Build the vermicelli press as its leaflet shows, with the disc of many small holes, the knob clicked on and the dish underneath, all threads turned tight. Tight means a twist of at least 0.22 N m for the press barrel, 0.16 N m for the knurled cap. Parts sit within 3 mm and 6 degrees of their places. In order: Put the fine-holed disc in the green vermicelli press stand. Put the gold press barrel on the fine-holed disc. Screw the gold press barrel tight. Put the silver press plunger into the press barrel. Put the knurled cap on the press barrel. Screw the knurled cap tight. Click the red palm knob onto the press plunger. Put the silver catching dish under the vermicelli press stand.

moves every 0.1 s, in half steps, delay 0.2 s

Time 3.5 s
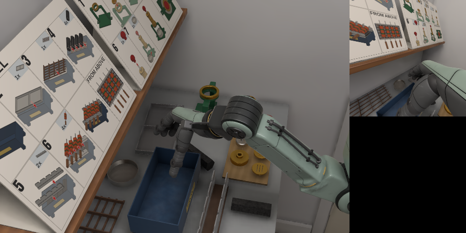C541 R486689432450586491474495597115t519487648i527625649m505626650r484626645e593696405

hold
Rm500498500
Ri497500500m500477498r500488501
Ri495500500m501448482r500451492
Ri494500499m502437455r502431465
Ri495500499m502456451r503443438
Rm502483467r504475447
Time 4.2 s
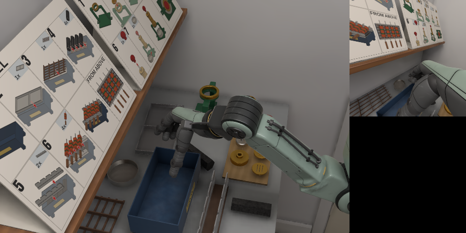C541 R486689432450586491474495597104t519487648i524625649m505596645r484604646e593696405

Rm501496487
Rm500499493r500500492
Ri500501500m500500494
R504502505502498499500t500503501i500498500m500500496
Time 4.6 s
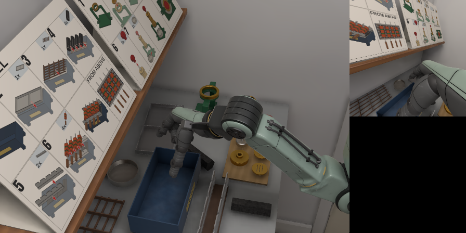C541 R486689432450586491474495597080t520487647i520620650m508553595r487548582e593696405

R509508513500496497500t500507501i500494500
R519516531502490493500t500510501i500492500
R531522548502484487500t500510500i500491499
R538526557504480486500t500510500i500491500
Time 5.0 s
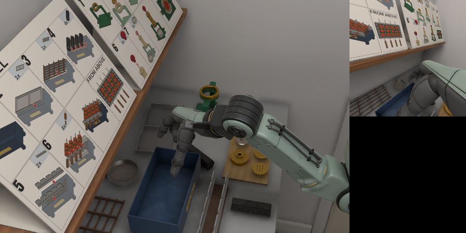C541 R487690434451587491473495596075t520490648i520616650m508553590r487548580e594696404

R541524560505480488500t500510500i500490498
R543524558505480485500t500510499i500490492
R545524559507480483500t500510495i500494493
R550524560508480485500t500510488i500496492
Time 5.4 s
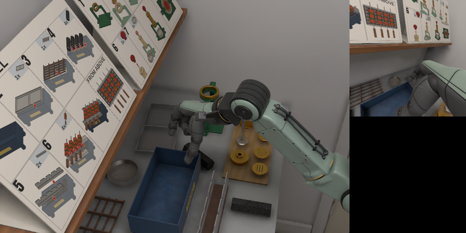C541 R495695445462591486459496591055t520504649i520603650m508553590r487548580e598696401

R555526561508478485500t500503495i501497494
R560530560510478484500t500501495
R565532557512476484500t500503497i500499500
R570534556512474484500t500508496i500496500m500500498r500501498
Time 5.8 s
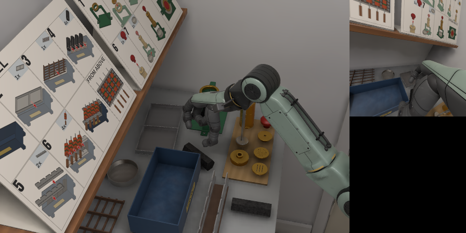C541 R507701459475596486444498583038t520516640i520594639m508553590r487548580e596696398

R571536552514474483500t500501497i500500499m500499500r500501500
R572536549514474483500m500500501r500500501
R572536543514474485500m500500501
R574538539514474488500t500499500
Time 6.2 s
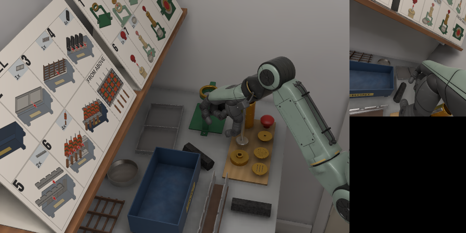C541 R523709471489599491428498570032t520521636i521592637m508552589r487549579e594696396

R576544532511476491500
R575548528505482493500
R568552523503488495500
R558554521503492497500
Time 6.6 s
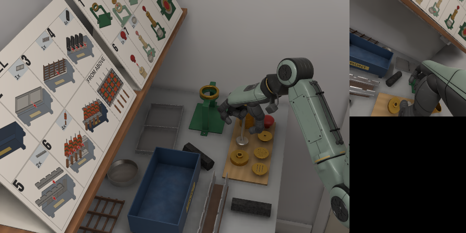C541 R540718481498600499416499554035t520518636i521594637m508552590r487548580e592696394

R542548514
R523532509500498497500
R511516504
R504506502
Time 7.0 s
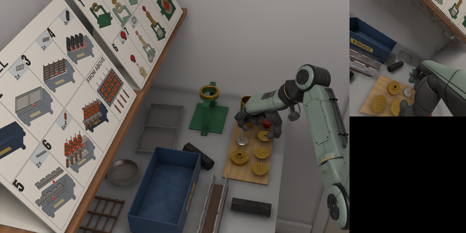C541 R553729485499600500413499548035t520518636i521594637m508552590r487548580e589696393

hold
R499500498500500500500
hold
hold
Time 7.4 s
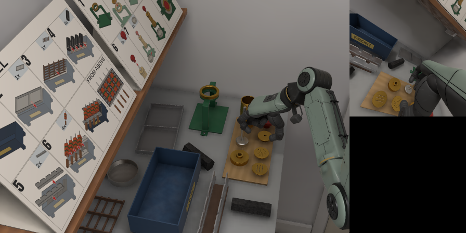C541 R554731486500600500412500548035t520518636i521594637m508552590r487548580e589696393

R501500502
R504508505
R507518508500502500500
R512530511500504500500
R516540512500506500500
R515540511
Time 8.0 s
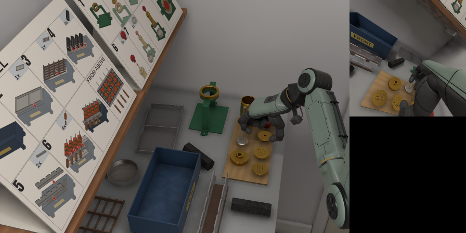C541 R555733486500600500412500548035t520518636i521594637m508552590r487548580e589696393

R509532508500502500500
R504518505502502499500
R501506502
R500502500
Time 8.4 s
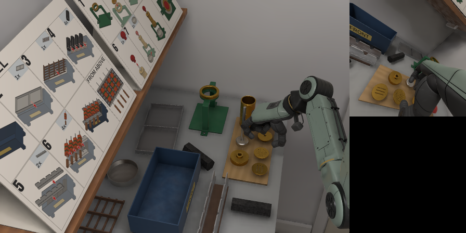C541 R558742489500600499414500551035t520518636i521594637m508552590r487548580e589696393

hold
hold
hold
hold
R500508500
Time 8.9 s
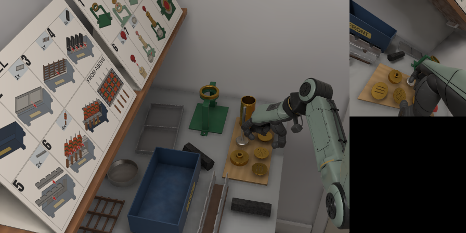C541 R558742489500600500414500551035t520518636i521594637m508552590r487548580e589696393

R500518500
R500532500
R500542500
R500544500
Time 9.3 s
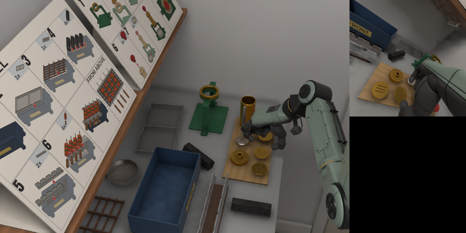C541 R558745489500600500414500551035t520518636i521594637m508552590r487548580e589696393

R500538500
R500524500
R500512500
R500504500
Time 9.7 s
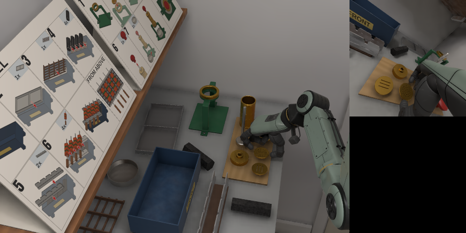C541 R558754489500600500414500551035t520518636i521594637m508552590r487548580e589696392

hold
Rt501502497i501498497
Rt502505493i501495494
Rt502505494
Rt501504496i501496497
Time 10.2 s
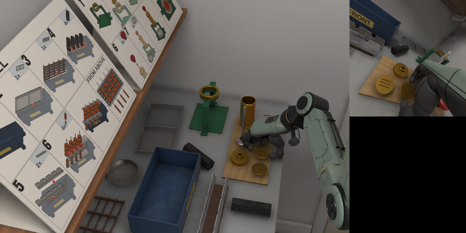C541 R558755489500600500414500551033t521520634i521592635m508552590r487548580e589696392

Rt500503499i500497499
Ri501496500
Rt500502500
Rt500501500i500499500
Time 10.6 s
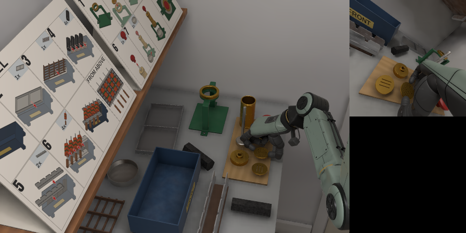C541 R558755489500600500414500551025t522525629i522587630m508552590r487548580e589696392

Rt500503499i500497499m500500498r500500498
Rt500504499i500496498m500499496r500500496
hold
Rt501505499i501495498m500500496r500500496
Rm500500496r500500497
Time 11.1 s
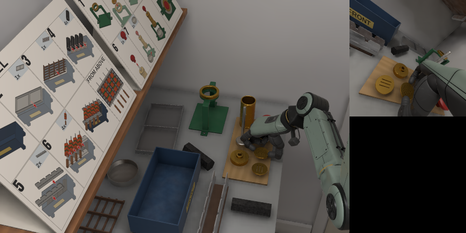C541 R558755489500600500414500551024t522525629i522586631m508552588r487548578e589696392

R500498500m500500496r500500497
R500494500m500500496r500500497
R500486500
R500480500m500501497r500501498
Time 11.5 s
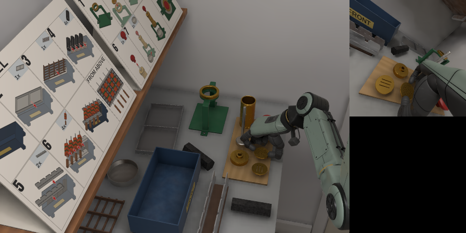C541 R558755489500600500414500551024t522525629i522586631m508552582r487548574e589696392

R500472500
R500468500m500501498r500501498
R500472500
R500482500t500505498r500501499
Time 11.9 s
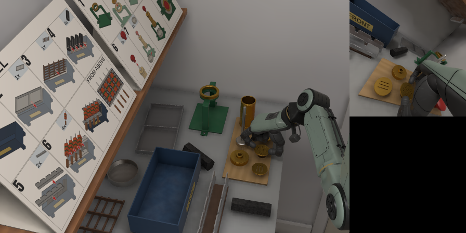C541 R558751489500600500414500551025t522525629i522586631m508553579r487549571e589696392

R500492500
hold
hold
R500488497
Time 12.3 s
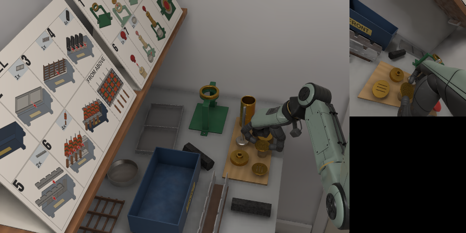C541 R558747489500600500414500551025t522526629i522586631m508553578r487550569e589696392

R499472496
R496450493
R492430491
R486416496
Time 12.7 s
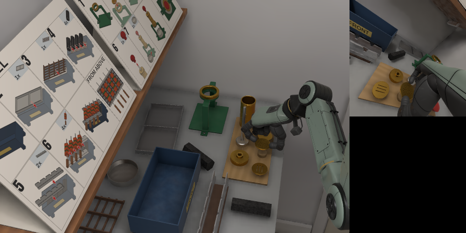C541 R558744489500600500414500551025t522526629i522586631m508553578r487550569e589696392

R478410506498502501500
R470412521498504501500
R462418536498506501500
R455428549498508501500
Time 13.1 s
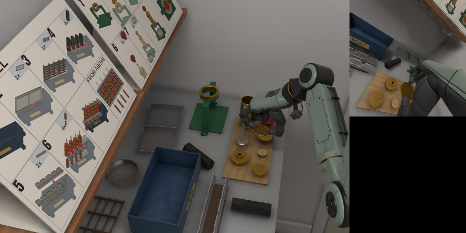C541 R555726488500600501415500552025t522526629i522586631m508553577r487550569e589696395

R450438559498510501500
R447450567498510501500
R448462574500508500500
R448472580500508500500
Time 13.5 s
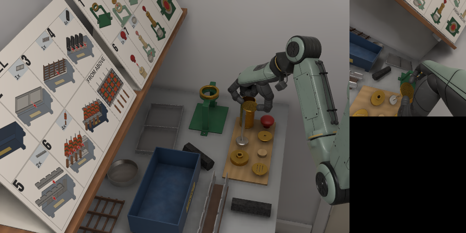C541 R545710498500600500418500557025t522526629i522586631m508553577r487550569e587696413

R446484581500510500500
R447498583501510502500
R449510581501510502500
R453528577501510502500
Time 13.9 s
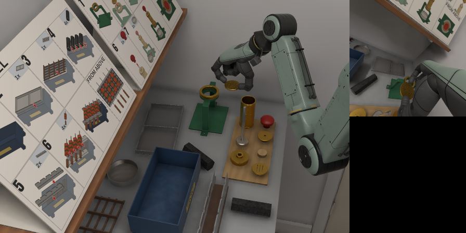C541 R534703515500600498422501563025t522526629i522586631m508553577r487550569e580692432

R458544571501508502500
R468560557503508500500
R477568544504508502500
R487560525504508502500
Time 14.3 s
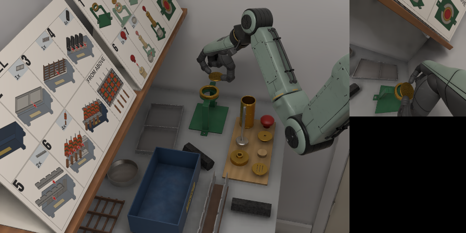C541 R523709533500600497427502568025t522526629i522586631m508553577r487550569e574688444

R496548511
R500530503
R502514499
R502504499
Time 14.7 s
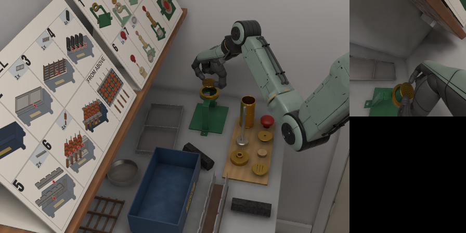C541 R519721539500600498430501572025t522526629i522586631m508553577r487550569e573687445

hold
hold
hold
hold
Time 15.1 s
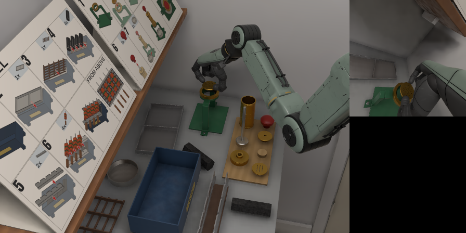C541 R519723539500600499430500572025t522526629i522586631m508553577r487550569e573688444

R500502500
R500508500
R500514500
R500516500
R500516500
R500514500
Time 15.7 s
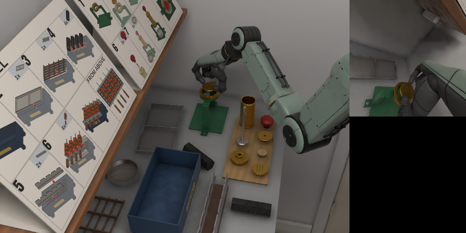C541 R519725540500600499430500572025t522526629i522586631m508553577r487550569e574688444

R500510500
hold
R500502500
hold
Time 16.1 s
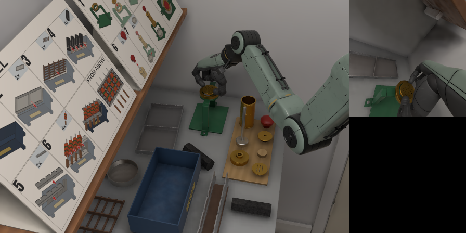C541 R519728540500600499430500572025t522526629i522586631m508553577r487550569e574688443

hold
hold
Rt499502499i500498499
Rt500501500i500499500
Rt500499500i500501500
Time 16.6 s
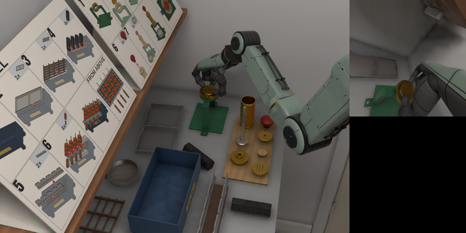C541 R519728540500600499430500572025t522526629i522586631m508553577r487550569e574688443

Rt500497500i500503500m500499503r500499503
Rt499494503i499506503m500499507r500499506
Rt499496503m500499508r500499507
Rm500500507r500499506
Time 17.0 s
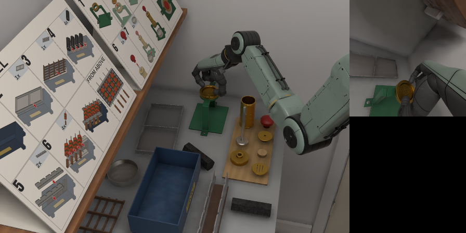C541 R519728540500600499430500572026t522525629i522587630m508553578r487550570e574688443

hold
R500498500
R500492500
R500480500m500500501
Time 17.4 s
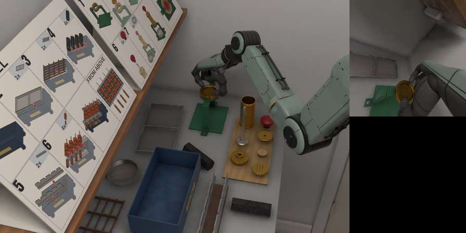C541 R519728540499600499430500572031t521521632i522591633m508552587r487549578e574688443

R500466500r500500501
R500460500
R500458500m500500501
R500464500
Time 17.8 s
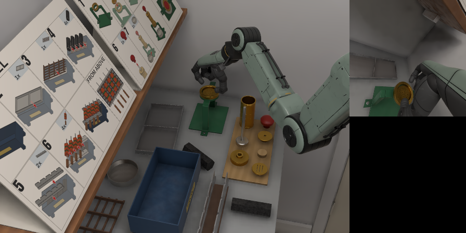C541 R519724540499600499430500572032t521521632i521592633m508552589r487548579e574688444

R500476500
R500488500
hold
hold
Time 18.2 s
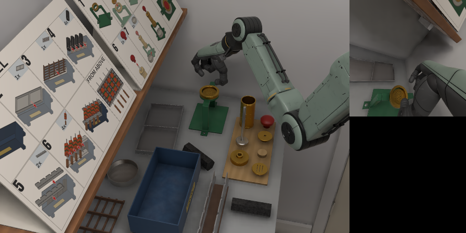C541 R519716540499600499430500572031t521521632i521592633m508552589r487548579e573687446

hold
Rt500499501i500501502m500500501
Rt501494508i500509510m499502514
Rt503482515i503521516m498517541
Rt500473514i508527512m499544554
Rt500475506i507521504m501568540
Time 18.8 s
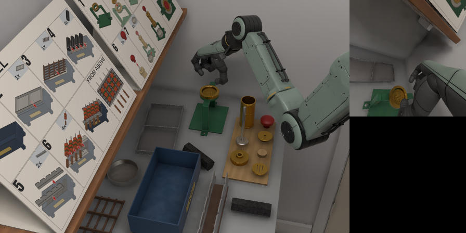C541 R519716540500600499430500572035t521519635i521595638m507552594r487548579e573687446

Rt497486500i506509500m502552517
Rt497494499i503503500m502529502
hold
hold
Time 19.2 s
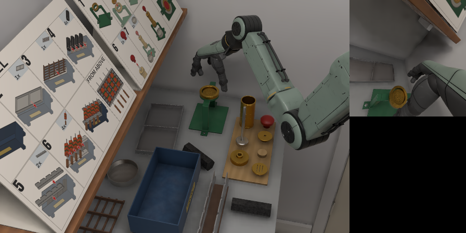C541 R519716540500600499430500572112t522489648i529625649m507616651r487548579e573687446

R506498498t500503501i500497500m500496499
R513496494t500507501i500494500m500492499
R525494489t500510501i500493500m500490500
R535492485t500510500i500492499m500490500
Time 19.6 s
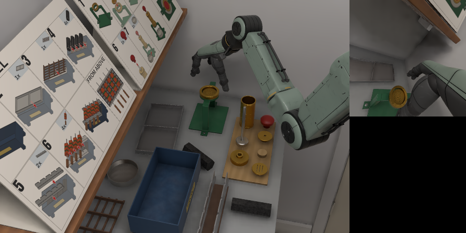C541 R519716540500600499430500572115t519488648i531622650m508624650r487548579e573687446

R542490485t500510499i500491499m500490500
R548490482t500510500i500490500m500490500
R550492481t500510500i500490500m500489500
R551494480t500506500i500495500m500495500
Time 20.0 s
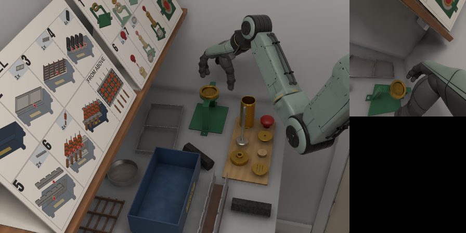C541 R527714537499600499430500572090t519501649i530611650m508610650r487548579e576688443

R551500480t500504500i500496500m500495500
R550502481t500499500i501500500m500499500
R550506481t500511500i500494500m500494500r500500499
R547512483502500499500t500501500i500499500m500499500r500500501
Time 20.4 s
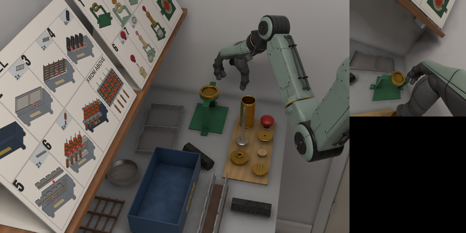C541 R538713532499600500430500572071t519511649i530602650m508601650r487548579e581691438

R539524484t500505500i500497500m500497500r500500501
R529530488t500498500i500501500m500502500
R519528491m500501500
R510522496t500498500
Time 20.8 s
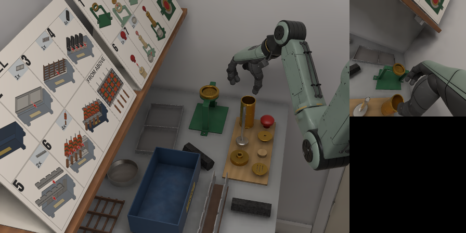C541 R548716529499600500430499572064t519515649i531599650m508597650r487548580e584693432

R504516499
R500508500
hold
hold
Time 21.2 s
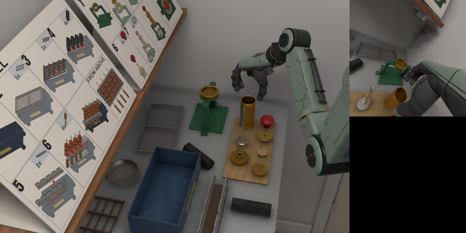C541 R551721527500600500430500572065t519514649i531599650m508598650r487548580e586694429

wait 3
R500504500
R500512500
R500522500
R500530500
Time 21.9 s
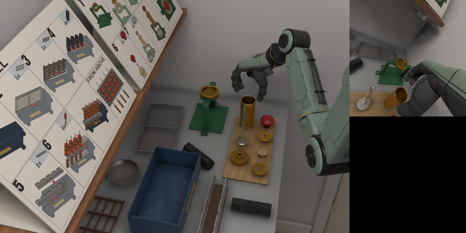C541 R551721527500600500430500572065t519514649i531599650m508598650r487548580e585694429

R500536500
R500538500
R500534500
R500524500
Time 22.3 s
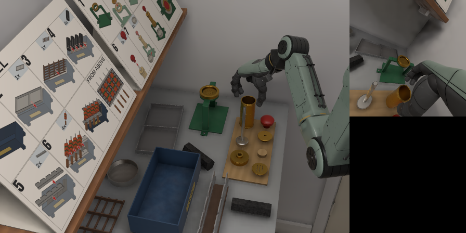C541 R551728528500600500430500572065t519514649i531599650m508598650r487548580e586694427

R500514497
R500506500
R500502500
hold
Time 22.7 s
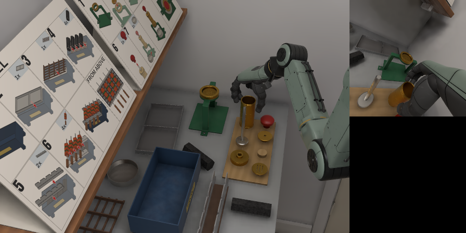C541 R551733527500600500430500572065t519514649i531599650m508598650r487548580e586694426

Rt500502500i500498500m500498500
R500500500t500506500i500495500m500495500
Rt500509500i500492500m500492500
Rt500510500i500490500m500490500
Rt500509500i500490500m500495500
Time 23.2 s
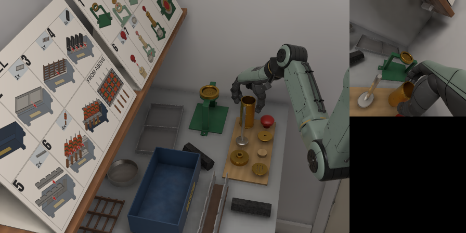C541 R551734527500600500430500572058t519518649i531595650m508595650r487548580e586694426

Rt500503500i500495500m500495500
Ri500499500m500498500
Rt501508498i499496499m500495499r500500497
Rt501516496i499492498m500493497r500500496
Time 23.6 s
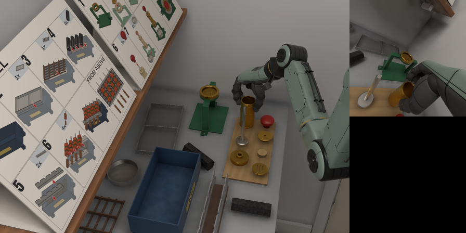C541 R551734528500600500430500572045t519524649i531587650m508588650r487548580e586694426

Rt501518496i499491498m500492497
Rt501519496i499490498m500490497r500500496
hold
Rr500500497
Rr500501497
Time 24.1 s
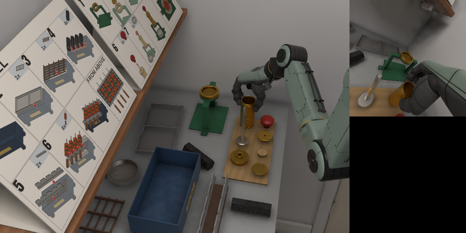C541 R551734527500600500430500572042t519525648i531586650m508587649r487549575e586694426

hold
R500496500r500501497
R500492500
R500484500r500501497
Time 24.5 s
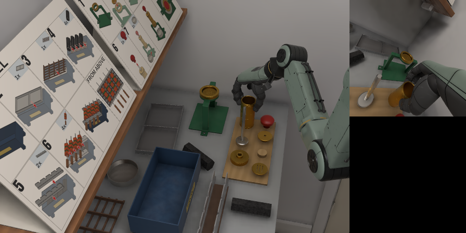C541 R551734527500600500430500572042t519525648i531586650m508587649r487549571e586694426

R500474500
R500464500
R500458500t502519496r499501499
R500464500
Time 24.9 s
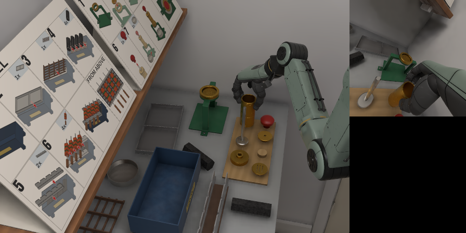C541 R551731528500600500430500572042t519525648i531586650m508586649r487551568e586694426

R499476498
R500486500
hold
hold
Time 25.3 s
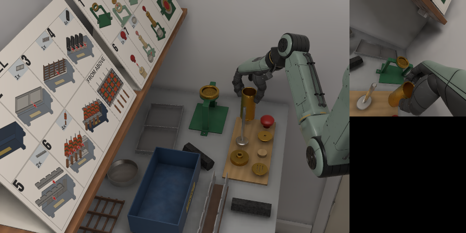C541 R551724528500600500430500572042t520525648i531586650m508586649r486552567e586694428

hold
R499488498500496500500
R499476498500492500500
R496456501500484500500
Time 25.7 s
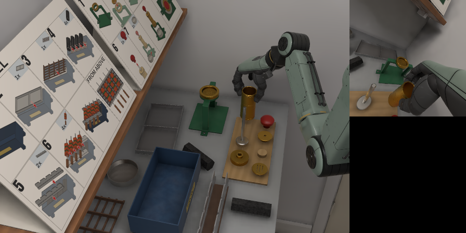C541 R551724528500600500430500572042t520525648i531586650m508586649r486552567e586694428

R493438504500474500500
R484426506500468500500
R475424508499466498500
R465426512499464498500
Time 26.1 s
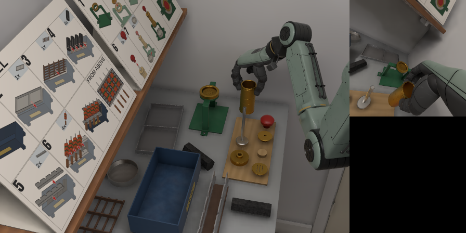C541 R550715528500600500422500562042t520525648i531586650m508586649r486552567e585692434

R458432515498464501500
R448440519498466501500
R439452521500466500500
R432468525500464500500
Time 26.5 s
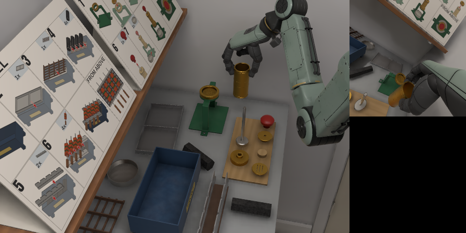C541 R543700530500600500408500539042t520525648i531586650m508586649r486552567e582686450

R429484525498464501500
R435506522500468500500
R445522519501470502500
R464528513501476502500
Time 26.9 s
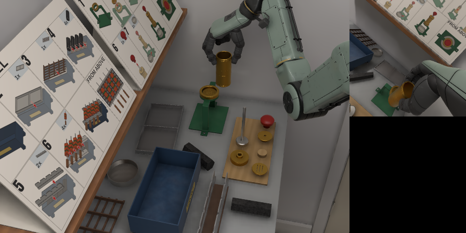C541 R528693536501600499401501512042t520525648i531586650m508586649r486552567e575677464

R480526507501484502500
R494518502
R500506500
hold
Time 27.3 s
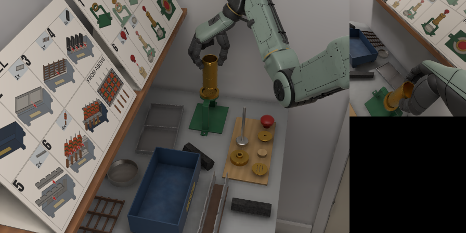C541 R519699539501600500400501493042t520525648i531586650m508586649r486552567e570672469

hold
hold
hold
hold
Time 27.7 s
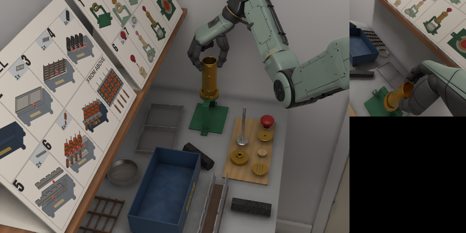C541 R519700539500600500400500493042t520525648i531586650m508586649r486552567e571672469

R502500499
R500504500
R500510500
R500512500
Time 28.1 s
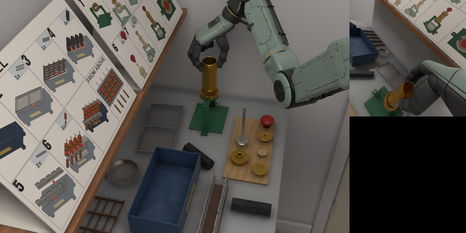C541 R519701539500600500400500493042t520525648i531586650m508586649r486552567e571672469

R502512499
R502510499
R499508498
hold
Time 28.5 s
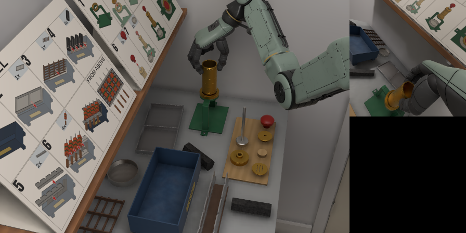C541 R519704539500600500400500493042t520525648i531586650m508586649r486552567e571673468

R500502500
hold
hold
R500500500500510500500
R500500500500526500500
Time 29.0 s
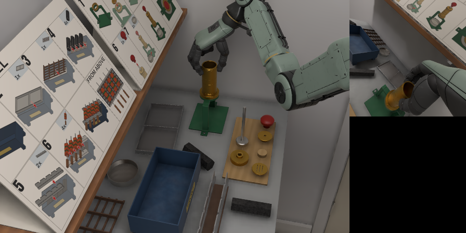C541 R519704539500600500400500493042t520525648i531586650m508586649r486552567e571673468

R500500500500552500500
R500500500500574500500
R502500499500580500500
R500500500502578499500
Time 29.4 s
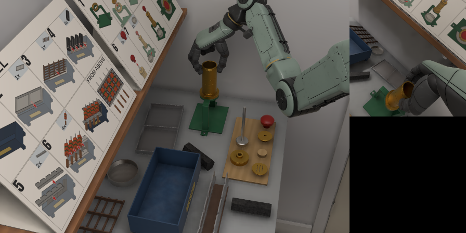C541 R519704539500600500401500515042t520525648i531586650m508586649r486552567e572677463

R500500500502578499500
R502500499501576502500
R502500499500574500500
R499500498500574497500
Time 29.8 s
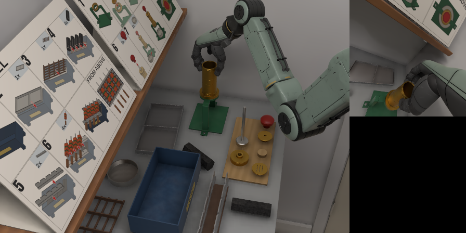C541 R519704539500600500428500569042t520525648i531586650m508586649r486552567e571685450

R499500498502574499500
R502500499500574500500t500518496m499492498
R500502500500556500500t500509499i500496499m500496499
R500502500500528497500t500499500i500499500m501500500
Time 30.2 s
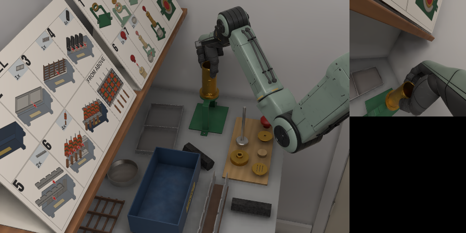C541 R519705539500600500477500597042t520525648i531586650m508586649r486552567e567687444

R502502499499514498500i500501500m500501500
R502502499499508498500t501500500
R500502500499486498500t501500500i500501500m500501500
R499502498500452500500t500499500i500501500m500501500
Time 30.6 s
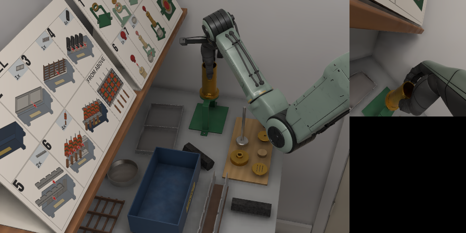C541 R519705539500600500506500600045t519523648i531587650m509588650r486552567e563686444

R499500498500432500500t500495500i500506500m500505500r500499501
R500498500500426500500t499493500i499508500m500507500r500498506
R500498500500426503500t499495500i499506500r500499507
R500500500500426503500t500498500i500502500m500502500r501499507
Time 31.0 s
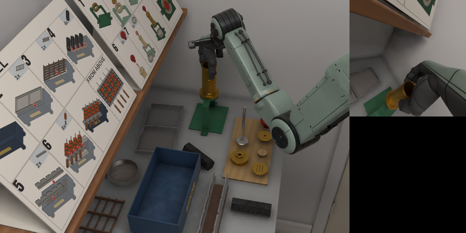C541 R519705539501600500476500597049t520522648i531590650m508590650r486551567e567686444

R500500500500424500500r501499506
R500498500500424500500i500499500r500499505
R502498499498424501500
R502498499498420501500
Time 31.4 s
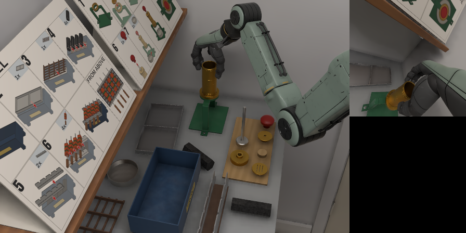C541 R519705539501600500427501568059t520517648i531596650m508596650r487549576e571685449

R502498499498418501500r500500501
R502498499498428501500t500503500i500497500m500497500
R500498500498450501500t500507500i500493500m500493500
R500498500498474501500t500510500i500491500m500491500
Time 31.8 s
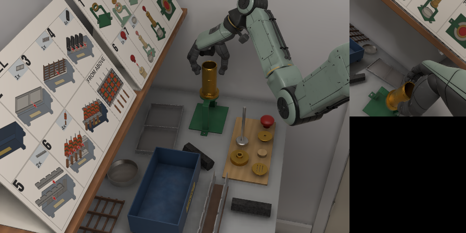C541 R519705538501600501401501515059t520517648i531595650m508595650r486549579e572678462

R502500499500496500500t500504500i500495500m500495500
R500500500500506500500t500498500m500499500
R499500498500510500500t500505499i500498499m500497499r500500499
R500500500500524500500t501513498i499494499m500493498r500500496
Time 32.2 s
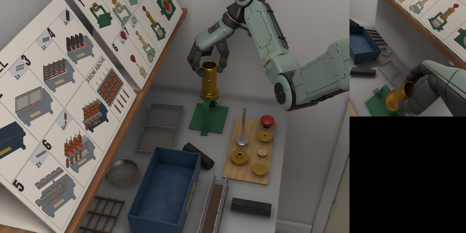C541 R519705539500600501400500491045t520524649i531587650m508589650r486549580e571674467

R500500500500554500500t501518496i499492498m499491497
R497500500500576500500t501517497r500500496
R497500500500580500500t501518496i499491498m500489497r500500497
R497500500500578500500t501517497r500500497
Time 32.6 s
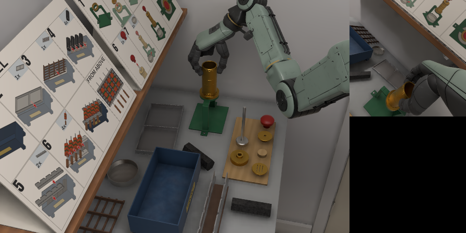C541 R519705539500600500401500514042t520525648i531586650m508588650r486549576e572678462

R498500501500578500500r500501497
R498500501502576499500r500501497
R500498500502574499500
R500500500500574500500r500501497
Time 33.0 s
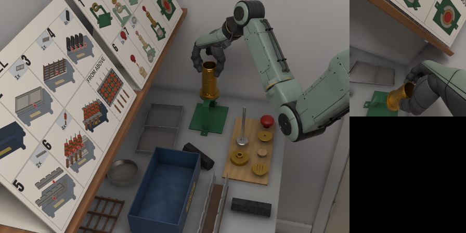C541 R518705539500600499427500568042t519525648i531585649m508588649r486549572e571685449

R498500501500576500500
R498500501502576499500r500501498
R500500500502556499500t500508499i500496500m500495499r500500501
R500498500502528499500t499500500i500501500m500500501
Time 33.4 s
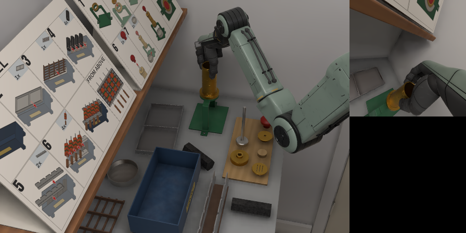C541 R518705539499600500477500597042t520525648i531585649m509588650r486550569e567686444

R500500500499514498500t500499500m500501500
R500500500499510498500
R502500499500486500500t501500500i500501500m500501499
R500500497500452500500t501499500i500501500m500501500
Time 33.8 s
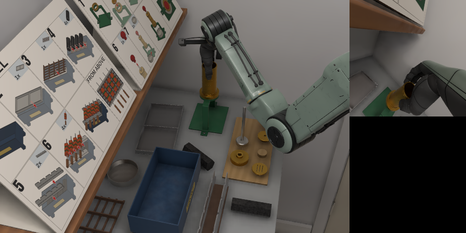C541 R518705539500600500505500600045t519524649i531586650m509589650r486551570e563685444

R500500497500432500500t500495500i500506500m500505500r500499501
R502500499500426500500t500494500i500508500m500506500r500498505
R502500499500424500500i500506500m500504500r500499506
R502500499498424501500r500499507
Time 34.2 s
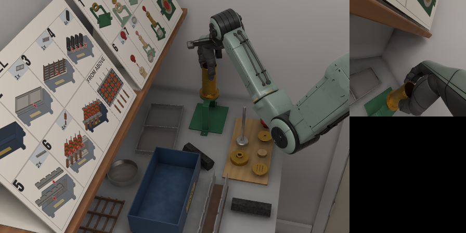C541 R518705539501600500477500597049t520522649i531589650m509591650r486550570e567686444

R502498499498424501500
R503498500500424503500r500500503
R503500500500424503500
R503498500498422501500
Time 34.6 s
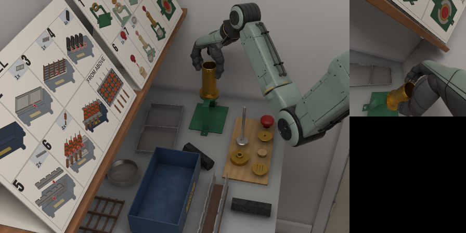C541 R518705538501600500427501568058t520517649i531595650m509595650r486548578e571685449

R501498502498418501500
R501498502498428501500t500503500i500497500m500497500
R500498500500450500500t500507500i500494500m500493500
R502498499500474500500t500510500i500491500m500490500
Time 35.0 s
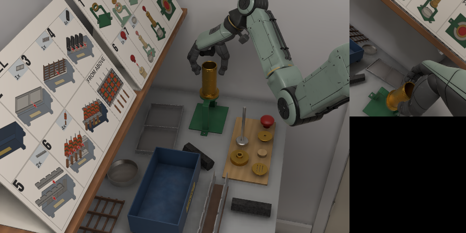C541 R519705538500600500401500515059t520517649i531595650m509595650r486549579e572678462

R500500497499494498500t500504500i500496500m500495500
R500498500500506500500t500498500i500496500m499500500
R500500500500510500500t500502499i499500500m499497499
R500500500500524500500t501511498i499496499m500493498r500500498
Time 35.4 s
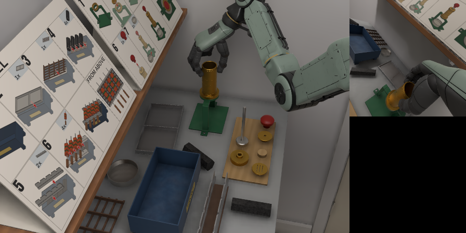C541 R519705538500600500400500491045t520524649i531587650m509589650r486549579e571673467

R500500500500554500500t501518497i499493499m500490497r500500496
R499500498500576500500t501518497i499492499m500490497
R497500497500580500500i499491498m499489497r500500497
R497500500500578500500t501518496r500500497
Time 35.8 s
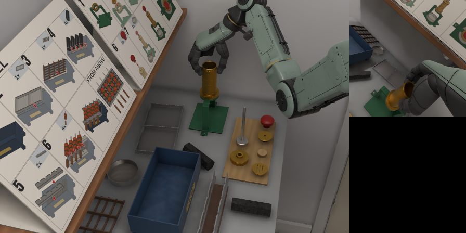C541 R519705539500600500401500514042t520525648i531586649m508588650r486549577e572678462

R497500500500578500500r500500497
R498500501503576500500m500489497r500501497
R498500501502574499500t503518497r500501497
R498500501502574499500
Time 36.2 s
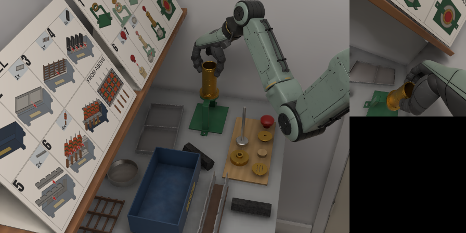C541 R518705539500600499427501569041t519525648i531585649m507588650r486549573e571685449

R498500501502576499500i499492499r500501497
R498500501500574500500
R498500501500554500500
R499500498502524499500t501518496r500501499
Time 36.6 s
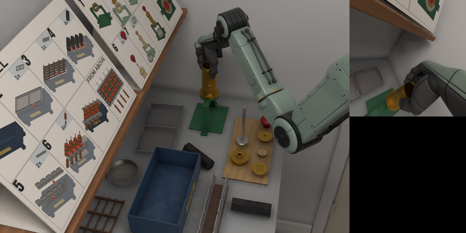C541 R518705539500600500477500597042t520525649i531585649m508587650r486550569e567687444

hold
hold
R500500500
Rt501517496
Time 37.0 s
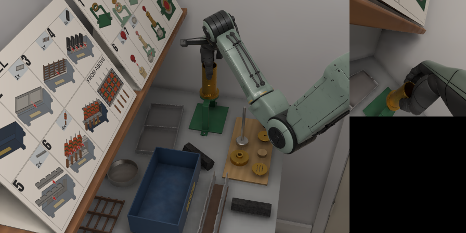C541 R518705539500600501501499600041t520526648i531585650m508588650r486551568e564686443

R500500500500502500500t501508499i500496499m500495499
R500500500500506500500t500500501i500501500m500500501
R500500500500508500500t500499500m500501500
R500500500500510500500
R500500497499488498500t500500499i500501500m500501499
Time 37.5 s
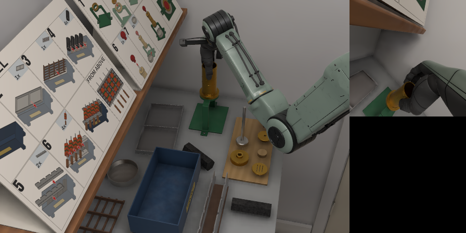C541 R518705539500600500503500600043t519524649i531586650m508588651r486551568e564686444

R500500497499452498500t501499500i500502500m500501500
R502500499500432500500t500495500i500506500m500505500r500499501
R503500497501426502500t500494500i500508500m500507500r500498506
R502498499500426503500i500506500m500504500r500497508
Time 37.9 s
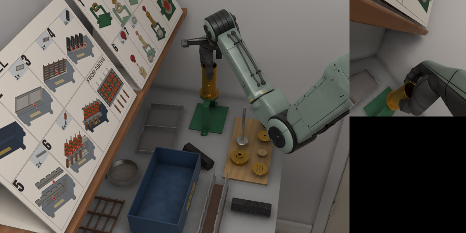C541 R518705539501600500490500599046t519523648i531588650m508590650r486551568e565686443

R502500499498426501500r500498508
R503500500500424500500r500499506
R501498502500424500500
R503498500498424501500
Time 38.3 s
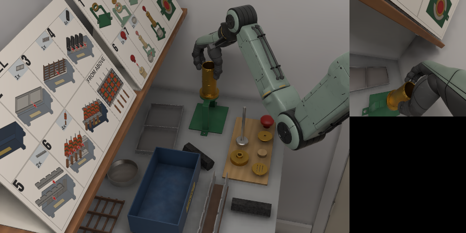C541 R518705538501600500438500579058t519518648i531595650m508596650r486548576e571686447

R503498500498420501500
R503500500498418501500r500500501
R501498502498428501500t500503500i500497500m500496500
R501498502498450501500t500507500i500493500m500493500
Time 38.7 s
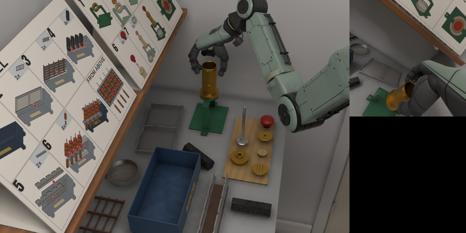C541 R519705538501600500405501530059t519517648i531595650m508596650r486548579e572680458

R502498499498474501500t500510500i500490500m500490500
R500500497500494500500t500504500i500495500m500494500
R499498498500506500500t500498500i500495500m500499499
R499500498500510500500t500505499i499498499m500496498r500501499
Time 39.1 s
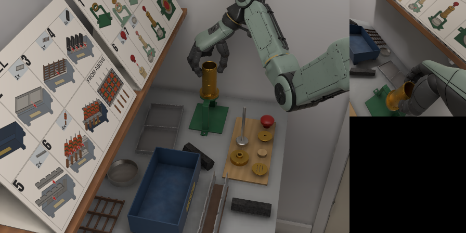C541 R519705539500600500400500491046t519523649i531588650m508589650r486548580e571673467

R500500500500524500500t501514498i499495499m500493498r500500497
R500500500500554500500t502519496i499493498m500490497r500500496
R497500500500576500500
R497500500500580500500t501518496i499491498m500488497r500500497
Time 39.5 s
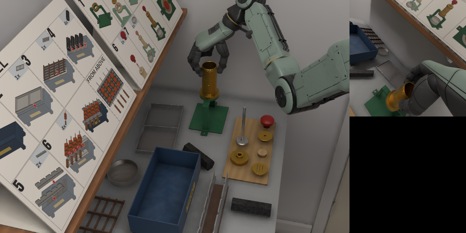C541 R519705538500600500400500501043t519524648i531585650m508588650r486549578e571675465

R497500500500580500500r500500497
R497500500502578499500r500500497
R498500501502576499500t501518497r500501497
R500500500502574499500r500501497
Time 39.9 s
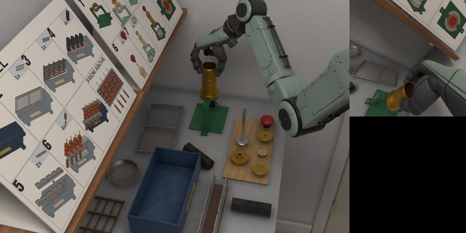C541 R518706539500600499418500557041t519525648i531585649m508587650r486548574e572684452

R500500500502574499500
R498500501500574500500r500501497
R500500500500574500500t501517497i499492499m500489497
R500500500502558499500t501508499i499496500m500495499r500500499
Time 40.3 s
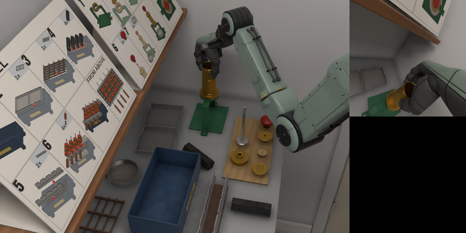C541 R518706539500600500463500593041t519525649i531584649m508587650r486549570e569687444

R500500500500530497500t500499500i500500499m500499500r500499502
R500500500499514498500i500501500m500501500
R500500500499508498500
R502500499500486500500t501500500i500501500m500501500
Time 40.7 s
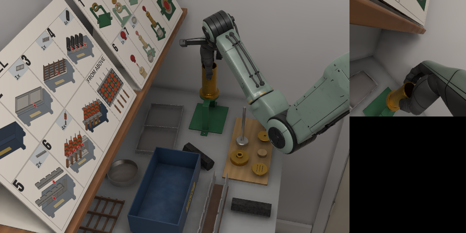C541 R518705539500600500503500600043t519524649i531585650m508588650r486549569e564686443

R500500497500452500500t500499500i500501500m500501500
R500500497500432500500t500495500i500505500m500505500r500500501
R502500499500426500500t500493500i500509500m500508499r500499505
R503500497500426500500t500495500i500507500m500505499r500499507
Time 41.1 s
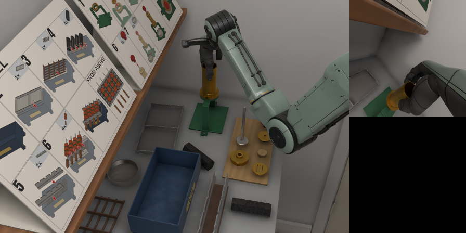C541 R518706539500600500490500599046t520523649i531587650m508590650r486549570e565686443

R502500499500426500500t500498500m500501500r500500506
R502500499498424501500r500500504
R503498500498424501500
R503498500498422501500
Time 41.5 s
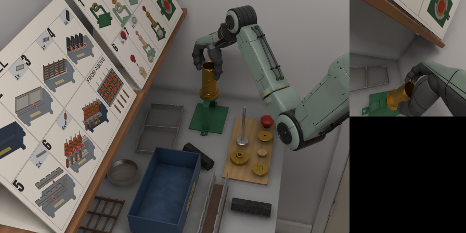C541 R518706538501600500438500579059t519517649i531595650m508596650r486548577e571686447

R501498502498420501500
R501500502498418501500
R503498500498428501500t500503500i499497500m500496500r500500501
R503498500498450501500t500507500i499493500m500493500
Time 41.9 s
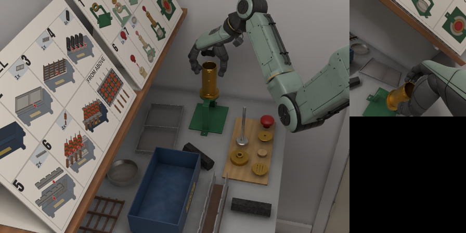C541 R519706538501600500405501530059t519517649i531595650m508595650r486548579e572680458

R500498500500474500500t500510500i500491500m500491500
R499498498500494500500t500504500i500495500
R499498498500506500500t500499500i500496500m500500499
R502500499500510500500t500505499i500498500m500497499r500500499
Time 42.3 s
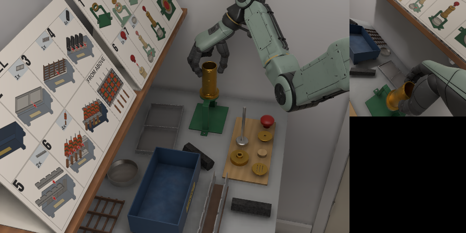C541 R519706539500600500400500491046t519523649i531588650m508589650r486548580e571674467

R500500500500524500500t501513498i499496499m500493498r500500497
R500500500500554500500t502520496i499493498m499490497r500500496
R497500500500576500500i499492498m499490497r500500496
R497500500500582500500t501519496i499491498m499489497r500500496
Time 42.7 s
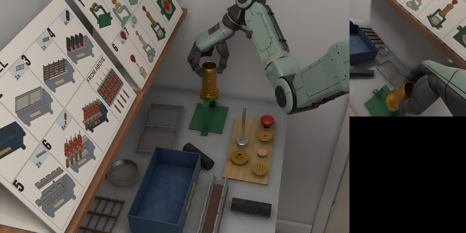C541 R519706539500600500400500501043t519524649i531586650m509588650r486548579e571675465

R497500500501580502500r500500497
R497500500501576502500r500501497
R498500501500574500500r500501497
R498500501502574499500
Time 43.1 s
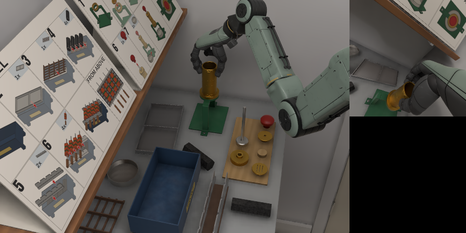C541 R518706538500600500418500557042t519525648i531585649m508587650r486548573e572684452

R498500501502576499500r500501497
R498500501500576500500
R498500501500574500500t502518497i499492499r500501498
R500498500502556499500t501508499i500496500m500495499r500500501
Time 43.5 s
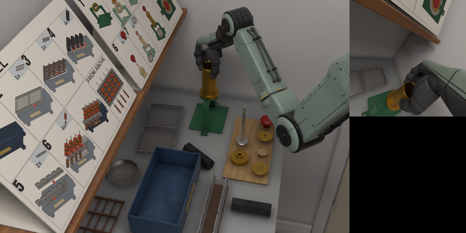C541 R518706539500600500463500593042t519525648i531585649m508588650r486549570e569687444

R500498500500530497500t500500499i500500499m500500501
R500500500499514498500t500499500i500500499m500501500
R500500500500508500500i500501500
R502500499500486500500t500499500m500501499
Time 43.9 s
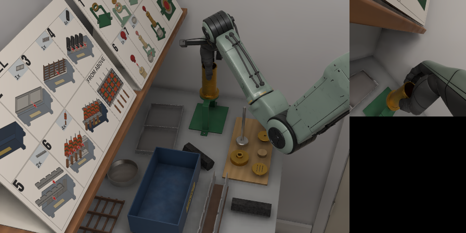C541 R518706539500600500504500600043t519524649i531586650m508588650r486550570e564686443

R500500497500452500500i500502500m500501499
R502500499500432500500t500495500i500505500m500505500r500499501
R502500499500426500500t500494500i500507500m500507500r500499505
R502500499500426500500m500504500r500499507
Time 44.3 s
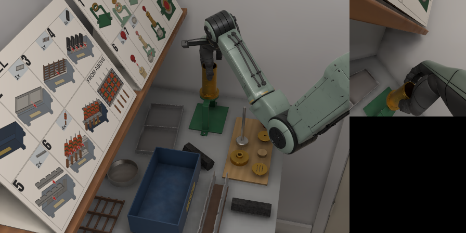C541 R518706539500600500490500599047t519523648i531588650m508590650r486550570e565686443

R502500499498426501500r500499507
R502500499498424501500
R503498500498424501500r500500502
R503500500498422501500
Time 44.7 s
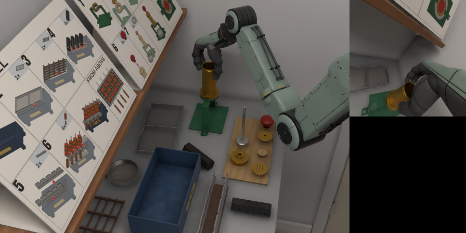C541 R518706539501600500438500579058t519517648i531594650m508596650r486548577e571686447

R503500500498420501500r500500501
R503498500498418501500
R502498499498428501500t500503500i500497500m500497500
R500498500498450501500t500507500i500494500m500494500
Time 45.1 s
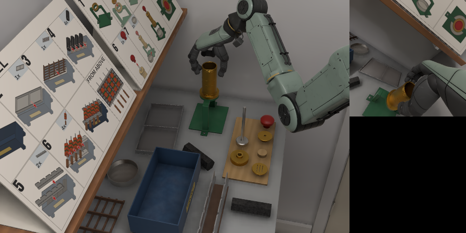C541 R519706538501600500405501530059t519517648i531594650m508596650r486548579e572680458

R500498500500474500500t500510500i500491500m500491500
R502498499500496500500t500504500i500496500m500495500
R500500497500506500500t500498500i500496500m500495500
R500500500500508500500t501502500i499500500m500499500
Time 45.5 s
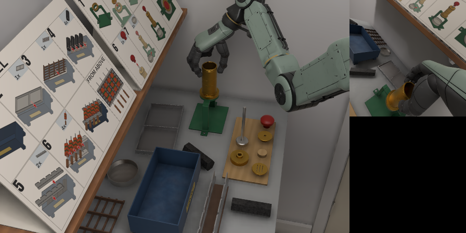C541 R519706539500600500400500491047t519523648i531588650m508589650r486548580e571674467

R500500500500524500500t501510499i499496500m500495499r500501497
R500500500500554500500t502518497i499493499m500492498r500500496
R499500498500576500500t502518496i499491498m500491497
R497500497500582500500t501519496i499489498m500489497r500500497
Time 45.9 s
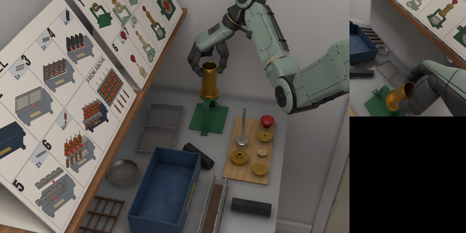C541 R519706539500600500400500501044t519524649i530586650m508588650r486548579e572675465

R497500500500580500500r500500497
R497500500500578500500r500500497
R497500500502574499500i499490498r500501497
R497500500502572499500r500501497
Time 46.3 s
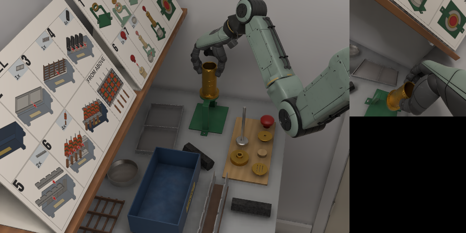C541 R518706539500600499418500557042t518525648i531585650m508587650r486548574e572684452

R498500501502572499500
R498500501502574499500t503519496r500501497
R498500501500576500500
R498500501500558500500
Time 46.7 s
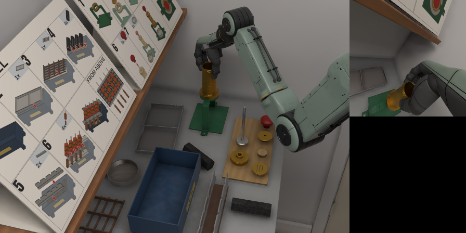C541 R518706539500600500461500592042t518525648i531585650m508587650r486549570e569687444

R499500498500526497500r500502499
R499500498500506497500
hold
hold
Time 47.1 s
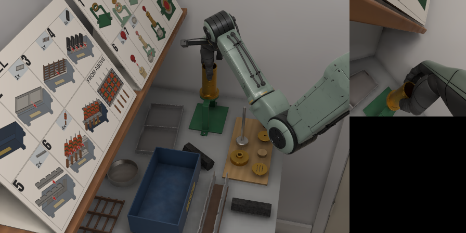C541 R518706539500600500501500600042t519525648i531585650m508587650r486551568e564686443

hold
R500500500500504500500t502514498i499493499m500492498
R500500500500508500500t501505499i500498499m500497499
R499500498500508500500t500499500i500501500m500501500
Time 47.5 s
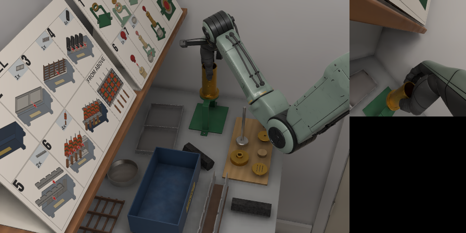C541 R518706539500600500501500600042t519525648i531585650m508587650r486552567e564686443

hold
R500500500500474500500i500501500
R500500497500442500500t500499500m500501500
R503500497500428500500t500497500i500503500m500503500
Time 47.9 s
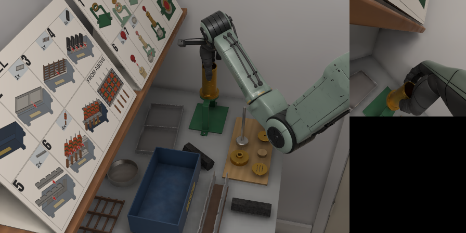C541 R518706539500600500503500600045t519523649i531587650m508589650r486552567e563686443

R503498497500426500500t500494500i500507500m500506500r500498503
R502500499498426501500i500507500m500506499r500497507
R500500500498426501500m500503500r500497508
R503500500498424501500r500499507
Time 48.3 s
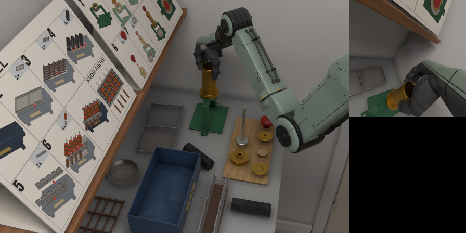C541 R518706538501600500451500587054t519519649i531592650m508594650r486551569e569687444

R503498500500424503500t501499500m500499500r500500505
R503498500500422503500r500500503
R503500500500420500500
R503500500500420500500t500501500i499499500m500499500r500500501
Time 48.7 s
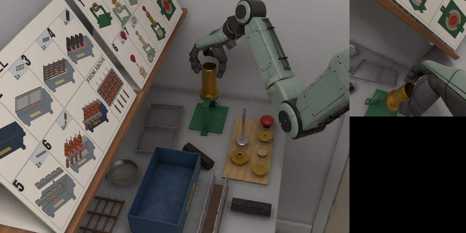C541 R518706538500600500411500546058t519517649i531595650m508595650r486549578e572683452

R503498500498436501500t500505500i499495500m500496500
R501498502498460501500t500508500i500492500m500492500
Rt500510500i500495500m500494500
R500498497499500498500t500504500i500495500m500495500
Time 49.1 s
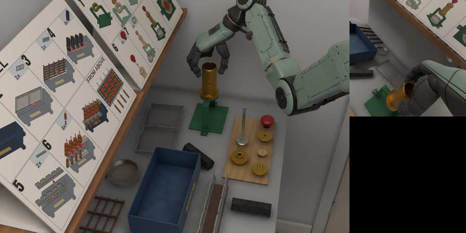C541 R519706539500600501400500495053t520520649i530592650m508592650r486549580e572675465

R500498497499506498500t500501500i500499500m500499500
R499500498500512500500t501511498i499494499m500493498r500500498
R500500500500536500500t502522495i499490498m500488496r500500496
R499500498500566500500t503527493i499488497m500486495
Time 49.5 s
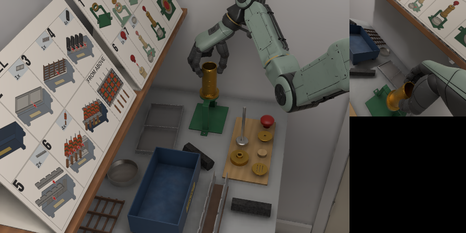C541 R519706538500600500400500494045t519524649i531587650m508589650r486549580e571674467

R497500500500580500500r500500497
R497500500500580500500t502527493i498487497m499484496r500500497
R497500500502578499500r500500497
R497500500502576499500r500501497
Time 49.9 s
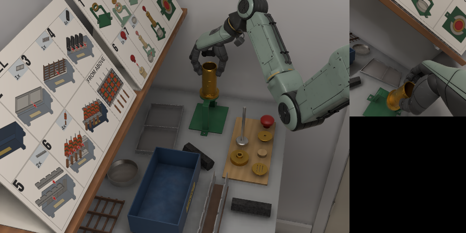C541 R519706539500600499410500543041t520526648i531585649m508588649r486549575e572681457

R498500501503574500500t503527493r500501497
R498500501502572499500
R498500501500572500500m500485495r500501497
R498500501500574500500
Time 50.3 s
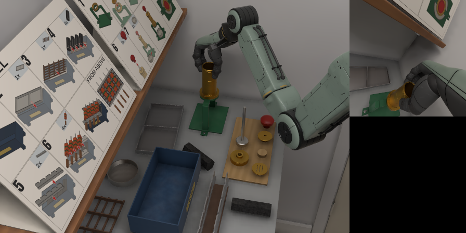C541 R518706539500600500448500585041t520526648i531585649m507587650r486550571e571686446

R498500501502572499500t502522495i499490498m500488496
R500500500500550497500t500509499i500496500m500495499r500500501
R500498500500524497500t500499500i500501500m500500501r500499502
R500500500499510498500m500501500
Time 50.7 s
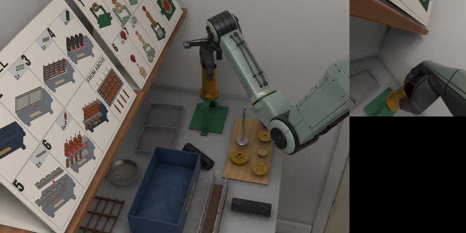C541 R518706539499600500499500600041t520526649i531585650m507587650r486551569e565686443

R500500500500504500500
R502500499500476500500t501500500i500501500m500501500
R500500497500444500500t500498500i500503500m500502500
R500500497500430500500t500494500i500507500m500506500r500500502
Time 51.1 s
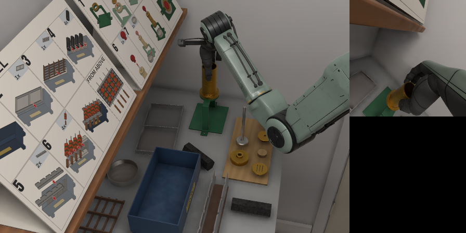C541 R518706539500600500504500600045t520523649i531587650m507589650r486550570e563686444

R502500499500426500500t500493500i500507500m500507499r500499505
R502500499500424500500t500496500m500504499r500499507
R502500499498426501500r500499506
R502500499498424501500m501499500
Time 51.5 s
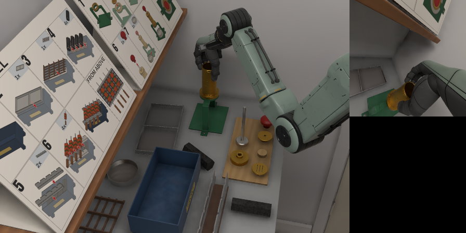C541 R518706539501600500452500588058t520518649i531594650m508596650r486549574e569687444

R503498500500422503500r500500502
R503498500498422501500
R503500500500420500500
R503500500500420500500t500501500
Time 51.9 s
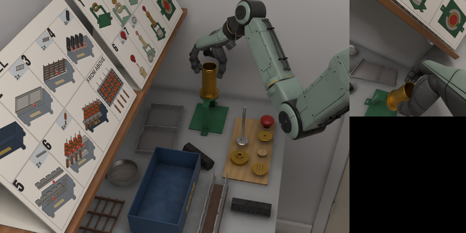C541 R518706538500600500412500547059t520517649i531595650m508595650r486548579e572684452

R503498500498434501500t500504500i500496500m500496500
R500498500498456501500t500508500i500493500m500493500
Rt500510500i500490500m500490500
R502498499499500498500t500504500i500499500m500498500
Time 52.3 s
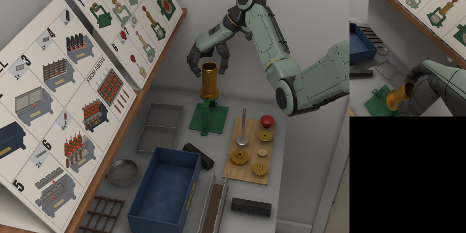C541 R519706539500600501400500495054t520519649i531592650m508593650r486548579e572675465

R500498500500508500500t500512498i499496500m499496499r500500497
R499500498500510500500t502522495i499492498m499490497r500500496
R499500498500532500500t502526493i499489497m499488496
R497500500500562500500m500487496r500500497
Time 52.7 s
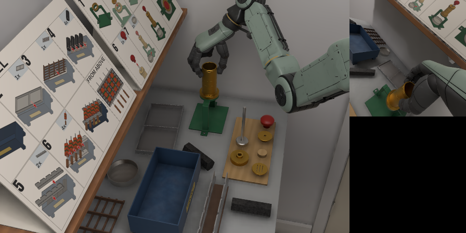C541 R519706538500600500400500495043t519525649i530587650m508589650r486548578e571674466

R496498498500576500500t502527493i499487498m500485496r500500497
R497498500500578500500r500500497
R496500501500578500500r500501497
R496500501502576499500
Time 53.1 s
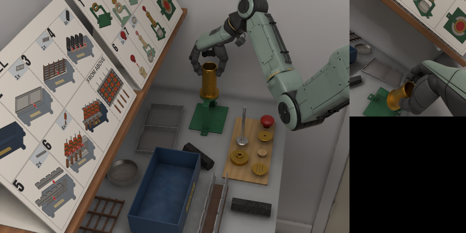C541 R519706538500600500408500540041t520527648i531585650m508588650r486548573e572681457

R497498500503568500500i498489497r500501497
R498498501503552500500
R498498501500540500500t503526493r500501497
R498498501500536500500
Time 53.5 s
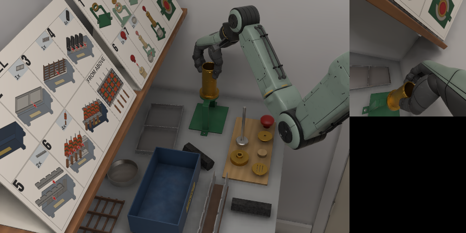C541 R518706539499600500442499582041t519526648i531585650m508588650r486550570e571686446

R498498501502528499500
R500498500502514499500t503528492r500501499
hold
hold
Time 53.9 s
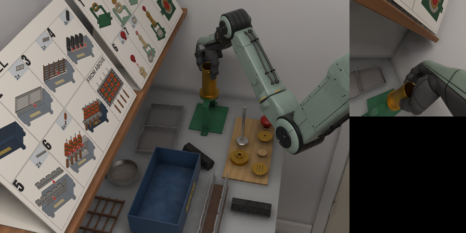C541 R518706539500600500463499593041t518526648i531585649m508588650r486551568e569687443

hold
R501498502500504500500t504522495i499491498m499487496
R501498502499508498500t501508499i499497500m500495499
R500498500499510498500t500500499i500501500m500501500
R501500502500506500500t501500500
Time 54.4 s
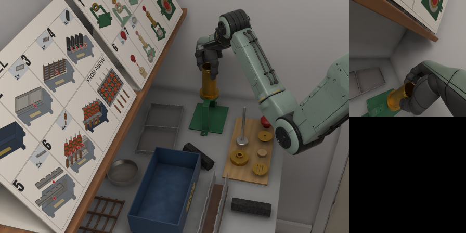C541 R518706539500600500465500594041t518526648i531585650m508588650r486551567e569687443

R503500500500480500500t501500500i500501500
R502500499500454500500t502508500i499497500m499496499r500497512
R502500499500454500500t503525495i498488498m499488497r500497510
R502500499500468500500t503540487i498480495m499481494r500500504
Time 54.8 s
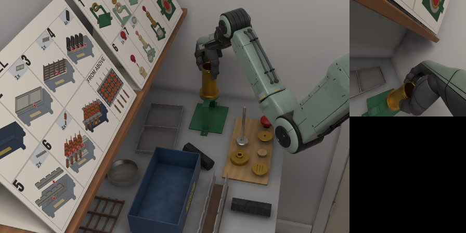C541 R518706539500600500457500590045t518524649i531586650m508589650r486551568e569687444

R500500500t502544483i498477493m500479492r500500497
R500500500498500501500t500544483i497476493m500478492r500500497
R498500501498500501500r500501497
R498500501500492500500r500501497
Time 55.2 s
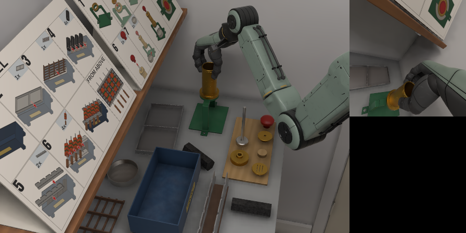C541 R518706539500600500441500581039t522527648i532585650m507587650r486549574e571686446

R500500500500480500500t499544483r500501497
R500500500500472500500r500501497
R501500502500468500500
R501500502500466500500t500544483r500501498
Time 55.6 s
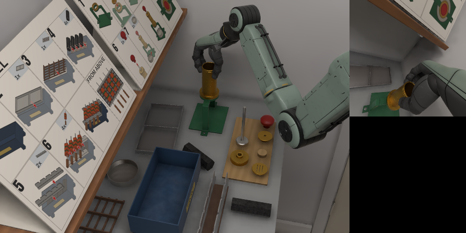C541 R518706538500600500434500575039t521527649i531584650m507587650r486550570e571686447

R501500502500466500500
R503500503500468500500
R501500504500480500500
hold
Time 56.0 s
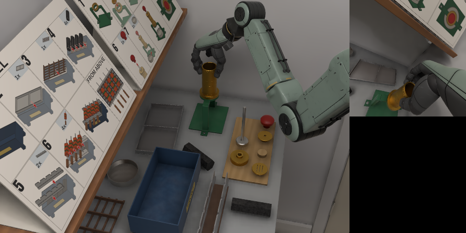C541 R518706538500600500417500556039t518527648i531584650m507588650r486551568e572684451

hold
R500500503500516500500t500534489i498484496m501483495
R500500503500530500500t500512498i499494499m500494499
R501500504500534500500t501500500i499500500m499500500
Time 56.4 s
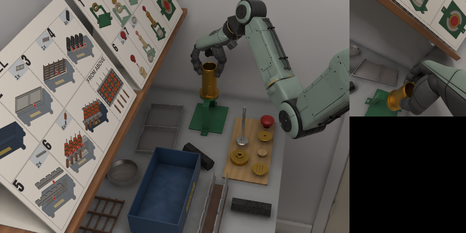C541 R518706538500600500415500552039t518527648i531583650m507588650r486551568e572683453

R501500504500534500500i499500500m499499500
R501500502500536500500
R501500502500536500500t501510499i499496499m501497499r500497511
R500500500502534499500t502520496i499491498m501492497r500498509
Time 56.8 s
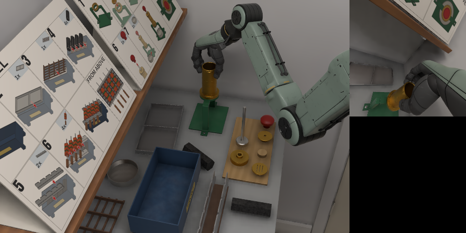C541 R518706539500600500431500572044t518524649i531585650m507589650r486551568e571685449

R500500500502534499500t503529493i498486497m501488496r500500503
R498500501500534500500t503531492i498485497m500486496r500500497
R500500503500532500500i498485496r500500497
R501500502500520500500r500501497
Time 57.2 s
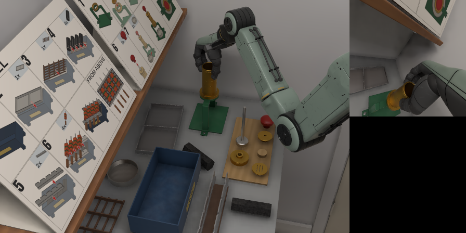C541 R518706539500600500453500588041t518526649i531584650m508588650r486550575e570687445

Rt504529493i498487497m500488497r500501497
Rt504527493i498488497r500501497
Rt504526494m500489497r500501497
R500500500502502499500t504529493i498487497m499487496
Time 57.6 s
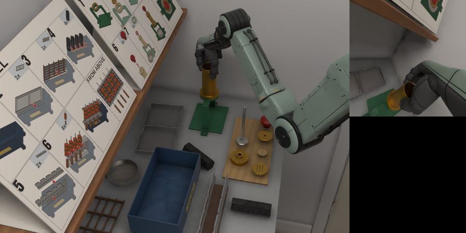C541 R518706539500600500464500593041t518526649i532584650m508588650r486550571e569687444

R500500500500514500500t504534490i497484496m499485495r500501498
R501500502500526500500t504535490i497483496m500484495
R501500502500532500500
R501500502500532500500
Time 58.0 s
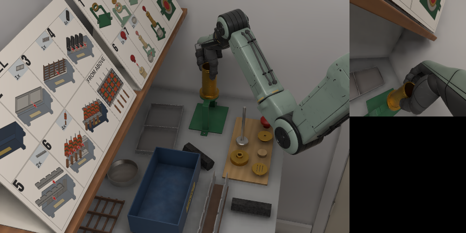C541 R518706539499600500471500596040t518526649i532584650m508588650r486551568e568687443

R501500502500532500500
R501500502499532498500
R501500502500520497500
Rt509535489m498483494
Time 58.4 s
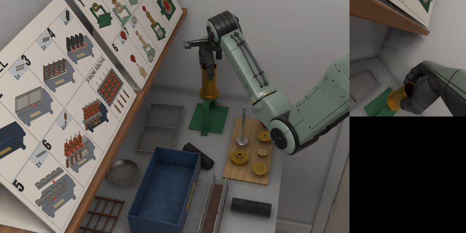C541 R518706539499600500495500600040t516527649i532583650m509588650r486552567e565686443

R506500500500502500500
Rt511535489
Rt509527493i498488497m499487496
Rt502509499i499496499m500495499
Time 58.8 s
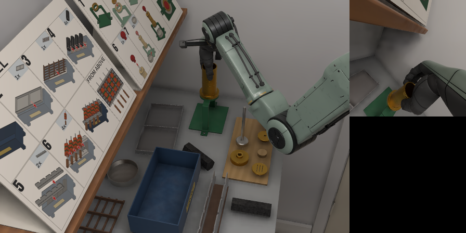C541 R517706539500600500500500600040t514527648i532583650m508589650r486552567e564686443

R504500502499498498500t499500500i499500500m501500500
R503500500499494498500t499500500i499501500m501501500
R503500500500492500500t499500500m500501500
R503500500500490500500i500501500m500501500
R502496499500490500500t499498499i500502500m500503500
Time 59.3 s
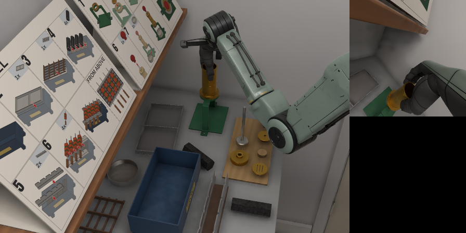C541 R518706539500600500497500600044t515524649i532585650m509590650r486552567e564686443

R504480499498490501500t501494499i500508500m500506500r500499503
R507464499498492504500t504491499i499512499m500509499r500499506
R520450496499494511500t504494500r500499506
R536448490499496520500t504504501i499496500m500496500r500498509
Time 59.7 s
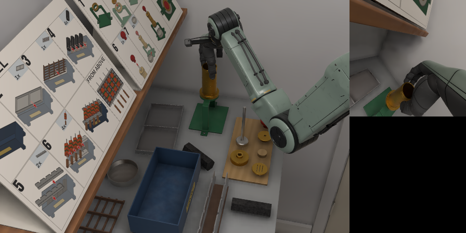C541 R519703539499600500490500600054t515519648i532591650m508595650r486551569e565686444

R556460486495496528500t502510500i500488500m500490500r500498507
R569474482495496534500t501513500i500488500m500488500
R575484477495496536500t500511500i500490500m500490500
R574490476493496538500t500509500i500495500m500490500
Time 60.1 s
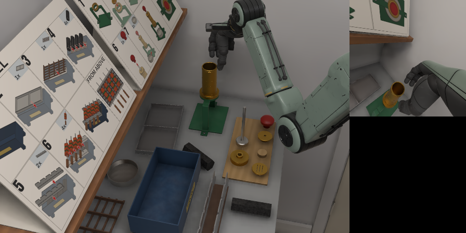C541 R527693537482598498487500599047t519523648i531588650m508591650r486548579e571687444

R573500474493496538500t500502500i500495500m500495500
R573508471493496535500t500502500i500496500m500495500
R570516468493496535500t500503500i499498500m500498500
R566524466493496538500t502518495i499492498m499491497r500500498
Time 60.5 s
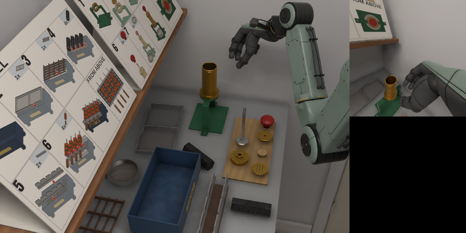C541 R543692531455589493484500599029t519532648i531580650m508581650r486548580e584691437

R561534466492496536500t500501500i500499500m500499500r500500501
R555542466492496536500t500505499i500497499m500497499r500500499
R546550465492496536500t499492502i500503501m500503502r500500501
R539554466492496536500m500502501
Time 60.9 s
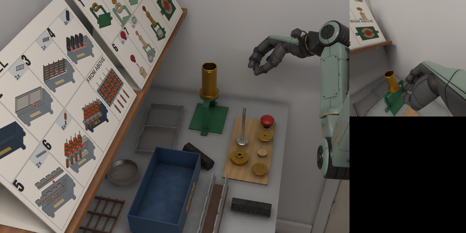C541 R556697523433573487481500598016t520540647i530575649m508576649r486548579e591694426

R528560465492496536500
R517566464492496536500
R500564466490496535500
R484558469491496532500
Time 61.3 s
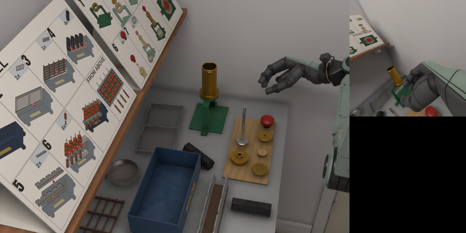C541 R563708515415550481478499598023t519535648i530577650m508578650r486548580e592696417

R475544477493498525500
R476528484496500517500
R483514493498500507500
R492506497498498501500
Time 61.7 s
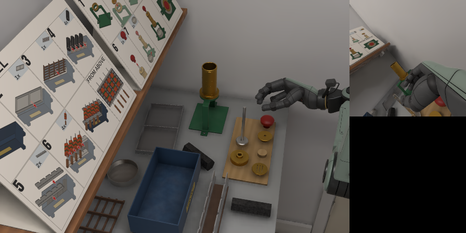C541 R559719509407528477476500597024t519534648i530577650m508578650r486548580e591696413

hold
R500500500500500500500
hold
hold
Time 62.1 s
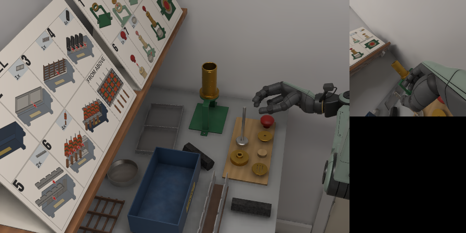C541 R558720508406526476475500597024t519534648i530577650m508578650r486548580e591696413

hold
R492502499
R482504497
R469506492
R460508490
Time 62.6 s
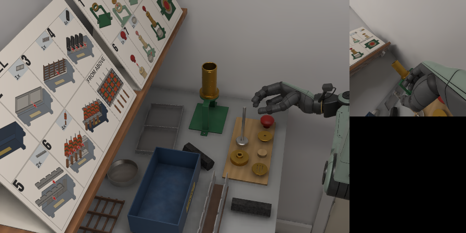C541 R556720508406526476475500597024t519534648i530577650m508578650r486548580e591696412

R460510490
R467510492
R479506494
R489504496
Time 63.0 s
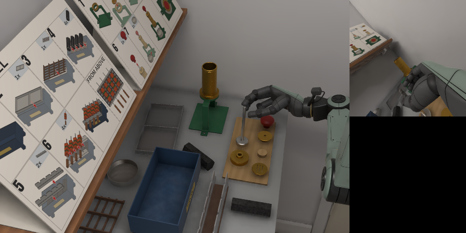C541 R548722506406526476475500597024t519534648i530577650m508578650r486548580e589696409

R496502498
hold
hold
Rt500503500i500497500m500497500
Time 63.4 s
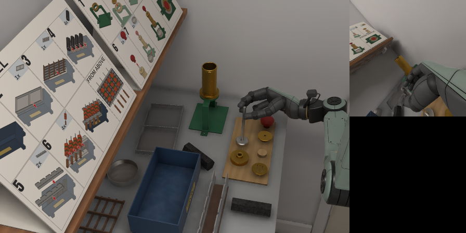C541 R546723505406526476476500597024t519534648i530577650m508578650r486548580e589696408

Rt500504500i500495500m500495500
Rt500504500m500495500
Rt500504500i500495500m500495500
Rt500503500i500495500m500495500
Rt500503500i500495500m500495500
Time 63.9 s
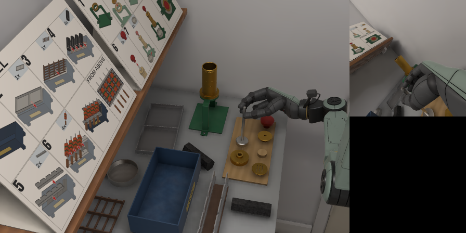C541 R546723505406526476476500597015t519538648i530572650m508573650r486548580e589696407

Rt500504500i500495500m500495500
Rt500499500i500495500m500495500
Rt500501500i500499500m500499500
Rt501508498i499497498m500497498r500500499
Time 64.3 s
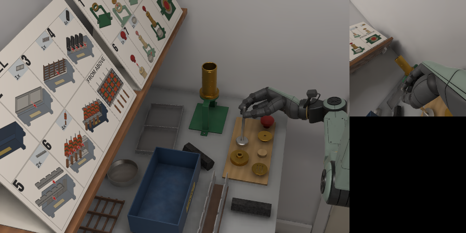C541 R546723505406526476476500597007t519541649i531567650m508567650r486548580e589696407

Rt501516495i499495497m499495496r500500496
Rt502519494i499492497m499492496
Rt502517494r500500496
Rr500500497
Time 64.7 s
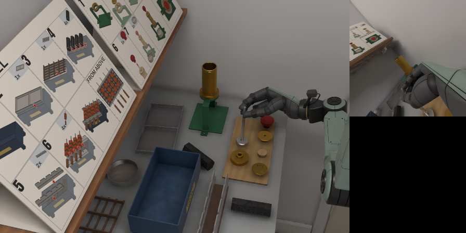C541 R546723505406526476476500597004t520542648i531566650m508566649r486548577e589696407

R500498500i498492497r500500497
R500496500r500501497
R500488500
R500478500r500501497
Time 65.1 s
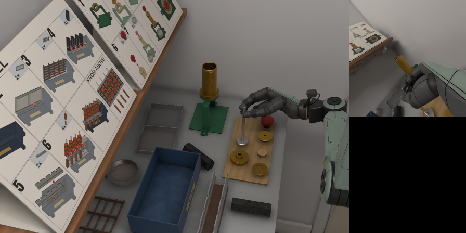C541 R546723505406526476476500597004t519543648i531566650m508566650r487549573e589696407

R500470500
R500464500r500501497
R500464500
R500472500
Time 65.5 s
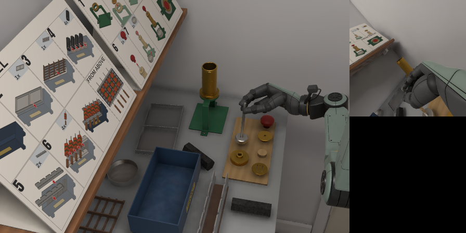C541 R546718505406526476476500597004t519543648i531566650m508566650r486550570e589697407

R500482500r500501499
hold
hold
hold
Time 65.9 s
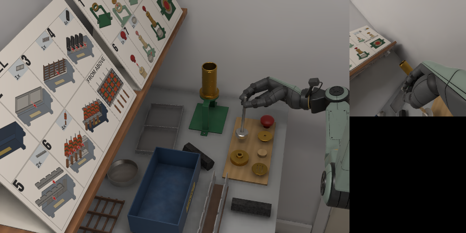C541 R546713505406526477476500597004t519543648i531566650m508566650r486551568e589697406

R505488506
R509476513
R512456524500504500500
R515440532500510500500
R515430532500518500500
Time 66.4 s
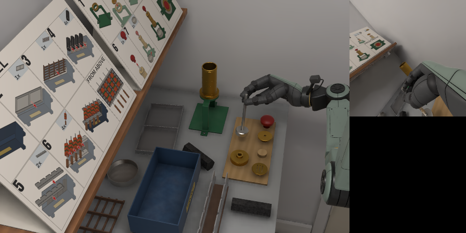C541 R547710507406526476476500597004t519543648i531566650m508566650r486551567e589696408

R512428532500526500500
R506432529501532502500
R502438527501534502500
R498440525500536500500
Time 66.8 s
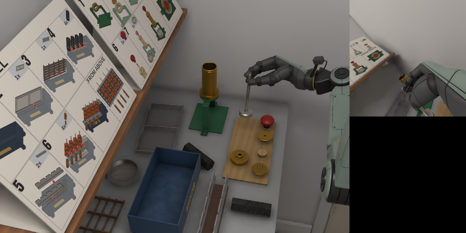C541 R550696515404527489489500599004t519543648i531566650m508566650r486551567e589696408

R495440525498536501500
R491438526501536502500
R485440526501536502500
R481448521501534502500
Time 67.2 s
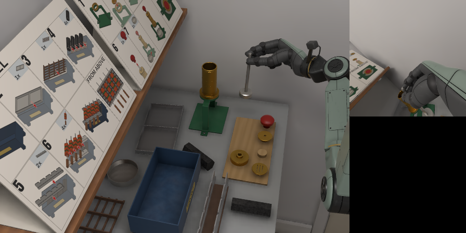C541 R549682522405527515515501599004t519543648i531566650m508566650r486551567e588696402

R480454520500530500500
R479458518500526500500
R478462517501524502500
R473468515501524502500
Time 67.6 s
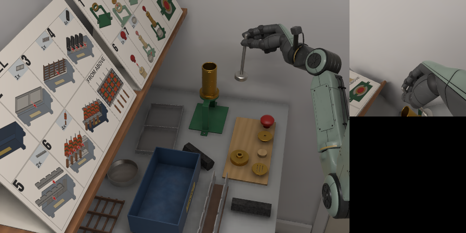C541 R546671528411527538540500592004t519543648i531566650m508566650r486551567e588696400

R472470514500524500500
R469472513500524500500
R466474513500522500500i498491497m500492496
R464480510500522500500
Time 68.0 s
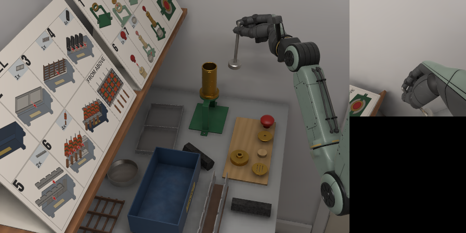C541 R541663532420526554556500583004t519543648i531566650m508566650r486551567e589697404

R458486510500524500500
R454492508500526500500
R451500508500528500500
R450512506500530500500
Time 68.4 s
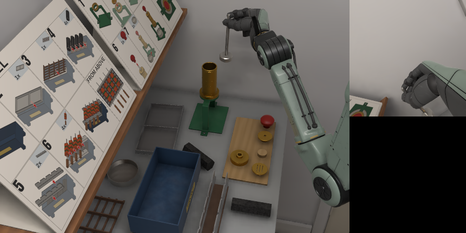C541 R533659535431526567570500572004t519543648i531565650m508566650r486551567e585696411

R454524502501528502500
R467526499501522502500
R483524499500516500500
R494514500
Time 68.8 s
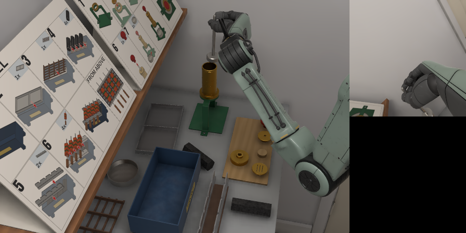C541 R523662537447526581584500555004t519543648i531565650m509566650r486551567e577695418

R500508500
hold
hold
R502498499
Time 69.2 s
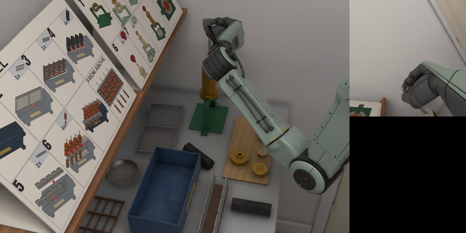C541 R520665537453526584587500549004t519543648i531565650m509566650r486551567e575695419

hold
hold
R502504499
R503510497
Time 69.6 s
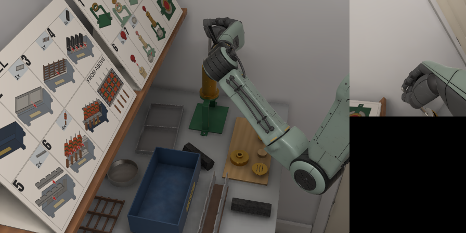C541 R521665537453526584587500549004t519543648i531565650m509566650r486551567e575695419

R503510497
R500508497t504516495i498491496
R499506498
R500506500
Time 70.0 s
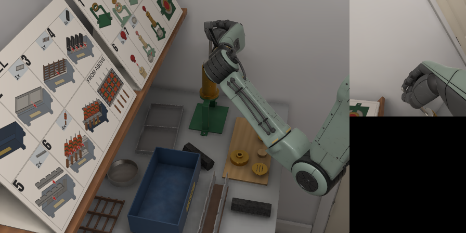C541 R521667537453526584587500549004t519543648i531565650m509566650r486551567e576695418

hold
hold
R500500500
hold
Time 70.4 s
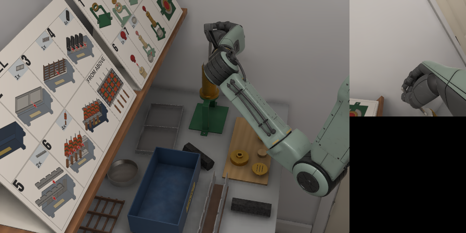C541 R521669537453526584587500549004t520542648i531565650m509566649r486551567e576695417

hold
R500504500
R498512501
R496528501
R494544502
R497562503
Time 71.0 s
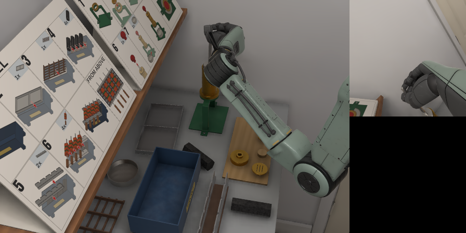C541 R521670537453525584587500549004t520542648i531565650m509566649r486551567e576695417

R498574501
R498576501
R498572501t501517495i498492497m499493497
R499560498
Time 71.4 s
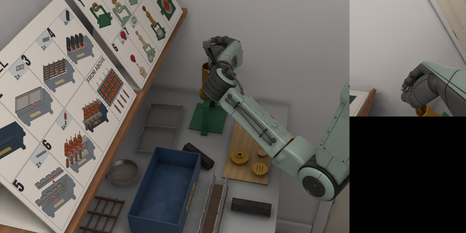C541 R520683538453525584587500549004t521542648i531565650m509566649r486551567e579696415

R499544498
R500524500
R500510500
R500504500
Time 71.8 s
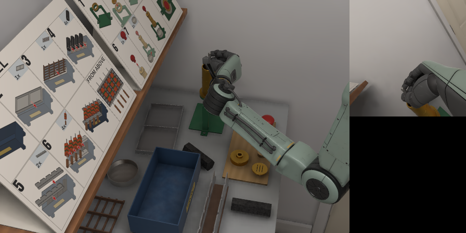C541 R520695537453525584587500549004t520542649i530565650m508566649r486551567e581696413

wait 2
Rt501509497i499496498m500496498
Rt500499500i500499500m500499500
Ri500501500m500501500
hold
Rt499500500i500501500m500501500
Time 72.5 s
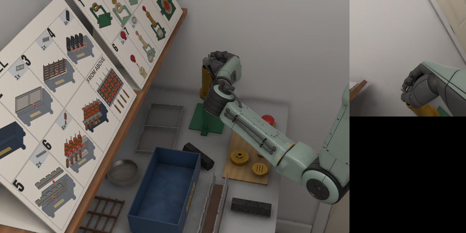C541 R520695537453526584587500549006t521541649i531566650m509567650r486551567e581696413

Rt500499500i500501500m500501500
Rt500495500i500505500m500505500r500500501
Rt500492500i500509500m500509500r500498506
Rt499495500i500508500r500497508
Rt499499500r500498508
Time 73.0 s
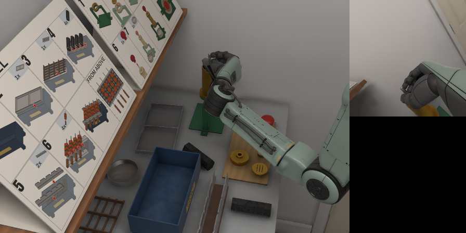C541 R520696537453526584587500549014t520537649i530570650m509571650r486551568e581696413

Rr500499506
hold
Rt500501500r500500502
hold
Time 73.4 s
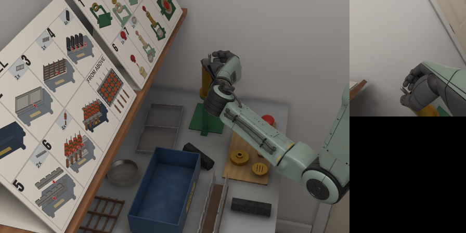C541 R520695537453526584587500549023t519534649i530577650m509577650r487548578e581696413

Rr500500501
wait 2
R505494490
R513488478t500499500i500502500m500501500
R520482459495500497500t500495500i500505500m500505500
R525476444492498494500t500492500i500508500m500508500
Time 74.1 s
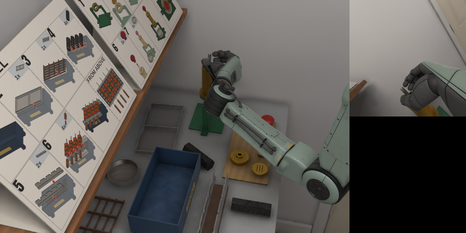C541 R520695537453526584587500549022t519535649i530577650m509577650r486548580e581696412

R523480435484494490500t500490500i500510500m500510500
R516490433477492486500t500489500i500511500m500511500
R507504435471492482500t500489500i500511500m500511500
R500518439470490481500t500489500i500510500m500511500
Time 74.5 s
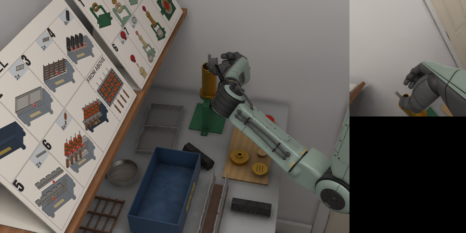C541 R525691525452534581586500551038t519527649i531585650m509585650r486548580e588697405

R497528442470490481500t500490500i500510500m500510500
R498534443470490478500
R501538446470490478500
R502544451470490478500
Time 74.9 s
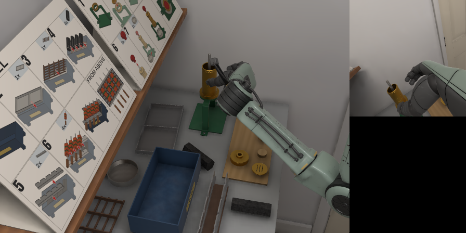C541 R526695511454557568583500556066t519514649i531599650m509600650r486548580e592696402

R506548455470490478500
R510550460470490478500
R514552464472490477500
R517556467472490477500
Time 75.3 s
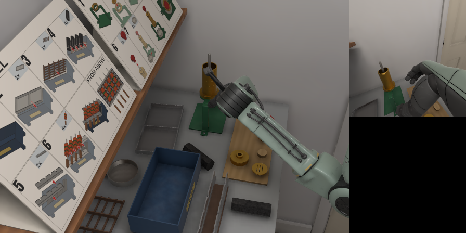C541 R527705499461577550578500562072t519511649i531602650m509602650r486548580e593696402

R520556472472490477500
R523558478473490475500
R522560483475490474500
R524560488475492474500
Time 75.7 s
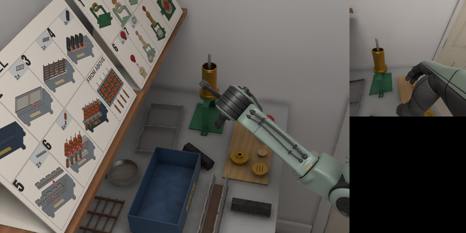C541 R532718490472591530573500568072t519511649i531602650m509602650r486548580e593696402

R522560492476492476500
R517558496478492477500
R513550499481494482500
R507538502488496486500
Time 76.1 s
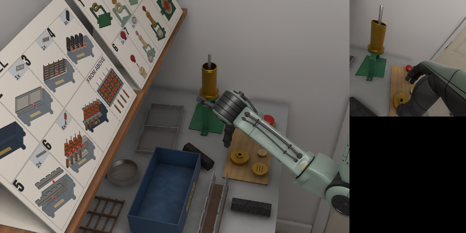C541 R537732486489599510568500573072t519511649i531602650m509602650r486548580e591696403

R503522500
R500508500499498498500
R499502498
hold
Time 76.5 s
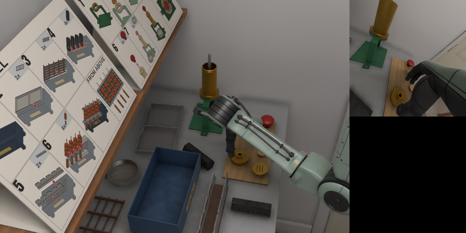C541 R540741486500600500566500575072t519511649i531602650m509602650r486548580e588697405

R500500500
hold
hold
hold
R500508500
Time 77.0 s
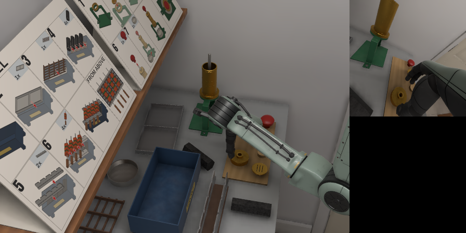C541 R540741486500600500565500576072t519511649i531602650m509602650r486548580e588697405

R500518500
R502530499
R500542500
R500542500
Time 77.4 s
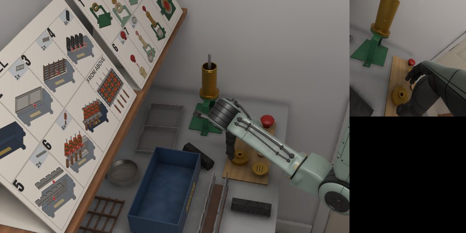C541 R540744486500600500565500576072t519511649i531602650m509602650r486548580e588697405

R501536502
R500524500
R500512500
hold
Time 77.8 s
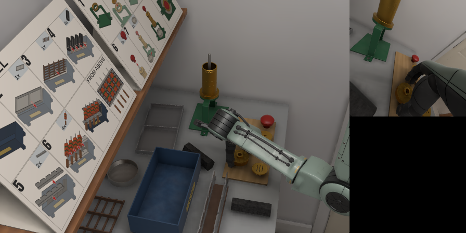C541 R540753486500600500565500576072t519511649i531602650m509602650r486548580e589697405

hold
Rt500502500i500498500m499498500
Rt500506500i500495500m499495500
Rt500509500i500492500m500491500
Rt500510500i500490500m500490500
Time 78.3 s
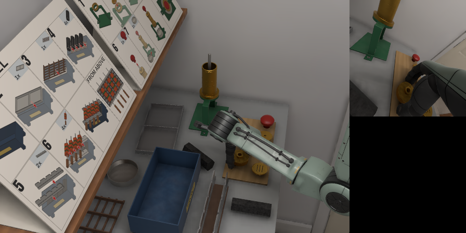C541 R540754486500600500565500576070t519512649i531601650m508601650r486548580e589697404

Rt500504500i500494500m500494500
Rt501505499m500498499r500500499
Rt501513498i500496499m500495498r500500496
Rt501518497i499493499m500493498
Ri499492499m500492498r500500496
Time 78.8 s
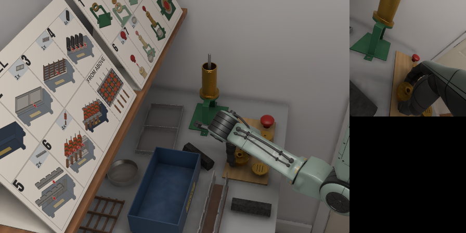C541 R540754486500600500565500576054t519519649i531592650m508593650r486548580e589697404

Rt501519497i499489499m500489498r500500497
Rr500500497
R500498500r500501497
R500494500r500501497
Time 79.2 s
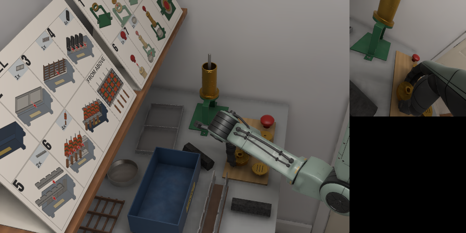C541 R540754486500600500565500576051t519521649i531592650m508592649r487548574e589697404

R500484500
R500476500m500491498r500501497
R500468500
R500462500
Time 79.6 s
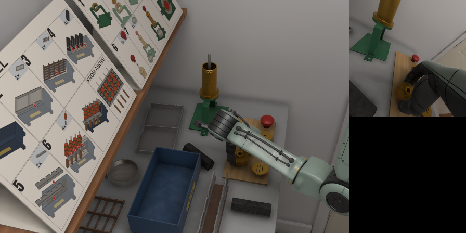C541 R540752486500600500565500576051t519521649i531591650m508591650r486549571e589697404

R500468500r500502499
R500478500
R500488500
hold
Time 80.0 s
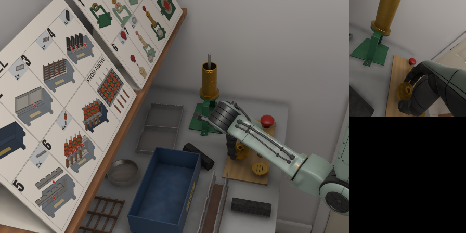C541 R540745486500600500565500576051t519521649i531591650m508592650r486551568e589697405

hold
hold
R500492500500496500500
R500482500500490500500
R497468500500480500500
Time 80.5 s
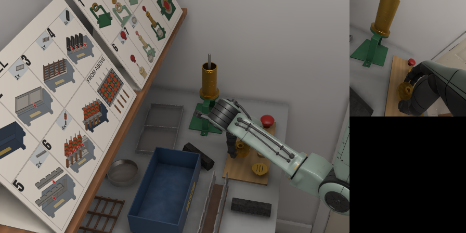C541 R540744486500600500565500576051t519521649i531591650m508592650r486552568e589697405

R494456502500472500500
R492450507500466500500
R489446509500464500500
R488446510500464500500
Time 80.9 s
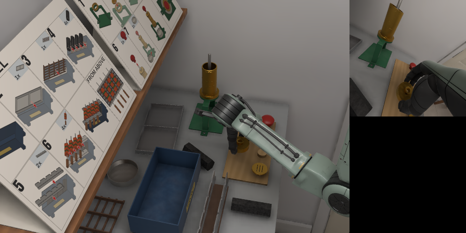C541 R539737486500600500554500584051t519521649i531591650m508592650r486552568e590696403

R485446513500462500500
R485446516500462500500
R483448517501464502500
R482450519501464502500
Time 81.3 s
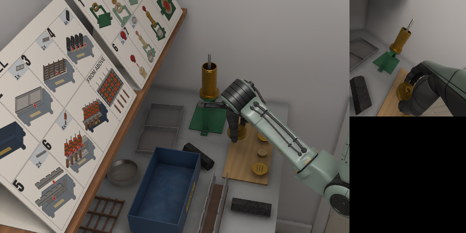C541 R536725489500600499527500596051t519521649i531591650m508592650r486552568e591696403

R481450521500462500500
R481450524500462500500
R480452525500464500500
R481452527500464500500
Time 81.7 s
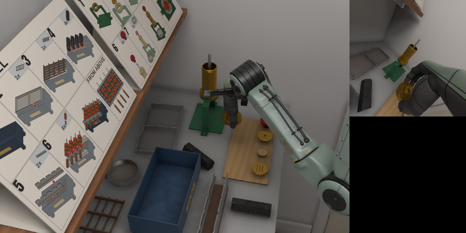C541 R532714493500600500499500600051t519521649i531591650m508592650r486552568e588697406

R482454529500462500500
R481454530501462502500
R481456533501462502500
R482458534500464500500
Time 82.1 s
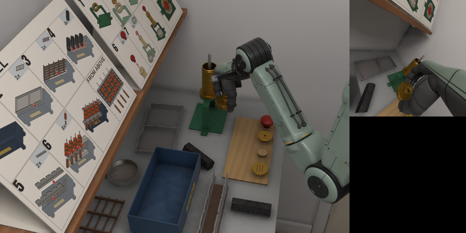C541 R528704499500600500470500595051t519521649i531591650m508592650r486552568e582696414

R483458536500464500500
R485458537500462500500
R486460539500464500500
R487462540500464500500
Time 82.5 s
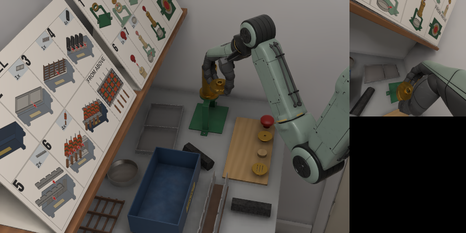C541 R524694506500600500444500583051t519521649i531591650m508592650r486552568e576693427

R487464543498462501500
R488464545498462501500
R490466546501464502500
R492470549501464502500
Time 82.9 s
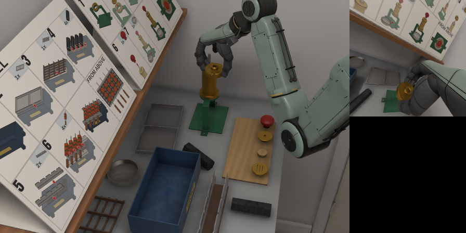C541 R521686516500600500422500563051t519521649i531591650m508592650r486552568e572688443

R495474549500464500500
R496480551500464500500t503519497
R498488552500464500500
R501500550501464502500
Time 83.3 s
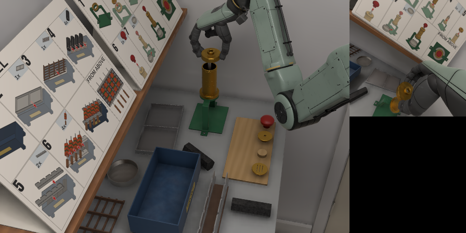C541 R519679526500600500407500538051t519521649i531591650m508592650r486552568e570679459

R503512540501466502500
R502522527500474500500
R500522516500482500500
R500514506501490502500
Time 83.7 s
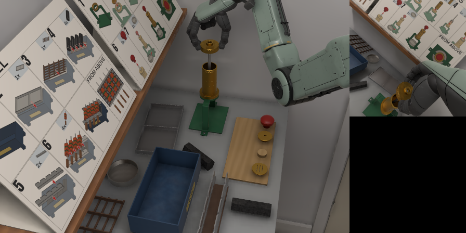C541 R519680537500600500401500511051t520521649i531591650m508591650r486552568e569670471

R500506500
R502502499
R502500499
hold
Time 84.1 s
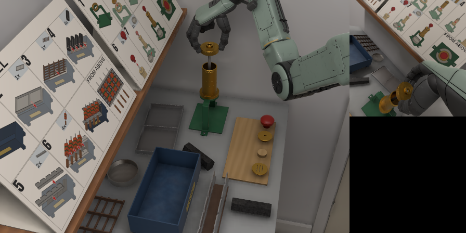C541 R519683539500600500400500501051t520521649i531591650m508591650r486552568e570669472

hold
Rt501519497
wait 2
R500502500
R500506500
R500510500499500498500
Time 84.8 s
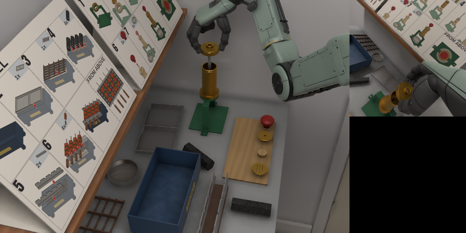C541 R519683539500600500400500502051t520521649i531591650m508591650r486552568e570669472

R499516498
R499520498
R500526500
R500530500
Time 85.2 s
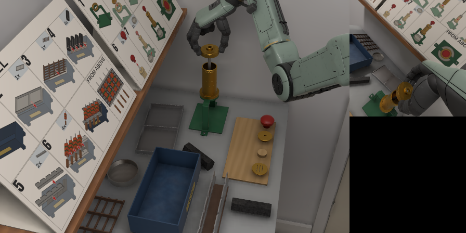C541 R519686539500600499400500502051t520521649i531591650m508591650r486552568e570670472

R502536499
R500536500
R500534500t500519497
R500526500
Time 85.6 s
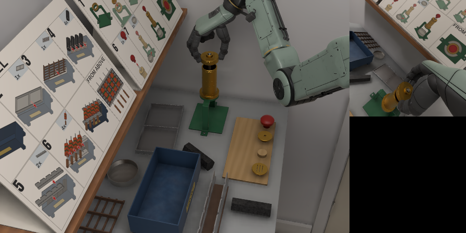C541 R519693539500600499400500502051t520521649i531591650m508591650r486552568e570672469

R500516500
R502508499
hold
R500502500
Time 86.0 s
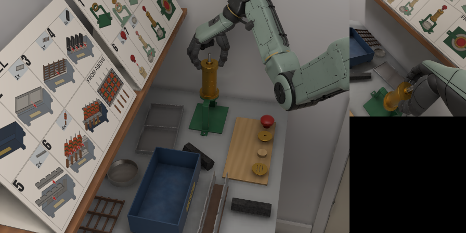C541 R519699539500600499400500502051t519521649i531591650m508591650r486552568e571673467

hold
hold
R500502500500512500500
R500500500500528500500
R500500500502552499500
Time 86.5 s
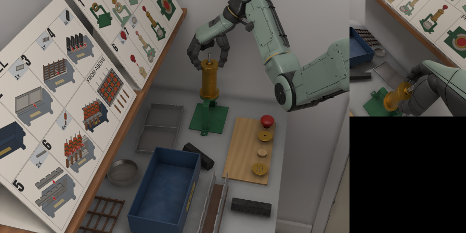C541 R519700539500600500400500503051t519521649i531591650m508591650r486552568e571674467

R500502500502572499500
R502502499501580502500
R502502499500580500500
R500502500502578499500
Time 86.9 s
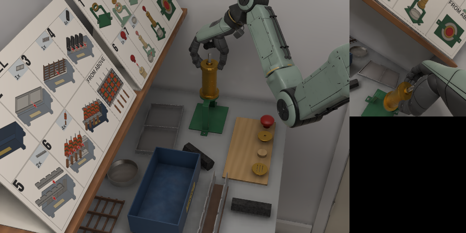C541 R519700539500600500411500545051t519521649i531591650m508591650r486552568e572680459

R500502500502578499500
R502502499500580500500
R500502500500578500500t503519497
R500502500500576497500
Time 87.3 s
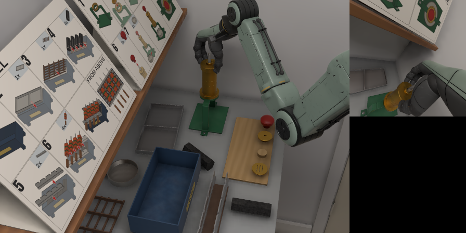C541 R519700539499600500453500588051t519521649i531591650m508592650r486552568e569685448

R500502500500568497500t502512498i499494499m500494499
R500502500500542500500t500503500i500498500m500499500
R500502500500520500500t499500500i500501500m500501500
R502502499499510498500t499500500
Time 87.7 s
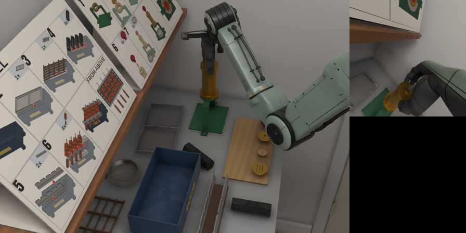C541 R519700539500600500504500600052t520520649i531591650m508592650r486552568e563685445

R500500500499496498500t499500500i500501500m500501500
R499500498500464500500t500499500i500501500m500501500
R499500498500436500500t500496500i500504500m500504500
R500498500500424500500t500493500i499507500m500508500r500498504
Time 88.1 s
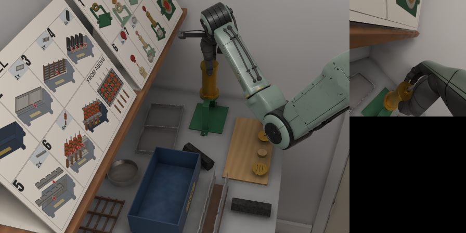C541 R519700539500600500505500600055t519519649i531593650m508594650r486552568e562684446

R500498500501422502500r500499506
R500500500501422502500i500503500m500503500r500499506
R500500500498420501500m500499500r500499506
R500500500498420501500r500498505
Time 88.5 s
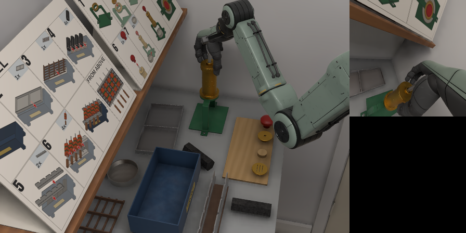C541 R519700539501600500450500587069t519513649i531600650m508601650r486551573e568685447

R500498500500420503500r500498504
R502498499498418501500
R502498499498416501500
R500498500498434501500t501504500i500496500m500496500r500500501
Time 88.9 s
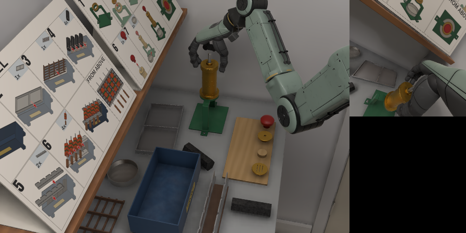C541 R519700539501600500409500542069t519512649i531600650m508600650r487548579e572682455

R501498502498458501500t501507500i500493500m500492500
R502498499500480500500t500510500i500490500m500490500
R500498497500498500500t500510500i500495500m500495500
R499498498500508500500t500503500i500495500m500501500
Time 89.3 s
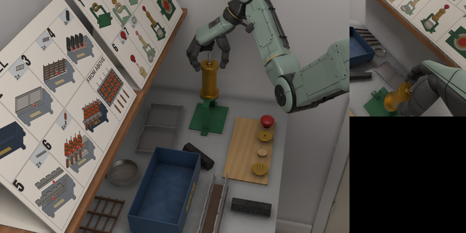C541 R519700539500600500400500500058t520517649i531595650m508594650r487548580e571674466

R500498500500510500500t501503499i499497499m500496499r500500499
R500500500500532500500t502510498i499494499m500492498r500500497
R497500500500564500500t502518497i499491498m499488497r500500496
R499498498501580502500r500500496
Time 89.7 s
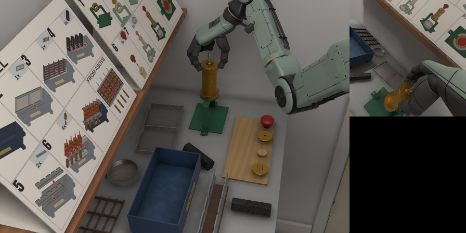C541 R519700539500600500400500507053t520520649i531591650m508593650r487548579e571675466

R499498498501582502500t500519497i499490499m500489498r500500496
R498498501500580500500r500500497
R498500501502578499500r500501497
R500500500502578499500t502519497r500501497
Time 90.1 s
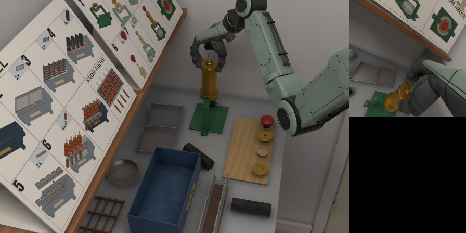C541 R518700538500600499422500562050t519521649i531590650m508592650r487548574e571682454

R500498500502578499500
R500500500502578499500m499488497r500501497
R500500500500578500500
R500498500499562498500t500509499i499495499m500494499r500500499
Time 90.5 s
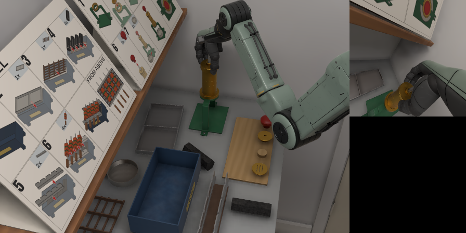C541 R518700539499600500470500596050t520521649i531590650m508592650r487549571e568686446

R500498500500534497500t499500500i500499500m501500500r500499502
R500498500500514497500t500499500i500501500m501501500
R502498499500508500500m500501500
R502500499500490500500t501500500i500501500
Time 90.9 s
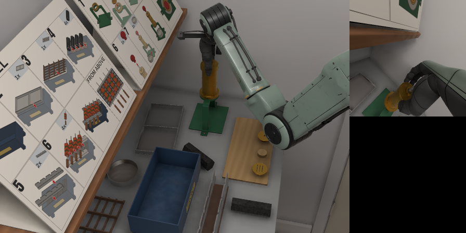C541 R518700539500600500508500600053t519520649i532590650m509593651r487549570e562684445

R500502497499454498500t500499500i500501500m500501500
R500500497500430500500t500495500i500505500m500505500
R503500497500422500500t500493500i499510499m500509499r500500504
R503500497500422500500m500506499r500499506
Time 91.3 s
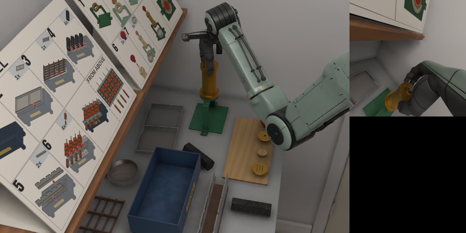C541 R518700539500600500488500599056t520518649i532592650m509595651r487549571e563685445

R502500499498422501500i499503500m500501500r500500506
R500500500498422501500m500498500r500500504
R501500502500422503500r500500503
R503498500500422503500
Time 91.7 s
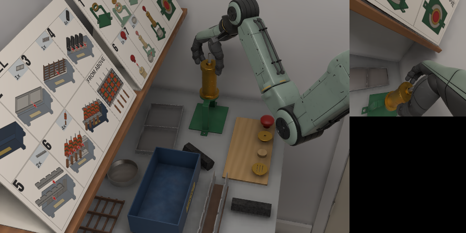C541 R518700538501600500434501575070t520512649i531601650m509601650r487548577e570685449

R504498499498420501500
R503500500500420500500t500501500i500499500m500499500
R501500502498436501500t500505500i500496500m500495500
R500498500498460501500t500508500i500492500m500492500
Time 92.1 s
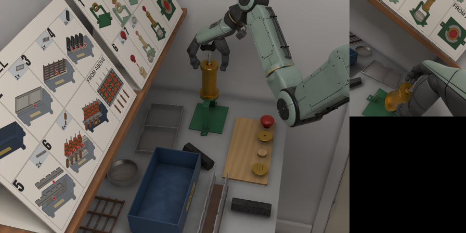C541 R519700538500600500403500524069t520512649i531600650m509600650r487548579e572679459

Rt500510500i500490500m500490500
R502498499500502500500t500509500i500495500m500495500
R500498500500510500500t500498500i500495500m499500500
R500500500500514500500t500504499i500497499m500496498r500500499
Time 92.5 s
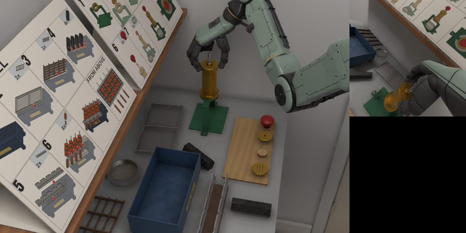C541 R519700538500600500400500499053t520519649i531591650m509593650r487548579e571674467

R500500500500538500500t501512498i499494499m500492498r500500497
R500500500500568500500t502520496i499491498m500489497r500500496
R499498498500582500500t501518497r500500496
R499498498500582500500t501519497i499489499m499488498r500500497
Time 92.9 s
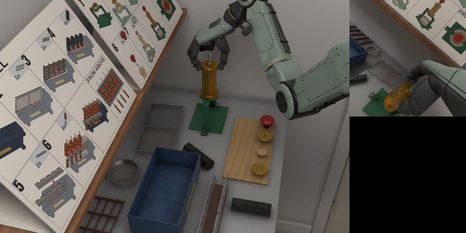C541 R519700539500600500403500522051t520520649i531590650m508592650r487548577e572677463

R497500500500578500500t501518497r500500497
R498500501502576499500r500501497
R500500500502576499500r500501497
R500500500502576499500r500501497
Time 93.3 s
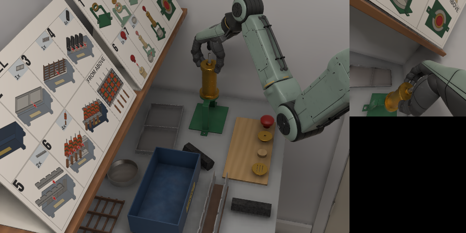C541 R518700539500600499434500575050t520521649i531589650m508592650r487548573e571684451

R500500500500576500500
R500500500499576498500r500501498
R500498500500558497500
Rm500489497r500501498
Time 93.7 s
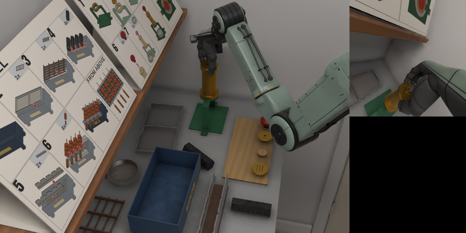C541 R518700539499600500487500599050t520521649i531589650m508592650r487550570e566686445

R502498499500504500500
R502498499
Rt501518497i498491498r500501500
R502498499499502498500t500509499i499495499m500495499
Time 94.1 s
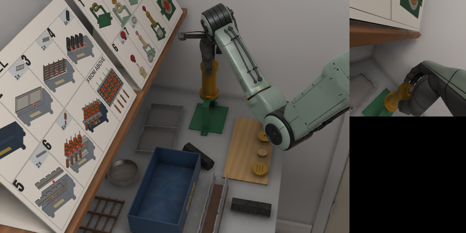C541 R518700539499600501505499600050t520521649i531589650m508592650r487551567e562685445

R502498499499506498500t499500500i501500500m500500501r500499500
R502498499500508500500t500499500i501500500m500501500r500499500
R502500499500508500500i500501500
R500500497500486500500t500499500m500500499
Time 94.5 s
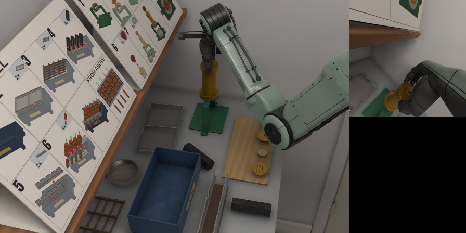C541 R518700539500600500508500600053t520519649i532590650m508593651r487551567e562684445

R500500497500452500500t500499500i499501500m500501500
R500500497500430500500t500495500i499505500m500505500r500500501
R502500499500422500500t500493500i499511499m500509499r500498506
R502500499500422500500t500495500i500508499m500506499r500497507
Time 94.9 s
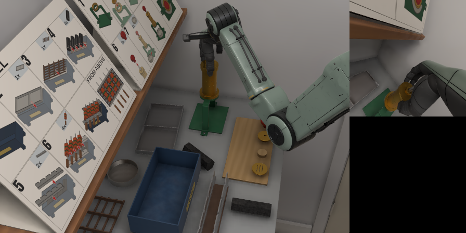C541 R518700539500600500486500599056t520518649i531593650m508595650r487551567e564685445

R502500499498422501500i500503500m500501500r500498507
R502500499498422501500r500500506
R503500500498422501500i500499500
R503498500498422501500i500499500r500501503
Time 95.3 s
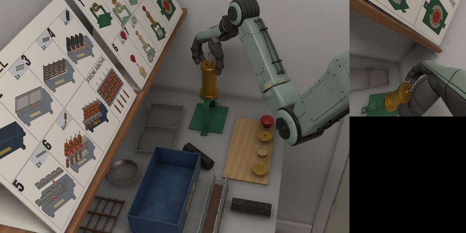C541 R518700538501600500433500574069t520512649i531601650m508601650r487548576e570685449

R503498500498420501500
R503500500498422501500t500502500i500498500m500498500r500500501
R500500500498440501500t500505500i500495500m500495500
R500498500498464501500t500509500i500492500m500492500
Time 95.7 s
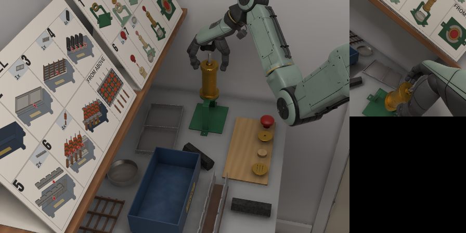C541 R519700538500600500403500523068t520512649i531600650m508600650r487549580e572679460

Rt499511500i500490500m500490500
R500498500500502500500t499504500i500495500m500494500
R500498500500508500500t500499500i500499500m500499499
R500500500500516500500t501506499i499497499m500496498r500500499
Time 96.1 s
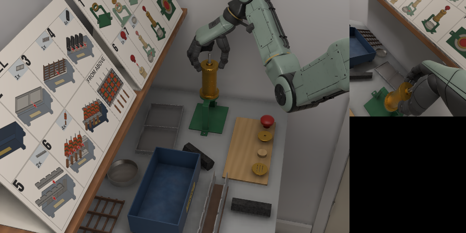C541 R519700539500600500400500500053t520520649i531591650m508593651r487549580e571674467

R500500500500542500500t502515498i499494499m500492498r500500496
R499500498500570500500t502520497i499491499m500490498
R499500498500582500500t501518497r500500496
R499500498502580499500t501519497i499490499m500488498r500500497
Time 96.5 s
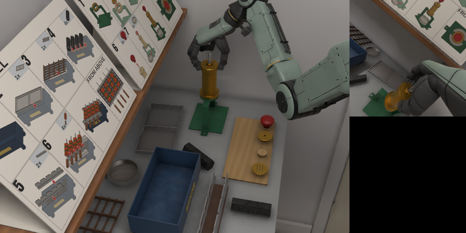C541 R519700539500600500403500524052t520521649i531591650m508592650r487549577e572677463

R497500500502578499500i499490498m500488497r500500497
R498500501500578500500r500501497
R500500500500576500500
R500500500502576499500r500501497
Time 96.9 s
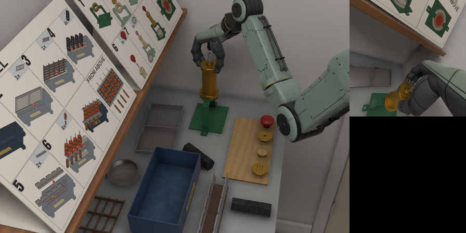C541 R518701539500600499435500576051t520521649i531590650m508592650r487549573e571684451

R500500500502576499500
R500500500500576497500t501518497i499492499m499490498r500501497
R500500500500558497500t500508499i499496500m500495499r500500499
R500500500502528499500t500499500i499500500m501500500r500499502
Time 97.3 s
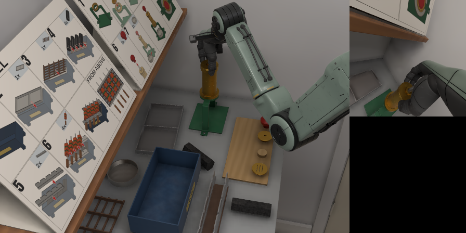C541 R518701539499600500488500599051t520521649i531590650m508592650r487550570e566686445

R500500500500512500500i500501500m500501500
R500500500499508498500r500500502
R500500497499482498500t500499500i500501500m500501500
R500500497500446500500t500499500i500502500m500502500
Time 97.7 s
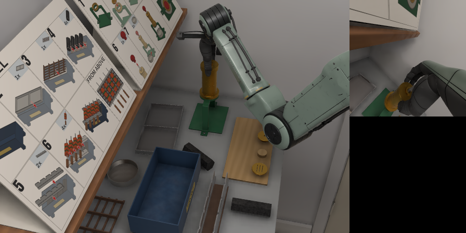C541 R518701539500600500510500599054t520519649i531592650m509593650r487549571e562684445

R502500499500428500500t500495500i500506500m500505500r500500501
R502498499500424500500t500493500i500508500m500507499r500499504
R502500499498422501500t500495500i500505500m500504500r500499506
R502500499500422503500m500501500r500499506
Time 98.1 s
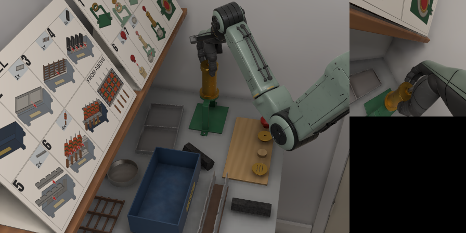C541 R518701539501600500471500596062t520516649i531596650m508598650r487550572e566685445

R502500499500422503500
R502500499500422500500r500500502
R503498500500420500500
R503498500498418501500
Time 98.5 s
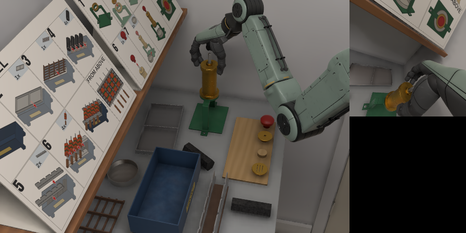C541 R518701538501600500422500563068t520512649i531600650m508600650r487548579e571684451

R503498500498422501500t500502500i500498500m500497500
R501498502498442501500t500506500i500495500m500494500
R500498500498466501500t500509500i500492500m500491500
R502498499498488501500t500511500m500494500
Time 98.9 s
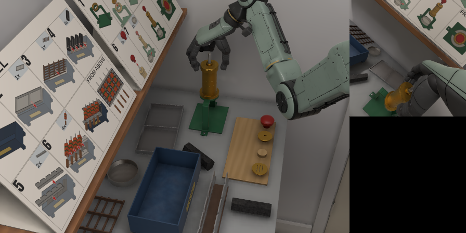C541 R519701539500600501400500509066t520513649i531598650m508598650r487548579e572677463

R500500500500504500500t500503500i500495500m500498500
R500500500500510500500t500499500i500499500m500498499
R499500498500518500500t500507499i499496499m500494498r500500499
R499500498500544500500t501515498i499493499m499491498r500500496
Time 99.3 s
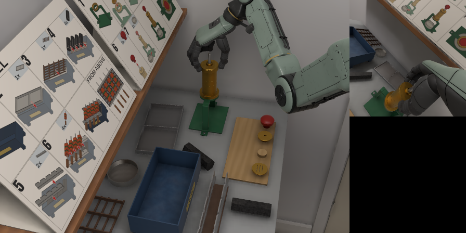C541 R519701539500600500400500502054t520519649i531591650m508594651r487548579e571674466

R499500498500572500500t502519497i499492499m499489498
R499500498500582500500r500500496
R499500498500580500500t501520496i499490498m500488497r500500497
R498500501502578499500r500500497
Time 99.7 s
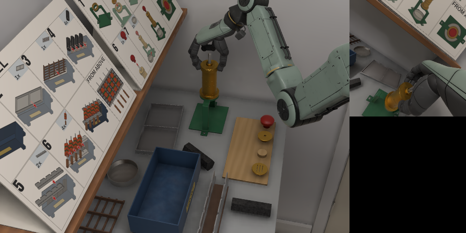C541 R519701538500600500409500541051t520521649i531590650m508592650r487548576e572680459

R498500501502576499500r500501497
R500500500502576499500
R500500500500576500500i499491499r500501497
R498500501500576500500
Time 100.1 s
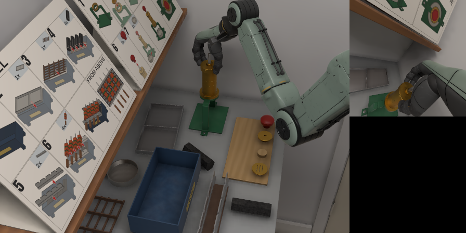C541 R518701539500600500448500585051t519521648i531590650m508592650r487549571e570685448

R498498501499576498500t501516498i499492499m500490498r500501498
R500498500500554497500t501507499i499497499m500496499r500500501
R500500500502526499500t500499500i500500499m499500500
R500498500500512500500i500501500m500501500
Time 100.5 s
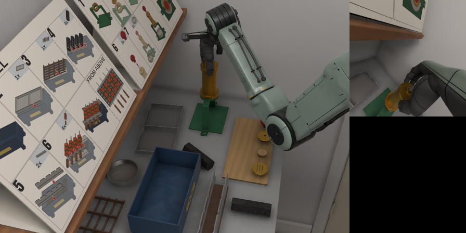C541 R518701539499600500502500600051t519521649i531590650m508592650r487550569e564685445

R502498499500506500500
R502500499500478500500t500499500i500501500m500501500
R500502497499444498500t500498500i500502500m500502500
R502500499500426500500t500494500i500507500m500506500r500499502
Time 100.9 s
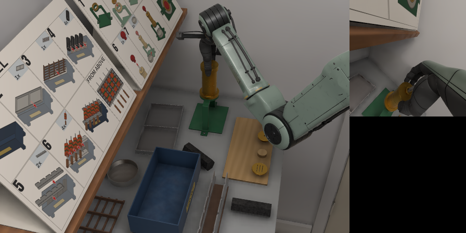C541 R518701539500600500508500600055t520519649i531592650m508594650r487550570e561684445

R502498499500422500500t500494500i499508500m500507499r500499505
R502498499500422500500i499505500m500504500r500499507
R502500499498422501500r500500506
R502502499498422501500m500499500r500500504
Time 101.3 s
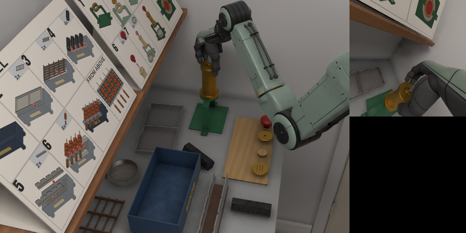C541 R518701539501600500455500589067t519513649i531599650m508601650r487549574e568686446

R503500500500422503500
R503498500498422501500
R503498500498418501500
R502500499498424501500t500503500i500497500m500498500
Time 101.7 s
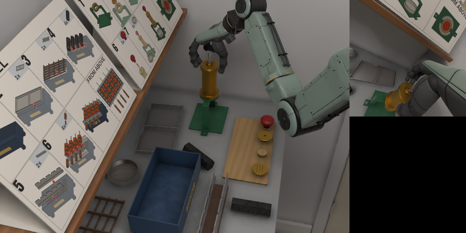C541 R519701539501600501413500548068t519512649i531600650m508600650r487549579e571683454

R501500502498446501500t500506500i500494500m500494500
R500498500498468501500t500509500i500491500m500491500
R502498499500490500500t500510500i500495500m500490500
R502498499500504500500t500503500i500495500m500495500
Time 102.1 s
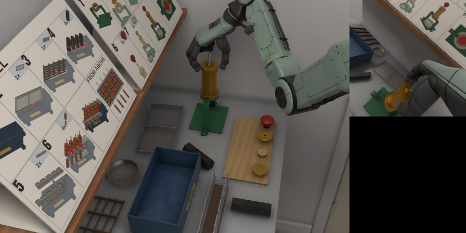C541 R519701539500600500400500502060t519516649i531595650m508596650r487549579e571675465

R499500498500510500500t500499500i500499500m500499500
R500500500500520500500t501507499i500496500m500495499r500500499
R500500500500548500500t502516498i499494499m500492498r500500496
R499500498500574500500t502519497i499492499m500490497
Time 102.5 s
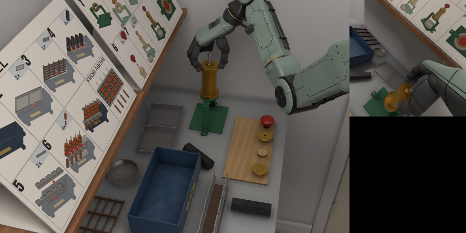C541 R519701539500600500400500505054t519519649i531591650m508593650r487549579e571675466

R499500498500582500500i499492499r500500496
R499500498500580500500t502519496i499490498m500488497r500500497
R497500500502578499500t502519497r500500497
R497500500502576499500r500501497
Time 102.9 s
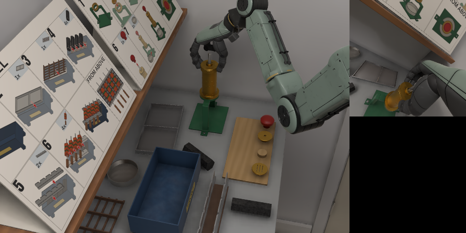C541 R519701539500600499417500556051t519521649i531591650m508592650r487549574e572682455

R499500498502576499500
R497500500500576500500i499490499r500501497
R498500501500576500500
R498500501502574499500r500501497
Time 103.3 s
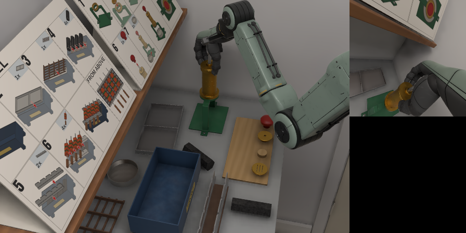C541 R518701539500600500462500593051t519521649i531590650m508592650r487550571e569686446

R499498498500548497500
R499498498500518497500
hold
hold
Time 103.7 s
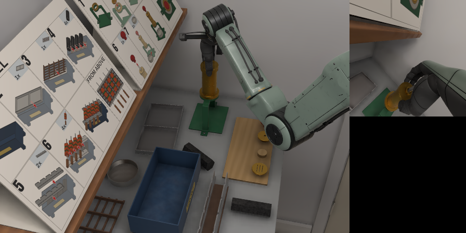C541 R518701539500600500505500600051t519521649i531590650m508592650r487551568e563685445

R499500498500504500500t501512498i499494499m500493498r500501500
R500500500500508500500t500502500i500499500m500499500r500501500
R500500500500508500500t500499500i500501500m500501500r500499500
R499500498500502500500r500499500
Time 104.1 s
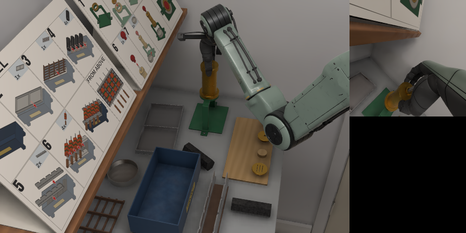C541 R518701539500600500508500600051t519520649i531590650m508592650r487551567e562685445

R500500497500472500500t501500500i500501500m500501500
R502500499499440498500t500499500i500501500
R503500497500426500500t500496500i500504500m500503500
R503500497500422500500t500493500i500508500m500507500r500499505
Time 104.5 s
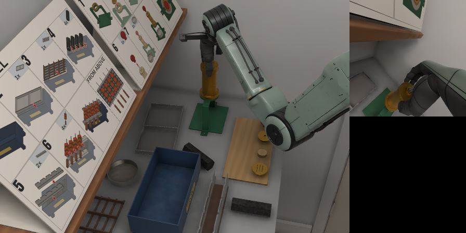C541 R518701539500600500494500600055t519519649i531592650m508594650r487550567e563685445

R502500499500422500500r500498507
R500498500498424501500t500497500m500503500r500498509
R502500499498422501500r500499507
R503500500498422501500m500499500
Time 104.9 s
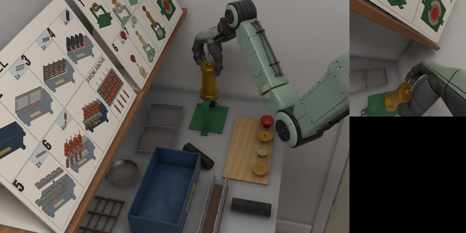C541 R518701539501600500440500580068t519513649i531600650m508601650r487549573e569685447

R503500500498420501500
R503498500498418501500r500500501
R503498500498428501500t500503500i500497500m500497500
R503500500498450501500t500507500i500494500m500493500
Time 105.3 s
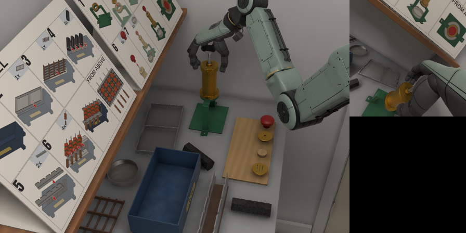C541 R519701538501600501405500531069t519512649i531600650m508600650r487548579e572680457

R502500499498474501500t500510500i500491500m500491500
R500498497500494500500t500510500i500494500m500494500
R499498498500506500500t500503500i500495500m500500499
R500500500500510500500t500501500i499498500m500497499
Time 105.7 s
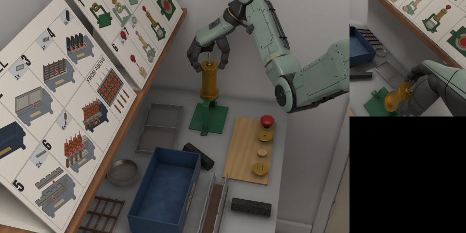C541 R519701539500600500400500499054t519520649i531593650m508594651r487548579e571674466

R500500500500524500500t501508499i499495499m500493498r500501498
R499500498500554500500t502516498i499492499m500490498r500500496
R499500498500576500500t502519497i499491499m500490498
R499500498500582500500t502520496i499490498m499489497r500500497
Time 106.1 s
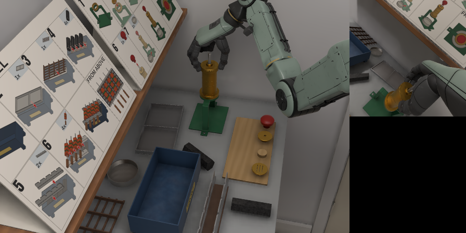C541 R519701539500600500401500515052t519520649i531591650m508593650r487549578e572676464

R499500498500580500500r500500497
R497500500500578500500m500488497r500500497
R497500500502576499500m500488498r500501497
R497498500502576499500r500501497
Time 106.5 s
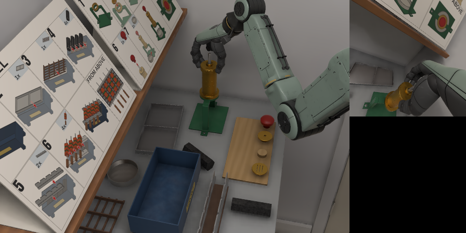C541 R518701539500600499428500570051t519521649i531590650m508592650r487548574e571684452

R500500500502576499500
R498500501500576500500r500501497
R498498501499572498500t502515498i499493499m500492498r500501498
R500498500500546497500t500505500i500497500m500497500r500500501
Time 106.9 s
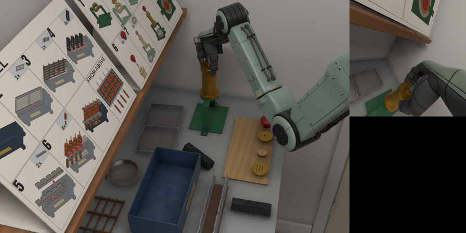C541 R518701539499600500479500598051t519521648i531590650m508592650r487549570e567686445

R499498498500522497500t499500500i500501500m500501500
R499498498500512500500t500499500
R500500500500502500500i500501500
R502500499499472498500t501499500m500501500
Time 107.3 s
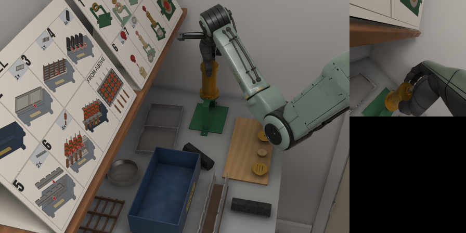C541 R518701539500600500509500600054t518520649i531592650m508594650r487550570e562685445

R500500497499440498500t500497500i500503500m500503500
R502500499500424500500t500494500i500507500m500506500r500499503
R503500497501422502500t500494500i499507500m500506500r500499506
R503500497500422503500t501496500m500503500r500499506
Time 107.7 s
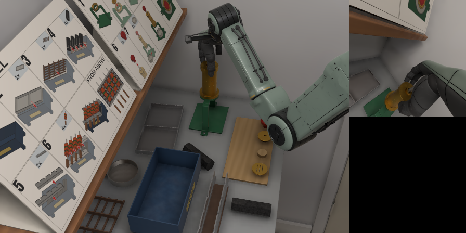C541 R518701539501600500480500598059t519517649i531594650m508596650r487550571e564685445

R502500499498422501500r500500505
R501500502500422500500r500500503
R503500500498424501500r500500502
R503500500498420501500
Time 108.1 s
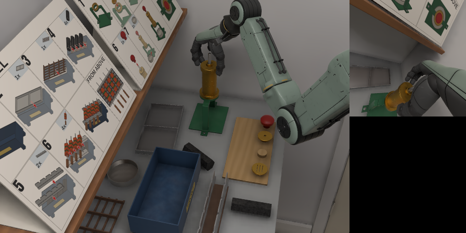C541 R518701538501600500428500570068t519512649i530600650m508600650r487548578e570685449

R503498500498418501500
R502498499498428501500t500503500i500497500m500496500
R500498500498450501500t500507500i500494500m500493500
R500500500500474500500t500510500i500491500m500490500
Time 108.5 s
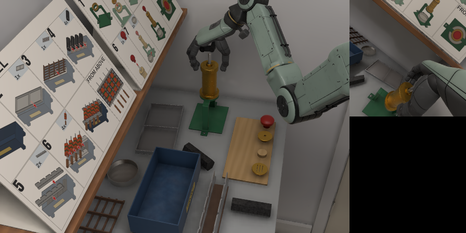C541 R519701539500600501401500517068t519512649i530600650m508600650r487548579e572678461

R502500499500494500500t500510500i500495500m500494500
R502498499500506500500t500499500i500495500m500499500
R502500499500510500500t500501500i500499500m500497499
R499500498500524500500t501508499i500495499m500493498r500500498
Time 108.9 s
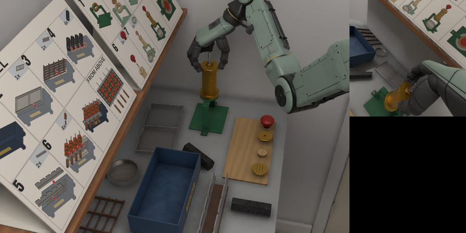C541 R519701539500600501400500501054t519520649i530592650m508593651r487548579e571674466

R499500498499552498500t501516497i499492498m500490497r500500496
R499500498500574500500t502519497i499491499m500489498
R499500498501580502500t502519497i499490499m500488498r500500496
R499498498500576500500r500500497
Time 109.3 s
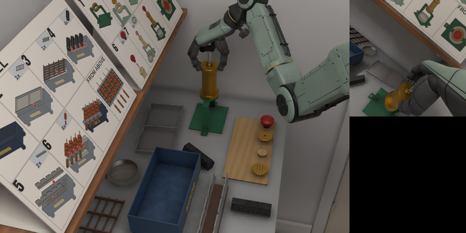C541 R519701539501600500404501529051t519521649i531590649m508592650r487548576e572678461

R500498500500548500500m500488497r500500497
Rr500501497
R500498500502504499500
Rr500501497
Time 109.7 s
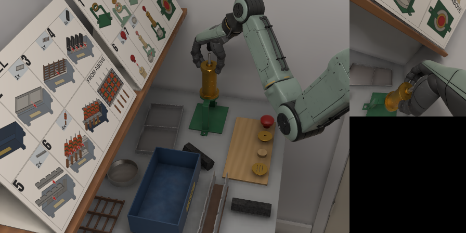C541 R518701539500600500426500568051t519521649i531590650m508592650r487548572e571684451

R502498499500500500500
Rr500501498
R502500499500502500500t502521496i499489498m500487497r500502498
R500500500500514500500t502527494i498487497m500485495
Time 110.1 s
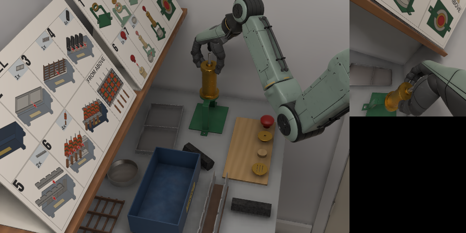C541 R518701539500600500427500568051t519521649i531590650m508592650r487550569e571684451

R499500498500528500500t502528494m499484496
R499498498500536500500i498486498
R500498500500538500500
R500500500500538500500
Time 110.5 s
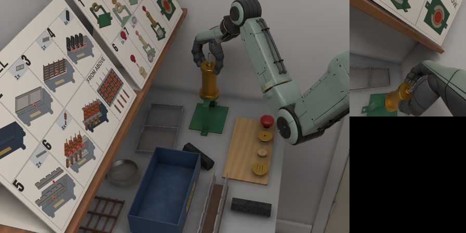C541 R518701539500600500438500578050t519521649i531590650m508592650r487552567e570685449

R500500500500538500500
R500498500502538499500
R500498500502538499500t506528494m500484495
R500500500499538498500
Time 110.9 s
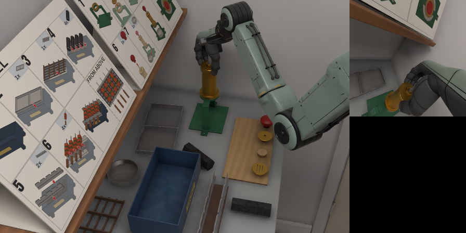C541 R518701539499600500463500593050t517521649i531589650m508592650r487552567e568686446

R501498502499538498500
R503498500500540500500
R502498499500538500500
R503498500499524498500t511528494
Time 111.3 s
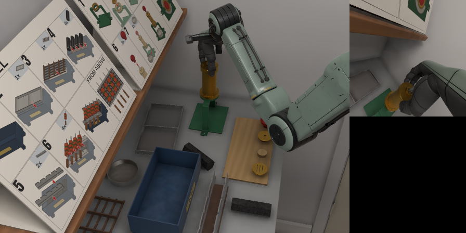C541 R518701539500600500490500600050t515521648i532589650m508592650r487552567e565685445

hold
R503498500500506500500t515528494i497488497
hold
hold
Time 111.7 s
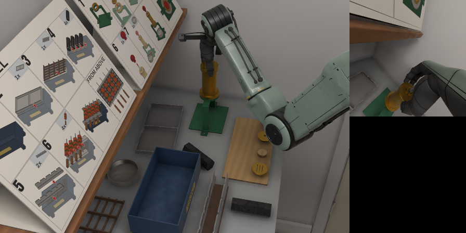C541 R518701539500600500503500600049t516521648i532588650m509592650r487552567e563685445

R504498499500502500500t509523496i498491498m499486497
R504498499500500500500t503509499i499496499m500495499
R504498499499496498500t499500500i500500501m500501500
R503498500499494498500t499499500i500501500
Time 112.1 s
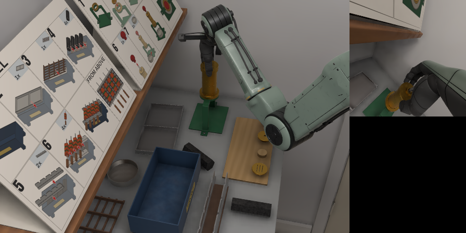C541 R518701539499600500503500600050t517521649i532588650m509593650r487552567e563685445

R503498500500492500500
R502496499500490500500t499500500m500501500
R502480499500490500500t500498500i499502500m500502500
R500460500500492500500t501494500i499507500m500506500r500499503
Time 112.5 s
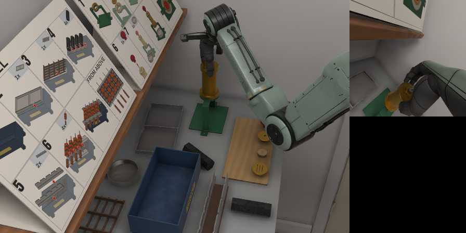C541 R518701539500600500498500600054t517519649i532591650m509594650r487552567e563685445

R500442500t502492500i499511500m500508500r500497507
R500432500t502494500i499508500r500497508
R500444500m499502500r500499507
R500464500m499499499r500500505
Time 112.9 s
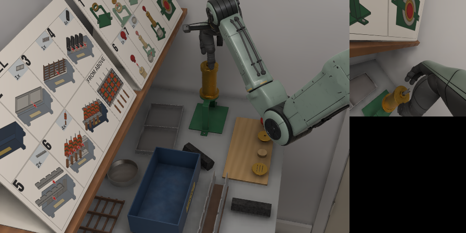C541 R518691539500600500493500600069t518512649i531600650m509601650r487549573e562683448

R500482500t501500500
Rr500500502
hold
hold
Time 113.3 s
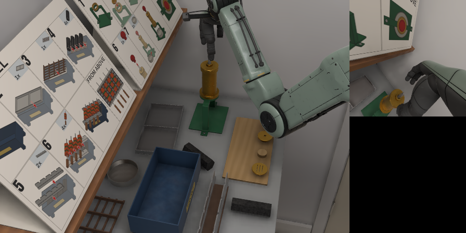C541 R518684539500600500493500600071t519511649i531601650m508601650r487549579e560681452

Ri499501500m500499500
Rt500494501i497507501m499487497
Rt500486501i494516501m499462476
Rt500480499i492519499m500456454
Rt500483498i492514497m501472450
Rm501490468
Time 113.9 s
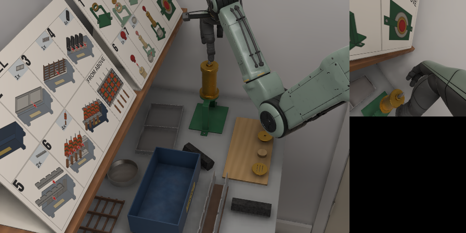C541 R518684539500600500493500600073t519504650i527611651m507581642r487549579e560680452

Rm501498488
Rm500499496
Rm500500498
hold
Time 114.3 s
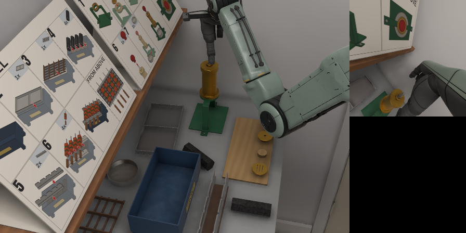C541 R518684539500600500493500600082t519487648i519625648m508552592r487549580e560680452

hold
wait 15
R502492499500504503500t500506501i500495501
R509482498501510504500t500509501i500491501
R525474492501518507500t500511501i500490501
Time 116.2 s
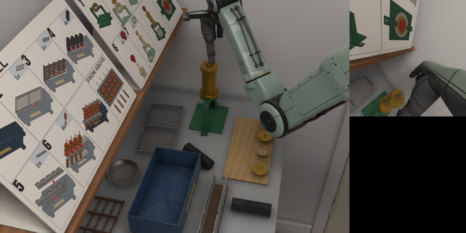C541 R518684539500600500494500600082t519487647i519624649m508552590r487549580e560680452

R541474486501526510500t500511500i500490500
R554486480499530511500t500511500i500490500
R563500475501534513500t500510500i500490500
R566514472503536513500t500510500i500490500
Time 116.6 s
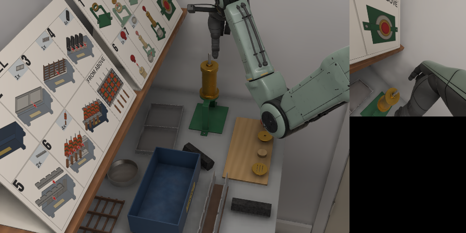C541 R524679537493600501510499600060t519502649i519610650m508552590r487549580e561681452

R564528471502534511500t500505500i500494500
R562536470502534511500t500504500i500495500
R559540470505536512500t500499500i500499500
R555544468506536510500t501510500i501489500m500500498r500500499
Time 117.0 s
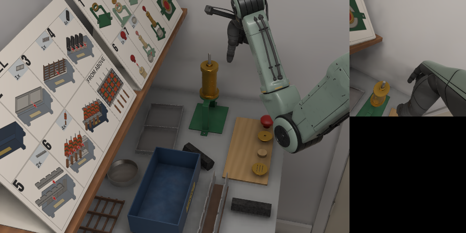C541 R539683531484598506536500593045t519512649i520599650m508552590r487549580e568687444

R552548468506534510500t500501500i500499500m500501500r500499500
R548552469508534509500t500505500i500497500m500500501
R545554469508536509500t499498500i499504500m500500501r500500501
R543556470508536509500t500499500
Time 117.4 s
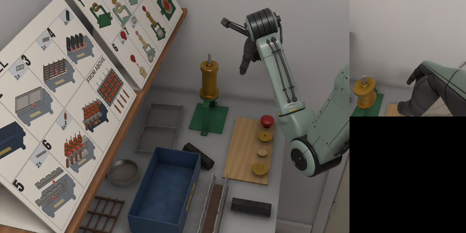C541 R550693524478596517560500580038t520516649i520594650m508553589r487548579e576693430

R540558470509534508500
R536562471511534506500i500501500
R532564472512536508500
R529566475512536508500
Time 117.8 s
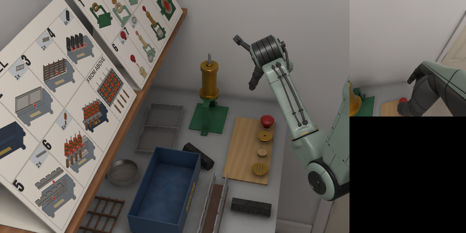C541 R560706518477593530579500561040t520515649i519596650m508553590r487548580e584696414

R526568478512534505500
R520570483512534505500
R515570487512536505500
R510570496511534504500
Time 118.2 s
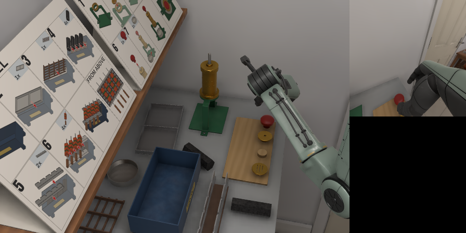C541 R566720514482588544593500538040t520515649i519597650m508553590r487548580e590696403

R505568506513532502500
R502554511510526502500
R501540513506518500500
R499522508503510500500
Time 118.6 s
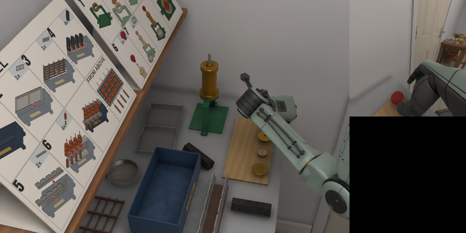C541 R569736514493583555599500513040t520515649i519597650m508553590r487548580e590696402

R498508504
hold
R500500500
hold
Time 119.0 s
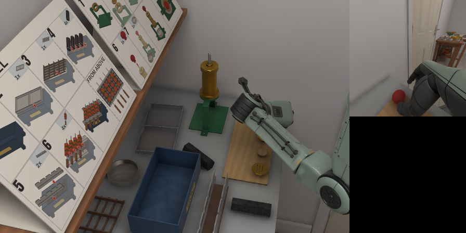C541 R569740516496582558600500507040t520515649i519597650m508553590r487548580e588697406

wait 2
R501506504
R501514510
R499526517
R497534524
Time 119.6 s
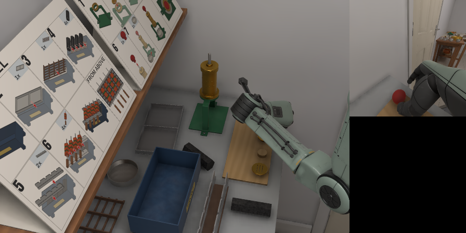C541 R569741517496582557600500507040t520515649i519597650m508553590r487548580e588697406

R498536525
R499530520
R498518513
R500510506
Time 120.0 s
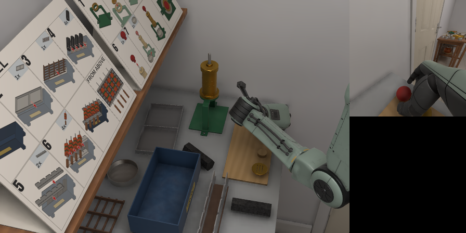C541 R568748522496582557600500507040t520515649i519597650m508553590r487548580e585696410

hold
hold
Rt500502500i500498500
R500500500t500505500i500495500
Rt500509500i500492500
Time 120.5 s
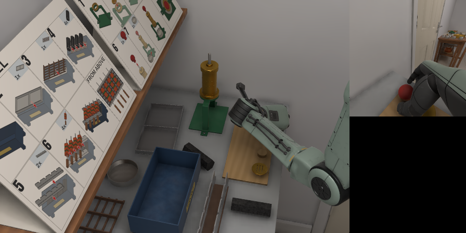C541 R568750523496582557600500507040t520516649i519597650m508553590r487548580e584696411

Rt500510500i501490500
Rt500501500i501497500r500500499
Rt500506499i501493499m500500498r500500497
Rt501512498i501487498m500500496r500500496
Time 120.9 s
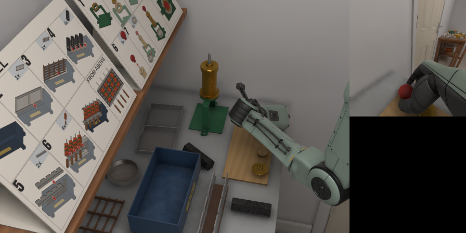C541 R568750523496582557600500507027t520524649i520588650m508552590r487548580e584696411

Rt501516497i501485497r500500496
Rm500500496r500500496
Rt501517497i502484497m500500496r500500497
Rm500500496r500500497
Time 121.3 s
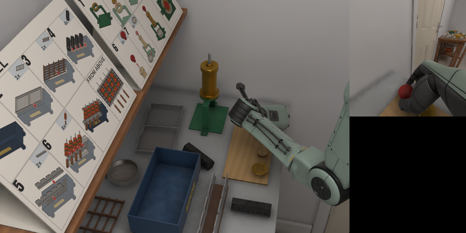C541 R568750523496582557600500507025t520525648i520586650m508553586r487548575e584696411

R500496500m500500496r500501497
R500492500
R500486500m500500496r500501497
R500478500
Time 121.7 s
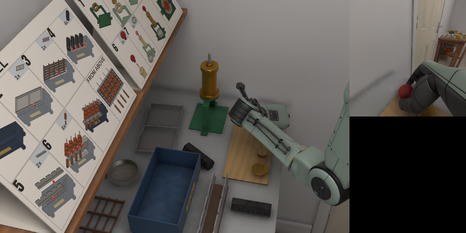C541 R568750523496582557600500507024t520525649i520586650m508553580r487549571e584696411

R500468500
R500464500m500501498r500502498
R500470500
R500480500
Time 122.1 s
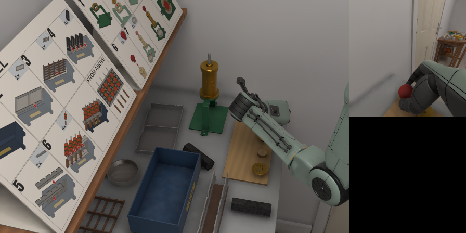C541 R568744523496582557600500507024t520525649i520586650m508553577r487550569e585696411

R500490500
R500496500
hold
hold
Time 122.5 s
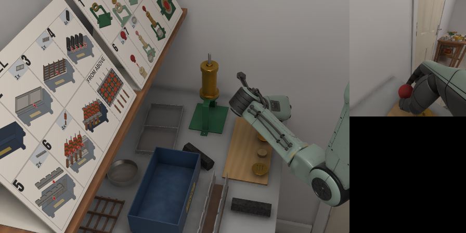C541 R568740523496582557600500507025t520525649i520586650m508554576r487552567e585696411

R500490500500498500500
R498474501500496500500
R494452502500492500500
R487432503500486500500
R480418507500484500500
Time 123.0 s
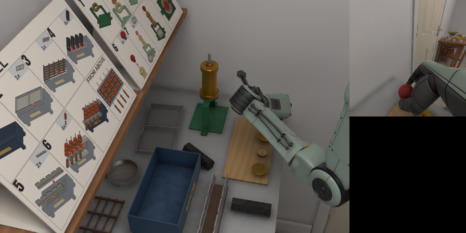C541 R568737523495582557600500509025t520525649i520586650m508554576r487552567e585696410

R472410511500482500500
R465408512500480500500
R459410514503480500500
R455414515503482500500
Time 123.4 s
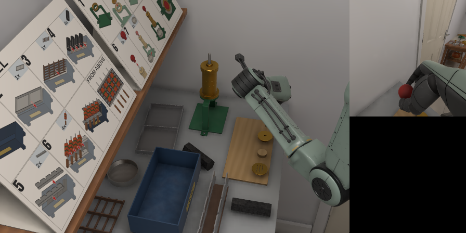C541 R563720524488582556598500521025t520525649i520586650m508554576r487552567e584696411

R452418518500482500500
R448420519500480500500t500516497
R443422520501480502500
R439426521501482502500
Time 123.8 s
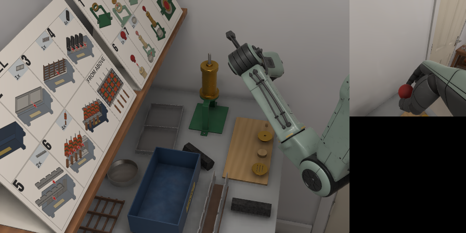C541 R553700528480582554594500535025t520525649i520586650m508554576r487552567e579695419

R435432522500482500500
R430440523500480500500
R426450524501480502500
R429472525501482502500
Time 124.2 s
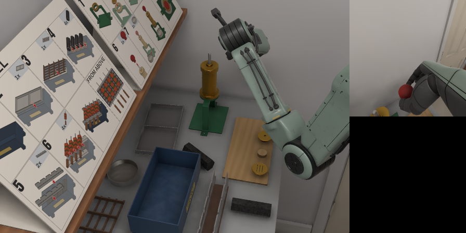C541 R539684532472581551588500548025t519525649i520586650m508554576r487552567e570692430

R436492521503484500500
R452510515501488502500
R471520509501490502500
R488516505
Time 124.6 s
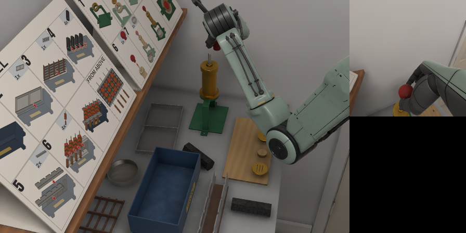C541 R523677537466581547580499560025t519525649i520586650m508554576r487552567e562688437

R499508498
hold
hold
R500500500
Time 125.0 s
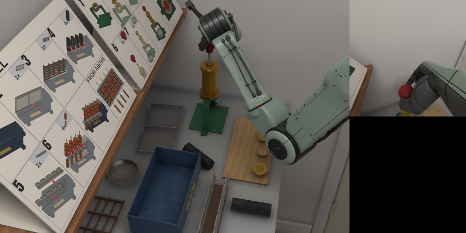C541 R519680539463581546578499563025t519525649i520586650m508554576r487552567e563688437

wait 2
R501502502
R501504502498500501500
R500508500
R500510500497500500500
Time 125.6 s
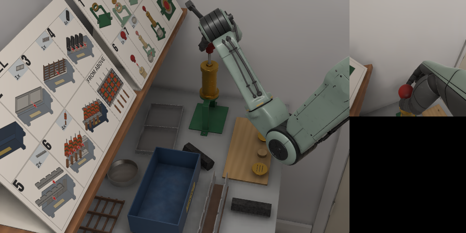C541 R520681539463581546578499563025t519525649i520586650m508554576r487552567e563688436

R500512500
R501510502
R500508500
R500504500
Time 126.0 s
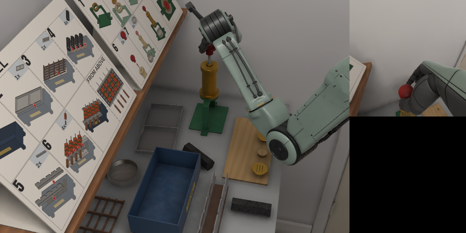C541 R519683539463581545578501563025t519525649i520586650m508554576r487552567e563688436

hold
hold
R500502500t501520495i503480495
R500504500t502530492i505471491m500500501r500500501
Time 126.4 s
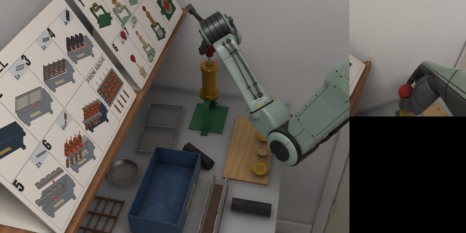C541 R519684539463581545578501563025t519525649i520586650m508554576r487552567e564689436

R500506500t502531491i505469490
R500508500t503533491i505468490
R500508500t503533490i505467489m500500499r500500499
R500506500t502526493i504475493m500500499r500500499
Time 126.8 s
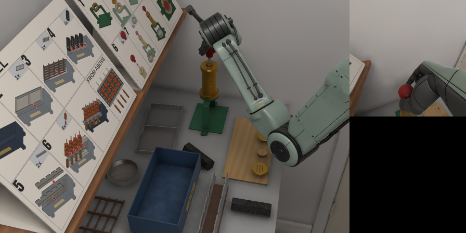C541 R519685539463581545578501563024t519526648i520585650m508554576r487552568e564689435

Rt500509499i501491499m500501500r499500500
Rt500499500i500501500m500500501r500500501
hold
Rt500499500
Ri500501500
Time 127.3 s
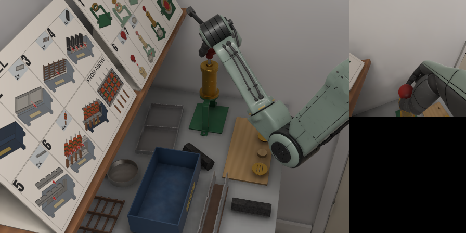C541 R520686539463581545578501563026t519525649i520586650m508554576r486552568e564689435

Rt500498500i500503500
Rt500495500i500506500m500499504r500499503
R500500500m500500507r500497507
Rm500500507r500497508
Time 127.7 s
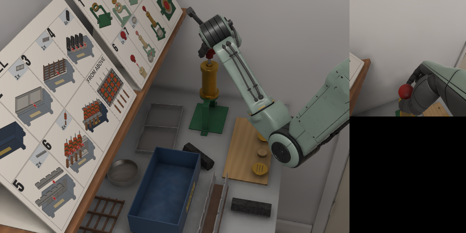C541 R519686539463581545578501563029t519523649i520588650m508554577r487552568e564689435

Rt501499500m500500507r500499506
R500496500t501500500m500499506r500500504
R500492500t501503500i500499500r500500503
R502486499t500507500i500495500m500500502
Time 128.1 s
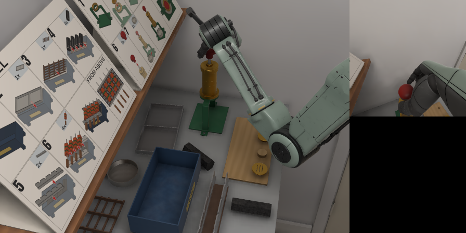C541 R519686539463581545578501563035t519519649i520593650m508553585r487549577e564689435

R502480499t500509500i500492500
R502478499t500511500i500490500
R500480497t500511500i501489500
R502484499t500510500i501489500
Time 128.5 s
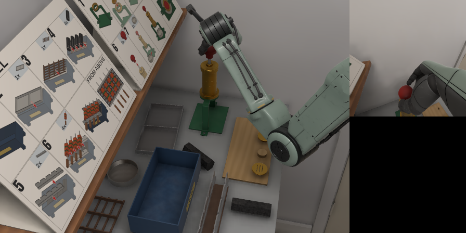C541 R520683539463581545578501563027t519524649i520589650m508552589r487549579e563689436

R502490499t500503500i501495500
Rt501511497i502489497m500500499r500500499
Rt500499500i500499500m500500501r500500501
R500502500t500501500i500499501m500500501
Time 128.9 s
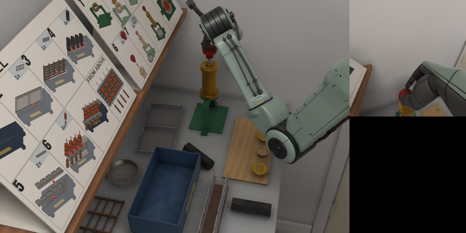C541 R520680538463581545578501563009t520536649i521576650m508553589r487549579e562688437

R500504500t499500501r500500501
R500510500t501513496i502488496m500500498r500500498
R500516500t501518495i502483494m500499496r500500496
R500524500t500512496i501488496
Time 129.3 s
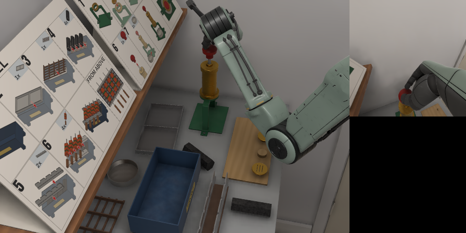C541 R520680538463581545578501563005t520538648i521574650m508552590r487549580e563688437

R500530500t500507498i500493498m500500496r500500496
R498532501t499505499i500495499r500501498
R497532503
R497532503
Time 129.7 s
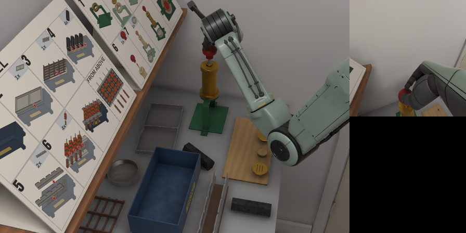C541 R520681538462580546577500563005t521538648i522573650m508552586r487549576e564688436

Rt497508498m500500501r500500501
hold
hold
hold
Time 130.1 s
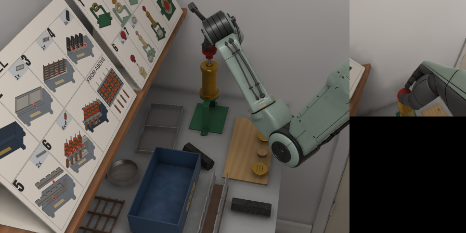C541 R520682538462580546578500563009t524536649i521575651m508552585r487549576e564689435

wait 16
R497522503t496508498i500494498
R497516503t496501499i500500499m500500501r500499501
R495508504t496490500i499511500m500500503r500499503
R497500503t495483500i498517500r500499504
R498492501t496483500i498517500m500500503
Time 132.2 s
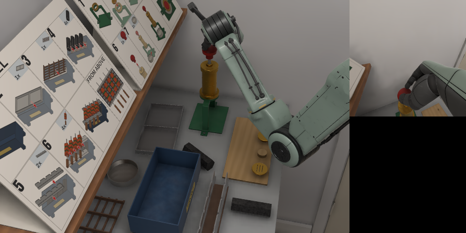C541 R520682538462580546578500563009t524535649i521576650m508552585r487549576e564689436

R500488500i499508499
Rt500497500i500502500
hold
R498504501t500501500
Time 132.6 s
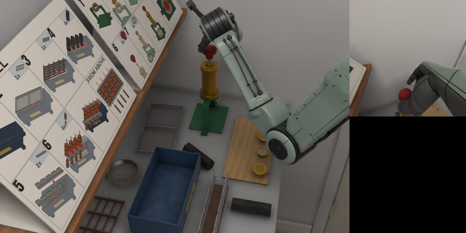C541 R520681538463581545578501563035t519518649i519594650m508552589r487548580e563688437

R498508501
R498514501
R498520501
R498522501
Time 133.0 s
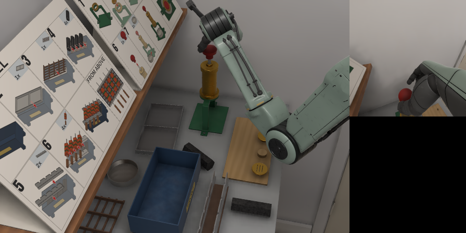C541 R520681538463581545578501563035t519518649i520594650m508552589r487548580e563688437

R498520501
R498514501
R500510500
hold
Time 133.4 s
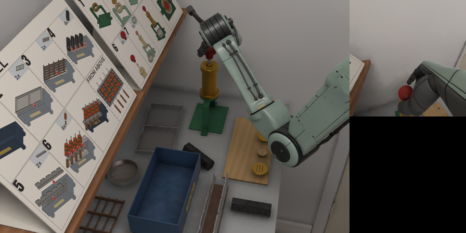C541 R520686539463581545578501563035t519518649i520594650m508552589r487548580e564689435

hold
R500500500t500502500i500498500
Rt500505500i500494500
Rt500505500
Rt500505500i500494500
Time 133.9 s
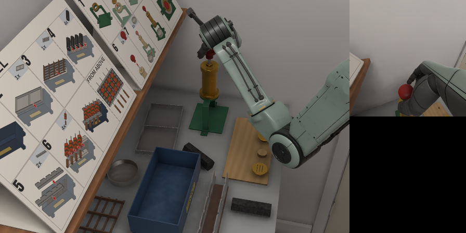C541 R520687539463581545578501563035t519519649i520593650m508552589r487548580e564689435

Rt500504500i500495500
Rt500500499
Rt501507498i501493498m500500499r500500499
Rt501515497i502486497m500500496r500500497
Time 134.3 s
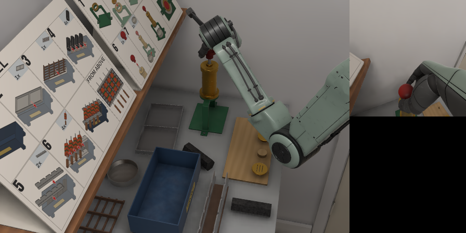C541 R520687539463581545578501563026t519524649i520586650m508552589r487548580e564689435

Rt502522496i503481495r500500496
R500496500m500500496r500500496
R500490500i502480495m500500496r500500496
R500480500m500500496r500500497
R500472500i503480495m500500496r500501497
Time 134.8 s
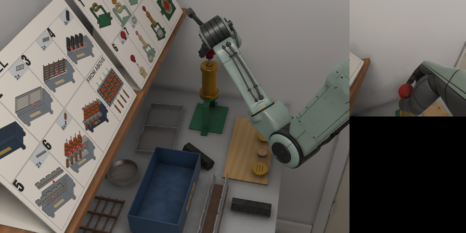C541 R519687539463581545578501563024t520526648i520585650m508552585r487548576e564689435

R502464499m500500496r500501497
R500462497
R500466500m500501497r500501497
R500470500
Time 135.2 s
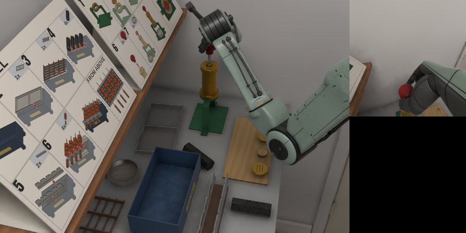C541 R519681539463581545578501563024t520526649i520585650m508553579r487549571e563688437

R502478499
R502488499m500501499r500502499
R500494500
hold
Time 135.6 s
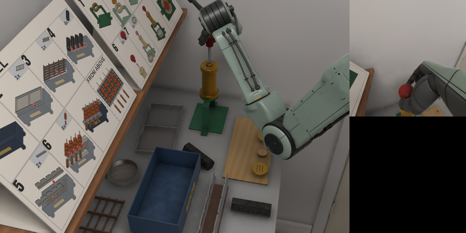C541 R519675539463581545578501563024t520526649i520585650m508553577r487550568e560686440

hold
R502504499
R502510499
R502522499
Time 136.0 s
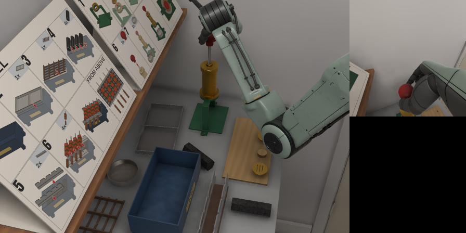C541 R519675539463581545578501563025t520526649i520585650m508554576r487552568e560686440

R499532498
R499536498
R502534499
R502530499
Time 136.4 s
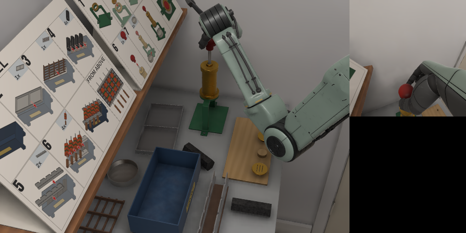C541 R519680539463581545578501563025t520526649i520585650m508554576r487552568e562688438

R502520499
R500510500
R500506500t501515497i502485497
R502504499t500505499i500495499
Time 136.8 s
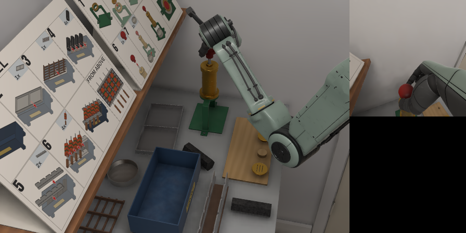C541 R519687539463581545578501563025t520526649i520585650m508554576r487552568e564689435

Rt500499500i500501500
hold
Rt500499500
Ri500501500
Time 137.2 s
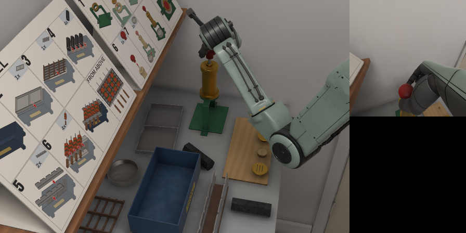C541 R520687539463581545578501563026t520524648i519586650m508554576r487552568e565689434

Rt500497500i500503500
Rt500493500i500507500m500499504r500499503
Rt500492500i500509500m500498508r500499506
Rt500495500m500498509r500499506
Rm500500507r500499506
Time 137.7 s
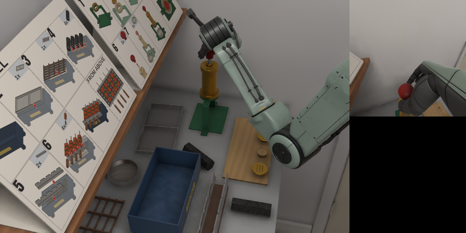C541 R520687539463581545578501563032t520520649i520590650m508554577r487551569e565689434

Rm500500505r500498505
Rr500498504
Rm500500502r500499503
hold
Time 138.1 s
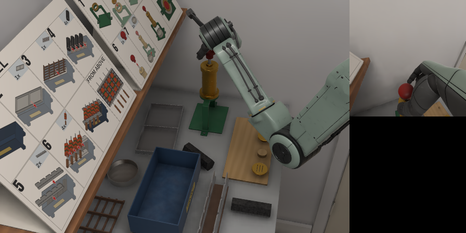C541 R520687539463581545578501563040t520515649i520597650m508552587r487549577e565689434

hold
R503490495
R509478486t500498500i500502500
R515464471500496500500t500495500i500505500
R515454456500490500500t500492500i500508500
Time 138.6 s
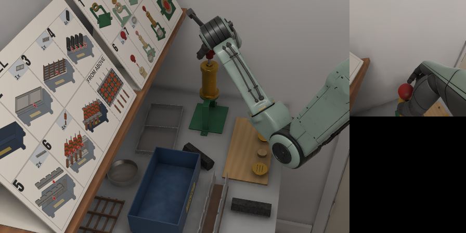C541 R520687538463581545578501563040t520515649i520597650m508552589r487548580e565689434

R508454442500480500500t500490500i500510500
R501462433500472500500t500489500i500511500
R494476429500468500500t500489500i500511500
R487490427500464500500t500489500i500510500
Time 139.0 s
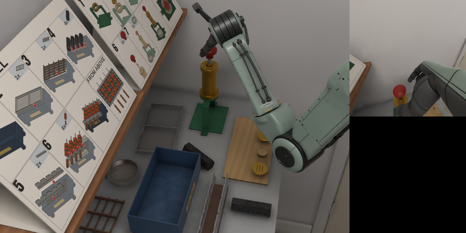C541 R522678529459581542572501569052t519507649i520605650m508552589r487548580e567691432

R478510429500462500500t500489499i500509499
R471530436499462498500i500506499
R464550449497462500500t500497500
R456562464498462501500t500499500
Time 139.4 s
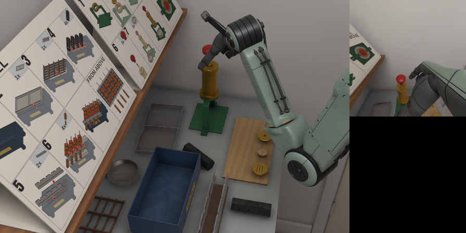C541 R519675513450581530552500586074t519492648i519620650m508552589r487548580e573694422

R450568479500464500500
R448572492500464500500
R446570502500462503500
R447568506500462503500
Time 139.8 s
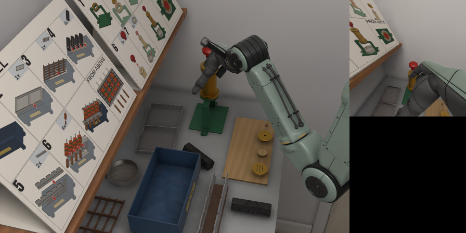C541 R510688504445582515526500597079t519489648i519623649m508552589r487548580e581696413

R447564512500464500500
R446562515500464500500
R446560515501464502500
R448556516501464502500
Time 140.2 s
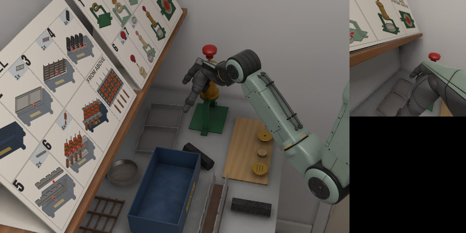C541 R498703504443582498497501600079t519489648i519623649m508552589r487548580e582696413

R448556516500464500500
R446554515500466500500
R445552513501466502500
R447548512501464502500
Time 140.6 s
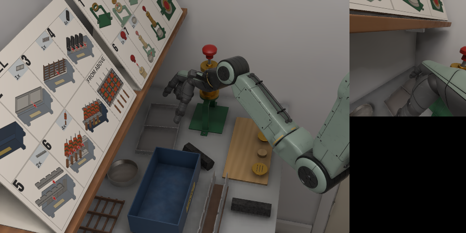C541 R486716506446582482469501595079t519489648i519623649m508552589r487548580e577695421

R447546509500464500500
R447544506500464500500
R446542502501464502500
R446540496501464502500
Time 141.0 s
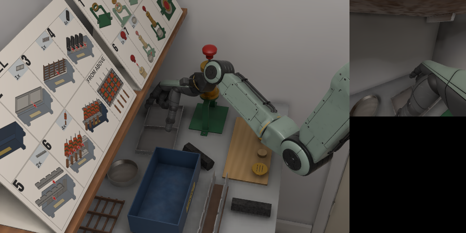C541 R474727507453582468444500583079t519489648i519623649m508552589r487548580e570691432

R448536489500464500500
R452532484500466500500
R451528468500468500500
R450526451502470499500
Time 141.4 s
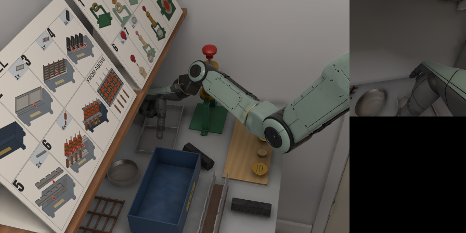C541 R463736506463582456423500564079t519489648i519623649m508552589r487548580e560684445

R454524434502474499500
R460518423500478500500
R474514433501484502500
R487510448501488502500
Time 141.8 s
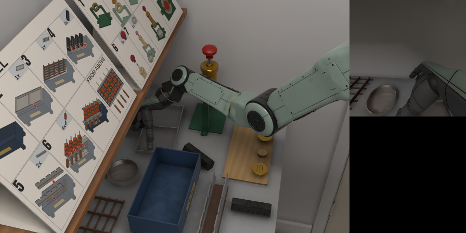C541 R453742495475582449410501545079t519489648i519623649m508552589r487548580e550677451

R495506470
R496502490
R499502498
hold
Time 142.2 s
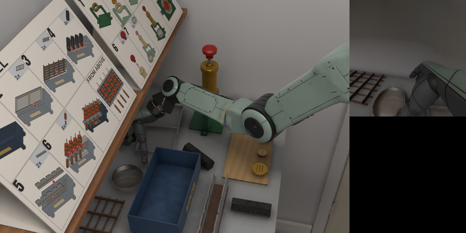C541 R449745483479582447407500536079t519489648i519623649m508552589r487548580e548679447

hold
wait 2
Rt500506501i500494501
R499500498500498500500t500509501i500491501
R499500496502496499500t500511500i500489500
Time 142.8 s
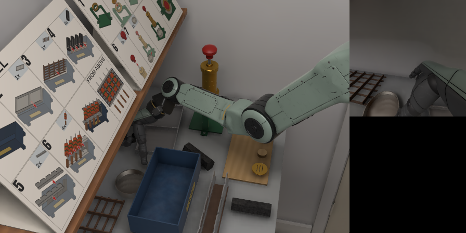C541 R449745483479582447407500536079t519489648i519623649m508552589r487548580e548679447

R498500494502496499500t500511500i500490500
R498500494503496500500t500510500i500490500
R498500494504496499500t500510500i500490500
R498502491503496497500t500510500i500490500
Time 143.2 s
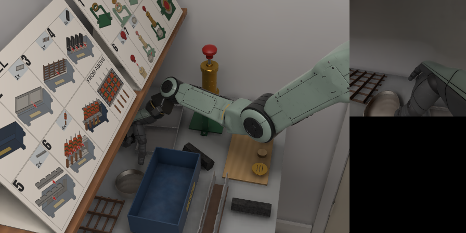C541 R449745482481583447406500534060t520502649i519610650m508552589r487548580e548678447

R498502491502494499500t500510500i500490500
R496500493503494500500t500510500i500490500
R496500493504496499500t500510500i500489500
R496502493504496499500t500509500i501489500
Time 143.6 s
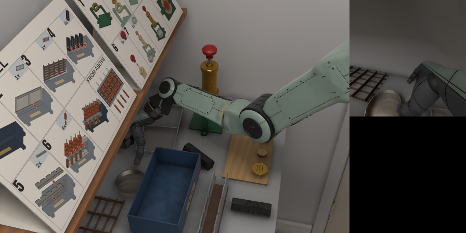C541 R448746481483584448405500530040t520515649i519596650m508552589r487548580e547678446

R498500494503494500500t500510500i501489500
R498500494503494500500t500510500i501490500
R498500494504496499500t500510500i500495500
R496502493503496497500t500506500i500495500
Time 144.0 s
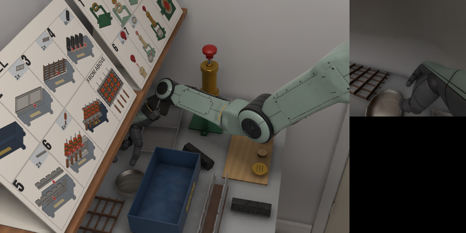C541 R448746479486585450404499527021t519527649i520582650m508552589r487548580e546678446

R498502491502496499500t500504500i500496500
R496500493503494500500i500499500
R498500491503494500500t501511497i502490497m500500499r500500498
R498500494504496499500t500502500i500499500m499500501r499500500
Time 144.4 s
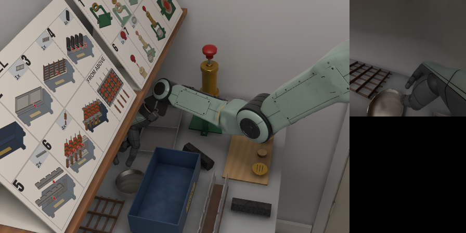C541 R447746478488587452403500523008t520536649i521575650m508552589r487548580e545677446

R499502493504496499500t500505499i500496499m499500500r499500500
R496500493503494500500t501512496i502489496m500500497r500500497
R496502493502494499500t500498501i500502501m500500501r501500501
R499502493502496499500t499494502m500500502
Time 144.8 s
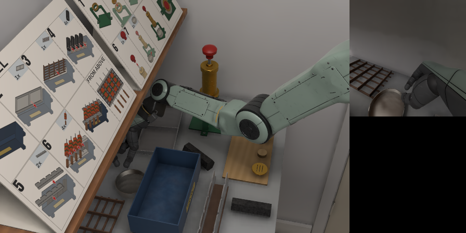C541 R447746476490588454402500520001t520541648i521571649m508552589r486548579e544678445

R503502492504496499500m500500502r500500502
R506502492
R509502492502496499500
R510502494
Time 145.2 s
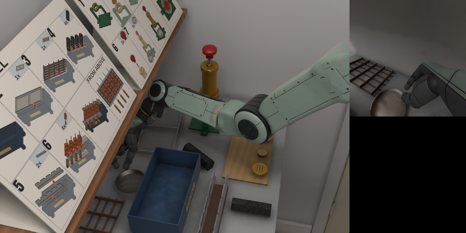C541 R446747475493589455401500516002t519541649i522572650m508552590r487548580e544677444

R510502494501496502500
R512504492501496502500
R511504491502496499500
R511502491
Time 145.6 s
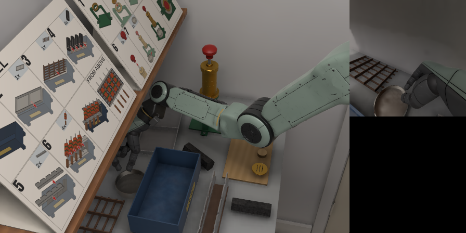C541 R449747473494590456401500513003t519540649i521572650m508552590r487548580e546679443

R510500494502498499500
R510502494503496500500
R509502495
R506502495500498500500
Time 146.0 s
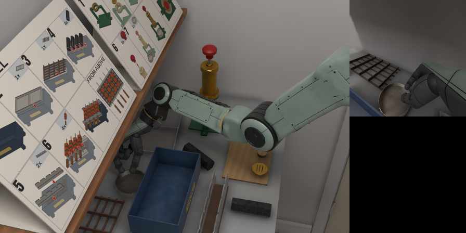C541 R451748471496590457401500511003t519540649i521572650m508552590r487548580e547681441

R503502497
R502500499
hold
R500500500
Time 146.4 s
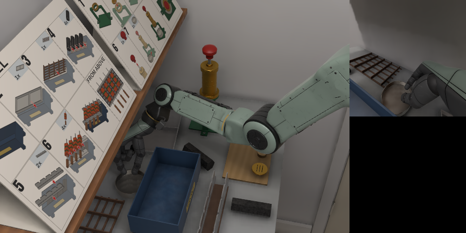C541 R453748470496591458400500509003t519540649i521572650m508552590r487548580e549682440

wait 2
R500504500
R502508499
R502514499
R502520499
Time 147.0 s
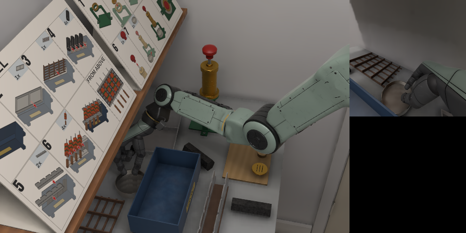C541 R453749470496591458400500509003t519540649i521572650m508552590r487548580e549682440

R501520502
R498516504
R492510509500502500500
R489504515498504501500
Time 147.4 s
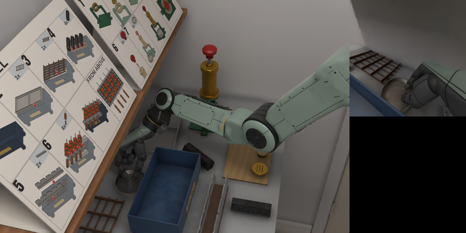C541 R453753470496591458400500509003t519540649i521572650m508552590r487548580e548681441

R487502519497506500500
R487500522497508500500
R487500522498508501500i499501500
R486500520498508501500
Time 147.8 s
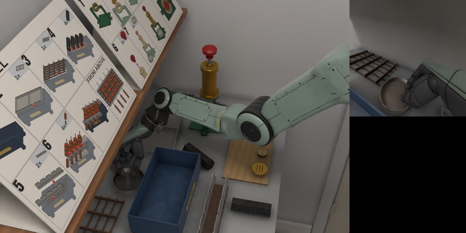C541 R450754474495590456401500513003t519540649i522572650m508552590r487548580e545678444

R484500522497508500500
R486500523497508500500
R487500522498508501500
R488500516498506501500
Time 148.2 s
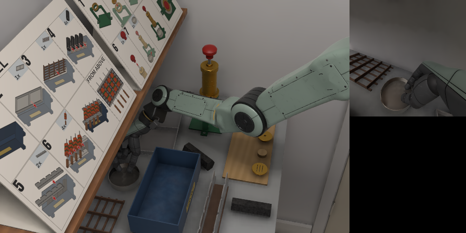C541 R447754478492589455402500519003t519540649i521573650m508552590r487548580e542674448

R491500511500504500500i500501500
R495500507
R497500503500502500500
R498500501
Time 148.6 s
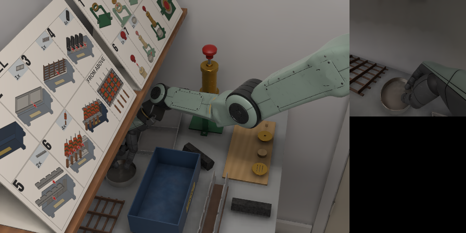C541 R445754482489588454403500522003t519540649i521573650m508552590r487548580e539670452

hold
hold
hold
R502496499
R502492499
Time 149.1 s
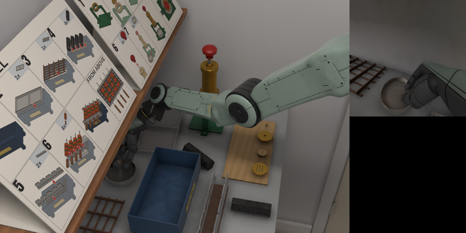C541 R445754482489588454403500523004t519540649i521573650m508552590r487548580e538670452

R502486499
R503480497497502500500
R507474499493506501500
R510474502491510502500
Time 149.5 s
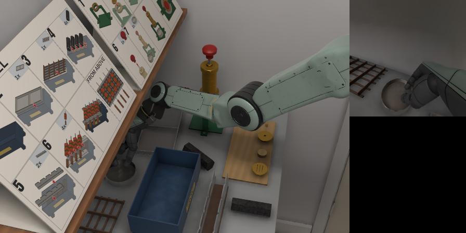C541 R445752482489588454403500523004t519540649i521573650m508552590r487548580e540672451

R511480504488514505500
R511484506488514505500
R510488505490510504500
R504494502493508501500
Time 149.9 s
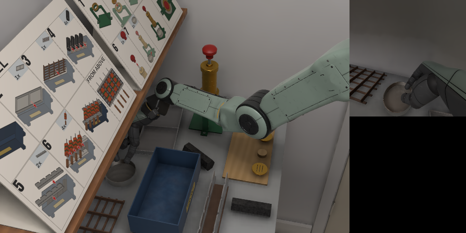C541 R447747482483584449405500532004t519540649i521573650m508552590r487548580e545676448

R501498502496504501500
hold
R500500500
hold
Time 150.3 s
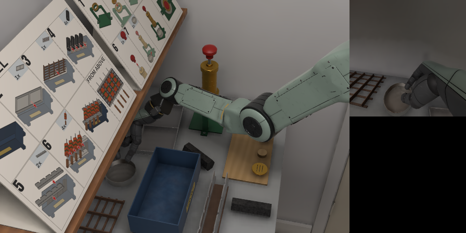C541 R447745483479582447407500536004t519540649i521573650m508552590r487548580e547678447

Rt500498500i500502500
Rt500494500i499505500
Rt500491500i499508500
Rt500490500i498510500
Rt500489500i499511500
Rt500489500i499511500
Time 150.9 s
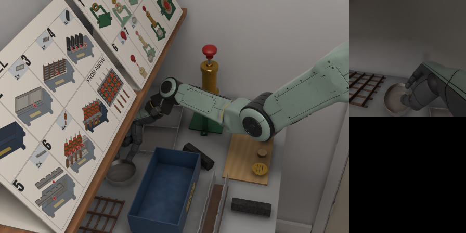C541 R447745483479582446407500536011t519534649i521578650m508552590r487548580e547678447

Rt501489500i500511500
Rt500489500i500511500
Rt500489500i500510500
Rt500489500i500510500
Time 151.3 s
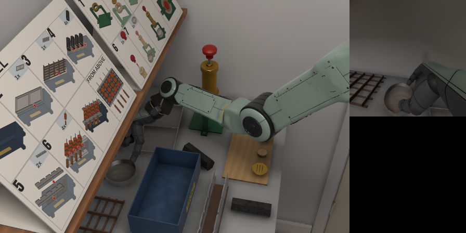C541 R447745483479582446407500536032t519521649i520592650m508552590r487548580e547678447

Rt500489500i500510500
Rt500489500i500511500
Rt500489500i500511500
Rt500489500i500510500
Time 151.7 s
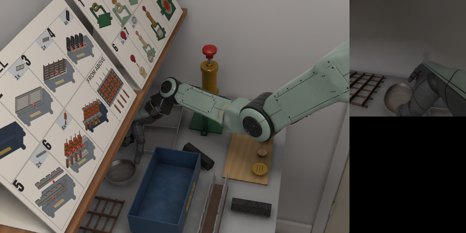C541 R447745483479582446407500536053t519507649i520606650m508552590r487548580e547678447

Rt500490499i500509499
Rt500492498i500507498
hold
hold
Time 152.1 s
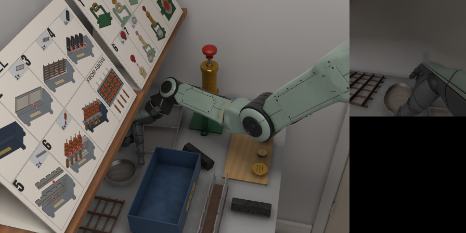C541 R447745483479582446407500536076t519492649i519621650m508552590r487548580e547678447

hold
hold
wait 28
R499506496t500502501i500502499
R496514490
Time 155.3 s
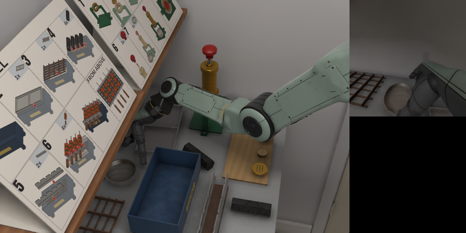C541 R447745483479582446407500536080t519487647i519621650m508552590r487548580e547678447

R493524482i500503499
R490534477
R489536475
R491530481
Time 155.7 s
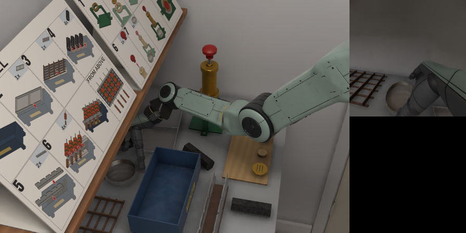C541 R446749480479582446407500536077t519489648i520619650m508552590r487548580e546678447

R495520488
R499510493
R499504496
hold
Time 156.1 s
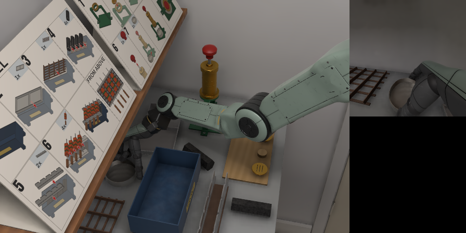C541 R445755476479582446407500536078t519489648i519620650m508552590r487548580e544677446

R500500500
Rt500504501i500501500
Rt500507501i500497500
Rt500510500i500493500
Rt500510500i500491500
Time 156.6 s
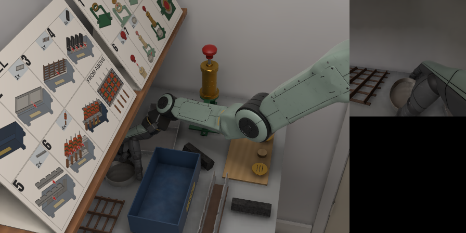C541 R445755476479582446407500536077t519490648i519620650m508552590r487548580e544677446

Rt500510500i500491500
Rt500501501i500498501m500500499
Rt501506502i501493502m500500497r500500497
Rt501511502i501488502m500500496r500500496
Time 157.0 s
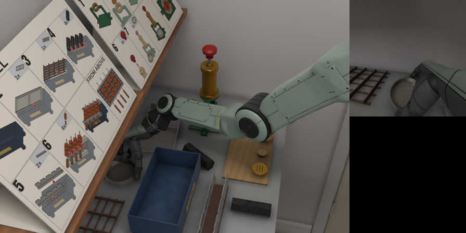C541 R445755476479582446407500536065t519499649i519614650m508552590r487548580e544677446

Rt501512501m500500496
Rm500500496r500500497
Rt500511501m500500496r500500497
R500498500m500500496r500500497
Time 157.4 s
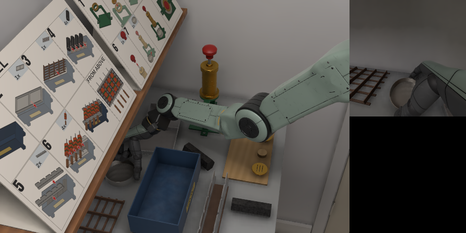C541 R445755476479582446407500536064t520499649i520613651m508552586r487548576e544677446

R500494500m500500496r500501497
R500484500m500500496r500501497
R500476500
R500468500m500501497r500501497
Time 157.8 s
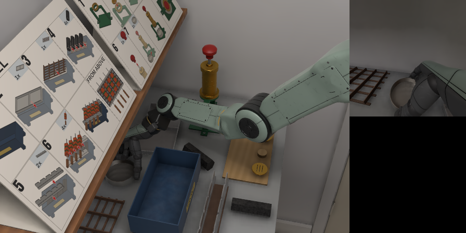C541 R445755476479582446407500536064t519500649i520613651m508553580r487549572e544677446

R500462500
R500468500
R500478500m500501499r500502499
R500488500
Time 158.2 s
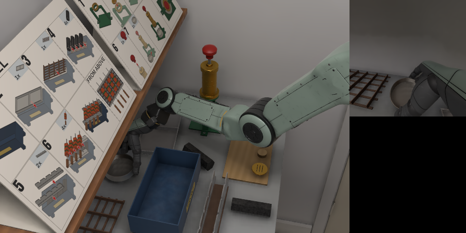C541 R445748476479582447407500536064t519499649i520613651m508553576r487550569e547679443

hold
hold
R503490500
R507476502500502500500
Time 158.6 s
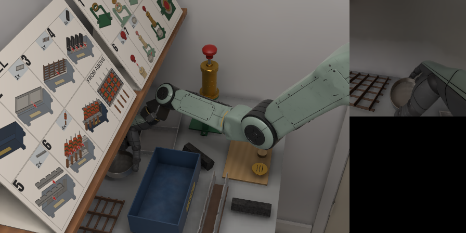C541 R445745476479582447407500536065t519499649i520613651m508554575r487552568e548680443

R518458506500506500500
R528442508500512500500
R538434510500518500500
R543434510499522498500
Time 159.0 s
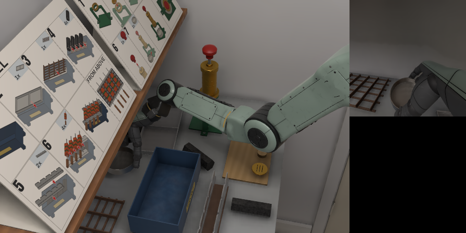C541 R446740477478582447408500538065t519499649i520613651m508554575r487552568e551682441

R549436513499524498500
R557438517500524500500
R561440519498526501500
R565444520497526500500
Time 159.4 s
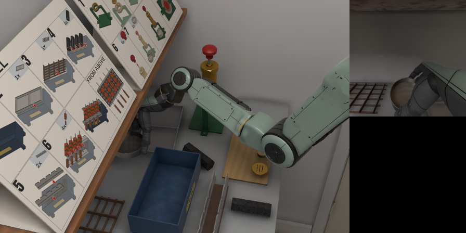C541 R456725479470582452415500553065t519499649i520613651m508554575r487552568e561689433

R569448522499526498500
R571454523500526500500
R572460525500526500500
R575464528499526498500
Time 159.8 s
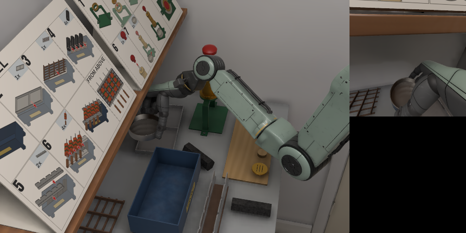C541 R470713484460582459428500569065t519499649i520613651m508554575r487552568e570693427

R577470528499526498500
R579478530500526500500
R580486531500526500500
R581490533499526498500
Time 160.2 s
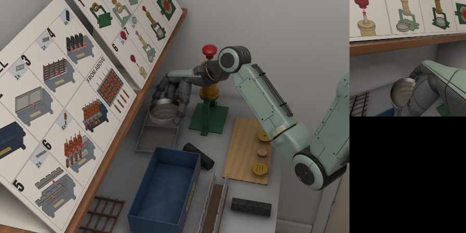C541 R486704490452582468444500583065t519499649i520613651m508554575r487552568e578695421

R580498534499528498500
R580506534500528500500
R578514535500526500500
R578520535500526497500t502511501i500488501
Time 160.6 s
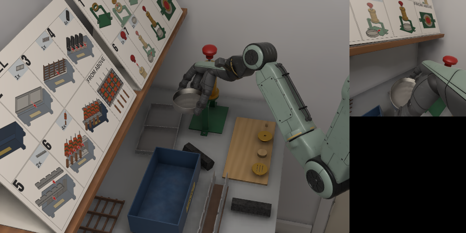C541 R504702498446582478463500593065t519499649i520613651m508554575r487552568e584696415

R575526535500528497500
R571532536500528500500
R570540538500528500500
R568546536500528497500
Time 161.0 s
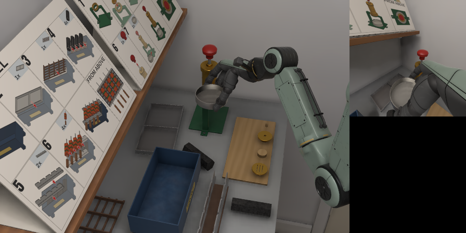C541 R521705506443582490483500598065t520499649i519613651m508554575r487552568e587696408

R563550536500528497500
R557556535502528499500t499511501i500489501
R551562535502526499500
R546566534502526499500
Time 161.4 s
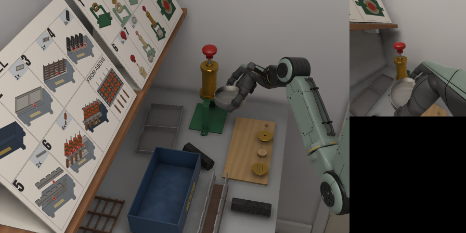C541 R536715515442582502504501600065t521499649i519613650m508554575r487552568e589696403

R537570537502524499500
R529574536499518498500
R513572536499512498500
R496572535
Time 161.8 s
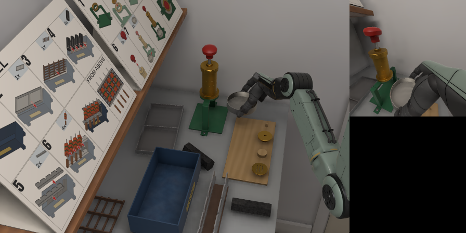C541 R546729523444582513522500597065t519499649i519613650m508554575r487552568e589696401

R475562532502502499500
R457550527
R449536520
R445526516
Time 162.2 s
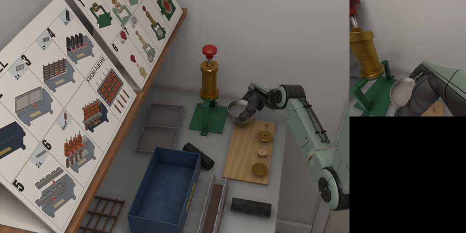C541 R546744531444582515527501596065t519499649i519613650m508554575r487552568e588697407

R449518515
R455516512
R461512510
R467508508
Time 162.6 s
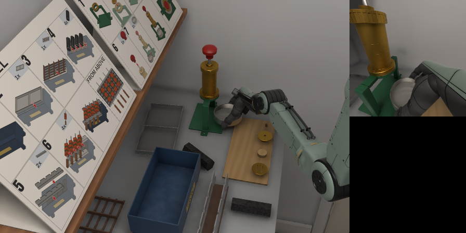C541 R534751535445582516528500596065t519499649i519613650m508554575r487552568e586696414

R477506507
R484508503
R491506502
R497502503
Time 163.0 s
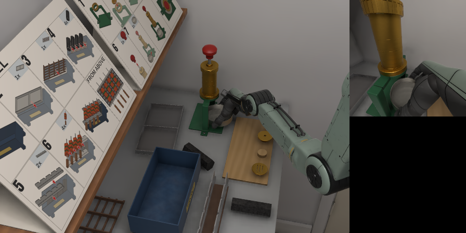C541 R527753537445582516528500596065t519499649i519613650m508554575r487552568e584696418

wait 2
Rt499510501i501490501
Rt500504501i501496501
Rt500499500i499500500
Ri499501500
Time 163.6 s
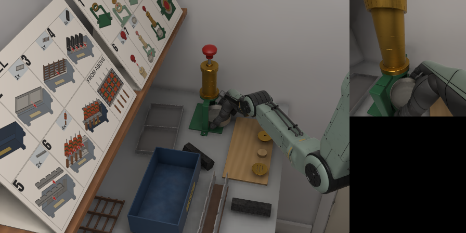C541 R526754537445582516528500596066t519499649i520613650m508554575r487552568e583695419

hold
Rt500499500i500501500
Rt500498500i500501500
hold
Ri500501500m500499502r500499502
R502500499t500499500i500502500m500499507r500498506
R506500498i501502500r500499506
R513498497t500499500m500500507r500499507
R522496494m500500507r500499506
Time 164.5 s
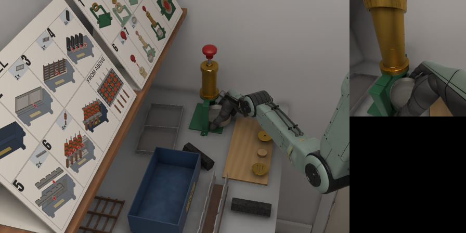C541 R526754537445582516528500596071t519495649i519618650m508553580r487550572e583695419

R528496492m500499506r500498505
R531496489
R533496490
R530498492m500500501
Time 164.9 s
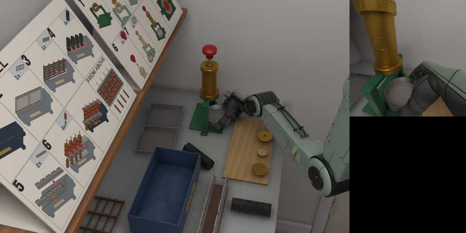C541 R531753536445582516528500596072t519494649i520618650m508552588r487549579e584696416

R523500493
R513500497
R506500498
hold
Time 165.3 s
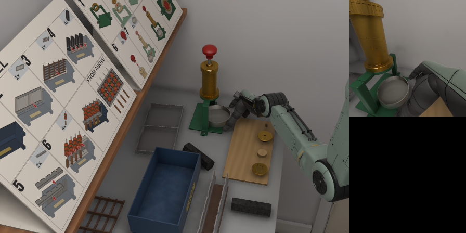C541 R537753534445582516528500596072t519494649i520618650m508552590r487548580e586696413

hold
Ri500499500
Rt500503500i500496500
Rt500507500i500493500
Rt500509500i500491500
Rt500510500i500490500
Rt500510500i500490500
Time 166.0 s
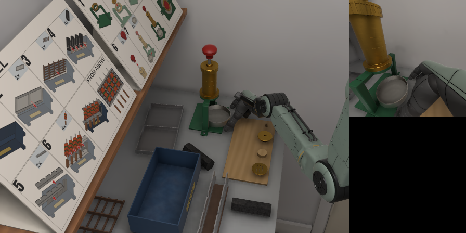C541 R537753534445582516528500596066t519498649i520613650m508552590r487548580e586696412

Rt500508500i500496500
Rt500502500i500497500
Rt500502500
Rt500505500i500493500m500500499r500500499
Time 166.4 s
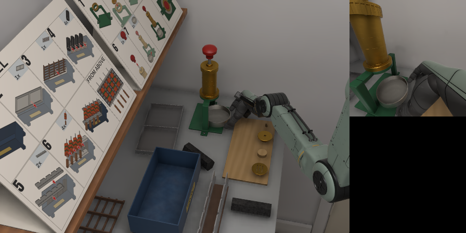C541 R537753534445582516528500596048t519510649i520602650m508552590r487548580e586696412

Rt500498500i500501500m500501500r500500501
Rt500499500i500502500m500500501r500500501
Rm500500501
R498500501
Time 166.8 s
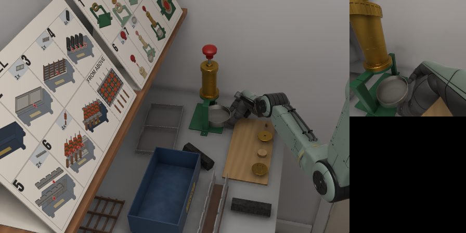C541 R537753534445582516528500596045t519512649i520599650m508553589r487548580e586696412

R496500501
R491500502
R490500504
R485498505
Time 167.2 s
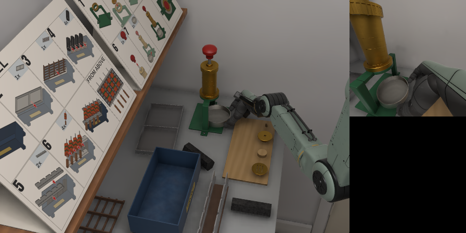C541 R537753534445582516528500596046t519511649i520601650m508552590r487548580e586696413

R483498504
R483500504t500504500i500496500m500500499r500500499
R485500505t501512499i501488499m500500496r500500497
R490500504t501520498i502481498r500500496
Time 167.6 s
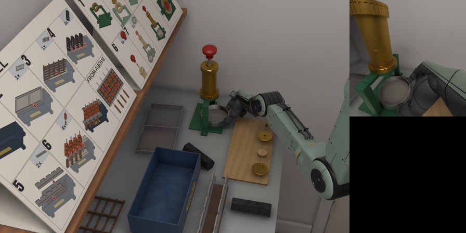C541 R533753535445582516528500596046t519511649i520601650m508552590r487548580e586696414

R493500501t501514499i501488499m500500496r500500496
Rt500501500i499500500m500500496r500500496
Rt500493501i499508501m500500496r500500497
Rt499495501i499506501m500500504r500500503
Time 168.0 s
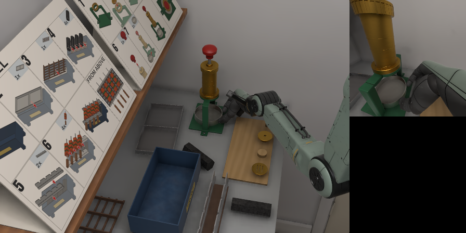C541 R531753535445582516528500596020t520529648i521584649m508553585r487548576e585696415

Rt499495500i499504500m500500507r500500506
Rt499493500i499506500
Rt500490500i500508500
Ri500507500
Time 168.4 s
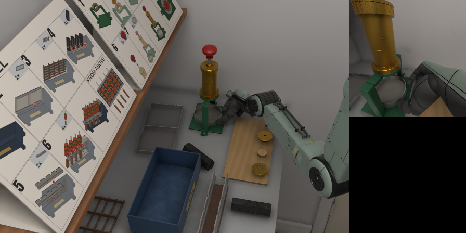C541 R531753535445582516528500596032t519521649i519592650m508552589r487548579e585696415

hold
hold
R500496500t500504500i500498500
R502494499t500508500i500494500
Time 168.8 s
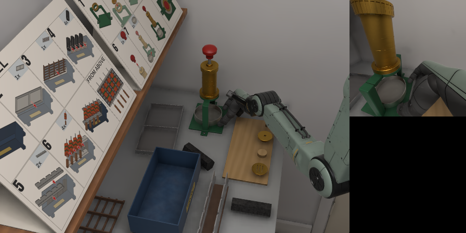C541 R531753535445582516528500596044t519512649i519600650m508553590r487548580e585696415

R503488497t500511500i500491500
R504482499t500511500i500490500
R503478500t500510500i500489500
R502482499t500510500i501489500
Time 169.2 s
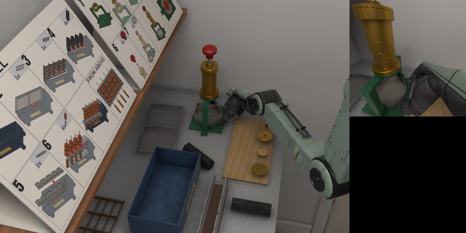C541 R532750535445582516528500596032t519522649i519593650m508553590r487548580e585696415

R497486500t500510500i501489500
R493494501t500510500i501489500
R490496504t500504499i500496499
R490498504t502519494i503481494m500500497r500500498
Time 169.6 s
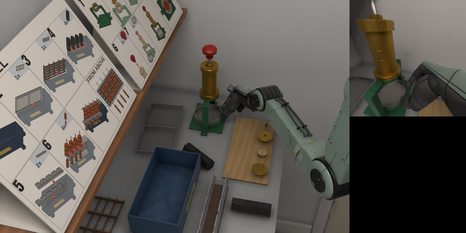C541 R532747535445582516528500596012t519534649i520579650m508553590r487548580e585696414

R490500504t500501500i500498501m500499500r500500501
R490500504t499499501m500500501r500500501
R490500504t500501500i500501500m500500501r500500501
R489500502t502523492i504477491m500500497r500500497
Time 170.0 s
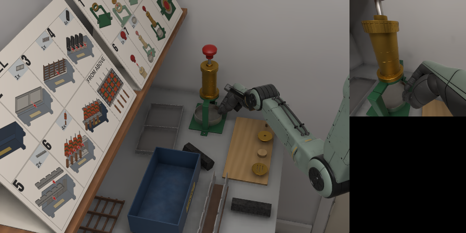C541 R530747536445582516528500596000t520544647i522569649m508552589r487548580e585696416

R489500502t500498501i500501501m499500500r500500499
R490500504m500500501r500500501
R491500502
R491500502
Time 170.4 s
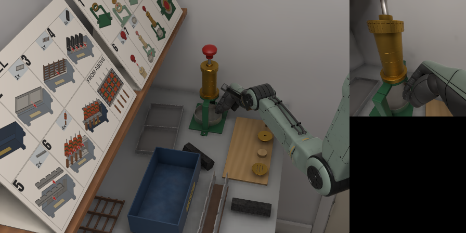C541 R527747537445582516528500596000t520546647i522566649m507552588r487548579e584696417

R490500504
R490502504
R491508502
R494512500
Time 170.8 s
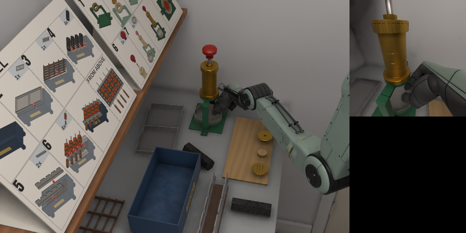C541 R525747537445582516528500596001t519541649i521571651m508552589r487548580e583696418

R499516498
R502520499
R504516499
R507510499
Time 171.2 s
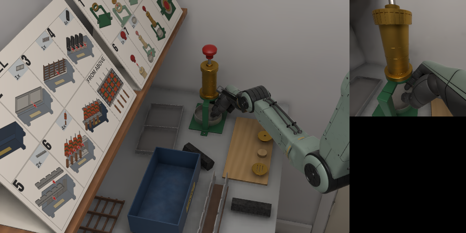C541 R524750537445582516528500596001t519541649i521571651m508552589r487548580e583695419

R511506498
R513502497
R510500496
R509500498
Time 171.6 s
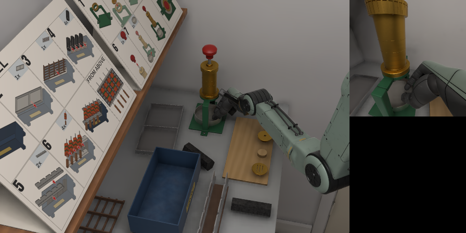C541 R526752537445582516528500596001t520541649i521571651m508552589r487548580e583695419

R507500499
R506500498
hold
hold
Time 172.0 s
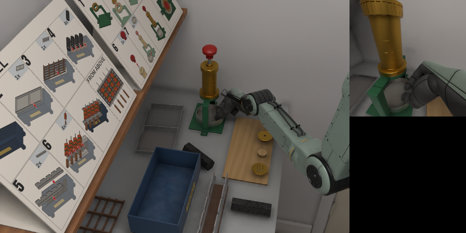C541 R528752537445582516528500596001t520541649i521571651m508552589r487548580e584696418

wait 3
R498498501
R497492500
R497486500
R496482501
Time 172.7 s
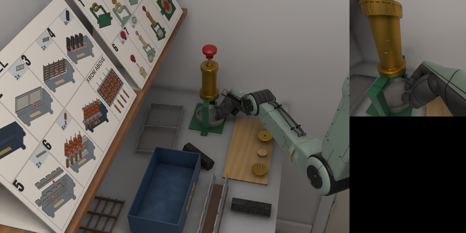C541 R528752536445582516528500596001t520541649i521571651m508552589r487548580e584696417

R497480500t500496500i499504500
R500482500t500492500i499508499
R504488499t500490500i499510499
R509496498t500489500i499511500
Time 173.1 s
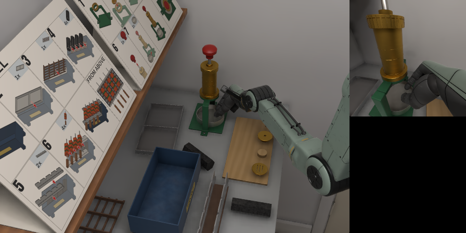C541 R527748536445582516528500596005t520539649i521573651m508552589r487548580e584696417

R512498495t500489500i499511500
R510500494t500489500i499511500
R510500494t500489500i499511500
R512500495t500489500i500511500
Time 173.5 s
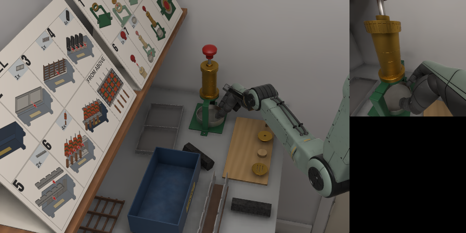C541 R529747536445582516528500596025t519525649i520587650m508552589r487548580e584696416

R512500495t500492500
R512500495i500504500
R512500495
R510502496
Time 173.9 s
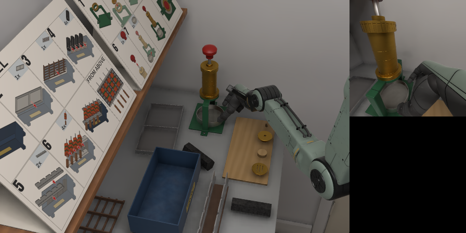C541 R532747535445582516528500596044t519513649i520600650m508552589r487548580e585696414

R507504496
R505508496
R502514499
R498518501
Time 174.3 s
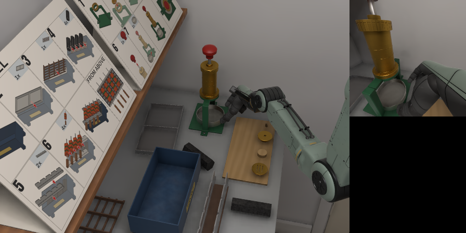C541 R534747534445582516528500596045t519512649i519600650m508552589r487548580e586696413

R498518501
R498516501
R498512501
R497506500
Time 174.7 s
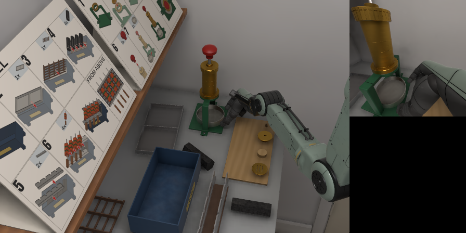C541 R533751534445582516528500596045t519512649i519600650m508552589r487548580e586696413

hold
hold
R502500499
hold
hold
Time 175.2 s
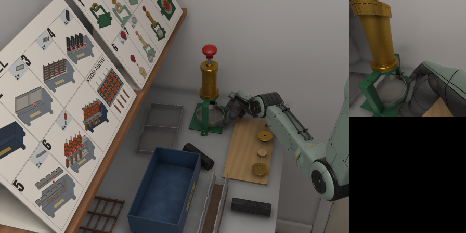C541 R533753534445582516528500596045t519512649i519600650m508552589r487548580e586696413

hold
R498500501
R497500503
R494500502
R493500504
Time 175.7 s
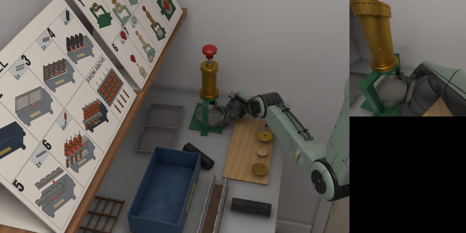C541 R533753534445582516528500596045t519512649i519600650m508552589r487548580e586696413

R490500504
R488500505
R491500505
R495500504
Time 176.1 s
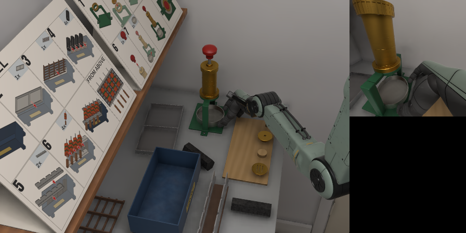C541 R531753535445582516528500596045t519512649i519600650m508552589r487548580e585696415

R497500505
hold
R497498503
hold
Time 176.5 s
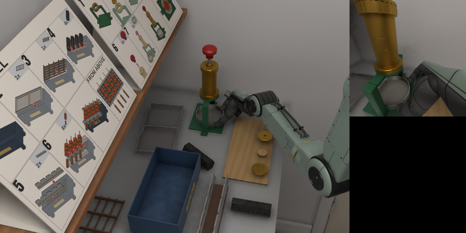C541 R530753536445582516528500596045t519512649i519600650m508552589r487548580e585696416

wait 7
R498500501
hold
hold
hold
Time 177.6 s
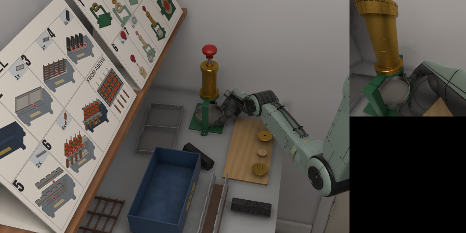C541 R530753536445582516528500596045t519512649i519600650m508552589r487548580e584696417

R500500500
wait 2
R504498499
R511496498
R522490494
R530480492t500499500i500501500
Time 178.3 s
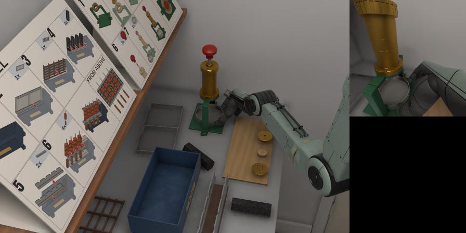C541 R530752536445582516528500596045t519512649i519600650m508552589r487548580e584696416

R538462489t500495500i500505500
R544448486t500492500i500508500
R545434488t500490500i500510500
R545426488t500491500i500508500
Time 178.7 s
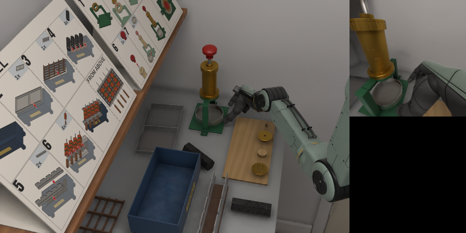C541 R537746534445582516528500596050t519509649i519604650m508552589r487548580e586696413

R541428489i500505500
R535436491
R525456492
R515474495
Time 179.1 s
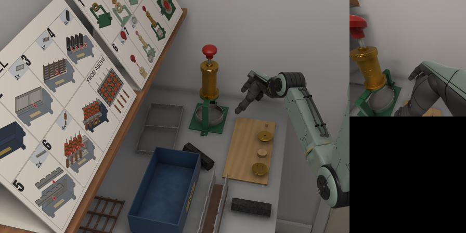C541 R547730531445582516528500596065t519499649i519613650m508552589r487548580e588696408

R507488499
hold
hold
hold
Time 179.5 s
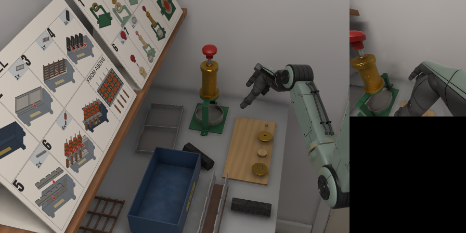C541 R550725530445582516528500596066t519498649i519614650m508552589r487548580e588696407

hold
hold
hold
hold
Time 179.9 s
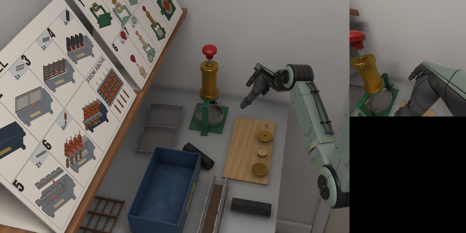C541 R550725530445582516528500596065t519498649i519614650m508552589r487548580e588696407

hold
hold
hold
hold
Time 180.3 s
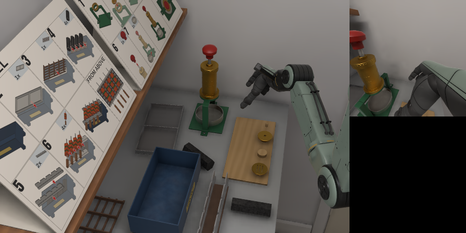C541 R550725530445582516528500596065t519498649i519614650m508552589r487548580e588696407

done
